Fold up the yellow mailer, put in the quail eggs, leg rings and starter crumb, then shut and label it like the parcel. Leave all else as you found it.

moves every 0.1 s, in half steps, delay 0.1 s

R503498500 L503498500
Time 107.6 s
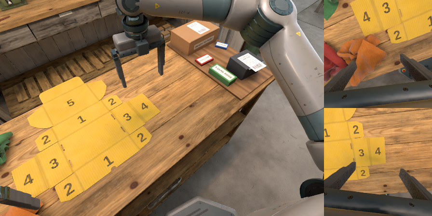C554 R484611362500600500590500544128e569557359 L407625257500600500590500544128e402576174

B502496506
B506485520
B513470540
B518458555
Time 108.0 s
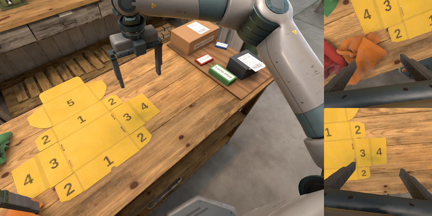C554 R480611362501600500588499548128e565557364 L409625253501600500587499548128e409575171

B521454561
L504496501 B520456558
B516464548
R496498492 B510477531
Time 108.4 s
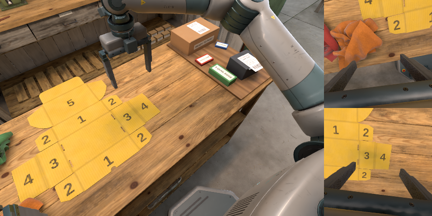C554 R472611364500600500579500562128e555557378 L419625245500600500579500562128e432576162

hold
hold
hold
hold
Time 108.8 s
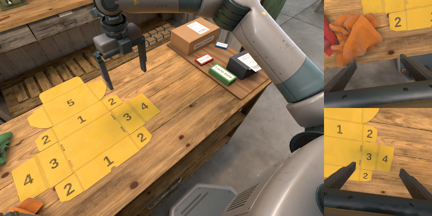C554 R470611362500600500577500563128e553557379 L420625242500600500577500564128e435576161

hold
hold
hold
hold
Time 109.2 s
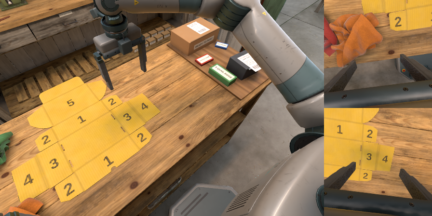C554 R471611363500600500577500563128e553557379 L420625243500600500577500563128e435575161

hold
hold
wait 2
L503498500
L500500500
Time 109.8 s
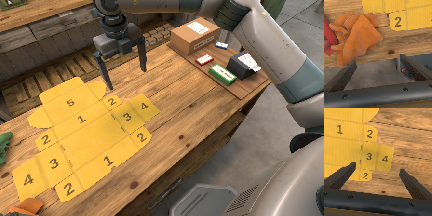C554 R471611363500600500577500563128e553557379 L420625243500600500577500564128e435575161

L497500503503500500500
L493502505506498499500
L488506508510498500500e499520494
L483508512513498500500
L479512516514498499500
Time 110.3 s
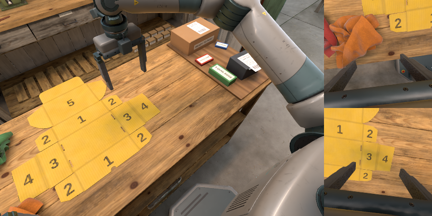C554 R471611363500600500577500563128e553557379 L418626244501600503577498564128e435578160

L475512521517498498500e497536495
L470516524518498500500e496536499
L466518529520498501500e495544496
L462520534523498501500e492550504
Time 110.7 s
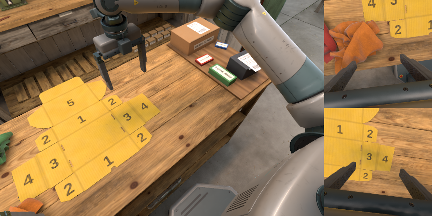C554 R471611363500600500577500563128e553557379 L414628247501599512576491564128e434585160

L460522540524498499500
L456524547526500500500
L453524554526500500500
L452526562527502502500e482564522
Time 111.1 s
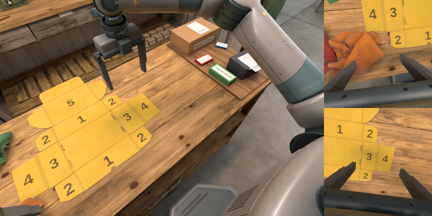C554 R471611363500600500577500563128e553557379 L407632253502597524576483563128e432595161

L450524570527502504500e480562530
L450524580527504504500e479562535
L449522590528504507500e475566547
L449520600528506507500e472566557
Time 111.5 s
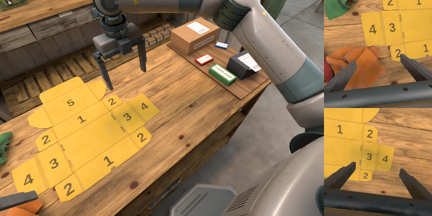C554 R471611363500600500577500563128e553557379 L399636264501592538577475559128e429604166

L451516610526508509500e470562566
L454512620527510512500e468554574
L457506628525510513500e466550586
L462500635524512515500e465542593
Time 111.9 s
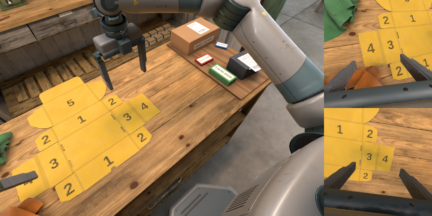C554 R471611363500600500577500563128e553557379 L391639281500586551580470551128e424613177

L470494638520512514500e465530600
L477492639517514514500e466516601
L488490635513512513500e468504603
L495490626507512511500e470494602
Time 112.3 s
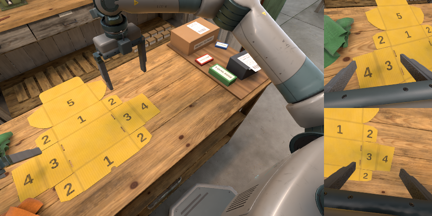C554 R471611363500600500577500563128e553557379 L386639302498580559586470543128e419616192

L504490615501508508500e473484599
L511492600495506503500e475472596
L518496585487504500500e479464592
L522498567483502496500e482456589
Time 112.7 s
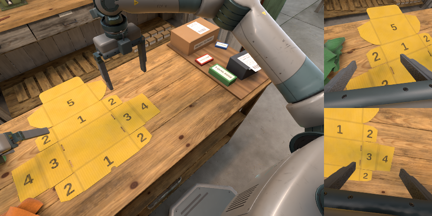C554 R471611363500600500577500563128e553557379 L386638320498580559588473538128e415613207

L524500553478498495500e485450581
L522498539477496494500e489446574
L520496526475494495500e491440568
L514492517474492497500e494436565
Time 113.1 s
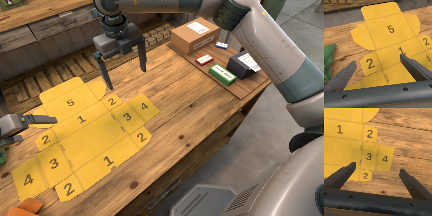C554 R471611363500600500577500563128e553557379 L389639328501587550588475542128e413605218

L510488510474490500500e496438559
Re497502497 L505484507474488500500e500438554
L502480501476488501500e502438551
L500476497477488502500e503440547
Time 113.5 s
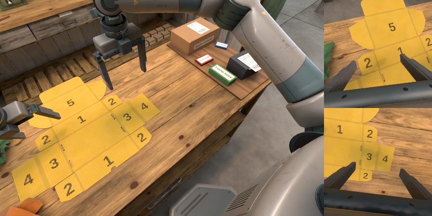C554 R471611363500600500577500563128e553556379 L390638330500593538585480549128e413595226

L495474493479488504500e505442541
L494472492481488505500e506446536
L493474489482488506500e507450532
L492472488485490506500e507454529
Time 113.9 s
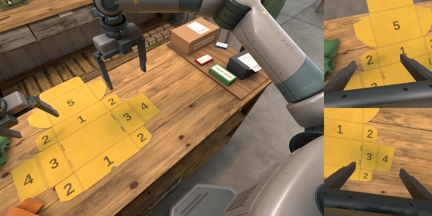C554 R471611363500600500577500563128e553556379 L389634329496596527582487556128e413586231

L492474488488490505500e507456526
L492476488489492504500e507464524
L493478489491492505500e506468521
L496482492492494504500
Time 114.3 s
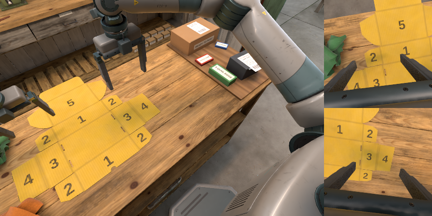C554 R471611363500600500577500563128e553556379 L388631328492598520579494561128e414580233

L498486496
L500490497
L501494498499498502500
hold
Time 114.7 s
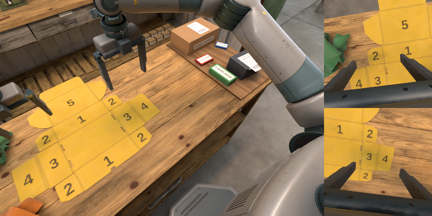C554 R471611363500600500577500563128e553556379 L387629327491598517578496563128e415578234

hold
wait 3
L504496498
L506494499
hold
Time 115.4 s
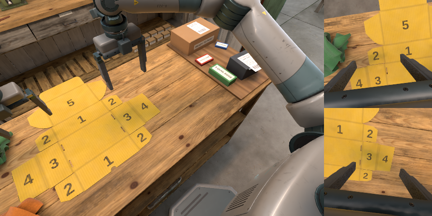C554 R471611363500600500577500563128e553556379 L387629327490598517577497563128e415578234

hold
hold
hold
R467516512499500502496 L504516498494500495493
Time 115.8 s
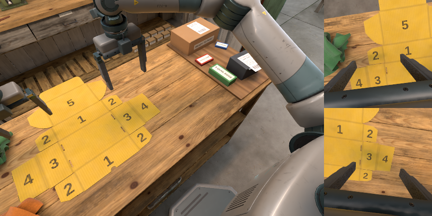C554 R471611363500600500577500563128e553556379 L387628327490598517577497563128e415578234

R430534525499500502491 L504532498486500489486
R397554537497500503500 L503550500481500485500
R388568542499500504496 L500556500478500482496
R395580540499498504500 L501554498481500485500
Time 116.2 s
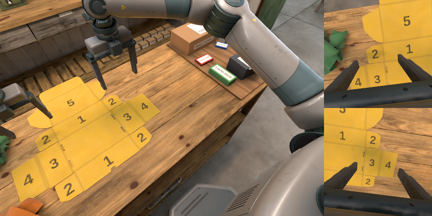C554 R458617367500600498577501563115e543562373 L387635327497600509577497564110e415580240

R408592536501498506495 L504548498485500487500
R429608527 L504540498
R448620519 L504538498e502514520
R470620512 L504536498
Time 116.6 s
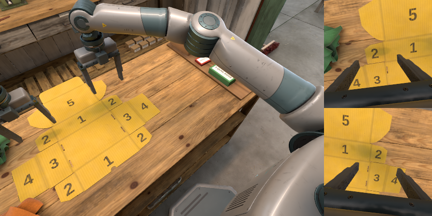C554 R445633372498600498577503564110e531574365 L387642327503600502577496564110e416583246

R486608507 L504534498
R496572502 L503524500
R502540501
L503504500
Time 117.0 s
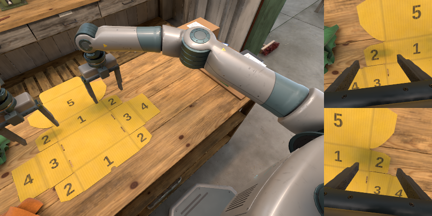C554 R442647373498600498577503564110e530582366 L387647327503600502577497564110e416584245

hold
hold
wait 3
R507496498
hold
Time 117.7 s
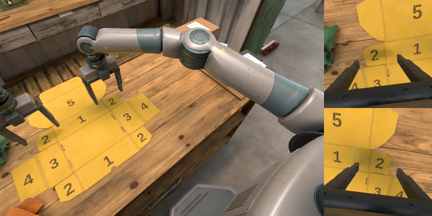C554 R442647373497600498577503564110e530582366 L387647327503600502577497564110e416585245

hold
hold
hold
R504522498497500503500 L503522497501500498500
R503544497496500505500 L501544496503500497500
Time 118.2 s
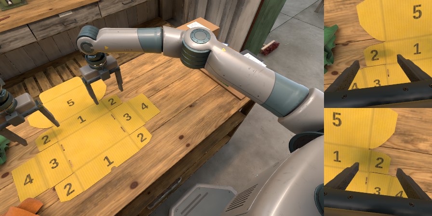C554 R443647373497600498577503564110e530582367 L387647327503600502577497564110e416585245

R503560497 L501560496504500495500
R500556497497500503500 L503556500
R498548496 L504546501
R498536493 L507536504
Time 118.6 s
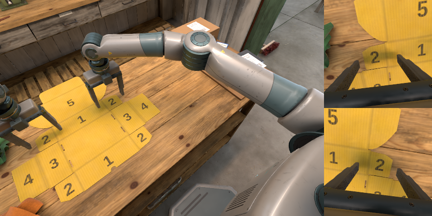C554 R442656373496600497577506564110e531587369 L387656326505600504577494564110e415590244

R495524491 L512522507
R490512487 L517512511
R486508483 L523510516500500500500
R479506478 L528508520
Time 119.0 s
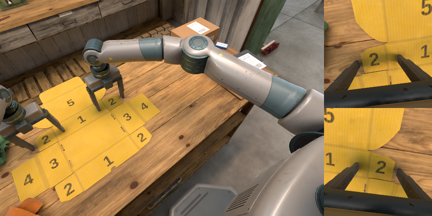C554 R442659372496600497577505564112e529589367 L388659327503600503577495564112e415591245

R482506480 L526508519
hold
hold
hold
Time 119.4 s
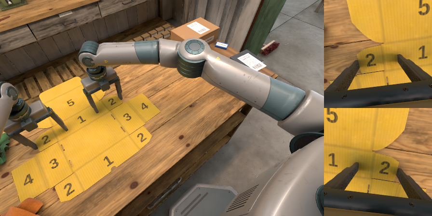C554 R440659370497600498577503564112e527589364 L389659328502600502577497564112e415591246

R500502497 L518502512
R506498505497500503500 L523500519504500495500
R519498518 L536498532
R533498532 L550498546504500495507e508500535
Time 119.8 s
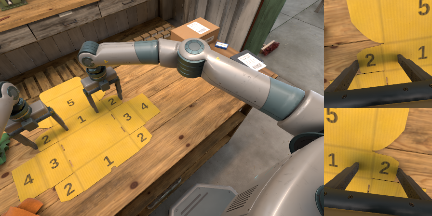C554 R440659371498600498577503564111e528589365 L390659329502600502576498564113e415591247

R550498549 L566498564e512498551
R563498562 L579498577e516498562
R574498571 L587500587e521502569
R580498579 L596498594
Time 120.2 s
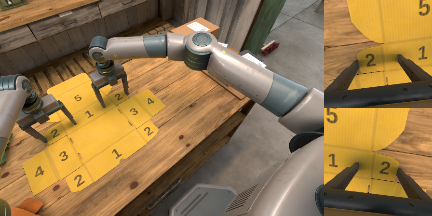C554 R449659380497600498577503564112e537588375 L399659339502600501576498565113e417590254

R585498585 L602498599
R590498589 L606500605
R591498590 L606498605
R590498589 L604498603e545504596
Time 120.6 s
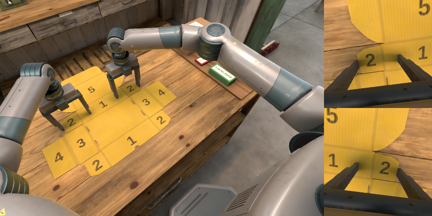C554 R463659394497600498577503564112e550587386 L412659353502600501576498564113e422590267

R585498582 L599498597e546504589
R577498576 L594498590e548500586
R566498564e553498530 L583500578
R555500553e545504524 L571500568
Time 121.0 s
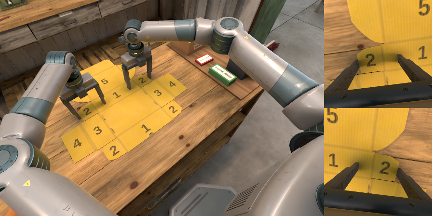C554 R475659407497600498577504564111e561587393 L425659366502600502576497564114e429589279

R541500539e533504517 L555502553
R528502526e517504511 L542502540503502497500
R515500513504500495500e493498496 L531500525497502503500
R506496505509500489500e473496486 L523496516492502509500
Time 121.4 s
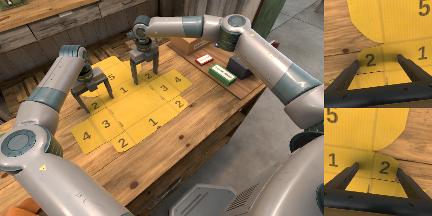C554 R481659413498600498577503564112e566586395 L430659372502600501576498564113e433589285

R500492500513498485500e455492476 L517494511489502514500
R497490495513498485500 L515492507486502517500
R494484492510500488500 L515486507490502512500
R490478490506500492500 L516478508492502509500
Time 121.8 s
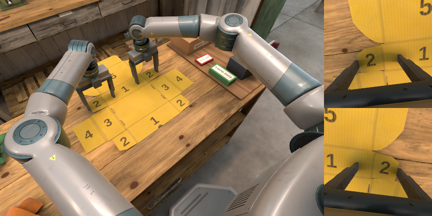C554 R482657414506600505577492564111e561584393 L431657373493600495576508564112e437587291

R487470487 L520472511
R486462483 L521464512
R481460479 L524460515
R482464480497498503500 L524464515504500495500
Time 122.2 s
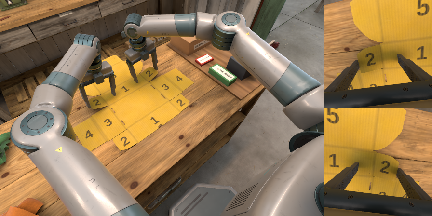C554 R480653413509599507577489563112e558581391 L433653374490599492576513564112e440584293

R496474492491498511500 L509474502510500488500
R515486507484498520500 L490486490518500478500
R526508519476500529500 L477510478525500469500
R531524523472500534500 L472526474528500466500
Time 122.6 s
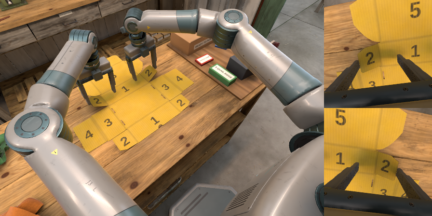C554 R481650413501600501577498564110e563581393 L432650373499600499577502564110e436584288

R523530516471500536500 L481532479528500466500
R513528506472500534500 L492528488528500466500
R504516501480500525500 L498516496520500475500
hold
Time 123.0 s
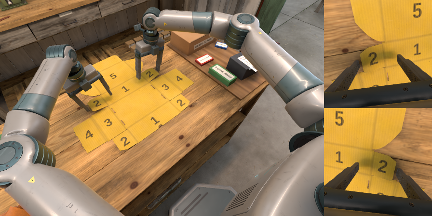C554 R483655415484598487575521563110e576589400 L430655371516598513575479563110e427592277

R501502498495500506500 L501500498
hold
hold
hold
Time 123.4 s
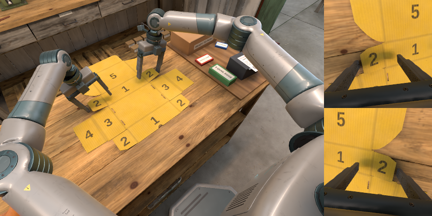C554 R483655415481597485574524562110e578590401 L430655371519597515575476562110e426593276

hold
hold
R500498497
L501500496
hold
R501498496
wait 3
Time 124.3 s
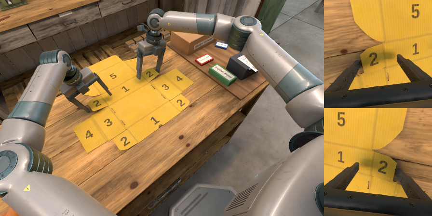C554 R483655415481597485574524562110e578590401 L430655371518597515575476562110e426593276

R497492495492500509490 L504494501508500491490
R494484492485500519478 L509486505515500481478e490516481
R492468491477500528500 L511470506523500472500e481520469
R487452487473500532485 L515450510528500469485e481518466
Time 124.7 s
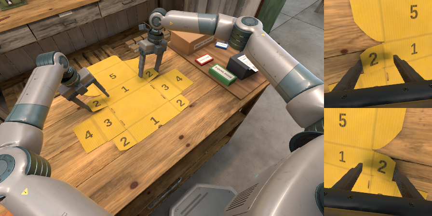C554 R483653415475595480573532561090e581591402 L430654371525595520573468561090e425595272

R481444479476500529500e522524508 L524442517527500470500e489514478
R473444476481500523485e506512502 L531442523520500475485
R466452469487500515500 L538450529
R461464463492500509485 L543462533506500492485
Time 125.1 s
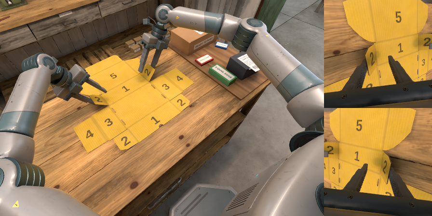C554 R479645412463588469567548556060e584593403 L433646374537588531567452556060e423595269

R458484460 L548484536
R456500459499500502494 L549500538501500498495
R452516458 L551516539
R452528458 L551528539
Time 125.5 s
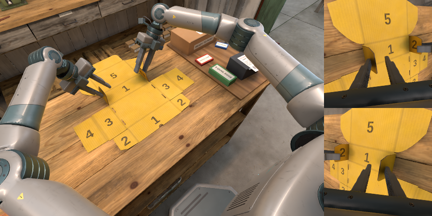C554 R472644406461586468566550555040e580593401 L441645380538587532567450556040e425595274

R456538462 L546536535
R464542468 L538542529
R478538477 L528538520
R487530484 L517530511
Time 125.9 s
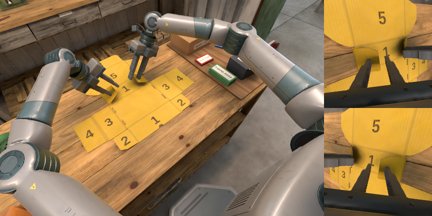C554 R466651401462587468567550555040e574596400 L447651385539587531567450556040e428599279

hold
R498500496 L504500501
R501464498 L501464498
R507424501 L498424493
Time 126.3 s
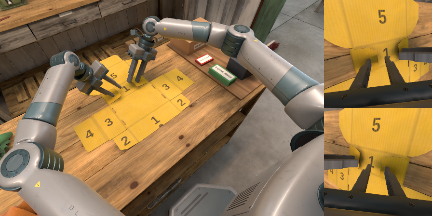C554 R465652400461586468566550555039e574597399 L447652386539587531567450556040e428599279

R525392507504500495500 L489392478499500504500
R548382514509500492504 L480382455494500511504e494422485
R584408517514500483500e536422506 L467408421486500517500
R614444521520500475520 L458444391480500525520
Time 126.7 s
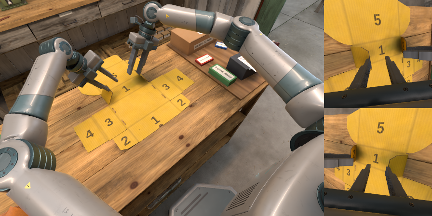C554 R471636402464589471568546557043e577587400 L445636381535589530568454557044e427589276

R636476523525500469500 L451476370473500530500
R646496524527500468519 L449496360472500531520
R650506525528500466500 L447506356471500533500
R652510523526500465519 L449512354471500533519
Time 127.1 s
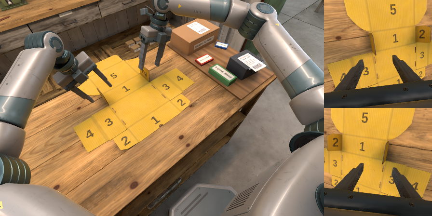C554 R492634406479596484574526562083e590578402 L437634361520596517574474562083e422582265

R650520525525500466500 L449520357473500532500
R644532523523500469508 L451534361474500528507e477488427
R627562521516500480500 L455560378481500520500
R605582517510500488500e571528511 L463582400
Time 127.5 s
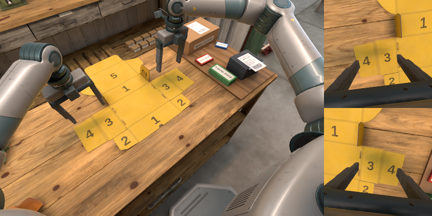C554 R514638410495600497577506564110e602576404 L429638340504600504577494564110e418579252

R571572511 L476572434
R539546506 L488546464
hold
hold
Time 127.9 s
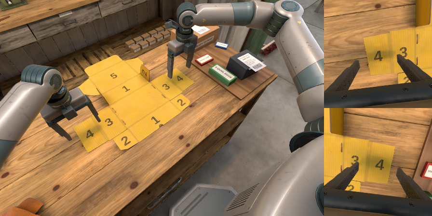C554 R522647411497600498577503564110e610580405 L426648332503600502577497564110e416584245

hold
hold
R504522501499500502500 L504522501501500498500
R506544502497500503500 L506544505503500497500
R507558504 L506558505
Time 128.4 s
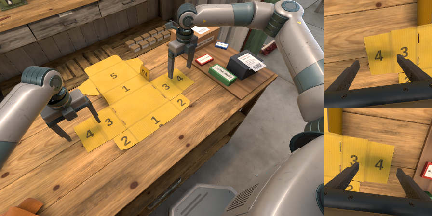C554 R523649411497600498577504564110e610581405 L426649332503600502577497564110e416585245

R504554501 L506554505
R501542498 L506542502
R497530495 L506530502
R492518491 L511518506
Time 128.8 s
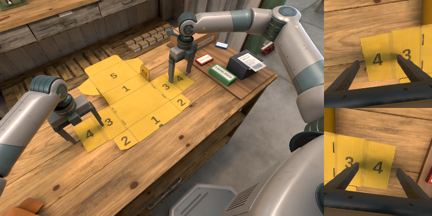C554 R523657412496600497577505564110e611586406 L427657332504600503577495564110e415589246

R487508487 L515510510
R483502483 L521504515
R480502481 L524504517
R483502483 L521504515
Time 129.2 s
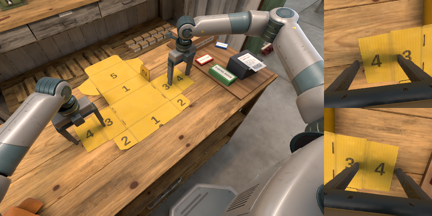C554 R521659410496600498577504564111e608586406 L429659334503600502576497564111e416590248

L515502510501502498500
R492498491504500495500 L511500506496502505500
R495496493510500488500 L509498505491502511500e510484532
R495492493514500483500 L509494505487502515500
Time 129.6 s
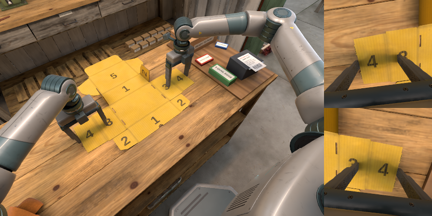C554 R520659409498600499577502564112e605585406 L430659335501600501577499564111e416589251

R495486493514500483500 L509490505486502517500
R494480492510500488500 L511482506490502512500
R490470490 L514472509
R486460486 L518462512
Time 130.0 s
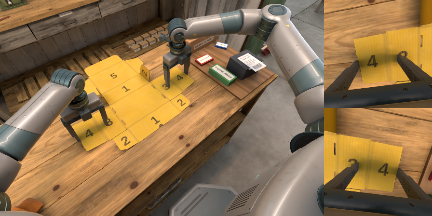C554 R520657409507600506577490563112e599582405 L430657335493600494576510564111e418585256

R481452482e478472492 L521452515
R477450478 L526448519
R473452476 L531452523501500498500
R469456472 L534456525
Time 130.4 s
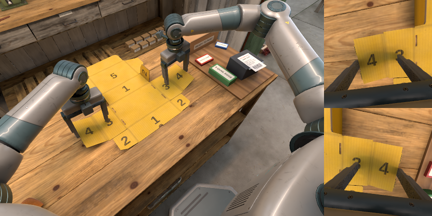C554 R518650407509599508577488563112e597577404 L432650337491599492576512564112e420581259

R470462473 L534462525
R486474486495498506500 L518474512505500494500
R507492504492498509500 L497492495508502491500
R531514523489500514500 L473516476513502485500
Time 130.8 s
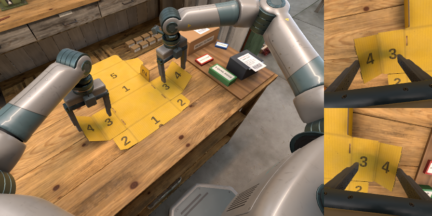C554 R514645405508599507577489563111e595575403 L436645340491599493576511564111e421579261

R545534534485500519500 L459534464514500483500e470536426
R545546534480500525500 L459552461508500491500e476538441
R537552528476500529500 L467564468502500501500e487530471
R523546516473500532500 L482568480495500506500
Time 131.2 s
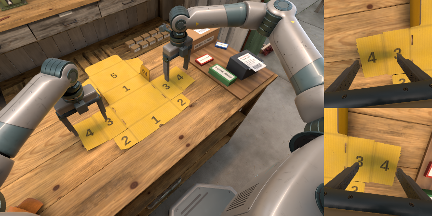C554 R520650409498600499577502564110e608582405 L430650335498600498577502564110e417584251

R512534507472500534500 L492560491494500508500
R497508495474500535500 L497540497495500506500
R487486487475500534490
R484456485473500532500 L500516497
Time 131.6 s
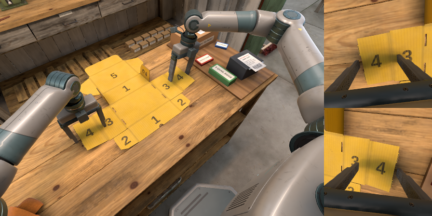C554 R522654410481597484574525562110e620590406 L428658333495600496577506564109e417587252

R481436485473500532487e533510498
R469422475476500529500
R454422462480500525488
R446434456
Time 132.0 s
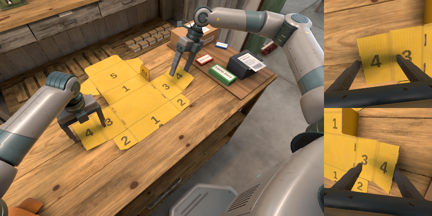C554 R519645408466590472569544557080e624591406 L428658333496600497577506564108e417587252

R443450453
R457468465
R473482476
hold
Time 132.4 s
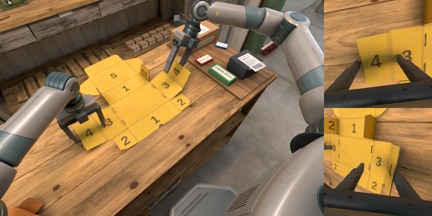C554 R511638402462587469567550556080e620589406 L428658333496600497577505564108e417587252

R497498495
hold
hold
R473506476509500489510
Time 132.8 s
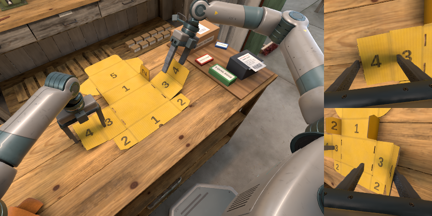C554 R511637401462587469567550555080e619589406 L428658333496600497577505564108e417587252

R446514453520500475520e404458497
R424534435535500457500
R418554433547500443500
R427578440554500433500
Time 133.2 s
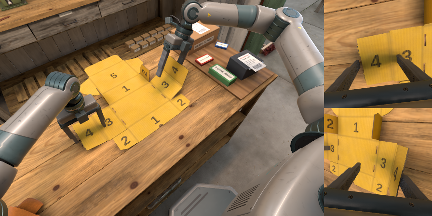C554 R504640395474594478573534560101e601581405 L428658333496600497577506564108e417587252

R444594454559500432500
R466586472550500442500
R483570486540500458500 L501512498500500500500
R492548494523500475500 L504498498519500477500
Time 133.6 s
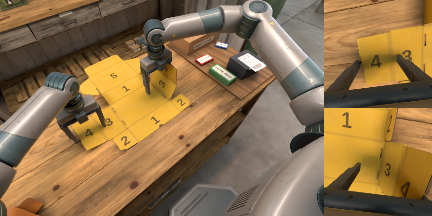C554 R495652389508599506577490563102e571575396 L428658333496600497577505564108e417587252

L504482501538500454500
L509468508544500446500
L511456512541500450490
L514444514534500458500
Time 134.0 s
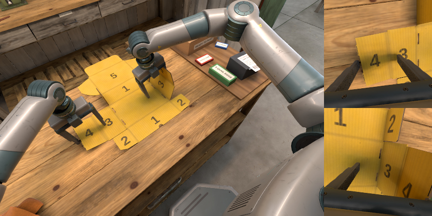C554 R495653389519597515575476562105e565575393 L429656333517598514575478562110e414593238

R498538496495498509505 L517430517529500464487
L527420524524498471500
Re515524513 L542422537519500477490e500490500
L553432546
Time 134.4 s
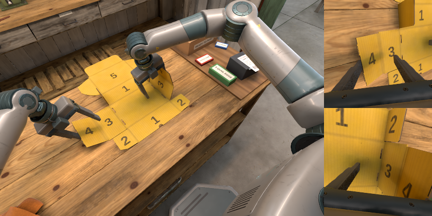C554 R495653388519597516575475561104e564575393 L432646336534590528569456557081e413595233

L559448551506500492490
L562472553
L563496552501500498489
L560518549
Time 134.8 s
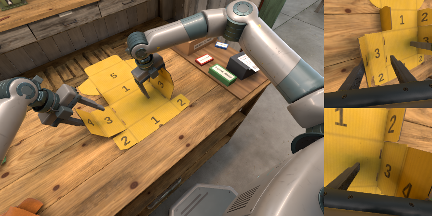C554 R495653389519597516575475562104e565575393 L440638343538587531567451556061e414592239

L557538547
L553558543501500498500
R498532496491498511490 L544566538e506532533
R504506501478498526500 L529554524e504524524
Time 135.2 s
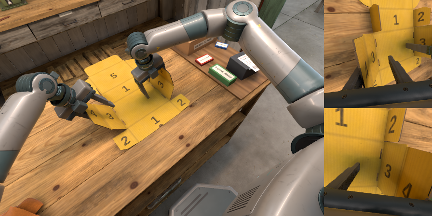C554 R495653389519597516575475562104e565574393 L449644350538587531567451556060e415595245

R509474505465500543479 L514528511e501512511
R521436515456500554500 L488478490
R532406524454500556500e667508554 L467424468500500500505
R555394543466500542500 L465386445496500505500
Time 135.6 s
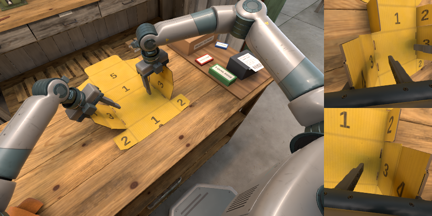C554 R496648390501600501577499564080e583576400 L450648351539587532566450556062e415595244

R576400549481500526503 L484376428491500511522e498426462
R586420521492500509500 L530408413480500525500e504418483
R583434480500500500513 L574454406468500539522e512410510
R580456431505500494500 L603502403458500548500
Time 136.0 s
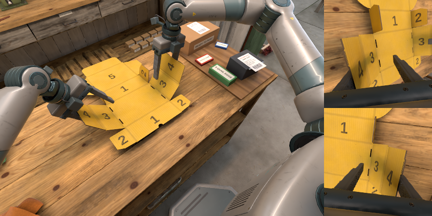C554 R507633395486599490576517563095e602573403 L448631341533591527570458558101e415583240

R575480399509500489514 L608540410456500554500
R570518386510500485500e509478495 L582584435463500545500
R559552396511500483500e490490497 L550616464473502532500
R536592424510500485500e475516503 L523600485
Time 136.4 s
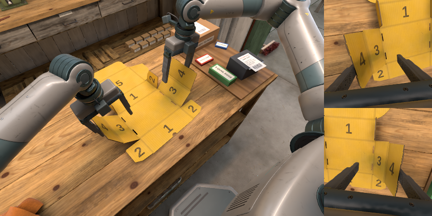C554 R518631381491599494577510563110e606568403 L463637328507599507576490564110e418576250

R515612453e468540507 L509566495
R505594475 L504526498497500503500
R502558488
hold
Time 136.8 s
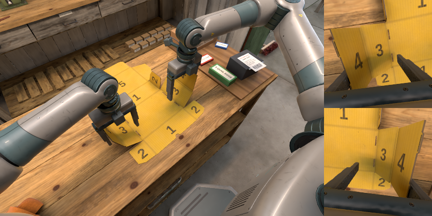C554 R521646374497600498577504564110e603573404 L465648327502600502577497564110e419579254

L504498498500500500500
L501500498
hold
R501498498501500498500
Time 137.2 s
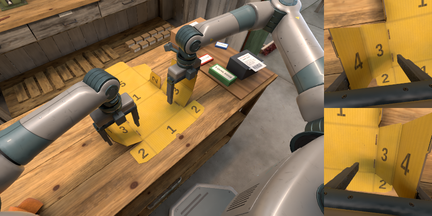C554 R521647374497600498577504564110e603574404 L465648327502600502577497564110e419579254

hold
hold
L500500500
hold
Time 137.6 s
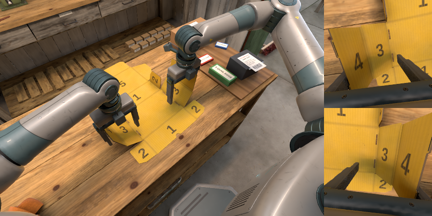C554 R521647373497600498577503564110e602574404 L465648327502600502577497564110e419579254

hold
hold
R562522463499494502500 L573522451501494498500
R613546432497488503500 L635544411503488497500e503512513
R617558430497488503500 L639558407
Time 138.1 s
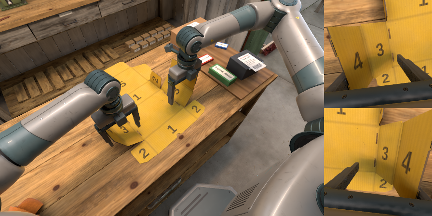C554 R527650370497600498575504566110e607575404 L472651323503600503575496566110e419580254

R581554452 L595552438501492498500
R533544475 L543544473
R505538488e495518503 L515536494
R490524490 L510522503
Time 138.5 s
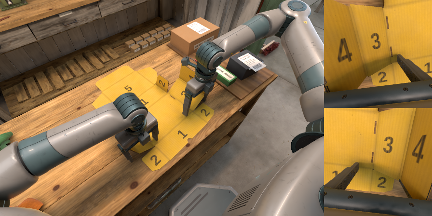C554 R537657364496600497573505568111e614580405 L484658316503600503573495568111e419583257

R486512483 L515510510
R481506479 L520506514
R480504481 L522506518
R483504483 L519504515
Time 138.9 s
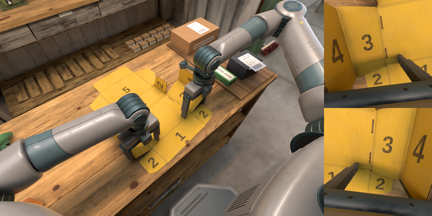C554 R535658363497600498573504568114e611579405 L485659316502600502573497568114e420583260

hold
R487506487501498496500 L517506511497502503500
R489506488508498491500 L517506511491502508500
R489504488511498486505 L517502511487502513505
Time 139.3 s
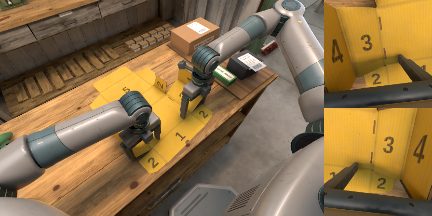C554 R535657362500600501573500568115e607578405 L485658317499600500573501569115e421581263

R489500488511500486500 L517500511487502513500
R487494487507500488500 L517492511491502508500
R486486486 L518486512496500505500
R484480485 L520480514
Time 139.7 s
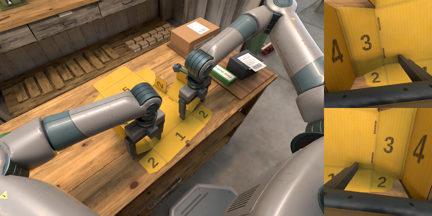C554 R534656361507599508573489567113e598574403 L486656318492599492573511568114e426578271

R484474485 L520474514501500498500
R484470485 L520470514
R486468486e489476494 L515468513503500497500
R500472500492500506500 L500472497509500492500
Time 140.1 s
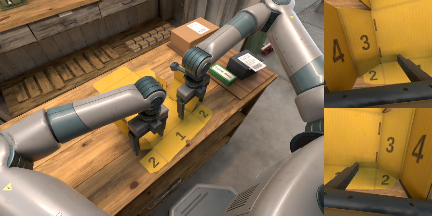C554 R532652359507600507573490568110e596572402 L489652320493599493573510568110e428575273

R517482514486500517500 L484482482515500484500
R529504524477500525500 L473506470523500475500
R531526525472500531500 L472526472527500470500
R522534518471500533500 L480534481529500467500
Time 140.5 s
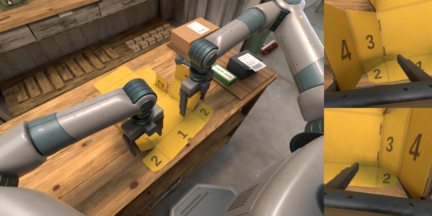C554 R534651362497600497573505568110e611575404 L486651317503600503573496568110e420579259

R509530508471500533490 L490530490531500468489e456566376
R498514499471500533500 L501514498531500468500
R492498491472500531487 L508496506530500470487
R490476490470500530500 L509474508528500469500
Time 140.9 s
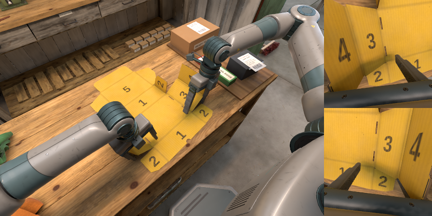C554 R535654363479596482570527566090e629586405 L485655317520596519570472566089e414589241

R490456487470500530484 L511456509528500469485
R484446482473500527500 L517446514524500473500
R473448473478500521485e527504496 L528448523521502478486
R467454468486500514500 L534454531
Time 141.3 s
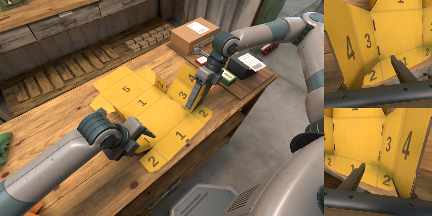C554 R533647361466589469565546561060e638589403 L487648319533589532565454561060e413592230

R462466461494500508485 L540466533506500492485
R457484457 L545484537
R454500455499500502492 L547500541501500498492
R451516452 L550516543
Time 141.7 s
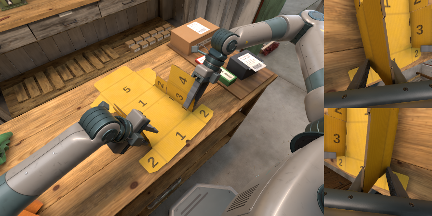C554 R527644356464587467563549560040e632587404 L493644324536587534564451560040e414591237

R451528452 L551528545
R456538456e438512509 L547538541e511518566
R462542464 L542544534
R473542473 L529542524
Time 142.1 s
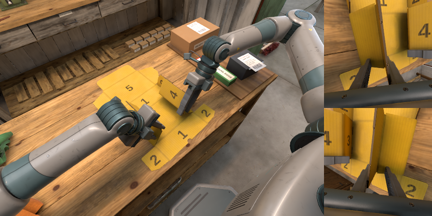C554 R521647350464587467564549560039e623587406 L499648330535587534564451560040e416592248

R481544479 L518536512
R482544480 L515532510
R497500503500500500500 L497500500498500499500
R497498503497500500500
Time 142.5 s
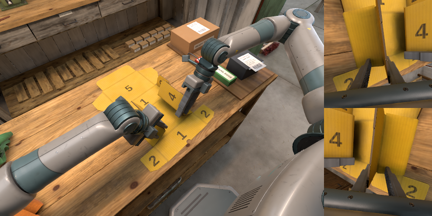C554 R521648349465588469564547561039e621587406 L500649331534588533565453560039e416592250

hold
hold
L500504500
hold
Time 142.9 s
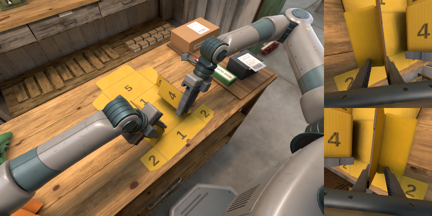C554 R521647350465588468564547560039e622586406 L499649331534588533564453560040e416591249

hold
R506492505503500500513 L500484500497498503513
R516478515508498494533 L500466500494498508533
R522468521515498484500 L497456495485498516500
R525462520525500476522 L490454490477498525521
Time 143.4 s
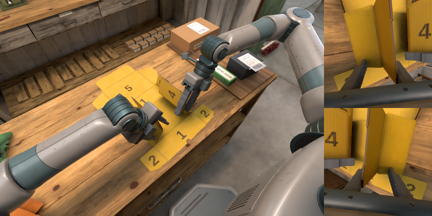C554 R522645351467589469565545562072e622584405 L499646331532589531565455562073e417587252

R524468517530500470500e439424492 L486464483472500531500
R525478520534500465521e426422489 L479476475468500536521
R531490528532500467500 L470490467466500535500
R539498537531500468512 L460498460469500532512
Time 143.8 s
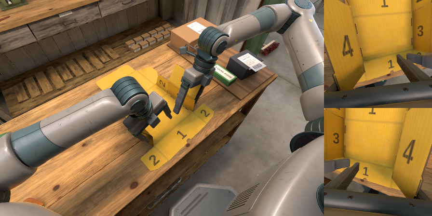C554 R525641355481597483570525567115e612573404 L497641329518597517570475567115e422575262

R547502544527500473500 L454502455474500528500
R549502545522500477500 L452504451479500522500
R537502533515500484500 L465502461485500516500
R523500519
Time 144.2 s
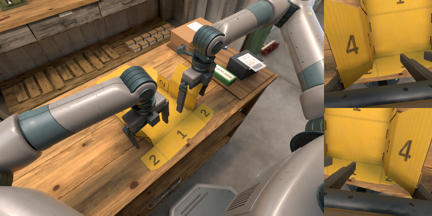C554 R532641361496600497572505569128e610568403 L490641322504600504572495569128e424571264

L492500491496500505500
hold
hold
hold
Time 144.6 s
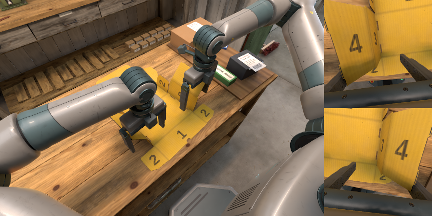C554 R534641363498600499572502569128e610568403 L488641320501600501572499569128e424570264

R530504527501500498500e537508502 L474504471
R558510555501498496500e570518503 L448508447499498502500
R578514575e601526503 L427510428
R580514573e604530500 L427512425
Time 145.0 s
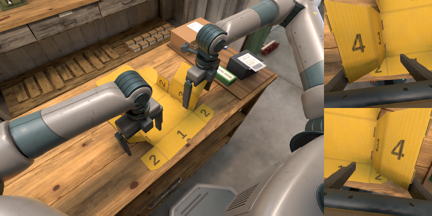C554 R540642369499600500572501570128e618570403 L482642315500600501572499570128e421572256

R573520565e591532497 L433520430
R564530558e581534496 L440530438
R555542550 L448542447
R545552542 L456552456
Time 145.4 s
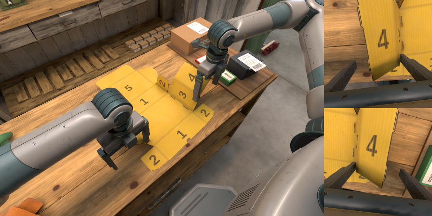C554 R551646379500600499572501570128e632575402 L473646305500600501572499570128e416576241

R536560532 L467560465
R525562523 L476562475e492536472
R515558513 L487558484
R508548506 L495548491
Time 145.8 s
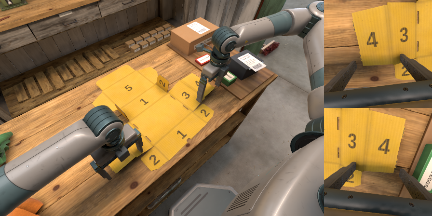C554 R555656384500600499572500570128e638581402 L468656301500600501572499570128e414582235

R504532501 L497532495
R503514500 L500514497
R500484497 L503484500
R495460493 L507458504
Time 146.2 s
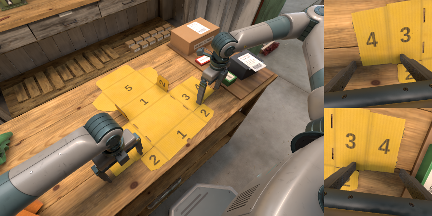C554 R555659384499600499572501570128e639583402 L468659300501600501571498570128e414584234

R486434483e474460500 L515434513
R476420473e462450500 L527420524
R463418460 L539420534
R454426452 L547426544
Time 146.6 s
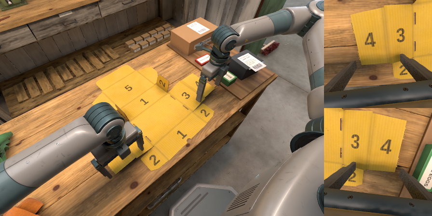C554 R552648381500600500572500570128e634576402 L471648303500600501572500570128e416577239

R450438451 L552440547
R453454454 L549454545
R467470465 L536470532
R482484478
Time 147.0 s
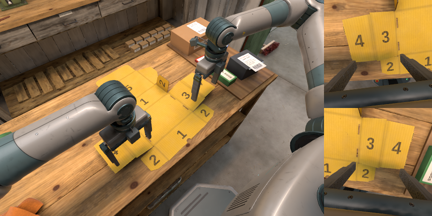C554 R545640374500600500572500570128e625571403 L478640310500600500572500570128e419571250

hold
hold
hold
L501498498
R501500493500500500491 L505500497500500500491
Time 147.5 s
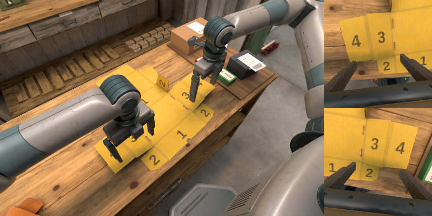C554 R544640373500600500572500570128e624570403 L479640311500600500572500570128e420570251

R503512471499500502500 L529512493501500498500
R507526444497500503486e486504501 L557528487503500497486
R509540422 L581540483
R510548415496500505500 L589548480504500495500e517514558
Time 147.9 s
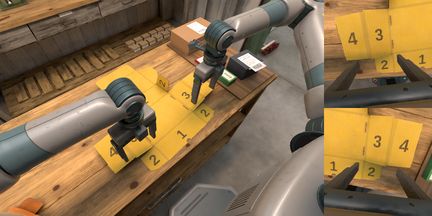C554 R545643367499600499572501570110e622570403 L485643310501600501571499570110e420571255

R508560434496500505500 L570558485504500495500e509528546
R505568460496500505500 L542568490505500494500e501540524
R501568483 L517568496
R499560492496500502500 L506562499
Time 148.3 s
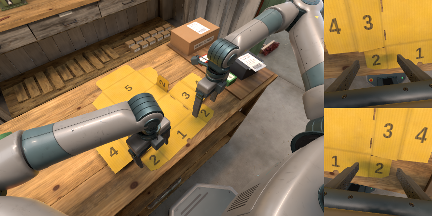C554 R546653359497600498572504570110e619575404 L494653309503600503571496570110e421576261

R498546496 L503546500
R498534493 L506534502
R493520489 L511520506
R487510484 L515510510
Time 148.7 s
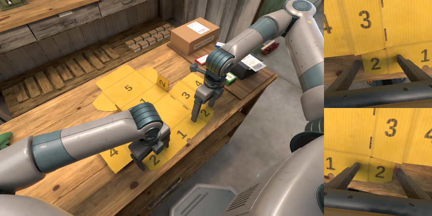C554 R545659358497600497572504570110e618579405 L494659309503600503571495570110e421580262

R482508480 L519508515
R478506477 L523506519
R481506479 L520506516
R486504486 L514504514
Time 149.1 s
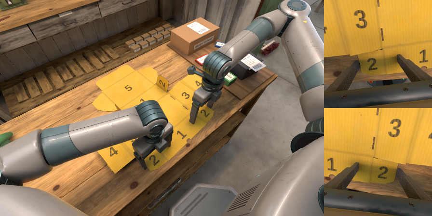C554 R543659357498600498572502570111e613579405 L496659311502600502572498570112e423580267

R484502492496500505500 L503502513
R477502499e494500501 L492500519
R460500508496502505500 L473500530505502497500
R442500520496504505500 L453500542505504497507
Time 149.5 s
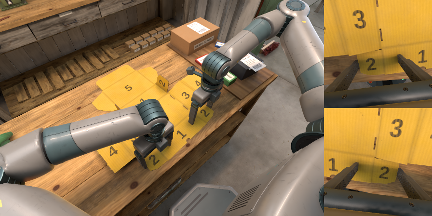C554 R542659357498600498572502569114e612578405 L495659312502600502572497570113e423580266

R426502527496504505506 L433500554505506497500
R414502533498506506500 L419500561505508497500
R407502538498504506500 L413500566505508497500
R403502540498506506500e441506496 L409500567505508497500
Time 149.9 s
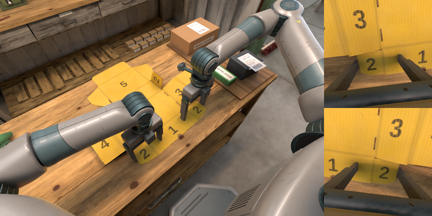C554 R532659363499600498574503567114e606579405 L483659319502600501574498567113e420582261

R407502538498506506500 L417500564505506497500
R417502532498504506500 L428502557507508498500
R433502522 L445502545
R447504514499502504500 L461504535
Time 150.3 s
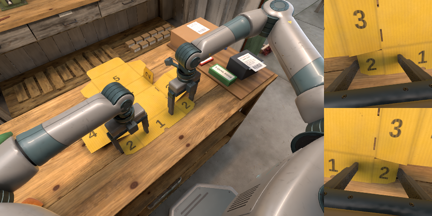C554 R520659369499600498577502564113e598579404 L471659327502600501576497565113e419583258

R465502505504500498500 L480502525499504504500e506494515
R477498499509500492500 L492498516494502511500
R485496496513500487500 L500494513489502517500
R487494494514498486500 L504492511488502518500
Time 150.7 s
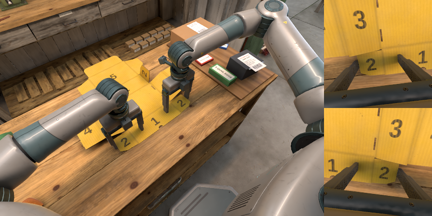C554 R517658371502600502577497564113e592577403 L467658329498600498576503564113e421581261

R486488491512498489500 L508486509
R486480489 L510480510494502508500
R483474486503498497500 L514474514
R481466482 L519466515
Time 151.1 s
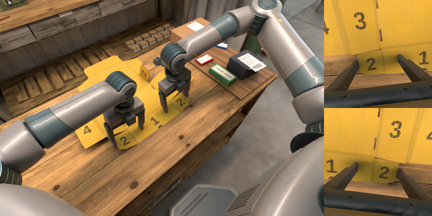C554 R516656370509599507576488563113e586574401 L467656329491599492576512564113e424578267

R479462478 L524460517
R478464477 L527464517505500497500
R481476479 L523476516
Re497492497
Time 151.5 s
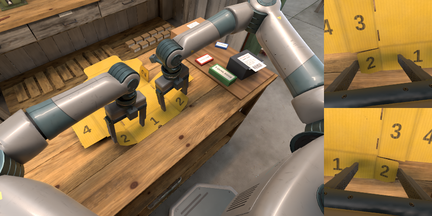C554 R514650369510599508576487563113e583571399 L469650331490599492576513564113e426574269

hold
hold
hold
hold
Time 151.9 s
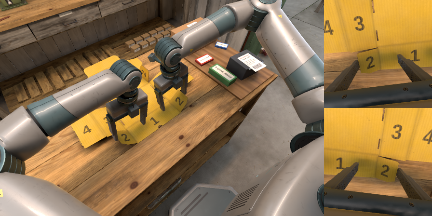C554 R514649368510599508576487564113e582569399 L470649332489599492576513564113e426574270

R507502504489500514500 L496502492511500486500
R521504515481500523500 L484502482519500477500
R531516523473500532500 L475516474527500468500
R533528522471500536500 L473528473529500464500
R524532515471500536500 L481534479529500464500
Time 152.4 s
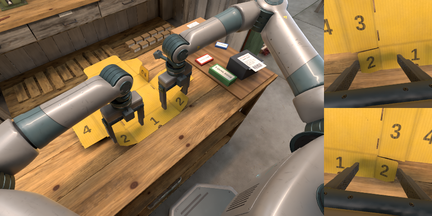C554 R516651371499600499577501564110e598575403 L467651330501600501577499564110e419580256

R511528506471500536490 L492528491529500464490
R500514497473500532500 L500514500528500466500
R492496494473500532486 L508496506527500468482e482540421
R492472491473500532500e574534501 L511472506527500468500
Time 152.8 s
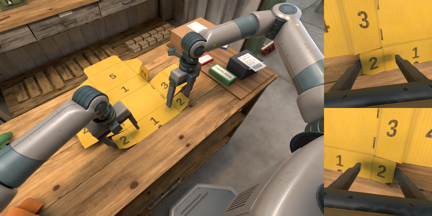C554 R518655372481597484574525562091e614585406 L466655328519597516574475562091e414589240

R489454488472500534483 L515452510528500466484
R480442481475500531500 L523442516524500471500
R475444477481500523486 L526444522519500477486
R466452469489500514500 L534452528
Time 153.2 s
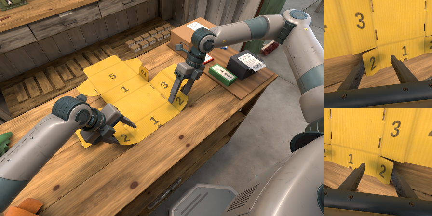C554 R516649370466589471569545557062e623588406 L467649330534589528569455557062e413591231

R459466464494500508485 L543468533506500492485
R456486462 L548486536
R453500459499500502495 L549500538501500498494
R452516458e439498502 L551516539
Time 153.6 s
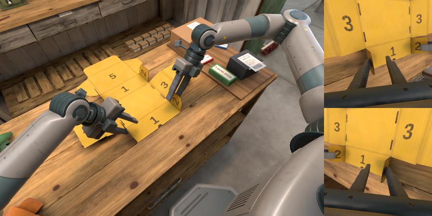C554 R510644365462587468567550556040e618588406 L473644335538587532566450556040e414591237

R452526458e435506501 L551528539
R458538460e445512501 L546538535
R464542468 L538542529
R478538477 L526538519
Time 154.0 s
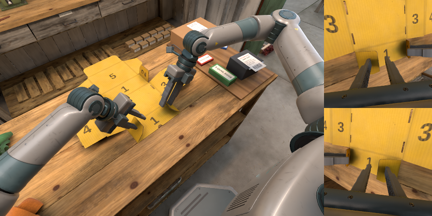C554 R503648359462587468567550556040e609589406 L481648341538587531567450556040e415593245

R486530486 L517528511
L509518505
R498502496 L504502501
R501464498 L501464498
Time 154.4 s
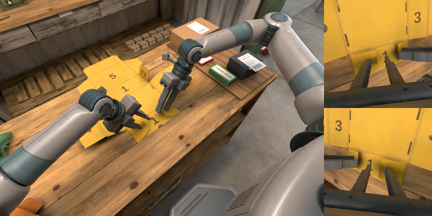C554 R500653357462587468567550556040e606591406 L483653343538587532567450556040e415595248

R502426504500500500503 L500428497
R493394518505500494500 L497414495
R478386533511500486533e452418486 L496422492503504503500e504458498
R446420554523500472500e391410473 L492436491504526517500e505456509
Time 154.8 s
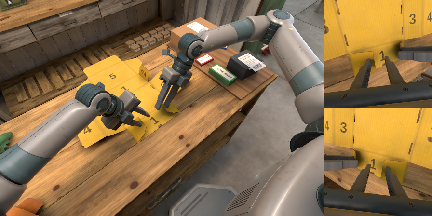C554 R500643359463587469567548556057e605583406 L483644342538587532567450556040e415590247

R412462570533500460537e336414457 L489446488509552530510e511452524
R390502581541500450500e293432437 L481454482512580546500
R386520582543500450500e286448420 L476466475511598553518
R417518561533500463500 L470480467508608556500
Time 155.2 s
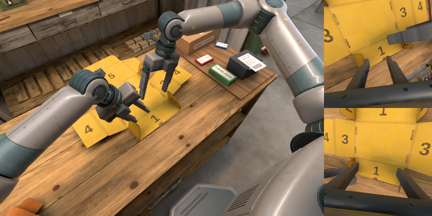C554 R487636369482597483575525562110e578571398 L481636341532591526586460533063e417582250

R452510533 L468490463504614555516
L468498463499618551500
R498500506506500499500 L468504463494620549517
L468508463487622544500e517484542
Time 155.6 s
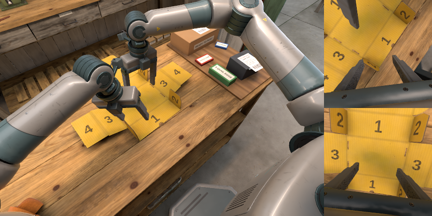C554 R479638375495600494577508564110e567569392 L476634335517598514596487474097e419578256

L467510465484616539500e517484540
L475506474486586527500
hold
hold
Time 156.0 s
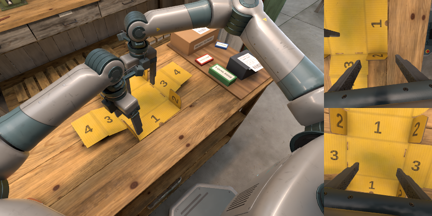C554 R479638375495600495576507564110e567569392 L471636331502600501568500427100e421576261

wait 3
L501498498500500500500
hold
R503498500
hold
hold
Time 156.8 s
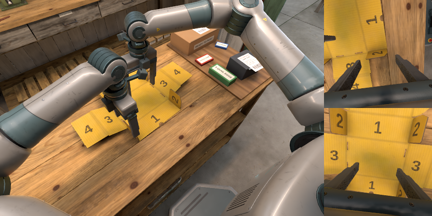C554 R479638375494600495577507564110e567569392 L470636330500600500564500423100e422576261

R498548506505496494500 L506530505500496500500
R492592509509494489500 L508560512500494500500
R491622508509494489500 L508580512500494500500
R493618505506496492500 L501580511
R499598502 L497558510
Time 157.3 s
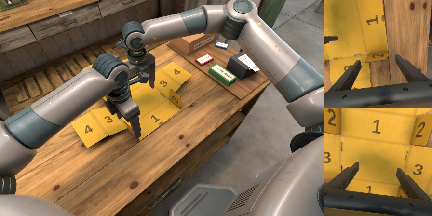C554 R477651377499600499575501566110e561577391 L471644332501600500566499425100e421582263

R504578498 L494536511
R503552497 L489512517
L485500519
L481488523
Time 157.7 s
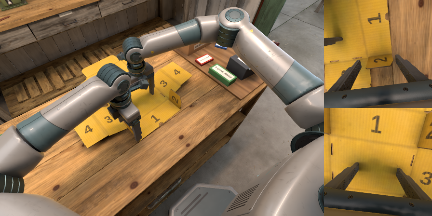C554 R477659377499600501575500566110e560580392 L470650333500600500566500425100e421585264

L478478523
L474466528502500501500
L471462533
L463462542e508474509
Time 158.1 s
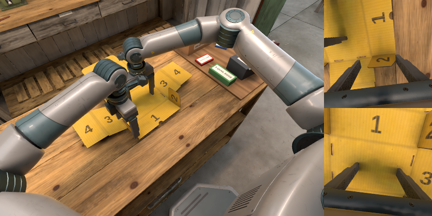C554 R477659377499600501575500566110e560580391 L467646336501600499566499425102e422583265

L456464547505498504500
L453470552
L450480555
L449490556
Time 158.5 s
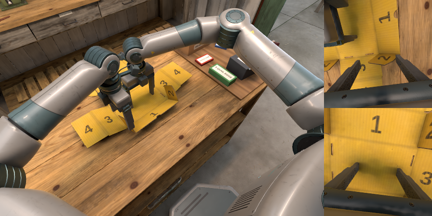C554 R477659377499600501575500566110e560580391 L462640342501600499567499425102e424580268

L449500556
L450512555
L454520550505500507500
L460528542
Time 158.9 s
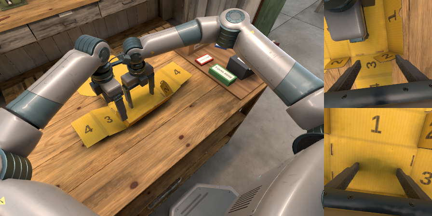C554 R477659377500600501575500566110e560580391 L455638350501600499567498425101e426580272

L469530534506500508500
L479528522
L487518513
L490472510505498504500
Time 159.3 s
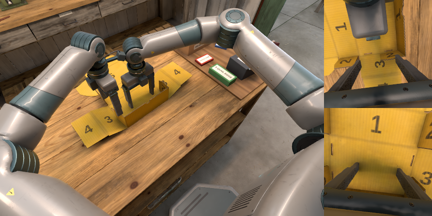C554 R477659377500600501575500566110e560580391 L451639354501600500566499425101e427581274

L485428516503498503519e512456505
L455418549e527452530
L427440583500500500526e546466564
L408494606497500497500e560502591
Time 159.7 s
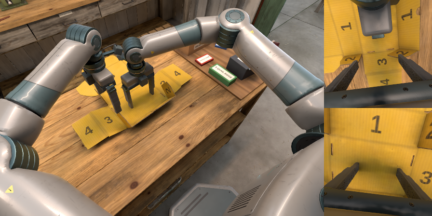C554 R477659377500600500575500566110e560580391 L448631358500600500567500426128e430575278

L404542608e564528602
L429594577497500497500e546552576
L461626541497500497500
L491616505
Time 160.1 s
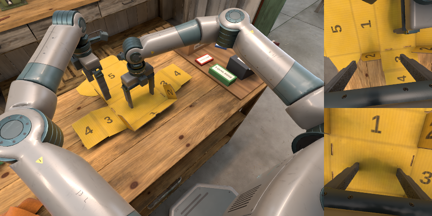C554 R477659377500600500575500566110e560580391 L435637373503600498567497426127e438581291

L511580486
L520536475
L526506472
L524488473498500499500
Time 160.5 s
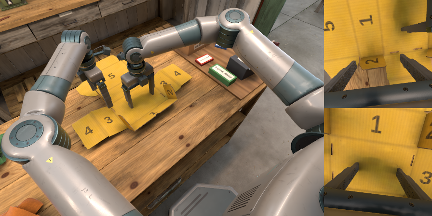C554 R477659377500600500575500566110e560580391 L436649371503600497567496426127e435586288

L522476477495500496500
L524470473
L528466469
L533466463492500494500
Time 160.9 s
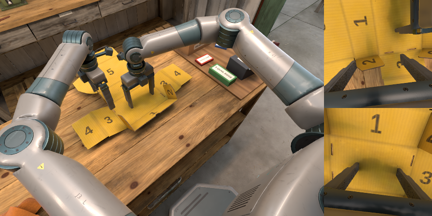C554 R477659377500600500575500566110e560580392 L439645368502600498567496426128e433584285

L539470459491502492500
L542474455486500489500
L542480452485500487500e496490492
L542486452484500485500
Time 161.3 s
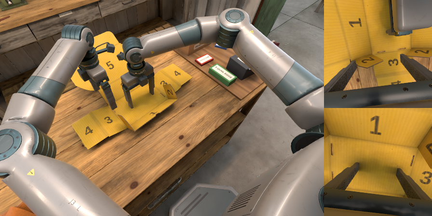C554 R477659377500600500575500566110e560580392 L444639363504600496567494426128e431581282

L542492452483500483500
L541502453483500483500
L540508455481500485500
L534514461483500486500
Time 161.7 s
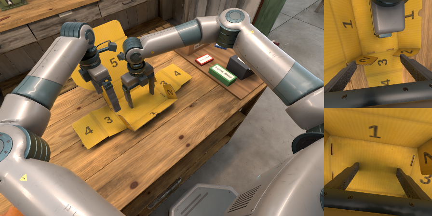C554 R477659377500600500575500566110e560580391 L449636356510599491566487426128e430580279

L529520467485502487500
L520522475
L514522483
hold
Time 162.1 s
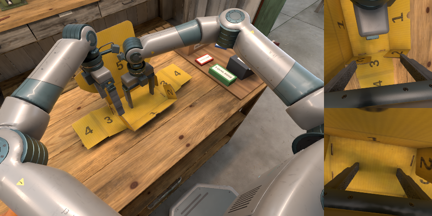C554 R477659377499600501575500566110e560580391 L454636351512598487566482427127e429581278

hold
hold
R516494493498500499482e516486505
R532444490498500499460
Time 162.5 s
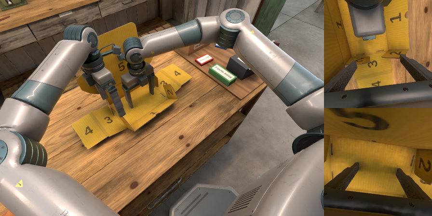C554 R477659377500600501575500566110e560580391 L454636351513598487566482427127e429581278

R545392486497500497460
R551346485495500496460
R573350480492500494460
R599380477490500490461
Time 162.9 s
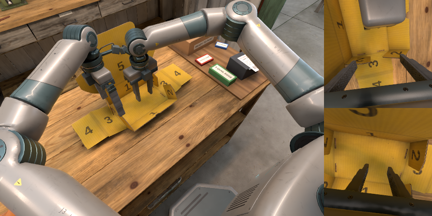C554 R483644375501600499575500566028e567569393 L454636351512598487566482427126e429581277

R630422477487498487500e595458526
R650462478487500487500e610476533
R647506481488500490500e615500537
R630538490492500494500
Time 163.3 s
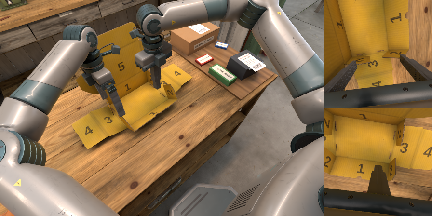C554 R502632372506600493575500567000e583564397 L454636351513598487565482427126e429580278

R582546500
R537536512 L504520495492500494500
R495518525
R475508534
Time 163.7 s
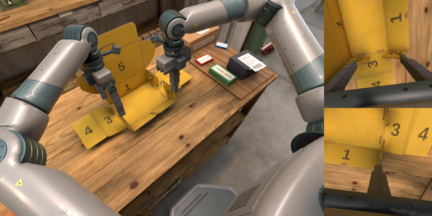C554 R515637372507599491575501567000e592567400 L454636351513598487566482427126e429581278

R466510539
R463516542
R463522542 L503522497495500496500
R464528541 L503526497500500500500
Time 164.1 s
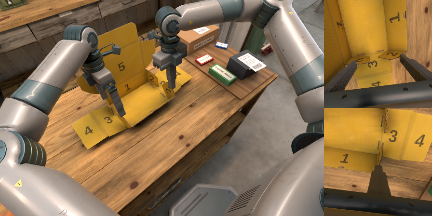C554 R510636378507599491575500567000e588568400 L454636351512598487566482427126e429581278

R467536537 L497532503505500504500
R471540533 L491534508506500508482
R480538525 L486538514508500509500
L483538517510502510466e497510497
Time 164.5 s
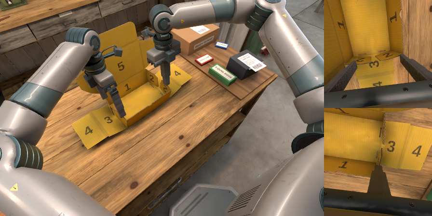C554 R505638384507599492575500566000e584570399 L453638352507599493567490426108e427581275

L486538514510502510500
L492536506511500509500
L496540505506500505500
R504516495 L497542503503500503497
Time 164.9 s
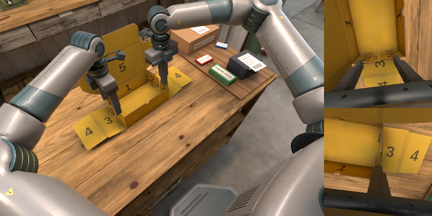C554 R504639385506599492575500566000e583571399 L451639354499600502567502426088e426580273

R502506494e494498498 L499544502
R506492499 L497544503
R520472529
R538454567497500500500
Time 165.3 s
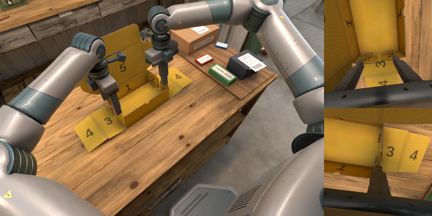C554 R504639385507599492575500567000e584570399 L451639354499600502567502425084e426580273

R555458610489502517500
R566478634479502532500e634536532
R578504644472504547500e661566537 L497544503
R587524643467504553500e672580527
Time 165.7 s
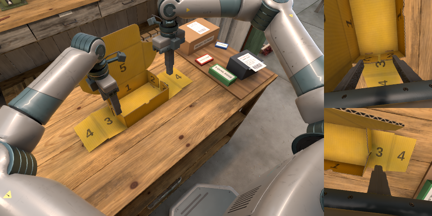C554 R512634400498599485575511566000e601574403 L451639354499600502567502425084e426580273

R597544634467504556500
R600562618467504556500
R581588587474504548500
R552606553478504539500
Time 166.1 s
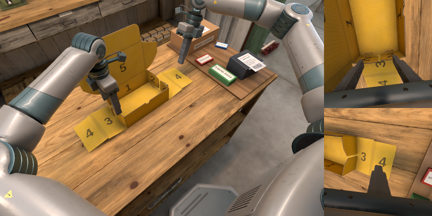C554 R527640420470590468567544559000e625589406 L451639354499600502567502425084e426580273

R517604517
R493586496494502513500
R486554489
R488528490
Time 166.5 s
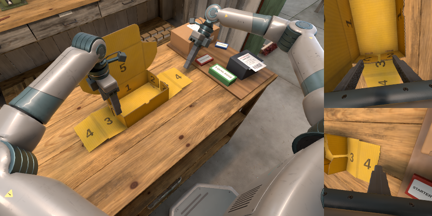C554 R531655424457582462561557555000e631599405 L451639354499600501567502425084e426580273

R494512495500500500500
hold
hold
R497500500
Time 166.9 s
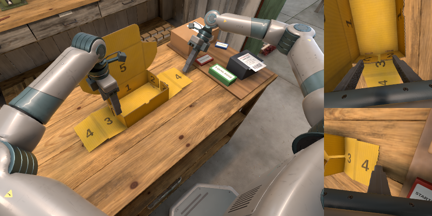C554 R530657423457582462561558555000e631600405 L451639354499600501567502425084e426580273

hold
hold
R496500502
R493502502
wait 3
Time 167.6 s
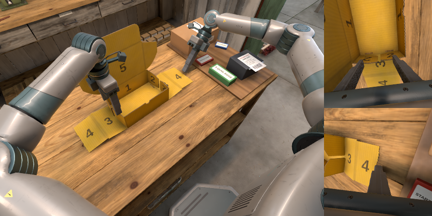C554 R529657423457582462561558555000e630600405 L451639354499600501567502425084e426580273

hold
L497542503
L497538503
hold
R497500500
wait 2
R499478494514502483515e489462501 Le497518500
R500458487528502466540e475430503
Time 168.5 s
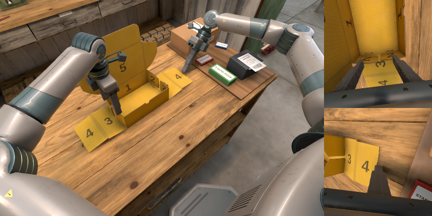C554 R529657423458582463562557555014e630599405 L451639354499600501567502425084e426580273

R486450473543502450540
R465458461550502442540
R447488454547502446540
R446516456542502452530
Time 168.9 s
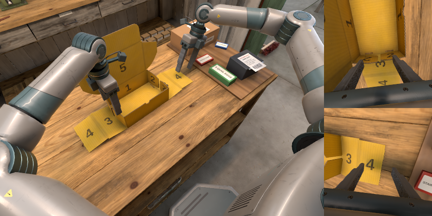C554 R526650418482597484573524564094e619585406 L451639354499600501567502425084e426580273

R460540467528500469500
R475550480517500483500
R486546491
R492536494 L497538503
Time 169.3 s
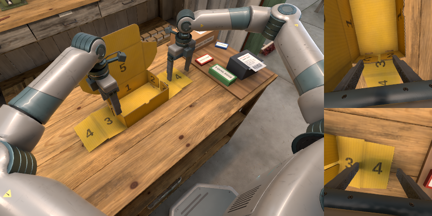C554 R521657414496600497576505565110e607583406 L451639354499600502567502425084e426580273

R489522491
R485514487
R480508484
R475508480e476496498
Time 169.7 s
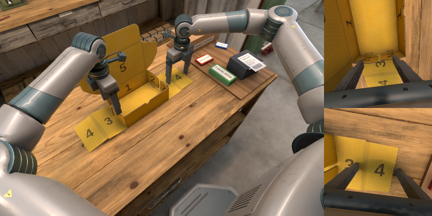C554 R519659413496600498576504565111e606584406 L451639354499600502567502425084e426580273

R478506482
R485506487498498499500
R491504492505500494500
R491500492510500488500
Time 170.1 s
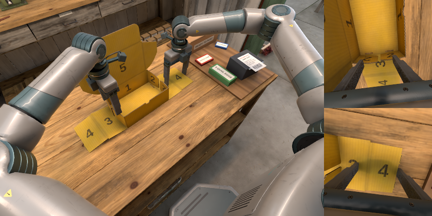C554 R518659412498600498576503565112e603583405 L451639354499600501567502425084e426580273

R489496491514500483500
R489494491516500480500
R488492490518500478500
R488492490520500475500
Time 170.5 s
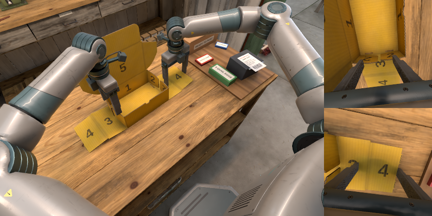C554 R518657411508599507575490565111e596579404 L451639354499600501567502425084e426580273

R486490489523500472500
R483488486522500474500
R478480482513500485500
R474472478501500498500
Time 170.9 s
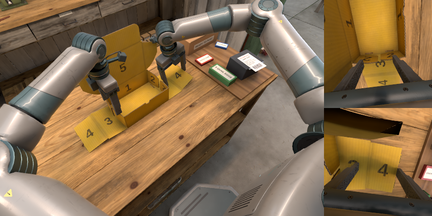C554 R517654411521596519573471562109e586575401 L451639354499600501567502425084e426580273

R468460473486498514500
R468450473477498525500
R478454482471498533500
R494462498469500534500
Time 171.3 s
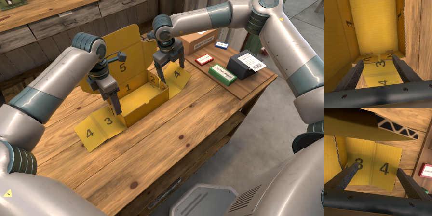C554 R514647408514598512574482564112e588573401 L451639354499600502567502425084e426580273

R520470519467500537500
R545470542466500539460
R572474564466500542460e651534518
R586482575466500542460e655544510
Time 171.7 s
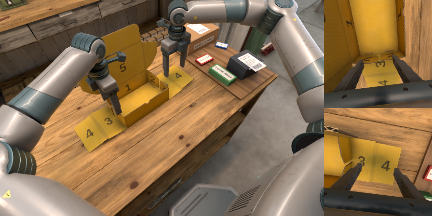C554 R518642412494600494575508566070e606577405 L451639354499600502567502425084e426580272

R589500578467500540460
R583520573467500537460
R561542555472500531470
R536558535478500523500
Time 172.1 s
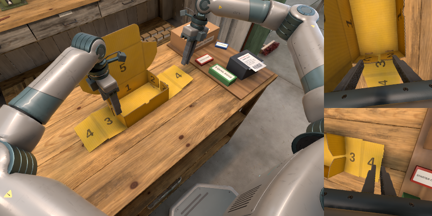C554 R532644423474594477571535562000e626586405 L451639354499600502567502426084e426580273

R510570510
R494572495
R486562489
R488546490
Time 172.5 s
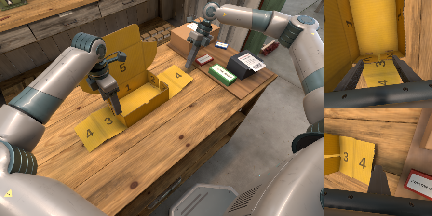C554 R533654424468591472568542560000e630593405 L451639354499600502567502426084e426580273

R489528494
R494514498
hold
hold
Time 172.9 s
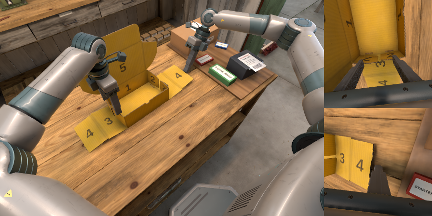C554 R532658424468591472568542560000e629595405 L451639354499600502567502426084e426580273

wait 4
R498502499
hold
hold
R489502491497500503500
R480500484494500508500e497502500
R474488478489500514500
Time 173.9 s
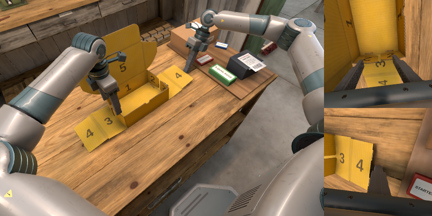C554 R531658423467590471568544559000e629595405 L451639354499600502567502426084e426580273

R471472479485500519500
R468446476481500523500
R460422467480500525500
R444406454476500527500
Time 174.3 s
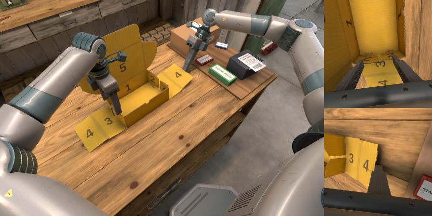C554 R527652419458583464563555555000e631596405 L451639354499600501567502425084e426580273

R438400447476500527500
R439410448478500523500
R442426450482500519530e486496501
R441448452489500514500e476492504
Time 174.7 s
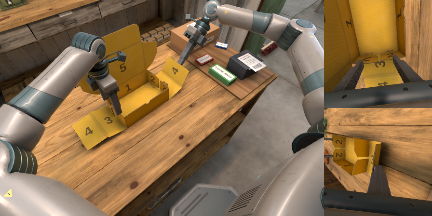C554 R518638412448573455555569548014e629596405 L452639354500600501567501425086e426580273

R438464449494500508540
R433478443497500503530
R427488438499500502523
R419500431
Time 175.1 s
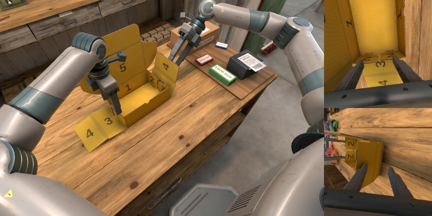C554 R509633403446570453553572546078e624594406 L451639354499600502567502425084e426580273

R416510429499500502503e445500504
R427518438
R441522449500500500490
R454520462501500498500
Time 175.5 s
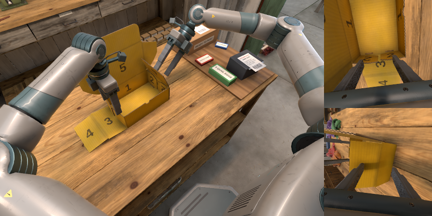C554 R497635394445569453552572546080e616594407 L451639354499600502567502425084e426580273

R463516470505500494482
R471518476518500478500
R477518481532500464500
R485516487532500464500
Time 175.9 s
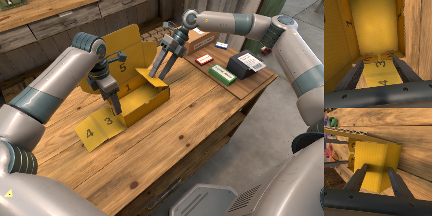C554 R493637389451576457558565550062e609591406 L451639354499600502567502425084e426580273

R489510494
hold
hold
hold
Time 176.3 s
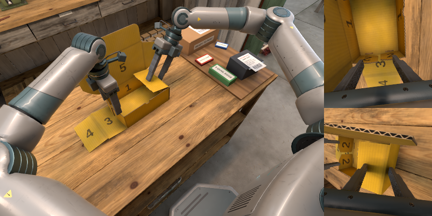C554 R492638389460585465564553556062e603585406 L451639354499600502567502425084e426580273

hold
R494514498525500482500e459456490
R491526495551502467500e421418477
R491538492577506457500
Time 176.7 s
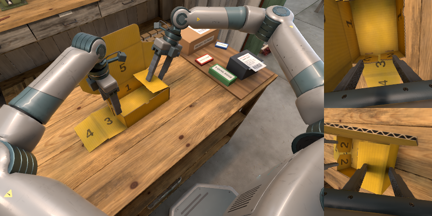C554 R491640388465590473567544560062e599580405 L451639354499600502567502425084e426580272

R493546499589510461496
R496552515588514481500
R494558526579512505489
R488554540568508527500
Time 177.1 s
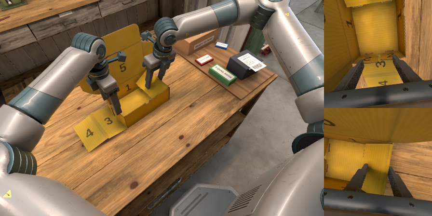C554 R491646390479596518575504566049e586566399 L451639354499600502567502426084e426580273

R480546543559502538493
R475530547554500544500
R472516547550500543493
R473504545544500541500
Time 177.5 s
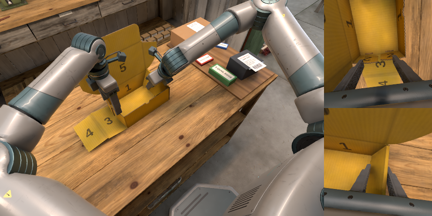C554 R488653396461580546575499566036e586570400 L451639354499600502567502426084e426580273

R476498542535500534484
R479496535525498523500
R483502524513498513479
R486502514502500510500e505512504
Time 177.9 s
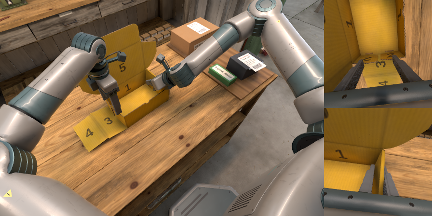C554 R486652402449565556575501566009e588576402 L451639354499600502567502426084e426580273

R486504504494502511500e509512505
R492506506498502506500e502508501
R500510510504502501500
R500522510508500499500
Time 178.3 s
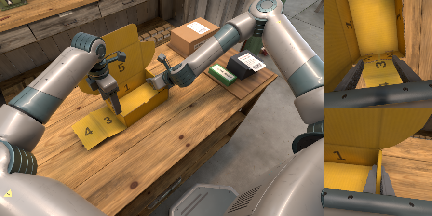C554 R485652403448565556575502566009e589576402 L451639354499600502567502426083e426580273

R498534512510502503500
R497542513512502507500
R495548512512504510500
R498546512508504506500
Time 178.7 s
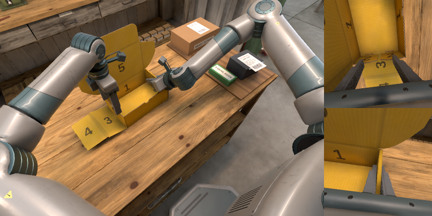C554 R485653403447561559574500567009e588578402 L451639354499600502567502426083e426580273

hold
hold
hold
hold
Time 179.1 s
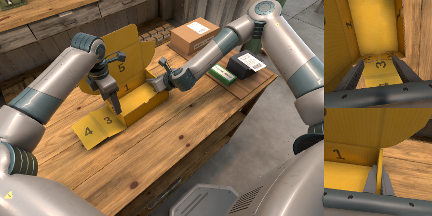C554 R485653403446561559574501567009e588578402 L451639354499600502567502426083e426580273

R498546512508504506500
R498548512509504508500
hold
hold
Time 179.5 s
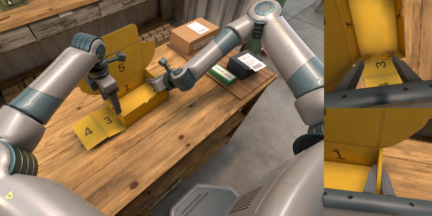C554 R485653403446561559574501567009e588579402 L451639354499600502567502426083e426580273

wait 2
R501530508501504498500
R503516505492504494500
R500512500484504497500
R495510496478504505500
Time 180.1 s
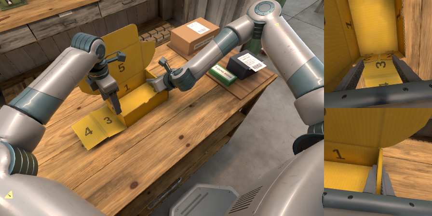C554 R485653403447562558574501567009e588578402 L451639354499600502567502426083e426580273

R497508500486504501500
R501508506498502493500
R502508507502500491500
R502508507504500493500
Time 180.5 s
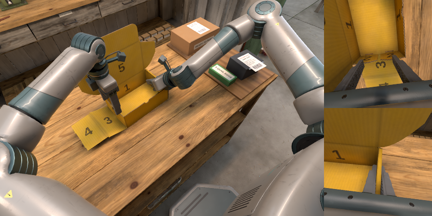C554 R485654403448564556575503566009e588578402 L451639354499600502567502426083e426580273

R501516508504502498500
R498522509507504504500e484518500
R497530510512504507500
R495536512514504511500
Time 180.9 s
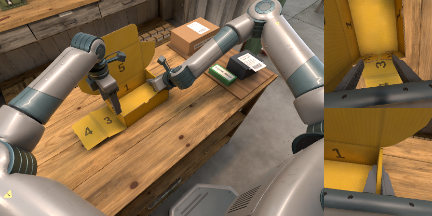C554 R485654403448564557574501567009e588577402 L451639354499600502567502426083e426580273

hold
R498538512512504510500
hold
hold
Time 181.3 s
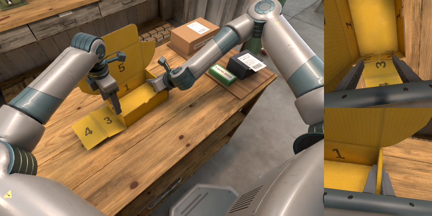C554 R485654403447562558574501567009e588577402 L451639354499600502567502426083e426580273

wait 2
R498540512515504510500
R498544512
R498544512517504511500
hold
R498544512
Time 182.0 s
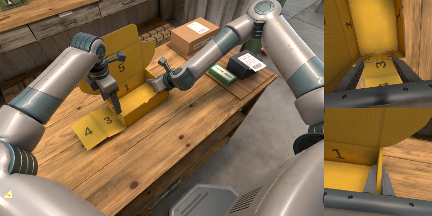C554 R485654403447561558574501567009e588578402 L451639354499600502567502426083e426580273

hold
hold
R502534510505504504500
R505524507500504497500
R503520505498504496500
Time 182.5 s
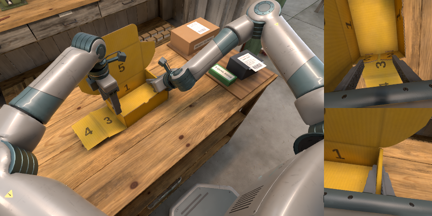C554 R485654403447561558574501567009e588578402 L451639354499600502567502426083e426580273

hold
hold
hold
hold
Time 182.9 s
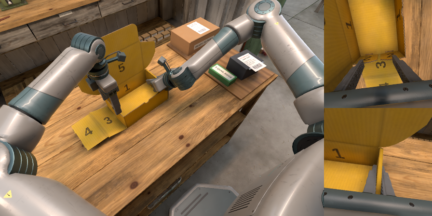C554 R485654403447563557574501567009e588577402 L451639354499600502567502426083e426580273

hold
R501512506500504497500
R502508504495504496500
R497504500487504503500
R494504498482504509500
R497504500491504505500
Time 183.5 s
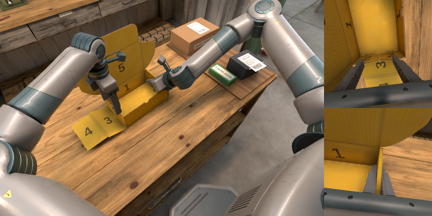C554 R485654403448564556575502566009e588577402 L451639354499600502567502426083e426580273

R501504506501502496500
R502504507504500493500
R502506507
R501512508506502499500
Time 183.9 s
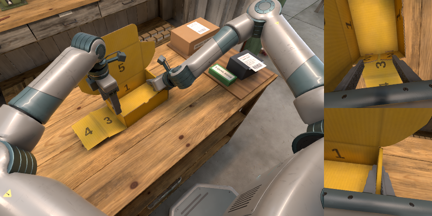C554 R485654403448565556574501567009e588577402 L451639354499600502567502426083e426580273

R500520510509504505500
R498528512514504509500
R497534513515504513500
R497536513515504513500
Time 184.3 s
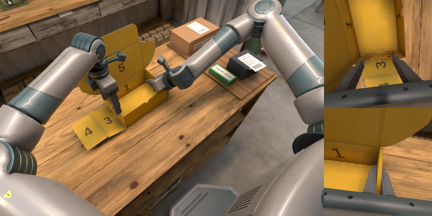C554 R485654403448564557574501567009e588577402 L451639354499600502567502426083e426580273

hold
hold
hold
hold
R498542512518504512500
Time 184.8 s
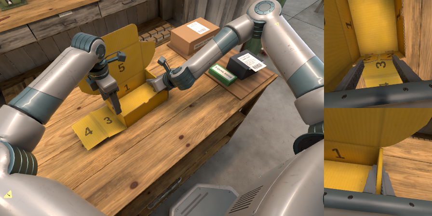C554 R485654403447563557574501567009e588578402 L451639354499600502567502426083e426580273

R497548513520504514500
R498548512519504515500e482560503
hold
R508554506514508511500
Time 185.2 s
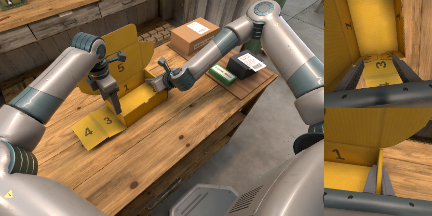C554 R483653404445560558573500568009e588578402 L451639354499600502567502426083e426580273

hold
R511556506
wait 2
R512542505503508500500
R513530503497508495500
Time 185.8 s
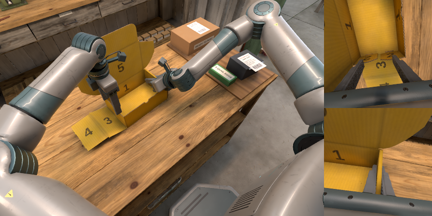C554 R483653404444559559573501568009e588578402 L451639354499600502567502426083e426580273

R512526502495508493500
hold
hold
hold
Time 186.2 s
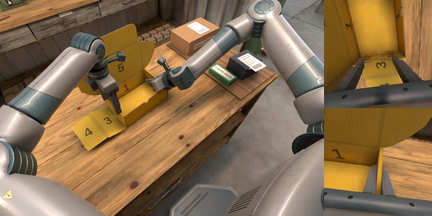C554 R484654403446562557573501568009e588577402 L451639354500600502567502426083e426580273

hold
hold
R502510501501502498521
R497502500501500498500
R494496501500498497500
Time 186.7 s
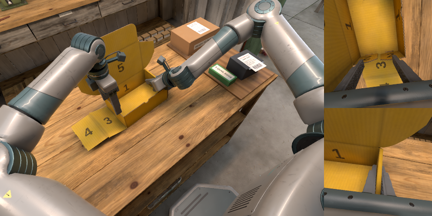C554 R484654403447564556573501568030e588577402 L451639354499600502567502426083e426580273

R493490502501498498500
hold
R496494502500500500500
hold
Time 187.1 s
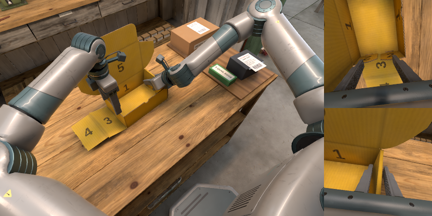C554 R483653403447564556573500569030e588575402 L451639354499600502567502426083e426580273

R499498502
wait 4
R500502503
hold
hold
R501516498490500490497
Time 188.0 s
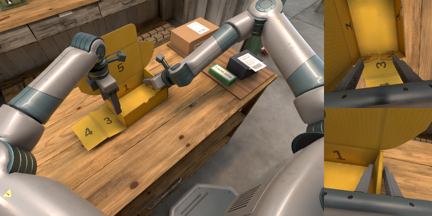C554 R483652404447564555572500569030e588575402 L451639354499600502567502426083e426580273

R501528496483500483479
R501526496481500482500
R504518498487500487495
R504510501494500495491
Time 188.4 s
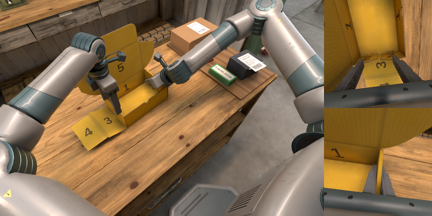C554 R484655403452571551573500569009e587574401 L451639354499600502567502426083e426580273

R505510504
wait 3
R503510503502500501500
R502512501508500506500
R502518501511500509500
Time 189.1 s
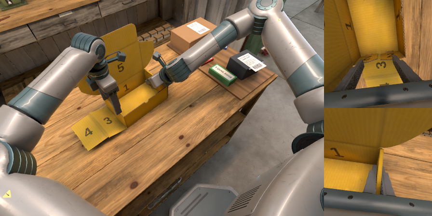C554 R484655403452572551573500569009e587574401 L451639354499600502567502426083e426580273

R500522503514500511500
R500530503517500511500e491536505
R502534504514500509500
R502536504
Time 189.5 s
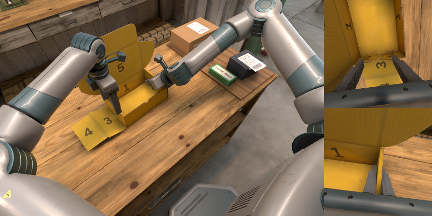C554 R484655404449568554573500569009e587575401 L451639354499600502567502426083e426580273

R502536504509500505500
hold
hold
hold
R502538507516500505500
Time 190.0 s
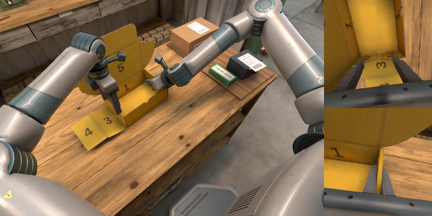C554 R484655404449567554573500569009e587575401 L451639354499600502567502426083e426580273

R502538510521500506500
R502538510523500506500
hold
hold
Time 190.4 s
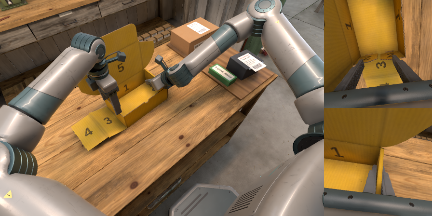C554 R484655404449566555572498569009e587576401 L451639354499600502567502426083e426580273

hold
hold
R503530505509502505510
R503522500499502504508
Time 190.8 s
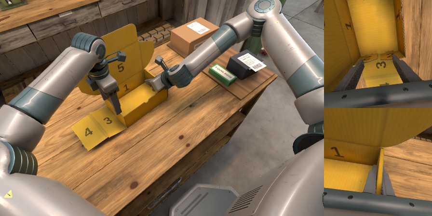C554 R484655404449566555572498569019e587576401 L451639354499600502567502426083e426580273

R503514500497502503500
R500504503502502504500
R499504504
R498510506511500509500
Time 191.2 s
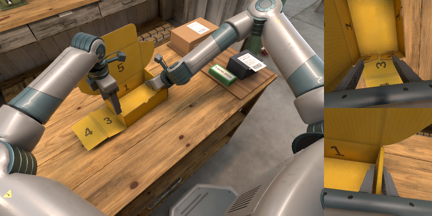C554 R484656403450569552573501569019e587575401 L451639354499600502567502426083e426580273

hold
R499514504509500508496
hold
R500516503507500504497
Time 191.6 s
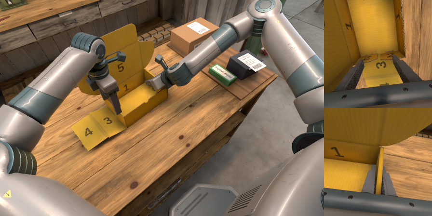C554 R484656403449568553573501569013e588576402 L451639354499600502567502426083e426580273

hold
R500516503507500504497
hold
R499516504506500505496
hold
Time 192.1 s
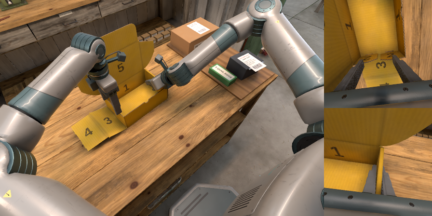C554 R484656403449568553573500569009e587575402 L451639354499600502567502426083e426580273

hold
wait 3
R496504507511500509510
R495492509512500510495
R494490511514500511494
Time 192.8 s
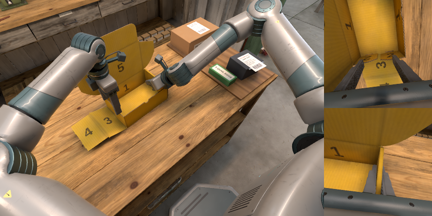C554 R484655404449568554573500569019e587576402 L451639354499600502567502426083e426580273

R497496510512500507482
R497512510514500509500
R497528510514500509500
R497538510517500511500
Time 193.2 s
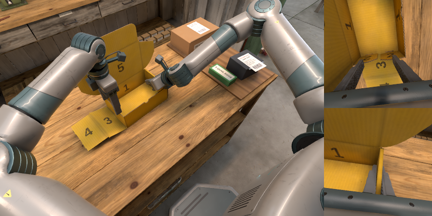C554 R484655404448566555573500569009e587576402 L451639354499600502567502426083e426580273

R497546510518500512500
R497548510
hold
hold
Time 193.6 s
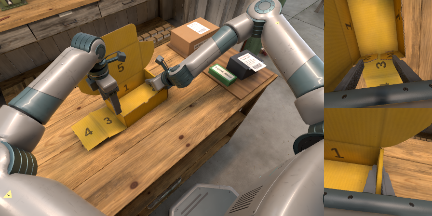C554 R483655404447564556572500569009e587577402 L451639354499600502567502426083e426580273

hold
hold
hold
R506544505507502504500 L500510500
R506536502503502500500e492520501 L504484498
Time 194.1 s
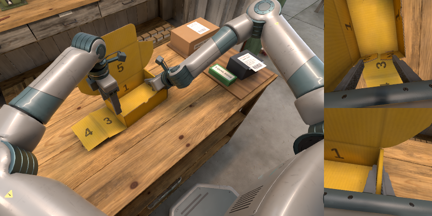C554 R483655404446563556572500570009e587577402 L451639354499600502567502426083e426580273

R504534501e490514500 L518464497
R503532503504500501500e492518501 L537450499502494501491
L554444510502462501500
L561452524503422500481
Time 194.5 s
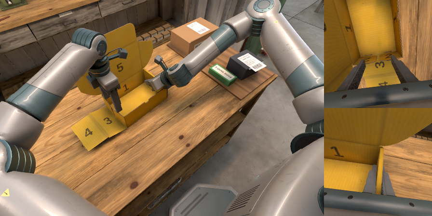C554 R483656404449567554572499569009e587575401 L455634354498600502570503429075e427576274

L558468540504390498500e536466548
L554480554504374498482e542468555
L545490565504368498500e547472559
L537496572507366498481e549478561
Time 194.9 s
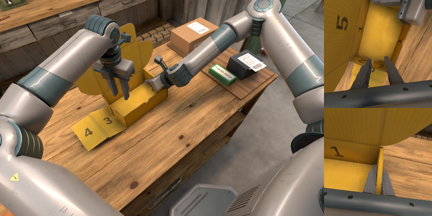C554 R483656404449567554572499569009e587575401 L464629361498600503598503481038e433571281

L528498577507366498500e552484563
L521502579507368498481e553490562
L521502579507386498500e556494564
L523504579507408498500e557498563
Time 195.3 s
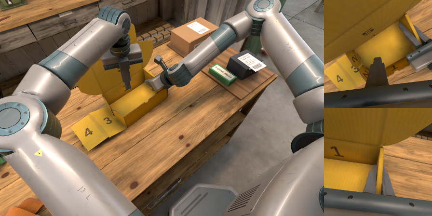C554 R483656404449567554572499569009e587575401 L468629373496600504587501549000e442569291

L533506573504442498500
L542508568503468500500
L549508563
L554508560
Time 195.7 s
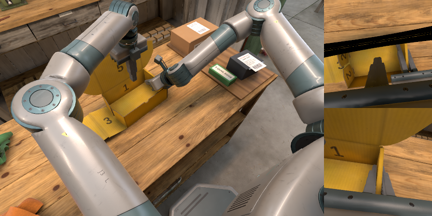C554 R483656404449567554572499569009e587575401 L473630384496600504572500569000e451569301

L558508558
L558512555
L555522553
L547532546e555520543
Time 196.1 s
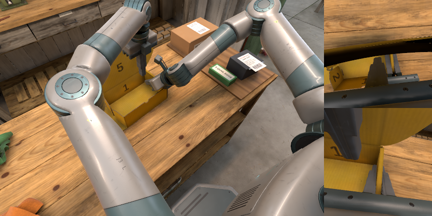C554 R483656404449567554572499569009e587575401 L482632393496600504572500570000e461571309

L535534534
L519532518
L508528506
L502528501
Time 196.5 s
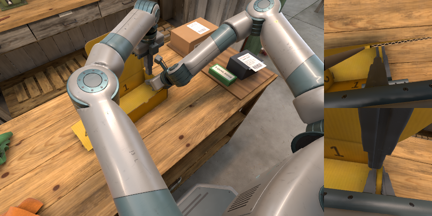C554 R483656404449567554572499569009e587575401 L486636397495600504572500570000e465574313

L500532500
L500532500
L500532500
hold
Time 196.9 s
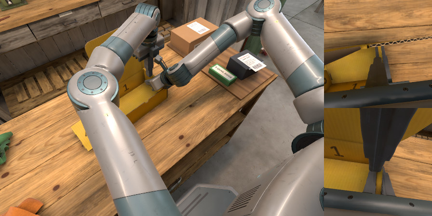C554 R483656404449567554572499569009e587575401 L487638397496600505572499570000e465575313

hold
hold
hold
hold
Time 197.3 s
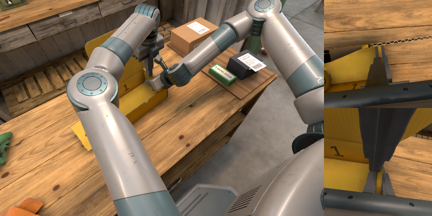C554 R483656404449567554572499569009e587575401 L487638397496600506572499570000e464575313

hold
hold
L499506502
L494482495
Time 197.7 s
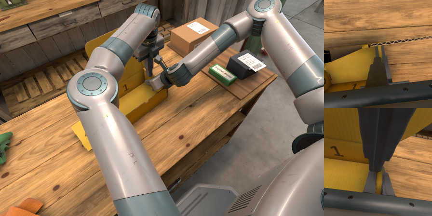C554 R483656404449567553572499569009e587575401 L487638397496600505572499570000e464575313

L465460466e467470471
L432442431e427458438
L402444396e391458406
L387462376500500500519e375474385
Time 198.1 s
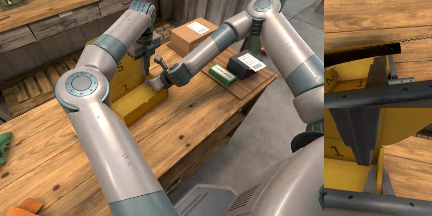C554 R483656404449568553572500569009e587575401 L479632390495600505572500570000e456570305

L382482367500500497500e372492375
L380494363498500493540e379500367
L381498361496500492535
L381502361496500492540
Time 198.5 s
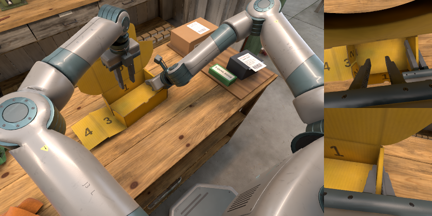C554 R483656404449568553572499569009e587575401 L461630369497600505572498570054e437569285

L381504361496500492535
L383512362496500492528e419524356
L386532368498500493500e429532359
L394558374498500493500e438546367
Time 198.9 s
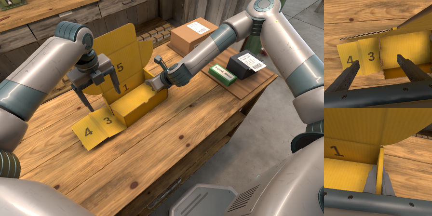C554 R483656404449568554572499569009e587575401 L443631348501600505572496570110e423572263

L404590387e450556381
L416608403
L441588433
hold
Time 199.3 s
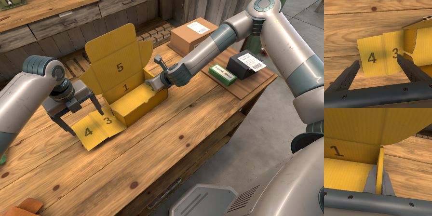C554 R483656404449568553572499569009e587575401 L429645332504600504572494570110e416581245

hold
hold
L500502500
hold
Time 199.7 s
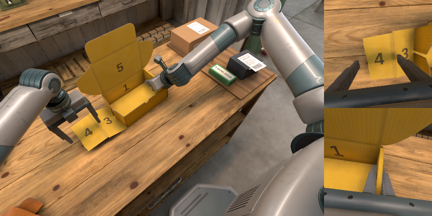C554 R483656404449568553572499569009e587575401 L427648330503600504572495570110e416582243

hold
hold
L502500504
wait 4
L490498490509500492460
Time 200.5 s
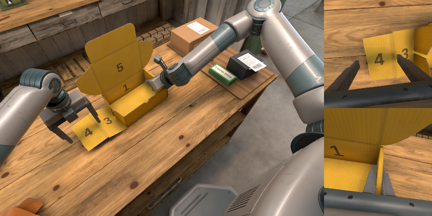C554 R483656404449568553572499570009e587575401 L427648330503600504572495570110e416582244

L481498476517500483460
L465500461526500472460
L456504453532500467460
L454514455535500464460
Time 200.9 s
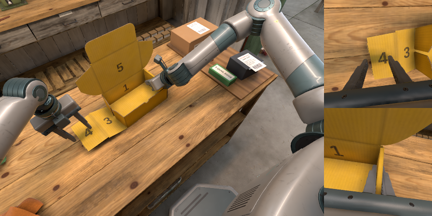C554 R483656404449568553572499570009e587575401 L423648326515598514570479568031e413587232

L459524461535500464469
L476536475530500470500
L492544491523500478500
L506542508
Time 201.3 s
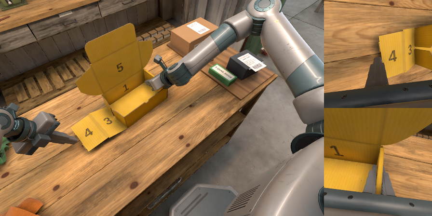C554 R483656404449568553572499570009e587575401 L418653321531590530565456563000e413595217

L517536517506500492500
L522520521505500494500
L520504519508500491500
L516484515512498489500e500504497
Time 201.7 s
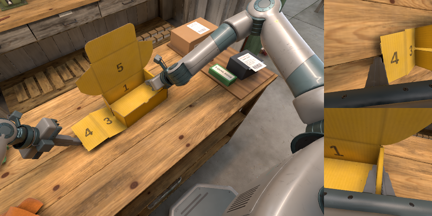C554 R483656404449568553572499570009e587574401 L420657324535587534563451561000e413599217

L511466512513498487500e500498490
L516448515514500486500e500492490
L525432523514500486500
L539416537518500481500
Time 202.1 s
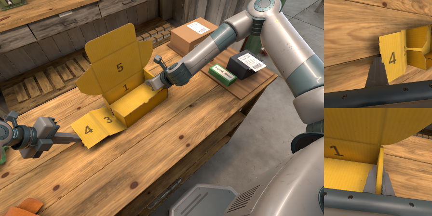C554 R483656404449568553572499570009e587575401 L422650326541582540559442557000e413598216

L552406550521500478500
L557412554521500478500
L555428553518500481530
L555448553
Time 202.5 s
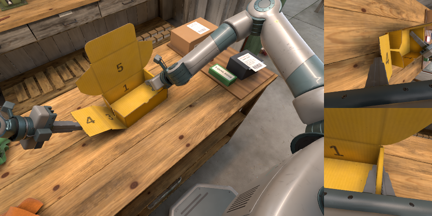C554 R483656404449568553572499570009e587575401 L430637333549572548552431551012e413597218

L558464553506500492540
L564476560503500497530e498492553
L569488567501500498526e503488559
L577500573
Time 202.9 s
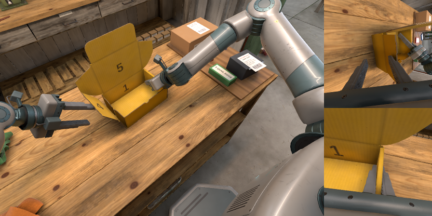C554 R483656404449568552572499570009e587574401 L439633342552569550550428549078e413597224

L578510575500500500503
L569516567
L558520555500500500490
L544518541499500502500
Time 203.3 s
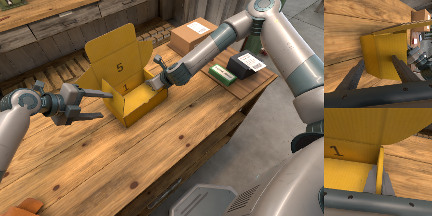C554 R483656404449568553572499570009e587574401 L450635352552569550549428549072e413596234

L536514532495500506490
R501520506 L531514525481500520500
L523518519466500535500e518430585
L516514515468500533500
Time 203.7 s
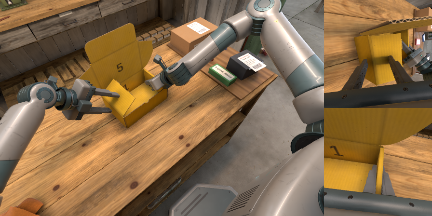C554 R483656404449568553572499570009e587574401 L454637356546576545554435554061e414593242

L508508509478500523500
L500504503490500512500
L500502500
hold
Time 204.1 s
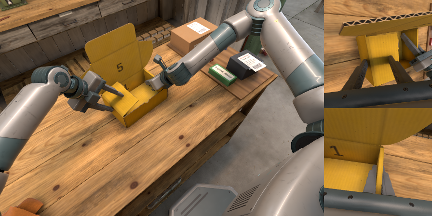C554 R483656404450569553572499570009e587574401 L455638357538584538560446559062e416587248

hold
hold
L505514504484500526503
L508524506471498554500
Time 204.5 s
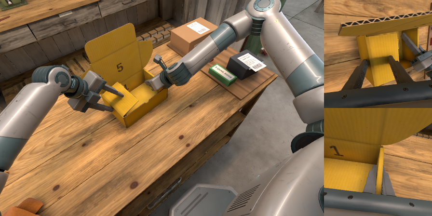C554 R483656404450569552572499570009e587574401 L455638357537585537561448560062e416586249

L509538508464494579500
L502544507468488593496e571396628
L488550505489486589500
L477552509512488580490
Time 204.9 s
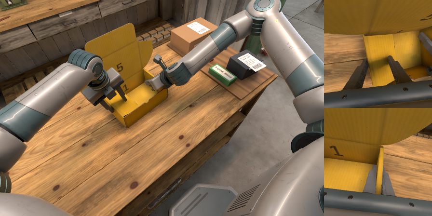C554 R483656404449568552572500570009e587574401 L456645358495598521572489568058e425571266

L463550514534492566500
L458544523544496557490
L454528527549500551493
L456518531547500546495e495534509
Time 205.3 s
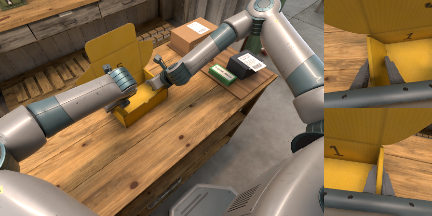C554 R483656404450569553572499569009e587574401 L450652361462585538571500570042e427571270

L457506530544502541500e495534506
L460496527537500533485
L465494523525500523500
L467500522515498513490
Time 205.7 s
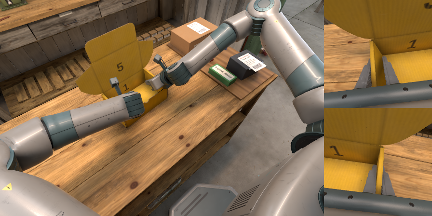C554 R484656404451569553573499568009e586574401 L444652364449567554572499569023e425576270

L474504520510498503490
L480506515509496495490
L482508506503496500482
L483510499495496506500
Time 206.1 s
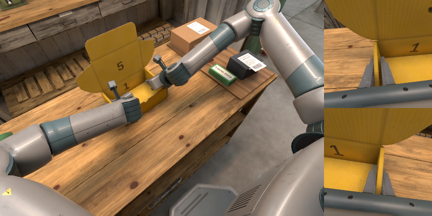C554 R484656405452569555575499567009e586575401 L442652366450564558572495569012e424578267

L487522497495498512500
L491534495500496513500e507520524
L491542498505494512500
L491548498508494512500
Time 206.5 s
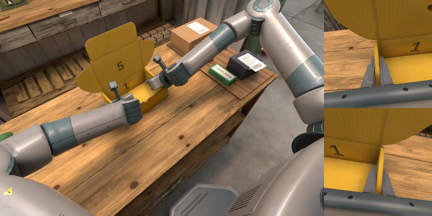C554 R484656405452569555574499567009e585574401 L441652366447562559574499567010e424578268

L491544498508492509500
hold
hold
hold
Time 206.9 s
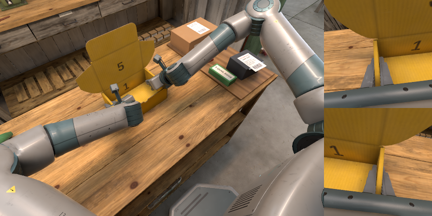C554 R484656405452569555574499567009e585575401 L441654366447561559574499568010e424579269

hold
R493502502510496510500 L497520497500498503500
R492488506510500510521 L504508498494502498520
R492482506 L506500499493502496500
R496474505506502508500 L507490498494502495500
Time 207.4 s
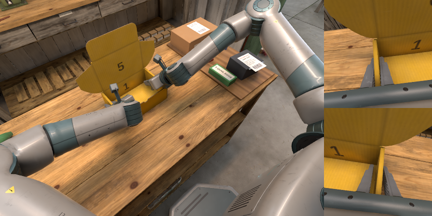C554 R483656405451568555574500567030e586575401 L442655366449565557574500567030e424578268

R512452492492502494500 L509456492486500489500e506450489
R528422472475500480500 L518424478474500478500e509422479
R537398458461500466500e528420484 L527396470461498466500e507424475
R537390455452500458500e519448490 L534388465453498456500e504456480
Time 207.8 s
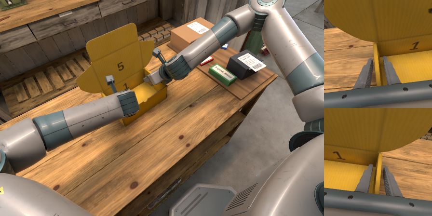C554 R486647403457575550575499566030e589566399 L443646364455575549574501567029e425569266

R540392460452500458500e516490500 L533392457453500454500e496494483
R559398478463498470500e539500509 L522398435464502462500e483506460
R589410495476498483500 L508408405477504468500e473500429
R625436512483500489500 L497424374484506466500
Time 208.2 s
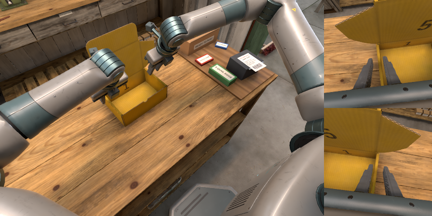C554 R494631400472591532575500566030e595563400 L447630355473591531574499567029e423567260

R651462520486500489513 L491440353485506459500
R663486528481502485500 L487452342484506450500
R668498532478504479514 L486460341483506448500
R670502533474504478500 L484462340483506445500
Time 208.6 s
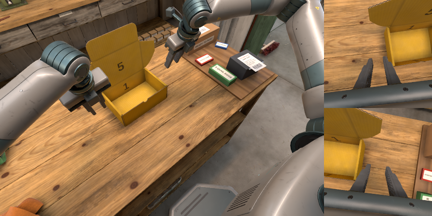C554 R517626403478595524575501566057e616564402 L445622333496597524575487565029e417569238

R670500533475504477515e619522494 L487466352485506449500
R672500533473504476500e613520489 L492474393489504463500
R672500533473504476508e606518484
R671502534473506476500
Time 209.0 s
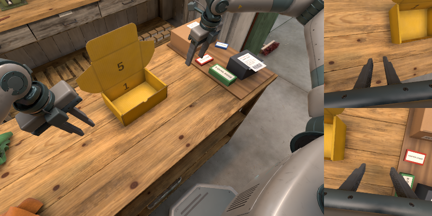C554 R543626408490599511576501565080e635567400 L443617314518597519572474564029e415574221

R670510533477504478500
R658532531484504485500
R636554523
R594572515
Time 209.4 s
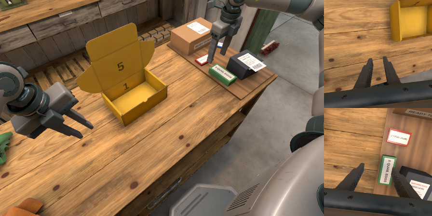C554 R568629413499600500578501563080e651574397 L443617314520596518572474564029e415574221

R553572507
R520552504
hold
hold
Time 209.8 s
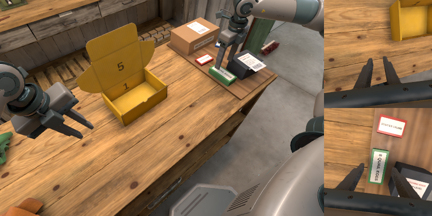C554 R574639415500600500578500563080e657579395 L443617314519597517572474565029e415574221

hold
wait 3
R501496496 L501498496
hold
hold
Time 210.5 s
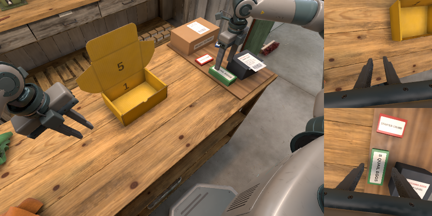C554 R574639414500600500578500563080e657579395 L443617313519597517572474565029e415574221

L501498496
hold
L500500497
hold
R503498497500500500497
R506520492e504500498
R511556486500504500500
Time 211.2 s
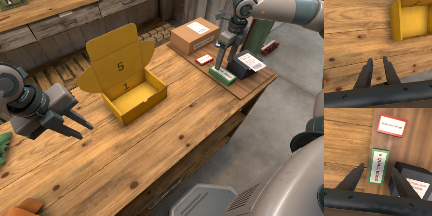C554 R574639414500600500578500563077e657579395 L443617313519597517572474564029e415574221

R513582485500504500497
R510588488
R505572494500502500497
R503552497
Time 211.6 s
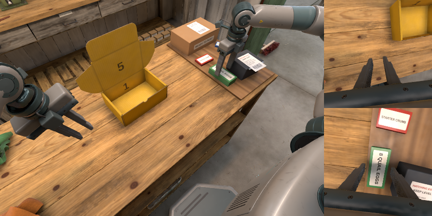C554 R576650413500600500579500561071e659583395 L443617313519597517572474565029e415574221

R501530496
hold
R501504498
R501500498500500500497
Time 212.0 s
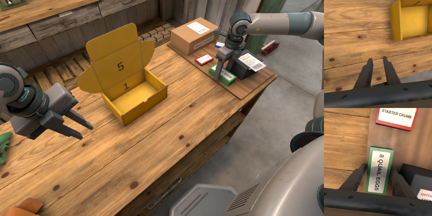C554 R576655412500600500579500561071e659585395 L443617313519597517572474565029e415574221

R501500498
R501500498500500500497
hold
R501498498500500500497
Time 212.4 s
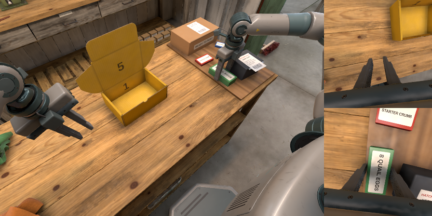C554 R576656412500600500579500561065e659585395 L443617313519597517572474565029e415574221

hold
R500498497500500500497
hold
R500498497502500501497
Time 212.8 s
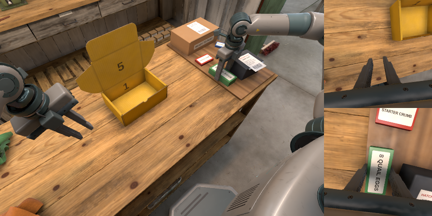C554 R576656412500600500579500561059e659585395 L443617313519597517572474565029e415574221

hold
R501498498500500500497
hold
R501498498500500500497
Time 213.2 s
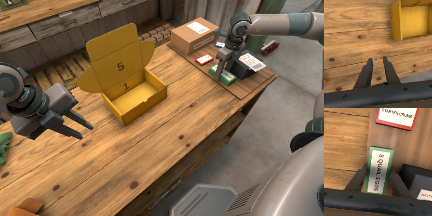C554 R576656412500600500579500561057e659585395 L443617313519597517572474565029e415574221

hold
hold
R500446500500500500497
R498394499e494462498
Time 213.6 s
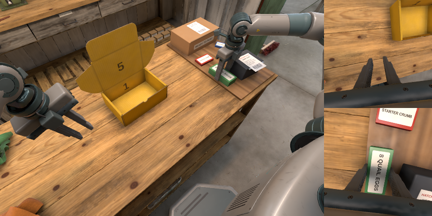C554 R576655412500600500579500561057e659585395 L443617313519597517572474565029e415574221

R493346496e483444499
R480336489e470434502
R442364473e439436515
R402406459500498500500e404436525
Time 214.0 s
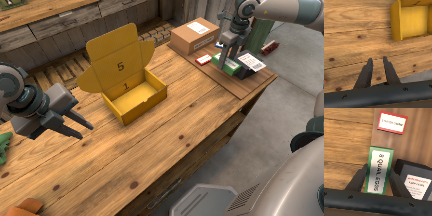C554 R573632412500600500579500561057e656576395 L443617313519597517572474565029e415574221

R367448445e372442533
R349476438500496500500e355448531
R341490432500496500500e346456527
R338496432500496500500e341462520
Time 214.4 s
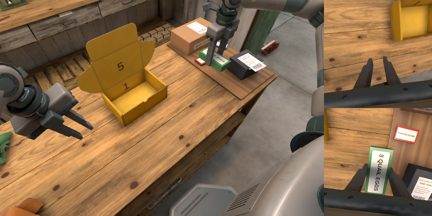C554 R552626403500600500578500562057e636567400 L443617313519597517572474565029e415574221

R338496432500496500500e338468512
R338498432e334472504
R338498432500496503500e335478494
R338498432500496503500e334482485
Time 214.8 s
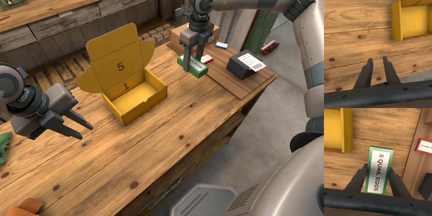C554 R527626393501600500577499564057e611562401 L443617313519597517572474565029e415574221

R340498434500496503500e334486475
R340498434500496503500e333492467
R340498434e334496457
R340498434499496502500e334502447
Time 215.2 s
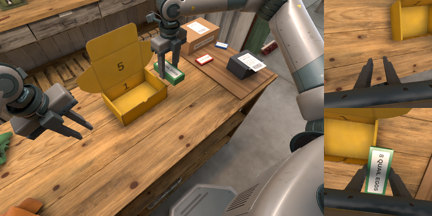C554 R502626383501600500576500565057e586560396 L443617313519597517572474565029e415574220

R340498434e335504437
R341500435
R343506436502498501500
R350516440
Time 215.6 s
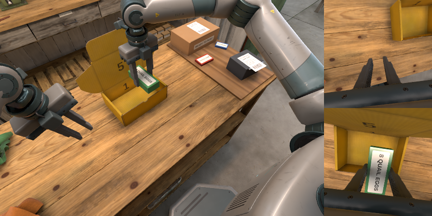C554 R476626373501600499575500566057e560560386 L443617313519597517572474565029e415574220

R387530454
R430540471
R468534489
R491520498
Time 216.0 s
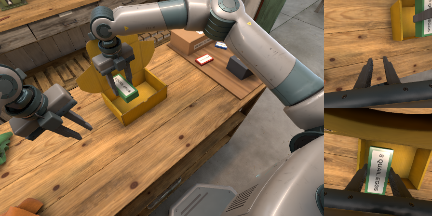C554 R462632367501600500575499567057e546565378 L443617313520596517572474565029e415574221

hold
hold
hold
hold
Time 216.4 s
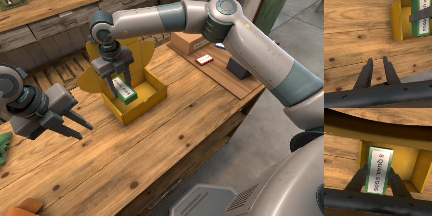C554 R461633367500600500575500567057e546566378 L443617313520597518572474564029e415574220

hold
hold
R504496501
R506496502
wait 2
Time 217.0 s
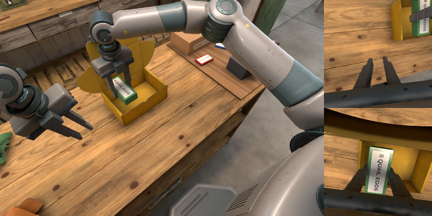C554 R461633367500600500575500567057e546566378 L443617313520596517572474564029e415574220

hold
hold
R503536500
R503574500
R503608500
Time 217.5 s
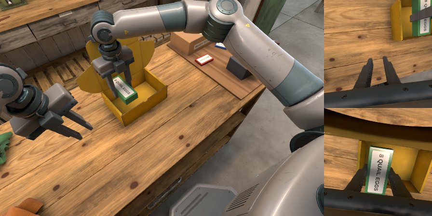C554 R461635367500600500575500567057e546568379 L443617313520596518572474564029e415574220

R503618500e493564512
R503600500e491556508
R504578498e493542505
R502550501
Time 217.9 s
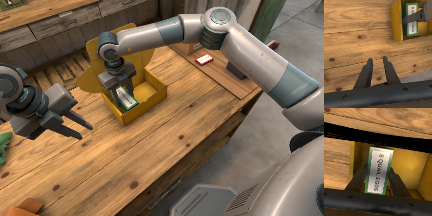C554 R461652367501600500575500567057e545576380 L443617313520597517572474564029e415574220

R500532503
hold
R502508501500500500512
hold
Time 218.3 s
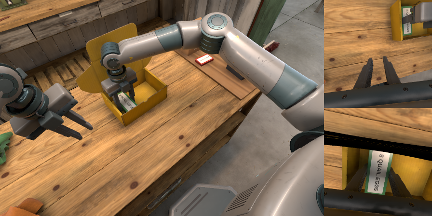C554 R461658368500600500575500567057e545579381 L443617313520597517572474564029e415574220

hold
hold
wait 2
R501444498
R503392500
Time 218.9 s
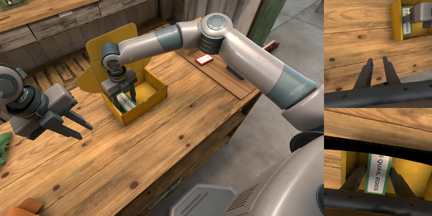C554 R461658368501600500575499567069e545578380 L443617313520597517572474564029e415574220

R503344503
R515334510
R543358533
R577394561e574444532
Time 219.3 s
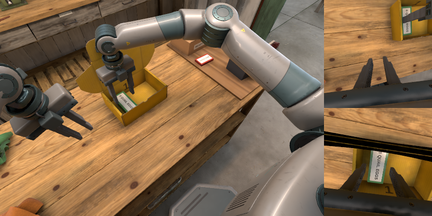C554 R462636368500600500575500567069e547566379 L443617313520596518572474564029e415574220

R608436589e605466558
R627468604499500502503e624482570
R635486610
R637496610500500500504
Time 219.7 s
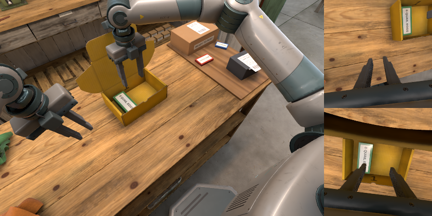C554 R477626381500600500575500567072e565561389 L443617313520596517572474564029e415574221

R639498611
R638498613501502498500
R638498613503514497500e623508539
R638498613503528497504e615504530
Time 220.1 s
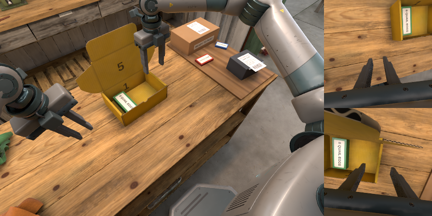C554 R497626399499600500575500566073e586563398 L443617313520596518572474564029e415574220

R638498613505546497500
R638498613508558496500
R638500613511564496500
R638498613513566497504e599506509
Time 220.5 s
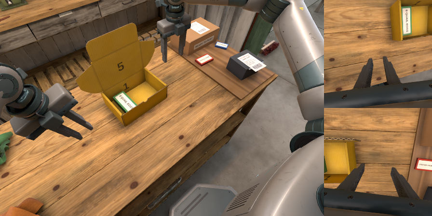C554 R518626416501600503588498547077e604564401 L443617313520596518572474564029e415574220

R638498613513568497500e596504503
R638498613513568500500e590504501
R639500611513568500500
R636498612514568501500
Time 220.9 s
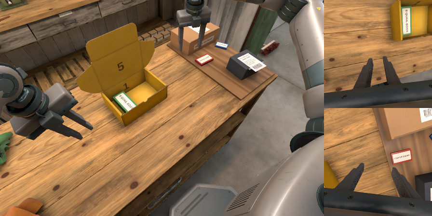C554 R539626434504600508599495513081e619564401 L443617313520597518572474564029e415574220

R636498612514568501500
R636498612514568501503
R638498613515564504500e558514496
R638498613515558504500e551512495
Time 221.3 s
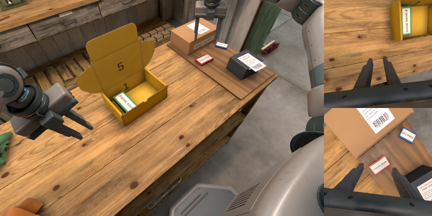C554 R560626452507599513597497476084e631567401 L443617313519597517572474564029e415574220

R636500612510542503500
R632502608507524501500
R610516587
R579528562
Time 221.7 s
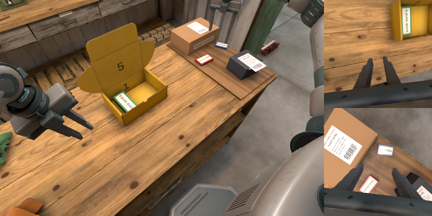C554 R580626469508598516589500455084e638569400 L443617313519597517572474564029e415574220

R545526534
hold
R507504504
hold
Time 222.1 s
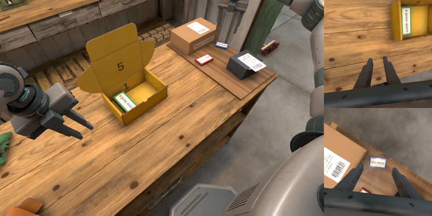C554 R588630475508598517589500455084e639572400 L443617313519597517572474565029e415574220

hold
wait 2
R498498496
R497496495
hold
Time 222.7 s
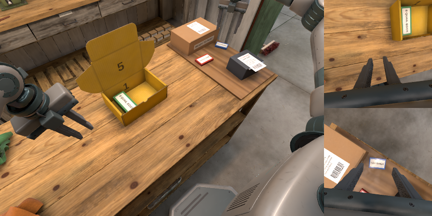C554 R588630475509598517589500455084e639572400 L443617313519597517572474565029e415574220

hold
hold
R500498497
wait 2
R505532497
R507566498500498500500
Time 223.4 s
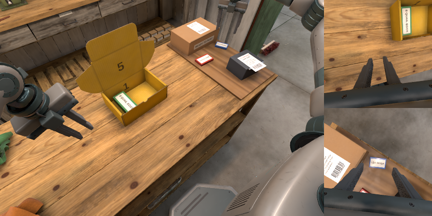C554 R588630475509598517589500455084e639572400 L443617313519597517572474565029e415574220

R508596496
R504606498
R503598497e503536505
R500584497
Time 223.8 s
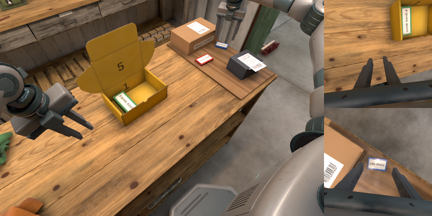C554 R589644475509598517590500456084e641578401 L443617313519597517572474565029e415574220

R503562497
R503542497
R501524498
hold
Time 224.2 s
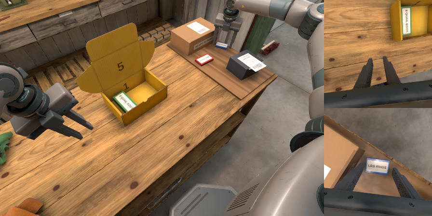C554 R589654475509598517590500456084e641581401 L443617313519597517572474565029e415574220

hold
R500498497502500501497
R500496497
R500496497500500500497
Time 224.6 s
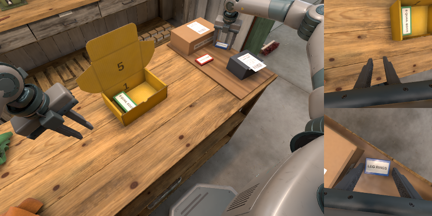C554 R589656475508598517590500456081e642581401 L443617313519597517572474565029e415574220

hold
R501496498500500500497
hold
R501498498500500500497
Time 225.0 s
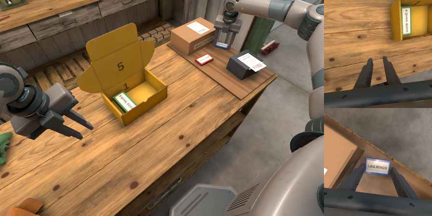C554 R589655475508598517590500456075e642581401 L443617313519597517572474565029e415574220

hold
R500498497500500500497
hold
R500498497500500500497
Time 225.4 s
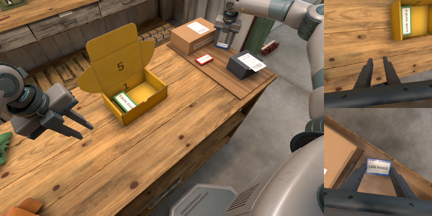C554 R589655475508598517590500456070e642581401 L443617313519597517572474564029e415574220

hold
R501496498500500500497
hold
R501498498500500500497
hold
R500498497
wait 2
R500446497
R500396497
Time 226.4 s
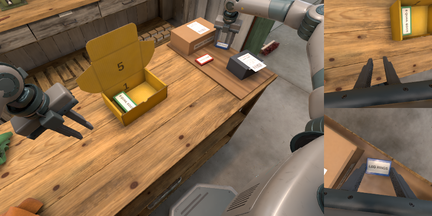C554 R589655475509598517590500456069e641581401 L443617313519597517572474565029e415574220

R495350493
R487342484500498500500e482436490
R455368460500492500500e474440494
R420404437498486499500e468452495
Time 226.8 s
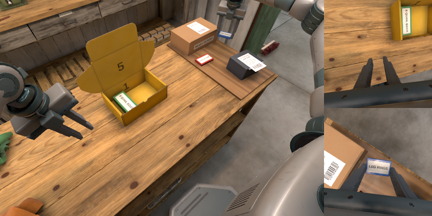C554 R587632473508598517590500457069e640572400 L443617313519597517572474565029e415574220

R391446416498474499500e463466501
R377472404497462500500e461478504
R371488399497454500500e457484506
R369496395494450501500e448486507
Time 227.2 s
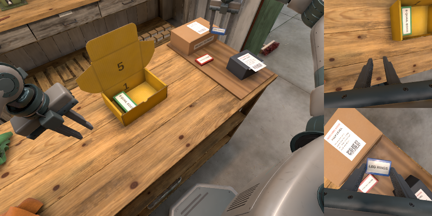C554 R569626460505598517596500472069e636568400 L443617313519597517572474565029e415574220

R366498395496448502500e440486507
R366500395496448502500e435486506
R366498395497446500500
R366498395499446502500
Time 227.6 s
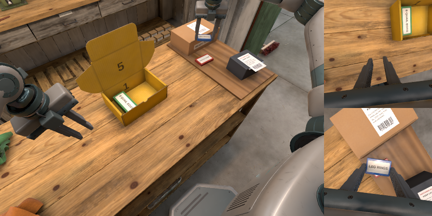C554 R548626445501599517600499500069e627565401 L443617313519597517572474565029e415574221

R366498395499448502500
R367498397499448502500
R367498397499448502500e406486498
R367498394500448503500
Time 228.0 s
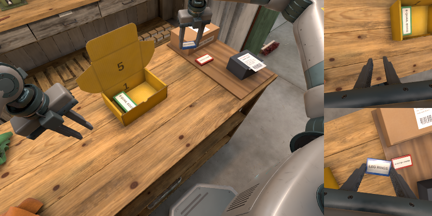C554 R528626429496599516596499527069e614564401 L443617313519597517572474565029e415574221

R366498395502448504500
R366498395503448503500
R367498397503448503500
R367498397503450503500e386496479
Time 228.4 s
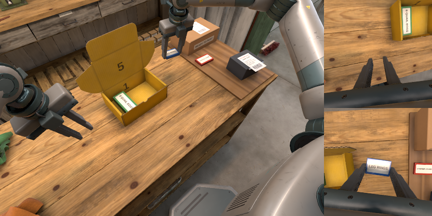C554 R507626413491598515585500553069e598562400 L443617313519597517572474565029e415574220

R367498397503462503500e379494471
R367500397e371492462
R369506398e366498455
R376516401499496502500e370506453
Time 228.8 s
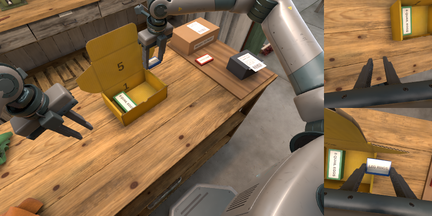C554 R486626397488598515575499566069e579560395 L443617313519597517572474565029e415574220

R406532426
R443542453
R477534478
R494520492
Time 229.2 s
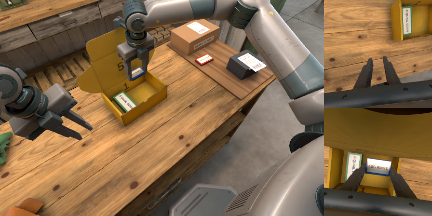C554 R474632388488598514575500567069e567563390 L443617313520596517572474565029e415574220

hold
hold
hold
hold
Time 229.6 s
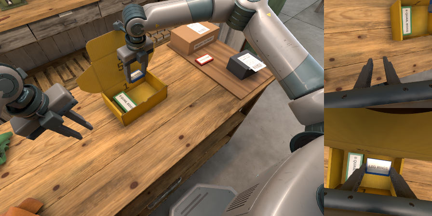C554 R473633388487598514575500567069e566563390 L443617313520597518572474564029e415574220

hold
hold
R504498501
R506498502
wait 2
R504498501
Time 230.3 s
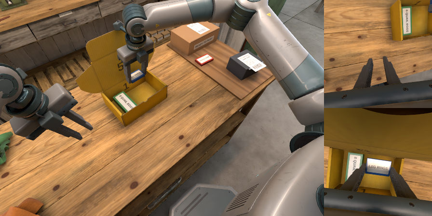C554 R473633388487598514575500567069e567563390 L443617313520597517572474564029e415574220

hold
hold
R503536500
R503574500
R503608500
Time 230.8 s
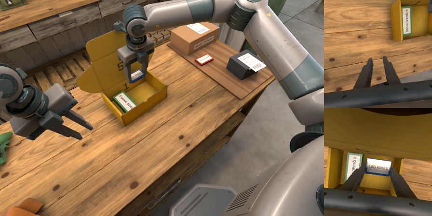C554 R474637388487598514575500567069e567565391 L443617313520596518572474564029e415574220

R503616500
R503600500
R503578500
R498550506
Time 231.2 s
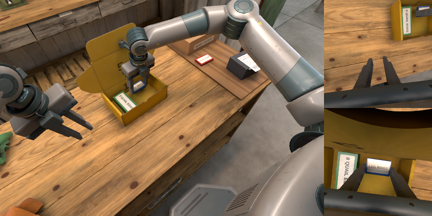C554 R474653388488598514574500567069e565574393 L443617313520597517572474564029e415574220

R493532512
R491518514
R495508509500500500512
hold
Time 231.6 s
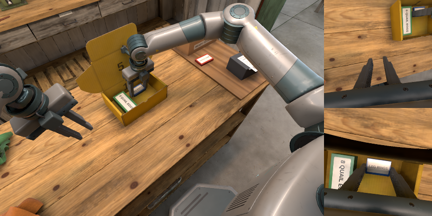C554 R472658390487598514575500567070e564577393 L443617313520597517572474564029e415574220

hold
hold
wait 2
R503444500e501468493
R503392500e503440487
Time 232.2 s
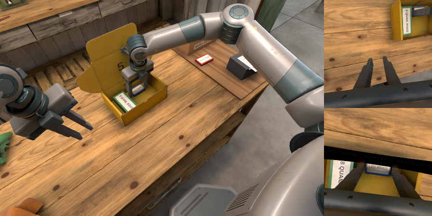C554 R472657390488598514575500567081e564577393 L443617313520597517572474564029e415574220

R506344502
R516334505
R550360528
R586396553
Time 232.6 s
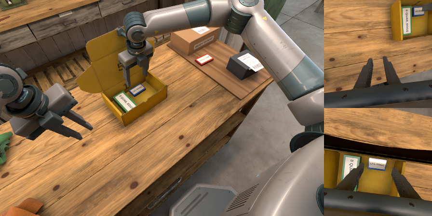C554 R474633391487598514574500567081e567564391 L443617313520596518572474564029e415574220

R621440576
R641470587500504500500e634492542
R650488592496520502500e638500540
R651494593493542502497
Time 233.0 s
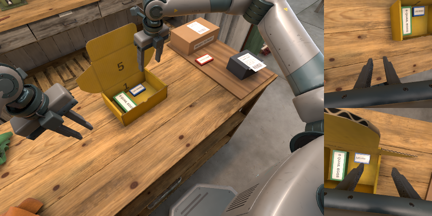C554 R493626403487598514576501565081e587561397 L443617313520597517572474564029e415574220

R651498593485576503500
R651498593479602504500
R653500594477622502500
R653500594479630501500e601508506
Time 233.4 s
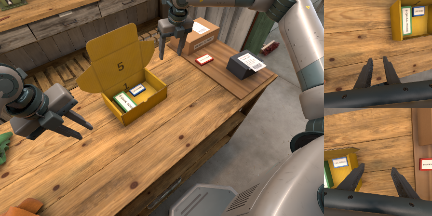C554 R516626418490599510597507524078e607563401 L443617313520596518572474564029e415574220

R654500593480634499500e592504501
R653498591481634498500
R653498591484634497500
R648508590487630494500
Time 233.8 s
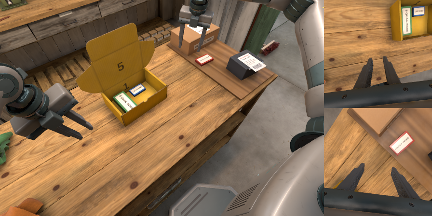C554 R539626433496600504589505454078e622564401 L443617313520597518572474564029e415574220

R627542578489604494500
R600578561494570495500e543538504
R565598538498538496500
R534592518
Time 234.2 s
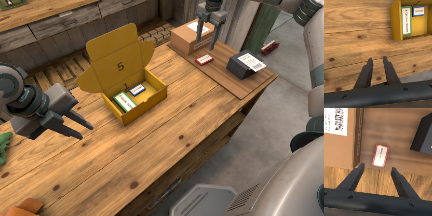C554 R556635444499600500558500419078e631569401 L443617313519597517572474565029e415574220

R513562506
R503532500
R501512498500500500500
hold
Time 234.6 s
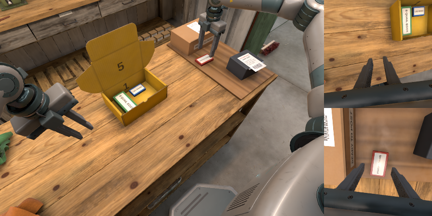C554 R558643445500600500556500417078e632572402 L443617313519597517572474565029e415574220

hold
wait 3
R498496496
hold
hold
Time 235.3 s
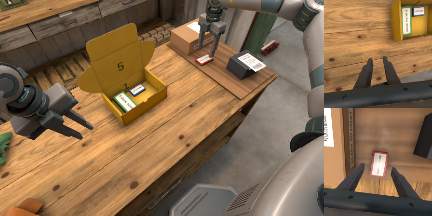C554 R558643445500600500556500417078e632572402 L443617313519597517572474564029e415574220

hold
R500498497
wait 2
R504518498
R507538498
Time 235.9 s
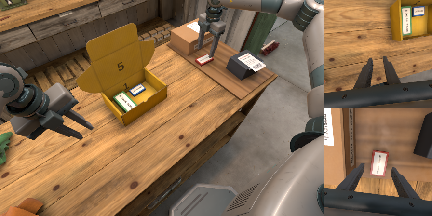C554 R558643444500600500556500417078e632572402 L443617313519597517572474565029e415574220

R510556498
R507562498
R504554498
R503540497
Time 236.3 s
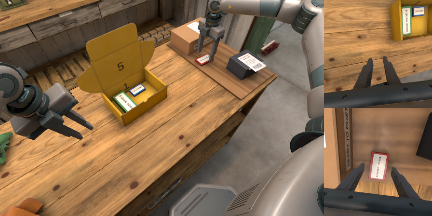C554 R558651444500600500556500417078e633576403 L443617313519597517572474564029e415574220

R501524498
hold
hold
R501500498500498500497
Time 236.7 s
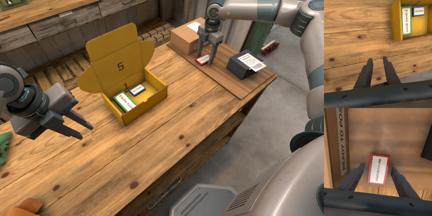C554 R559656444500600500556500417078e633578403 L443617313519597517572474564029e415574220

hold
R501498498500500500497
hold
R501498498500500500497
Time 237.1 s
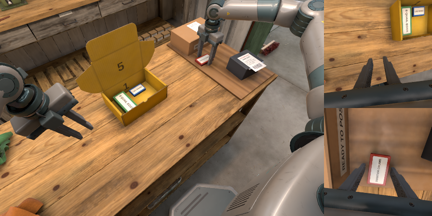C554 R559656444500600500557500418073e633578403 L443617313519597517572474564029e415574220

hold
R500498497500500500497
hold
R500498497500500500497
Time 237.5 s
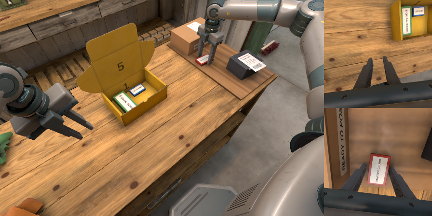C554 R559656444500600500557500418067e633578403 L443617313519597517572474565029e415574220

hold
R501498498500500500497
hold
R501496498500500500497
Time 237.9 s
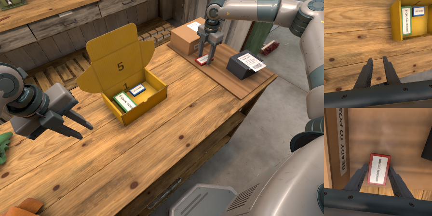C554 R558656444500600500557500418061e633578403 L443617313519597517572474565029e415574220

hold
R501498498502500501497
R501498498
R501498498500500500497
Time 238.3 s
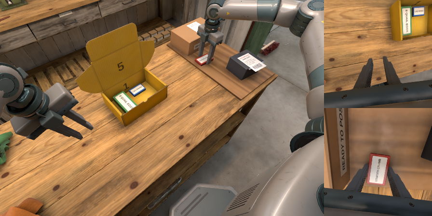C554 R559656444500600500557500418055e633578403 L443617313519597517572474564029e415574220

R501498498500500500500
R501498498500500500497
hold
R501498498500500500497
hold
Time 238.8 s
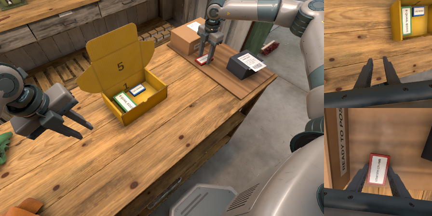C554 R559656444500600500557500417054e633578403 L443617313519597517572474565029e415574220

hold
R501450498e493474496
R500400497
R497356495
R489344486500496500500
R465366464500470500500
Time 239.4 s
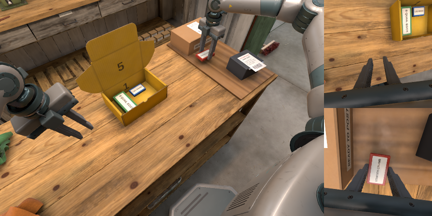C554 R558642444500600500557500417054e633571401 L443617313519597517572474564029e415574220

R434398438500442500500
R406438416500418500500e436464499
R391468400500408500500e423472502
R381486392500404500500e415480503
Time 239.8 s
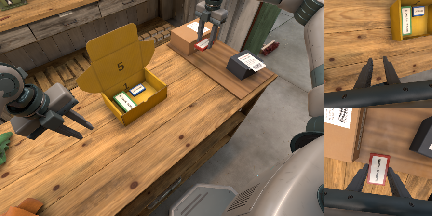C554 R549627436500600500578500437054e625564401 L443617313519597517572474565029e415574220

R379494388500404500500e408488502
R379498388500402500500e401492501
R379498388500402500500e396494498
R379498388500402500500e389496494
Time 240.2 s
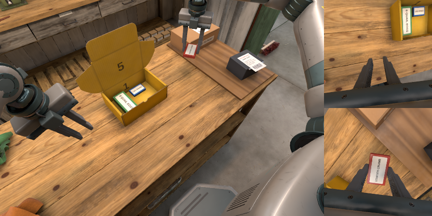C554 R530626419500600500599500484054e611562401 L443617313519597517572474565029e415574220

R379500388500404500500e384500490
R379498388499404502500e381500485
R381498390499406502500e377502480
R381498390499418502500e375500473
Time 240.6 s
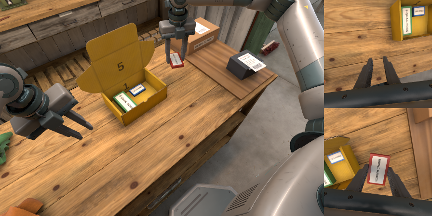C554 R511626402500600500594499535054e594561399 L443617313519597517572474565029e415574220

R380500391499434502500
R381506392500458500500
R387516398
R415532420500490500500
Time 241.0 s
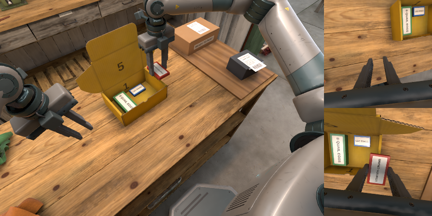C554 R492626385501600500576499565054e574562393 L443617313519597517572474565029e415574220

R447542448
R476536475
hold
hold
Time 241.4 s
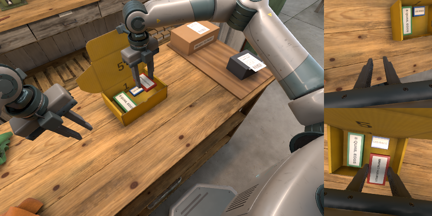C554 R483632377501600500574499567054e567564391 L443617313520597517572474565029e415574221

hold
hold
hold
hold
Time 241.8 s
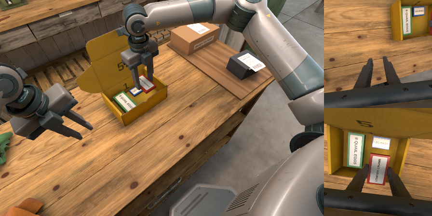C554 R483633377501600500574500567054e567565391 L443617313520596518572474564029e415574220

hold
R504498501
R506498502
hold
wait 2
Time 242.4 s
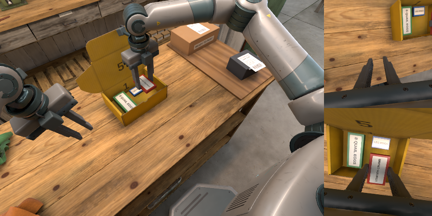C554 R483633377501600500574500567054e567565391 L443617313520597517572474564029e415574220

hold
R504536498e499516504
R504574498
R506610499
R503618500
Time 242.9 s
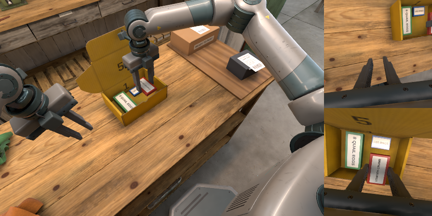C554 R483641377501600500574499567054e567569392 L443617313520596518572474564029e415574220

R503602500
R503578500
R499552504
R495532509
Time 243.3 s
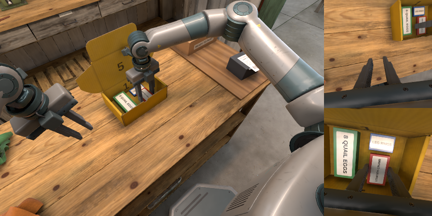C554 R483655377501600500574499567054e566576394 L443617313520597517572474564029e415574220

hold
R496506505500500503512
hold
hold
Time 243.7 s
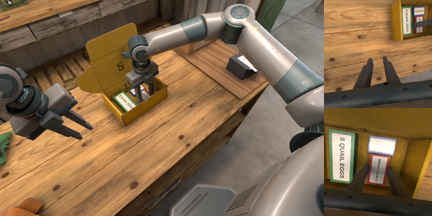C554 R482658378500600500574500567066e565578394 L443617313520596517572474564029e415574220

R503498500500500500500
hold
hold
hold
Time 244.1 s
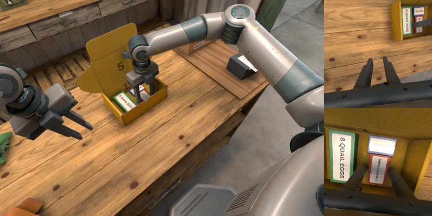C554 R482658378500600500574500567066e565578394 L443617313520596517572474564029e415574220

hold
R503460500 L505484522501526508500e502488538
R503420500 L504472545503552515500e507476570
R502382501 L507460568504576521500e511468600
R506370502500506500497 L506454578505584522500e517468609
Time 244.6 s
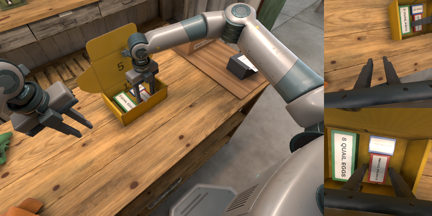C554 R482652378500600500574500567066e566573393 L443615317518597516581476553029e416571228

R511368506500530500500e510426482 L505454579504588524500e521470613
R520370514500560500491e517424483 L503454578502588523500e525472611
R535378526500592500500e533424488 L503454578501590521500e530472612
R553388543500612500490e549428494 L503456578500590518500e535474612
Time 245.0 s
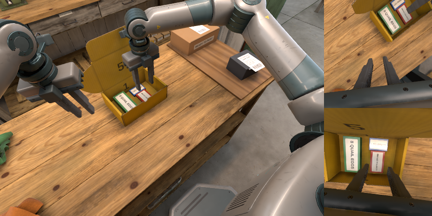C554 R483632380500600500585500553054e569561391 L443608329512599510599487510029e419566245

R568398553498624499500e561434498 L501458578499590517500e543464605
R574406561498628499491e567438498 L495462579497588516503e548456599
R576408562500632500500 L487466580497586516500e555448594
R575410564500630500497 L479470579496580515500e559450592
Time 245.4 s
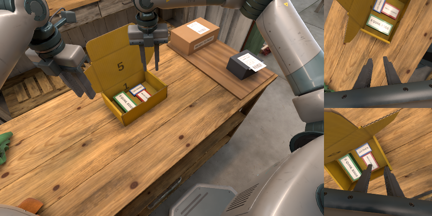C554 R493616388500600500600500491035e580551391 L443602341507600504593495463032e426560260

R559412569500622500500 L471476577497570513500e556466590
R538416577500608500500 L464480576497558510500e556480590
R493432582501576498500 L459488575499540507500
R450450583 L458496574499524504500
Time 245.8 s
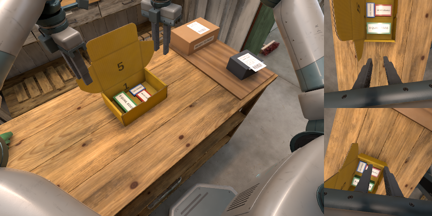C554 R501603399500600499574500433032e585544388 L438599353502600500573498432032e434555273

R420476579 L461504564
R409494573 L467512553
R427514554 L476518535
R453526532 L488520521
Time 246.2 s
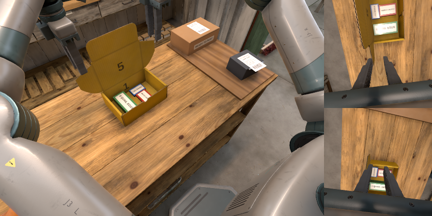C554 R490599412501600499565499424032e567548383 L432599363502600499568498427032e440557283

R479526514502498501500 L495516509
L500510503
hold
hold
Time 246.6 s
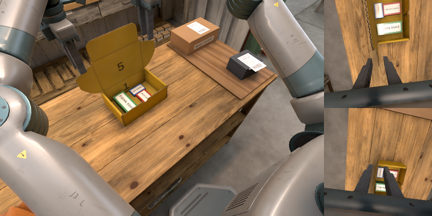C554 R486602415501600499565499424032e563551383 L431602365501600499568499427032e440558284

hold
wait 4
R501498496 L504496498
hold
hold
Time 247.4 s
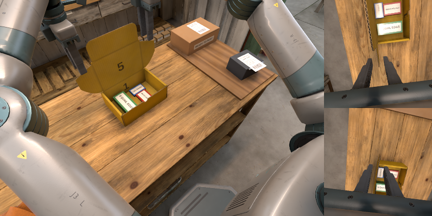C554 R486602415500600499566499425032e563551383 L431602365501600499568499427032e440558284

R503528497500502500500 L504526498
R503554497 L504554498502498501500
R504566498 L503566497e478534495
R501556498502502501468 L501556498500498500467e485528496
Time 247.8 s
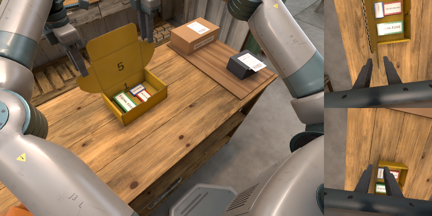C554 R486608415501600499565499424032e565553385 L431608366500600500569500427032e438561283

R503534497 L503534497500500500500
hold
hold
R501506498500502500500 L503510500500496500500
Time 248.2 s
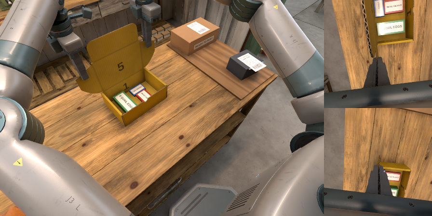C554 R486612414500600500564500424002e566554386 L431611365500600500569500427002e437562282

R504506495498520499500 L505510497500480500500
R507506488500542500500 L512510492500458500500
R512506479500572500500e514484499 L521510486500428500500
R513506469500594500500e518476497 L528510484500406500500
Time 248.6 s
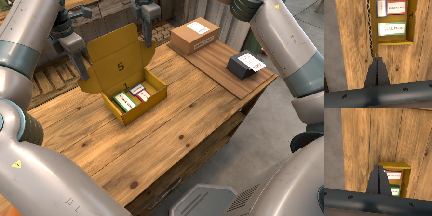C554 R487612413500600500551500414002e568553386 L433611364500600500580500440002e436562281

R511506465500608500500 L536510488498392499500
R506506461498616499500 L540510492498384499500e501488493
R500506459498618499500 L541510497500382497500e506484499
R496506458498620499500 L543510501498380499500
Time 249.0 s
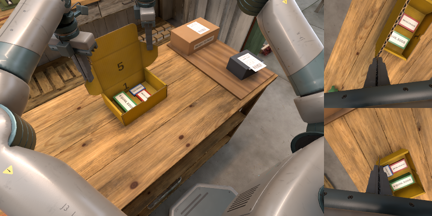C554 R488612408500600500495500400002e571548385 L438611362500600500600500494002e436560278

R490506458500620500500 L543510507501380498500
R487508459502618504500 L544512510504382501500
R487510459505608509500e511460478 L542514509512392505500
R495514459512592517500 L542518503520408511500
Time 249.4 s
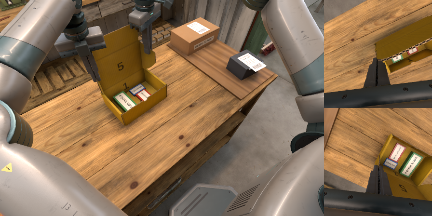C554 R486612402498600502438501421002e571543382 L444611363498600503585501553002e437557278

R507522459521564528500 L539526490530438517500e481476451
R520528462530536533500 L536532478538464526500
R532538461540516540500e591450497 L535542467545486534500
R536544459545506542500e585456494 L536548462548494539500
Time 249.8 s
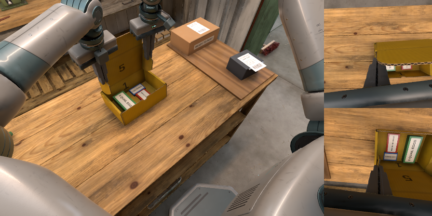C554 R488615396483597520419498441002e582532380 L450615361482597519568498574002e433552268

R533548463547502544500e564462488 L533552463548498542500
R532548464545500540500 L529552464545500540500
R528548469542500537500e511492496 L525550469544500538500
R527548470540498533500e498532527 L521548471541502536500
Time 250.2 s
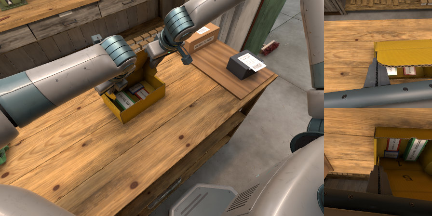C554 R492623391462582543420495440002e591527378 L454622356462582543569495572002e430551261

R522542477536496529500e493568553 L516542477535504534500
R515534484531494523500e492584563 L512536482527506530500
R510522490521494515500e494574552 L507524488518504522512
R507512495514496509500 L506512492
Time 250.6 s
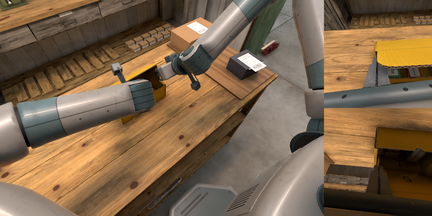C554 R495629388451567556423496437002e590537386 L456629353451567556572495569014e430555263

hold
hold
L508492491
L516482477
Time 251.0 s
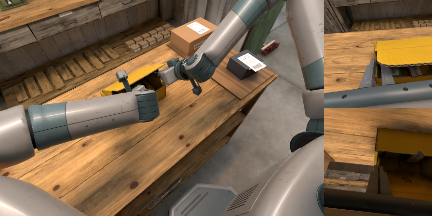C554 R495630388449564557423497436002e590540387 L456629353449564557572496569014e430555264

L526468462
L533460450
L523462447
L504472451
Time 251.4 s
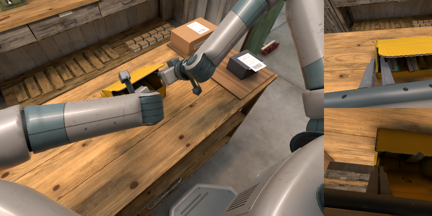C554 R495630388449564557423497436002e590540387 L460624347449564557572495569014e431551262

L483484458489508501500e484486443
L471490463472522500500e482482421
L472492472464526499500e486480426
L482494480473522498500e490486446
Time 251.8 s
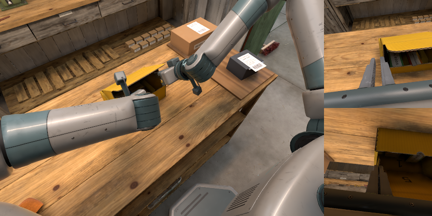C554 R495630388449564557423497436002e590540387 L457622341453570554577503564014e428548251

Le496494473
R501498498
hold
hold
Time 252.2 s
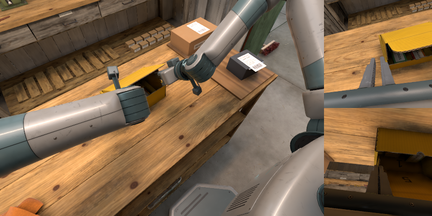C554 R495630388449565557423497436002e590540387 L456622340456574552581506559014e428547248

hold
L494496492478520498500e502484473
L484494485458538494500e501480454
L478490479442556492516e496482445
L478484479440566487500e491498454
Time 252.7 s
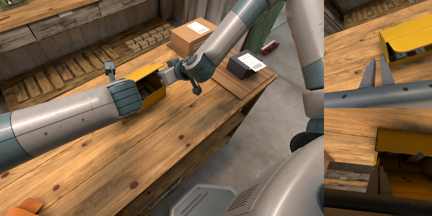C554 R495630388449564557423497436002e590540387 L454622338465582545588513545025e428545243

L480480481443572484500e486516473
L483474486447578480533e474548497
L488468490449584474500e464582525
L492462494451592468536e470586553
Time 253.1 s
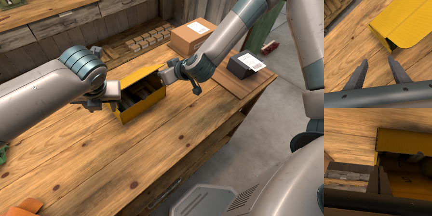C554 R495630388449564557423497436002e590540387 L451618336488595527599512504063e425550240

L497458497453602459500
L503454503458608453536
L509452508466610444500
L523456519474600443500
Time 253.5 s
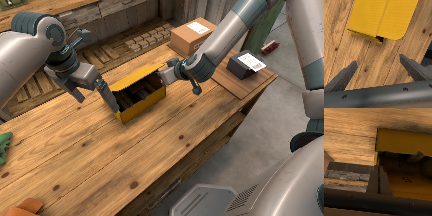C554 R495630388450565557423497436002e590540387 L450612336519598501586484452128e423560252

L553470546484572456500e541528627
L584484571
L609492592
L619500600e567496611
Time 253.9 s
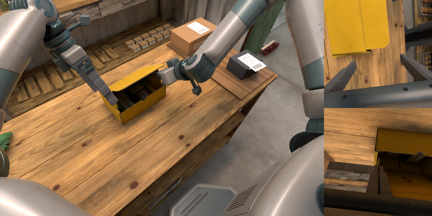C554 R495630388449564557423497436002e590540387 L459608345536592486563465430128e430563271

L621516599e567502604
L611530586e562506592
L583536560e542516565
R501498498499500502512 L553532533
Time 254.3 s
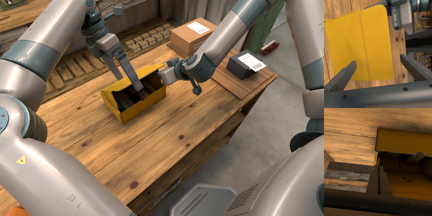C554 R495630388449564557423497436002e590540387 L477612359536592485562465430128e439563286

L525520513
hold
R500498497 L506504499
R504494495 L504502498501500498500
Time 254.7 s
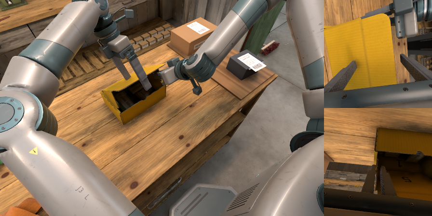C554 R495630388449565557423496436014e590540388 L479614361535593486563466430128e440564287

R515484484
R530472473
R544462461e528468484
R557460472497500500497
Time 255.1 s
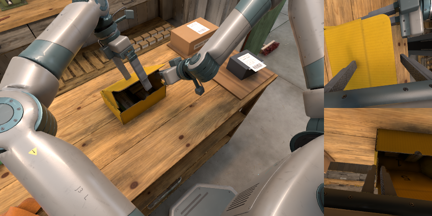C554 R499627385449565557423496436014e593538387 L480614361535593487563466430128e440564287

R577466514487496497500
R583478560473492496500e676514522
R556492590455488492500
R517500596444486493500e631546527
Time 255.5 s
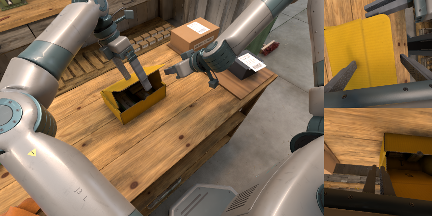C554 R510623391449572548425491435011e614537388 L480614361535593487563466430128e440565287

R478500590437484495500e575576541
R450502586434482495503e524606556
R434502580433482497500e478618562
R428506575433480497493
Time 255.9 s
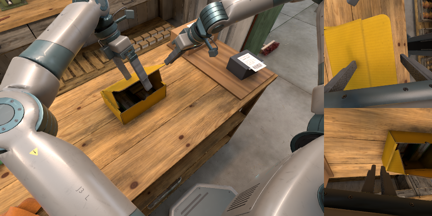C554 R505624405450585517429471435014e622550395 L480614361535593487563466430128e440565287

R428506565437482498500 L500498497
R432506558443482500500
R437504552449484499500
R441504550453486500495
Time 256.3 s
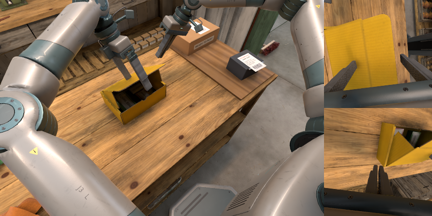C554 R494626415452586484434453441004e609565402 L480614361535593487563466430128e440565287

R451502538462490500500
R460504524470492502500
R469502513480496502500
R475504508486496501500
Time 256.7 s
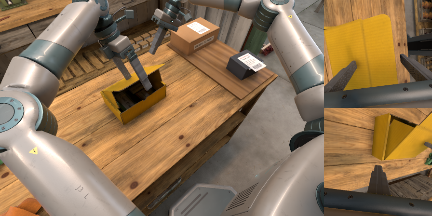C554 R487626421454582465437442448000e594573402 L480614361536592486563466430128e440565287

R476504507487496500500
R476504507487496500500
R475504508486496499500
R475502508487498500500
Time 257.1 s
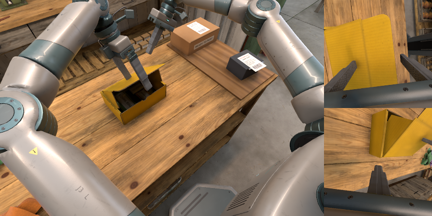C554 R484627422454579458438438451000e585577401 L480614361536593487563466430128e440565287

R475504505487498500500
R475504508487498500500
R475504508487496500500
R471506497487496500500
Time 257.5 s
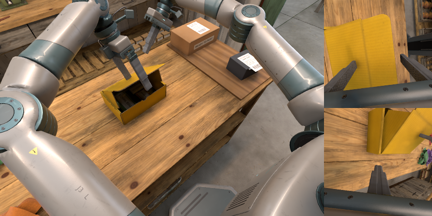C554 R480628425455576452439435455000e572582397 L480614361536593487563466430128e440565287

R460512470
R446522443
R444524433
R461518447
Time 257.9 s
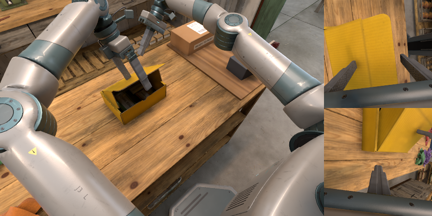C554 R472631419456574448439434456000e563585394 L480614361536592487563466430128e440565287

hold
hold
hold
hold
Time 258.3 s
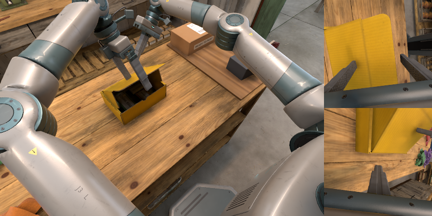C554 R469632416456574449439434457000e564585394 L480614361536592487563466430128e440565287

R501498496
hold
hold
L500500497
hold
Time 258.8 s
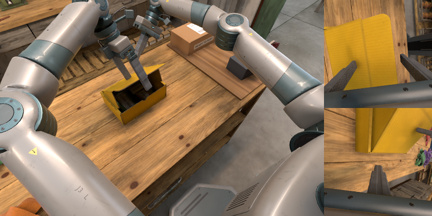C554 R469632416456574449439433457000e563585394 L480614361536592487563466430128e440565287

hold
R466506459
R431516420 L500502497
R412532384e470506486 L503514500
R418542373 L504528498500502500500
R451542398500502500500 L508548496506502505500
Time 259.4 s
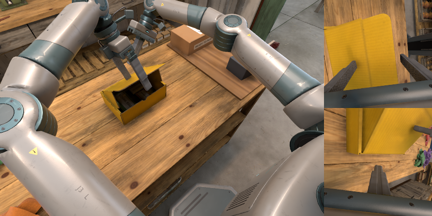C554 R459635405456574449439434456000e561585393 L479615361536593487563466430128e440565287

R483534429 L509558492512500510500
R502520463 L505558497515500513500
L497548503515500513500e484510485
L491528511519500515500
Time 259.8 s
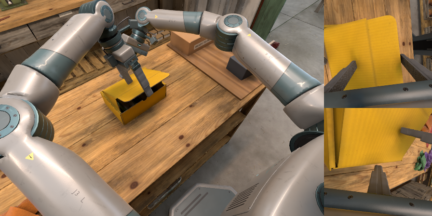C554 R456640394456574449439434457000e564585394 L480623361531595492564473428128e436568284

L487514515522500521500
L483506517528500526500
L482502519531500528500
L477504522531498525500
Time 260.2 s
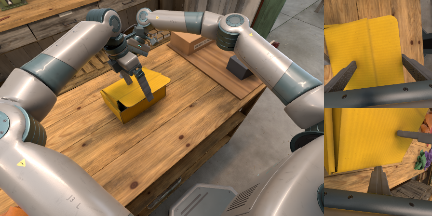C554 R455640395455574450439433457000e564585394 L480626362521598502565487425128e435565280

L474510528529498524500
L469516532529498524500
L471520533528500526492e494492485
L471522533528500526500e496494489
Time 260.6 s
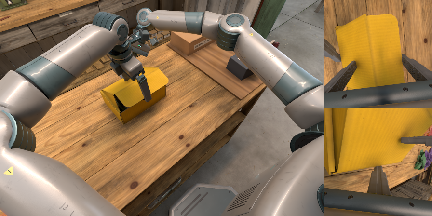C554 R455640395455574450439433457000e564585395 L476627366509598517566507425128e433563277

L471520533527500524482e496496492
L469526534523500519500e496508499
L471532533517500514490
L477526522505500504487
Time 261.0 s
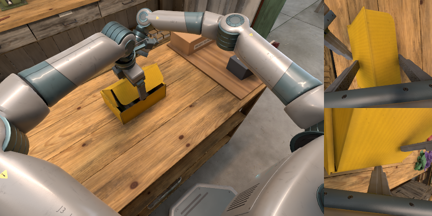C554 R455641394455574449439434457000e564585395 L472630371496595531564526428105e433562276

L488524505491500492490
L499526492475500477497
L507530482464498468494
L511530480463498467500
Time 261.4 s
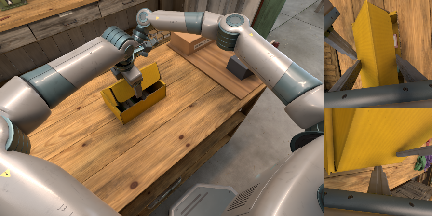C554 R456641394456574449439433457000e564586395 L469632373498596529564524427097e433565277

L514526480467498471500
L512518482475500477503
L510514485481500485500
hold
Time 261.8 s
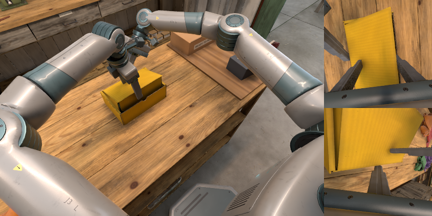C554 R456641394456574449439434457000e564586394 L471634370510598516566505425096e434568281

hold
hold
hold
L501498498500500500500
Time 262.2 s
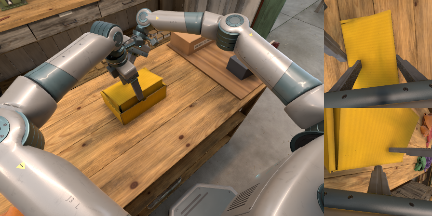C554 R456641394456574449439434457000e564586394 L471634370511598513566503425097e434569281

hold
hold
hold
hold
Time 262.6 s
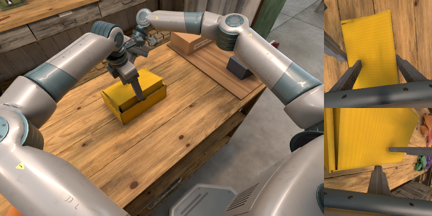C554 R456641394456574449439434457000e564586394 L471634370511598514566503425096e434568281

L508508491489500491515
L514518483481500482530
R501498498 L515524481477500478500
L510524488481500482500
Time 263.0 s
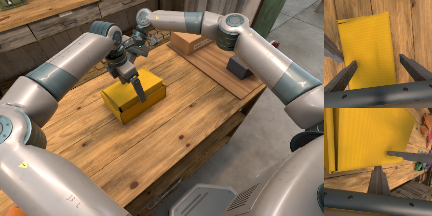C554 R456641394456574449439434457000e564585394 L472636369517598508566495425127e434571282

L508518491486500489500
R506494502 L506510492
R523476532 L506490492
R548456565 L500470497496500499500
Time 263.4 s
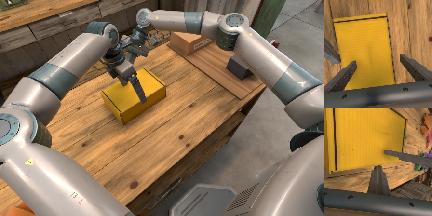C554 R456640395456574449439434457000e564585395 L473636368520598504566490425127e435572284

R578442582 L474464523505500519500e523466516
R606438579 L447466552514500540500e537450525
R626440567 L442490558515500541500
R637444560 L454514550512500530500
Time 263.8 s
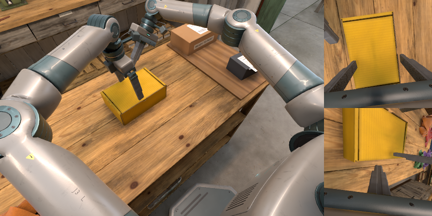C554 R470631407456574449439434457000e574581398 L467632374506599508566502425126e439566286

R638448556 L470532530
R630452550 L484538513
R596466535 L492532504
R559478517 L498524499
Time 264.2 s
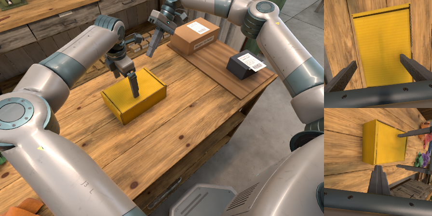C554 R490624416455574449439433457000e591578403 L463637378500599511566508425126e440568288

hold
L500514497
hold
hold
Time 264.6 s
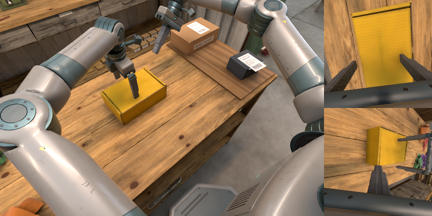C554 R493623417456574449439433457000e593578403 L463638378501600510566507425126e440569289

L500512497
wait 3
R498498496
R495498496
hold
hold
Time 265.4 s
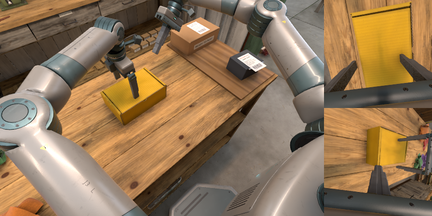C554 R492623416456574449439434457000e593578403 L463638378501600509566506425125e440569289

hold
hold
R549498497500500500510e550494505 L500482497
R601498497499500502508 L500456497503500503484
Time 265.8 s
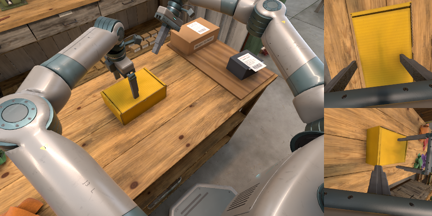C554 R493623416456574449439434457010e594577403 L463638378501600509566506425126e440569289

R649496498496504507500 L500438497503496503500
R672494496496506515503 L501432496503488500465
R676494497494508521500 L497442495500460497500e513468500
R674496495491508524503 L488452493497428495481e516468503
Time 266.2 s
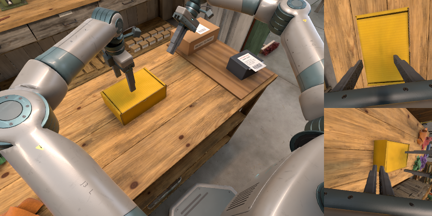C554 R517623416450570449442429460008e622579405 L463629377500599510570507429090e441564288

R672496496488508524500 L482460490495404491500e518468507
R672498496487508525503 L476462488492390491481e517472504
R673496497487508525500 L471466484492386491500e514474501
R673496497487508525503 L467468483494386492482e513474500
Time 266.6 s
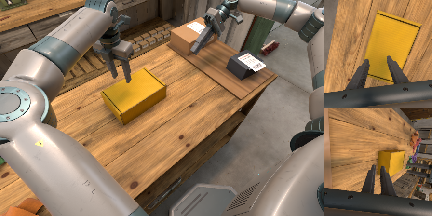C554 R543623417439560448450420467014e651586399 L460623376500600507597501475052e443559288

R673496497488508524500 L466472482492386494500
R672496496488508524500 L464476481494384495481
R672496496487508525500 L462476480493384496500
R672496496487508525505 L464478481493390496500e513480503
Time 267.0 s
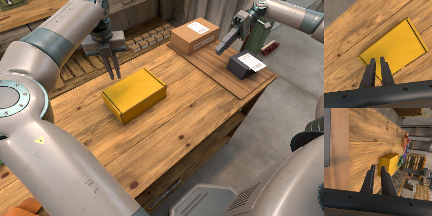C554 R570623417429547448460412475017e674593387 L455619374500600503593498536014e444555287

R672496496487506525500 L473484486494420498500e513486506
R672496496487506525503 L485488490496452499500
R672496496487506525500
R670498497488506524500
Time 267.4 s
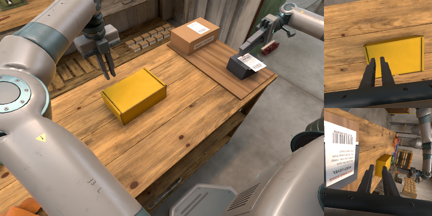C554 R596622417421533448472406483025e688597375 L451617372501600500575499566014e445553287

R672500496489504520500
R664508495493504515505 L500500497
R638544489
R602578486
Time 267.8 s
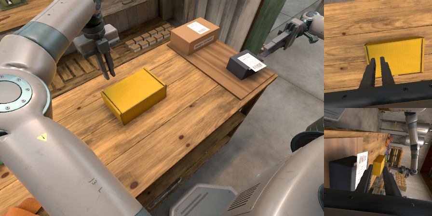C554 R622624416417523449481403488030e695598367 L451617372501600500575499566014e445553287

R557594484
R523584485
R505554488
hold
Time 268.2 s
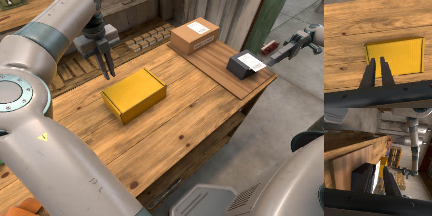C554 R629637415417522449481402488030e696599367 L451617373501600500575499566014e445553287

hold
hold
hold
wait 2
L498498496
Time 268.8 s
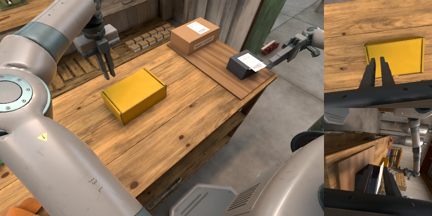C554 R629638414417523449481403488030e695599367 L451617372501600500575499566014e445553287

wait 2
R480498486 L498498496
R462498474
R448498465
R448496465
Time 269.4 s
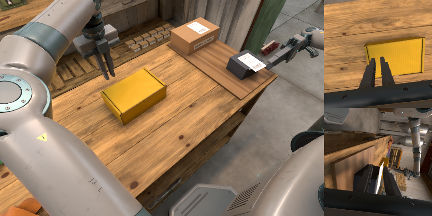C554 R624639412417523449481403488030e697599366 L451617372501600500575499566014e445553287

R457498470e506506492 Le502504507
R469496477500500500480
R481494485
R491492492500500500484
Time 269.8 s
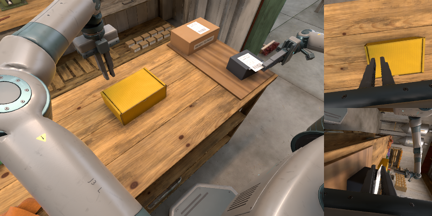C554 R619638408417523449481403488009e698599364 L451617372501600500575499566014e445553287

R497488495
R498490496
R498486496
R498482496
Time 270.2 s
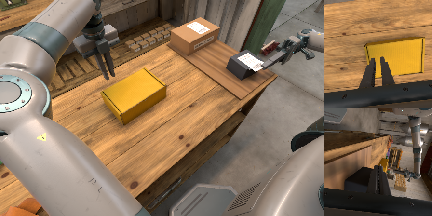C554 R619637408417522449481403488000e698599364 L451617372501600500575499566014e445553287

hold
hold
hold
hold
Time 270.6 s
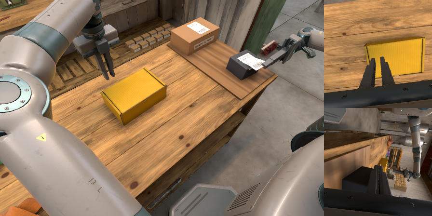C554 R618636408417523449481403488000e699599363 L451617372501600500575499566014e445553287

R485448493
R469406490
R428392480498498499500
R392410468498496496500
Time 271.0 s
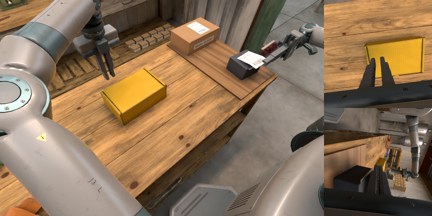C554 R614626407417523448481403488000e699598362 L451617372501600500575499566014e445553287

R358444462495494493500
R342468459494494492500
R336484457492494491500
R334490457492494491500
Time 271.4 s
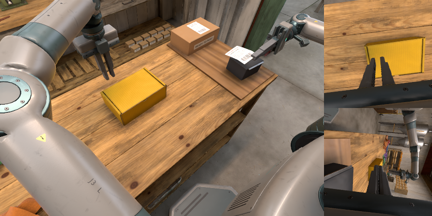C554 R592619402420525445477403490000e694597369 L451617372501600500575499566014e445553287

R333492454492494491500
R331494454490494490500e416490581 Le502504504
R331496454490494490500e405486585
R331496454492494488500
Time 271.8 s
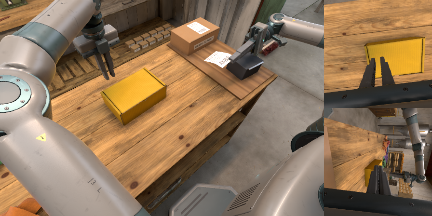C554 R566618395424526440472404494000e683596380 L451617372501600500575499566014e445553287

R332494456493494489500
R332496456493494489500
R332494456493492489500e363482579
R329496456493492489500e354482574
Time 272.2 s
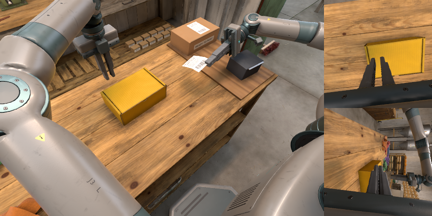C554 R541617389428528436466406496000e665594393 L451617372501600500575499566014e445553287

R329494456492494491500e347480566
R329494456492494491500e338484559
R332494456492494491500e333484549
R332494456493494489500
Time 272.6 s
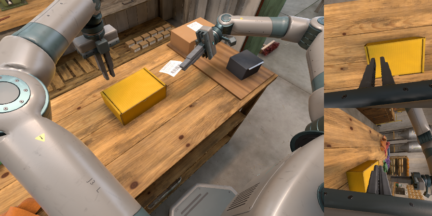C554 R515617382433529432462408499000e641591403 L451617372501600500575499566014e445553287

R332498456
R336500457
R367510464
R405516474
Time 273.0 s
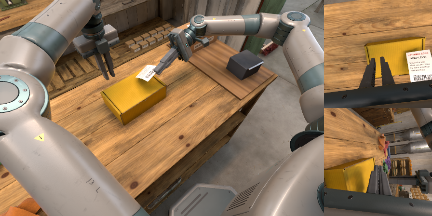C554 R490617376436530430458409500000e617589406 L451617372501600500575499566014e445553287

R446516484
hold
hold
hold
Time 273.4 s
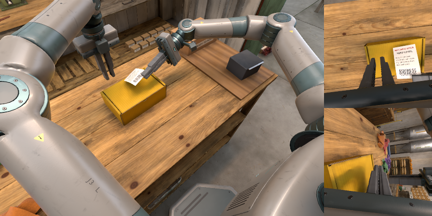C554 R483619374435530430458409500000e611591406 L451617372501600500575499566014e445553287

hold
R504524493500502500500 L536516529
R509548486500504500500 L571538558502500501500
R513564485e510530500 L598568583500502503500e569542593
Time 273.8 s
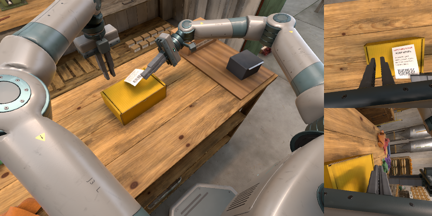C554 R483622373434530431458409500000e611592407 L454619375501600500575499566014e447554290

R513560487 L598588583e569552593
R509546489 L571586558e551548570
R505532488 L542576531
R502518491 L515562510
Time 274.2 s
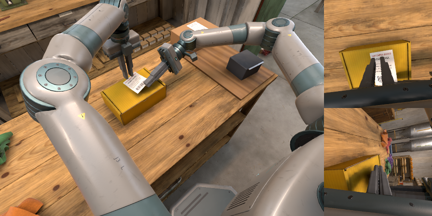C554 R485630372434529431459409501000e613596407 L467632387499600500575501566014e456561301

L504550501
L501540498
R501500498 L501530498
hold
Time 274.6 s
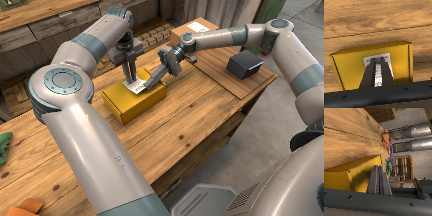C554 R485632372433530431459409501001e613596407 L468638387499600500575500566014e455564302

R501498496500500500512
R501494496
R501492498
R511488509
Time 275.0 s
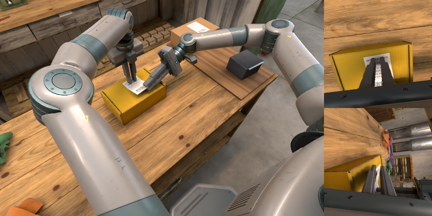C554 R485631371433530432459409501013e613596407 L468638387499600501575500566014e455564302

R522484523
R538478542
R554470557503500500503 L500516497
R574454574510498490500 L500502497
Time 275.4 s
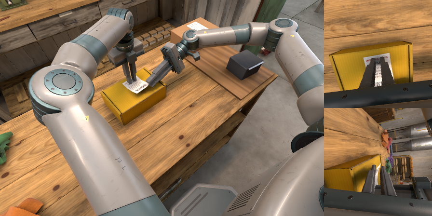C554 R490629376433530432459409501014e617595407 L468638387499600501575500566014e455564302

R591438588520498482529 L504490493
R605428596526500475500 L524488471
R614426601530500470527e552402483 L544490446e480472471
R621430602531500468500e544408481 L544498446
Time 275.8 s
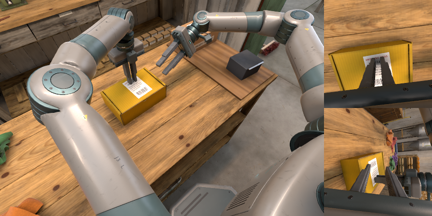C554 R504619391437544436450414491069e627584405 L470638384499600500575500566014e453562300

R616434598530500470500e534418481 L530510460
R587454574523500478500 L511520480
L502522494
R519492518
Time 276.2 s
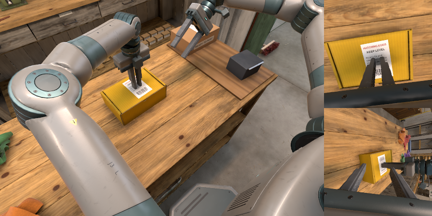C554 R519611404444559443439423480070e632573402 L474638380499600501575500566014e451560298

R505498504
L500502497
L504490493
L523486469
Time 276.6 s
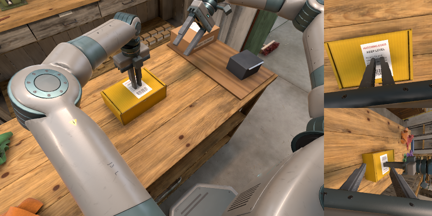C554 R520611405444560443438424479070e632573402 L474638380499600501575500566014e451560298

L544488446
L544498446e488480477
L530512460
L512520482
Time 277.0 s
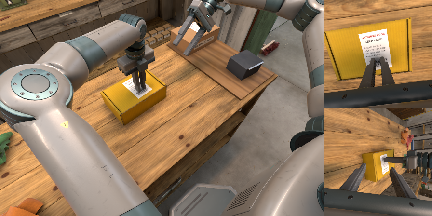C554 R520611405444560443438424479070e632573402 L480638373499600501575500566014e450557294

L502522494
L500516497
L500514497
L500496497
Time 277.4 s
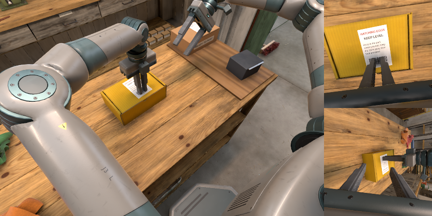C554 R520611405444560443438424479070e632573402 L480639373499600501575500566014e449557294

L500480497
L500476497
L500476497
hold
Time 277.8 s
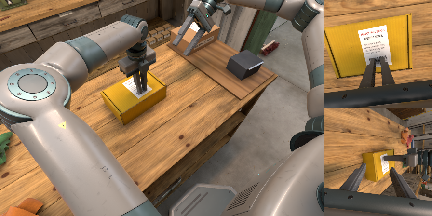C554 R520611405444560443438424479070e632573402 L480636373499600500575500566014e450556294

hold
hold
hold
L494452485
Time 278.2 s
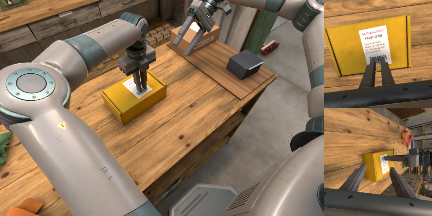C554 R520611405444560443438424479070e632573402 L480636373500600500575500566014e450556293

L487410469500500500512e497456469
L469390433e476442434
L453406400500500500516e455444406
L439432372e436460383
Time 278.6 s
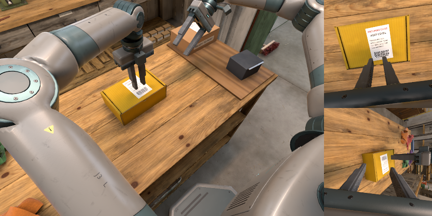C554 R520611405444560443439424479070e632573402 L477623365499600500575500566043e447548285

L432452359500500500516e427472371
L430462352e428482364
L430466349498500499515e435488359
L430468349
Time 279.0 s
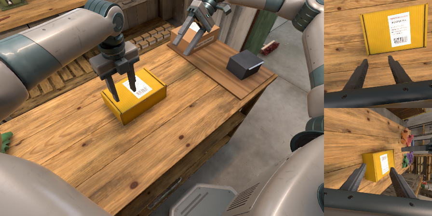C554 R520611405444560443438424479070e632573402 L466616344499600501575500566074e436544264

L430468349498500499516
L430468349
L432470356e462512357
L451478393
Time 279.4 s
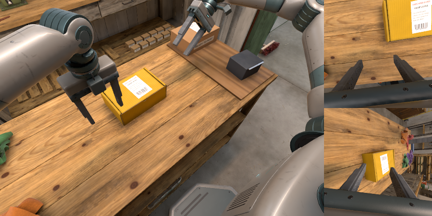C554 R520611405444560443438424479070e632573402 L455611322500600501575499566090e428545240

L471488435
hold
hold
hold
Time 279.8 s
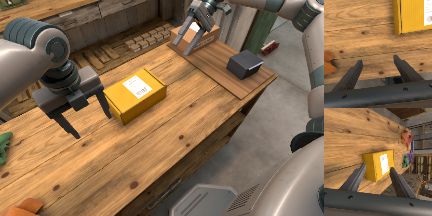C554 R520611405444560443438424479070e632573402 L452609314500600501575499566090e426545232

hold
hold
hold
hold
hold
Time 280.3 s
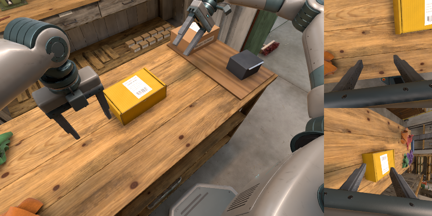C554 R520611405444560443438424479070e632573402 L452609314500600500575500566090e426545232

hold
hold
hold
hold
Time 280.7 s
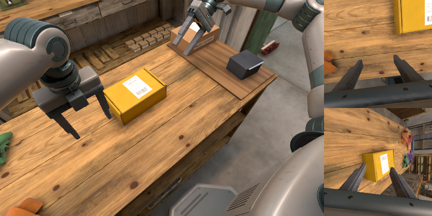C554 R520611405444560443438424479070e632573402 L452609314500600500575500566090e426545232

hold
hold
hold
hold
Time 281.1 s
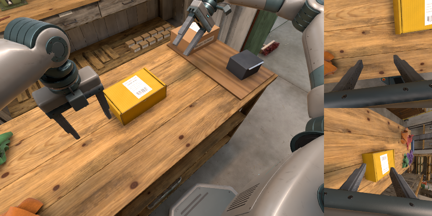C554 R520611405444560443438424479070e632573402 L452609314500600500575500566090e426545232

done
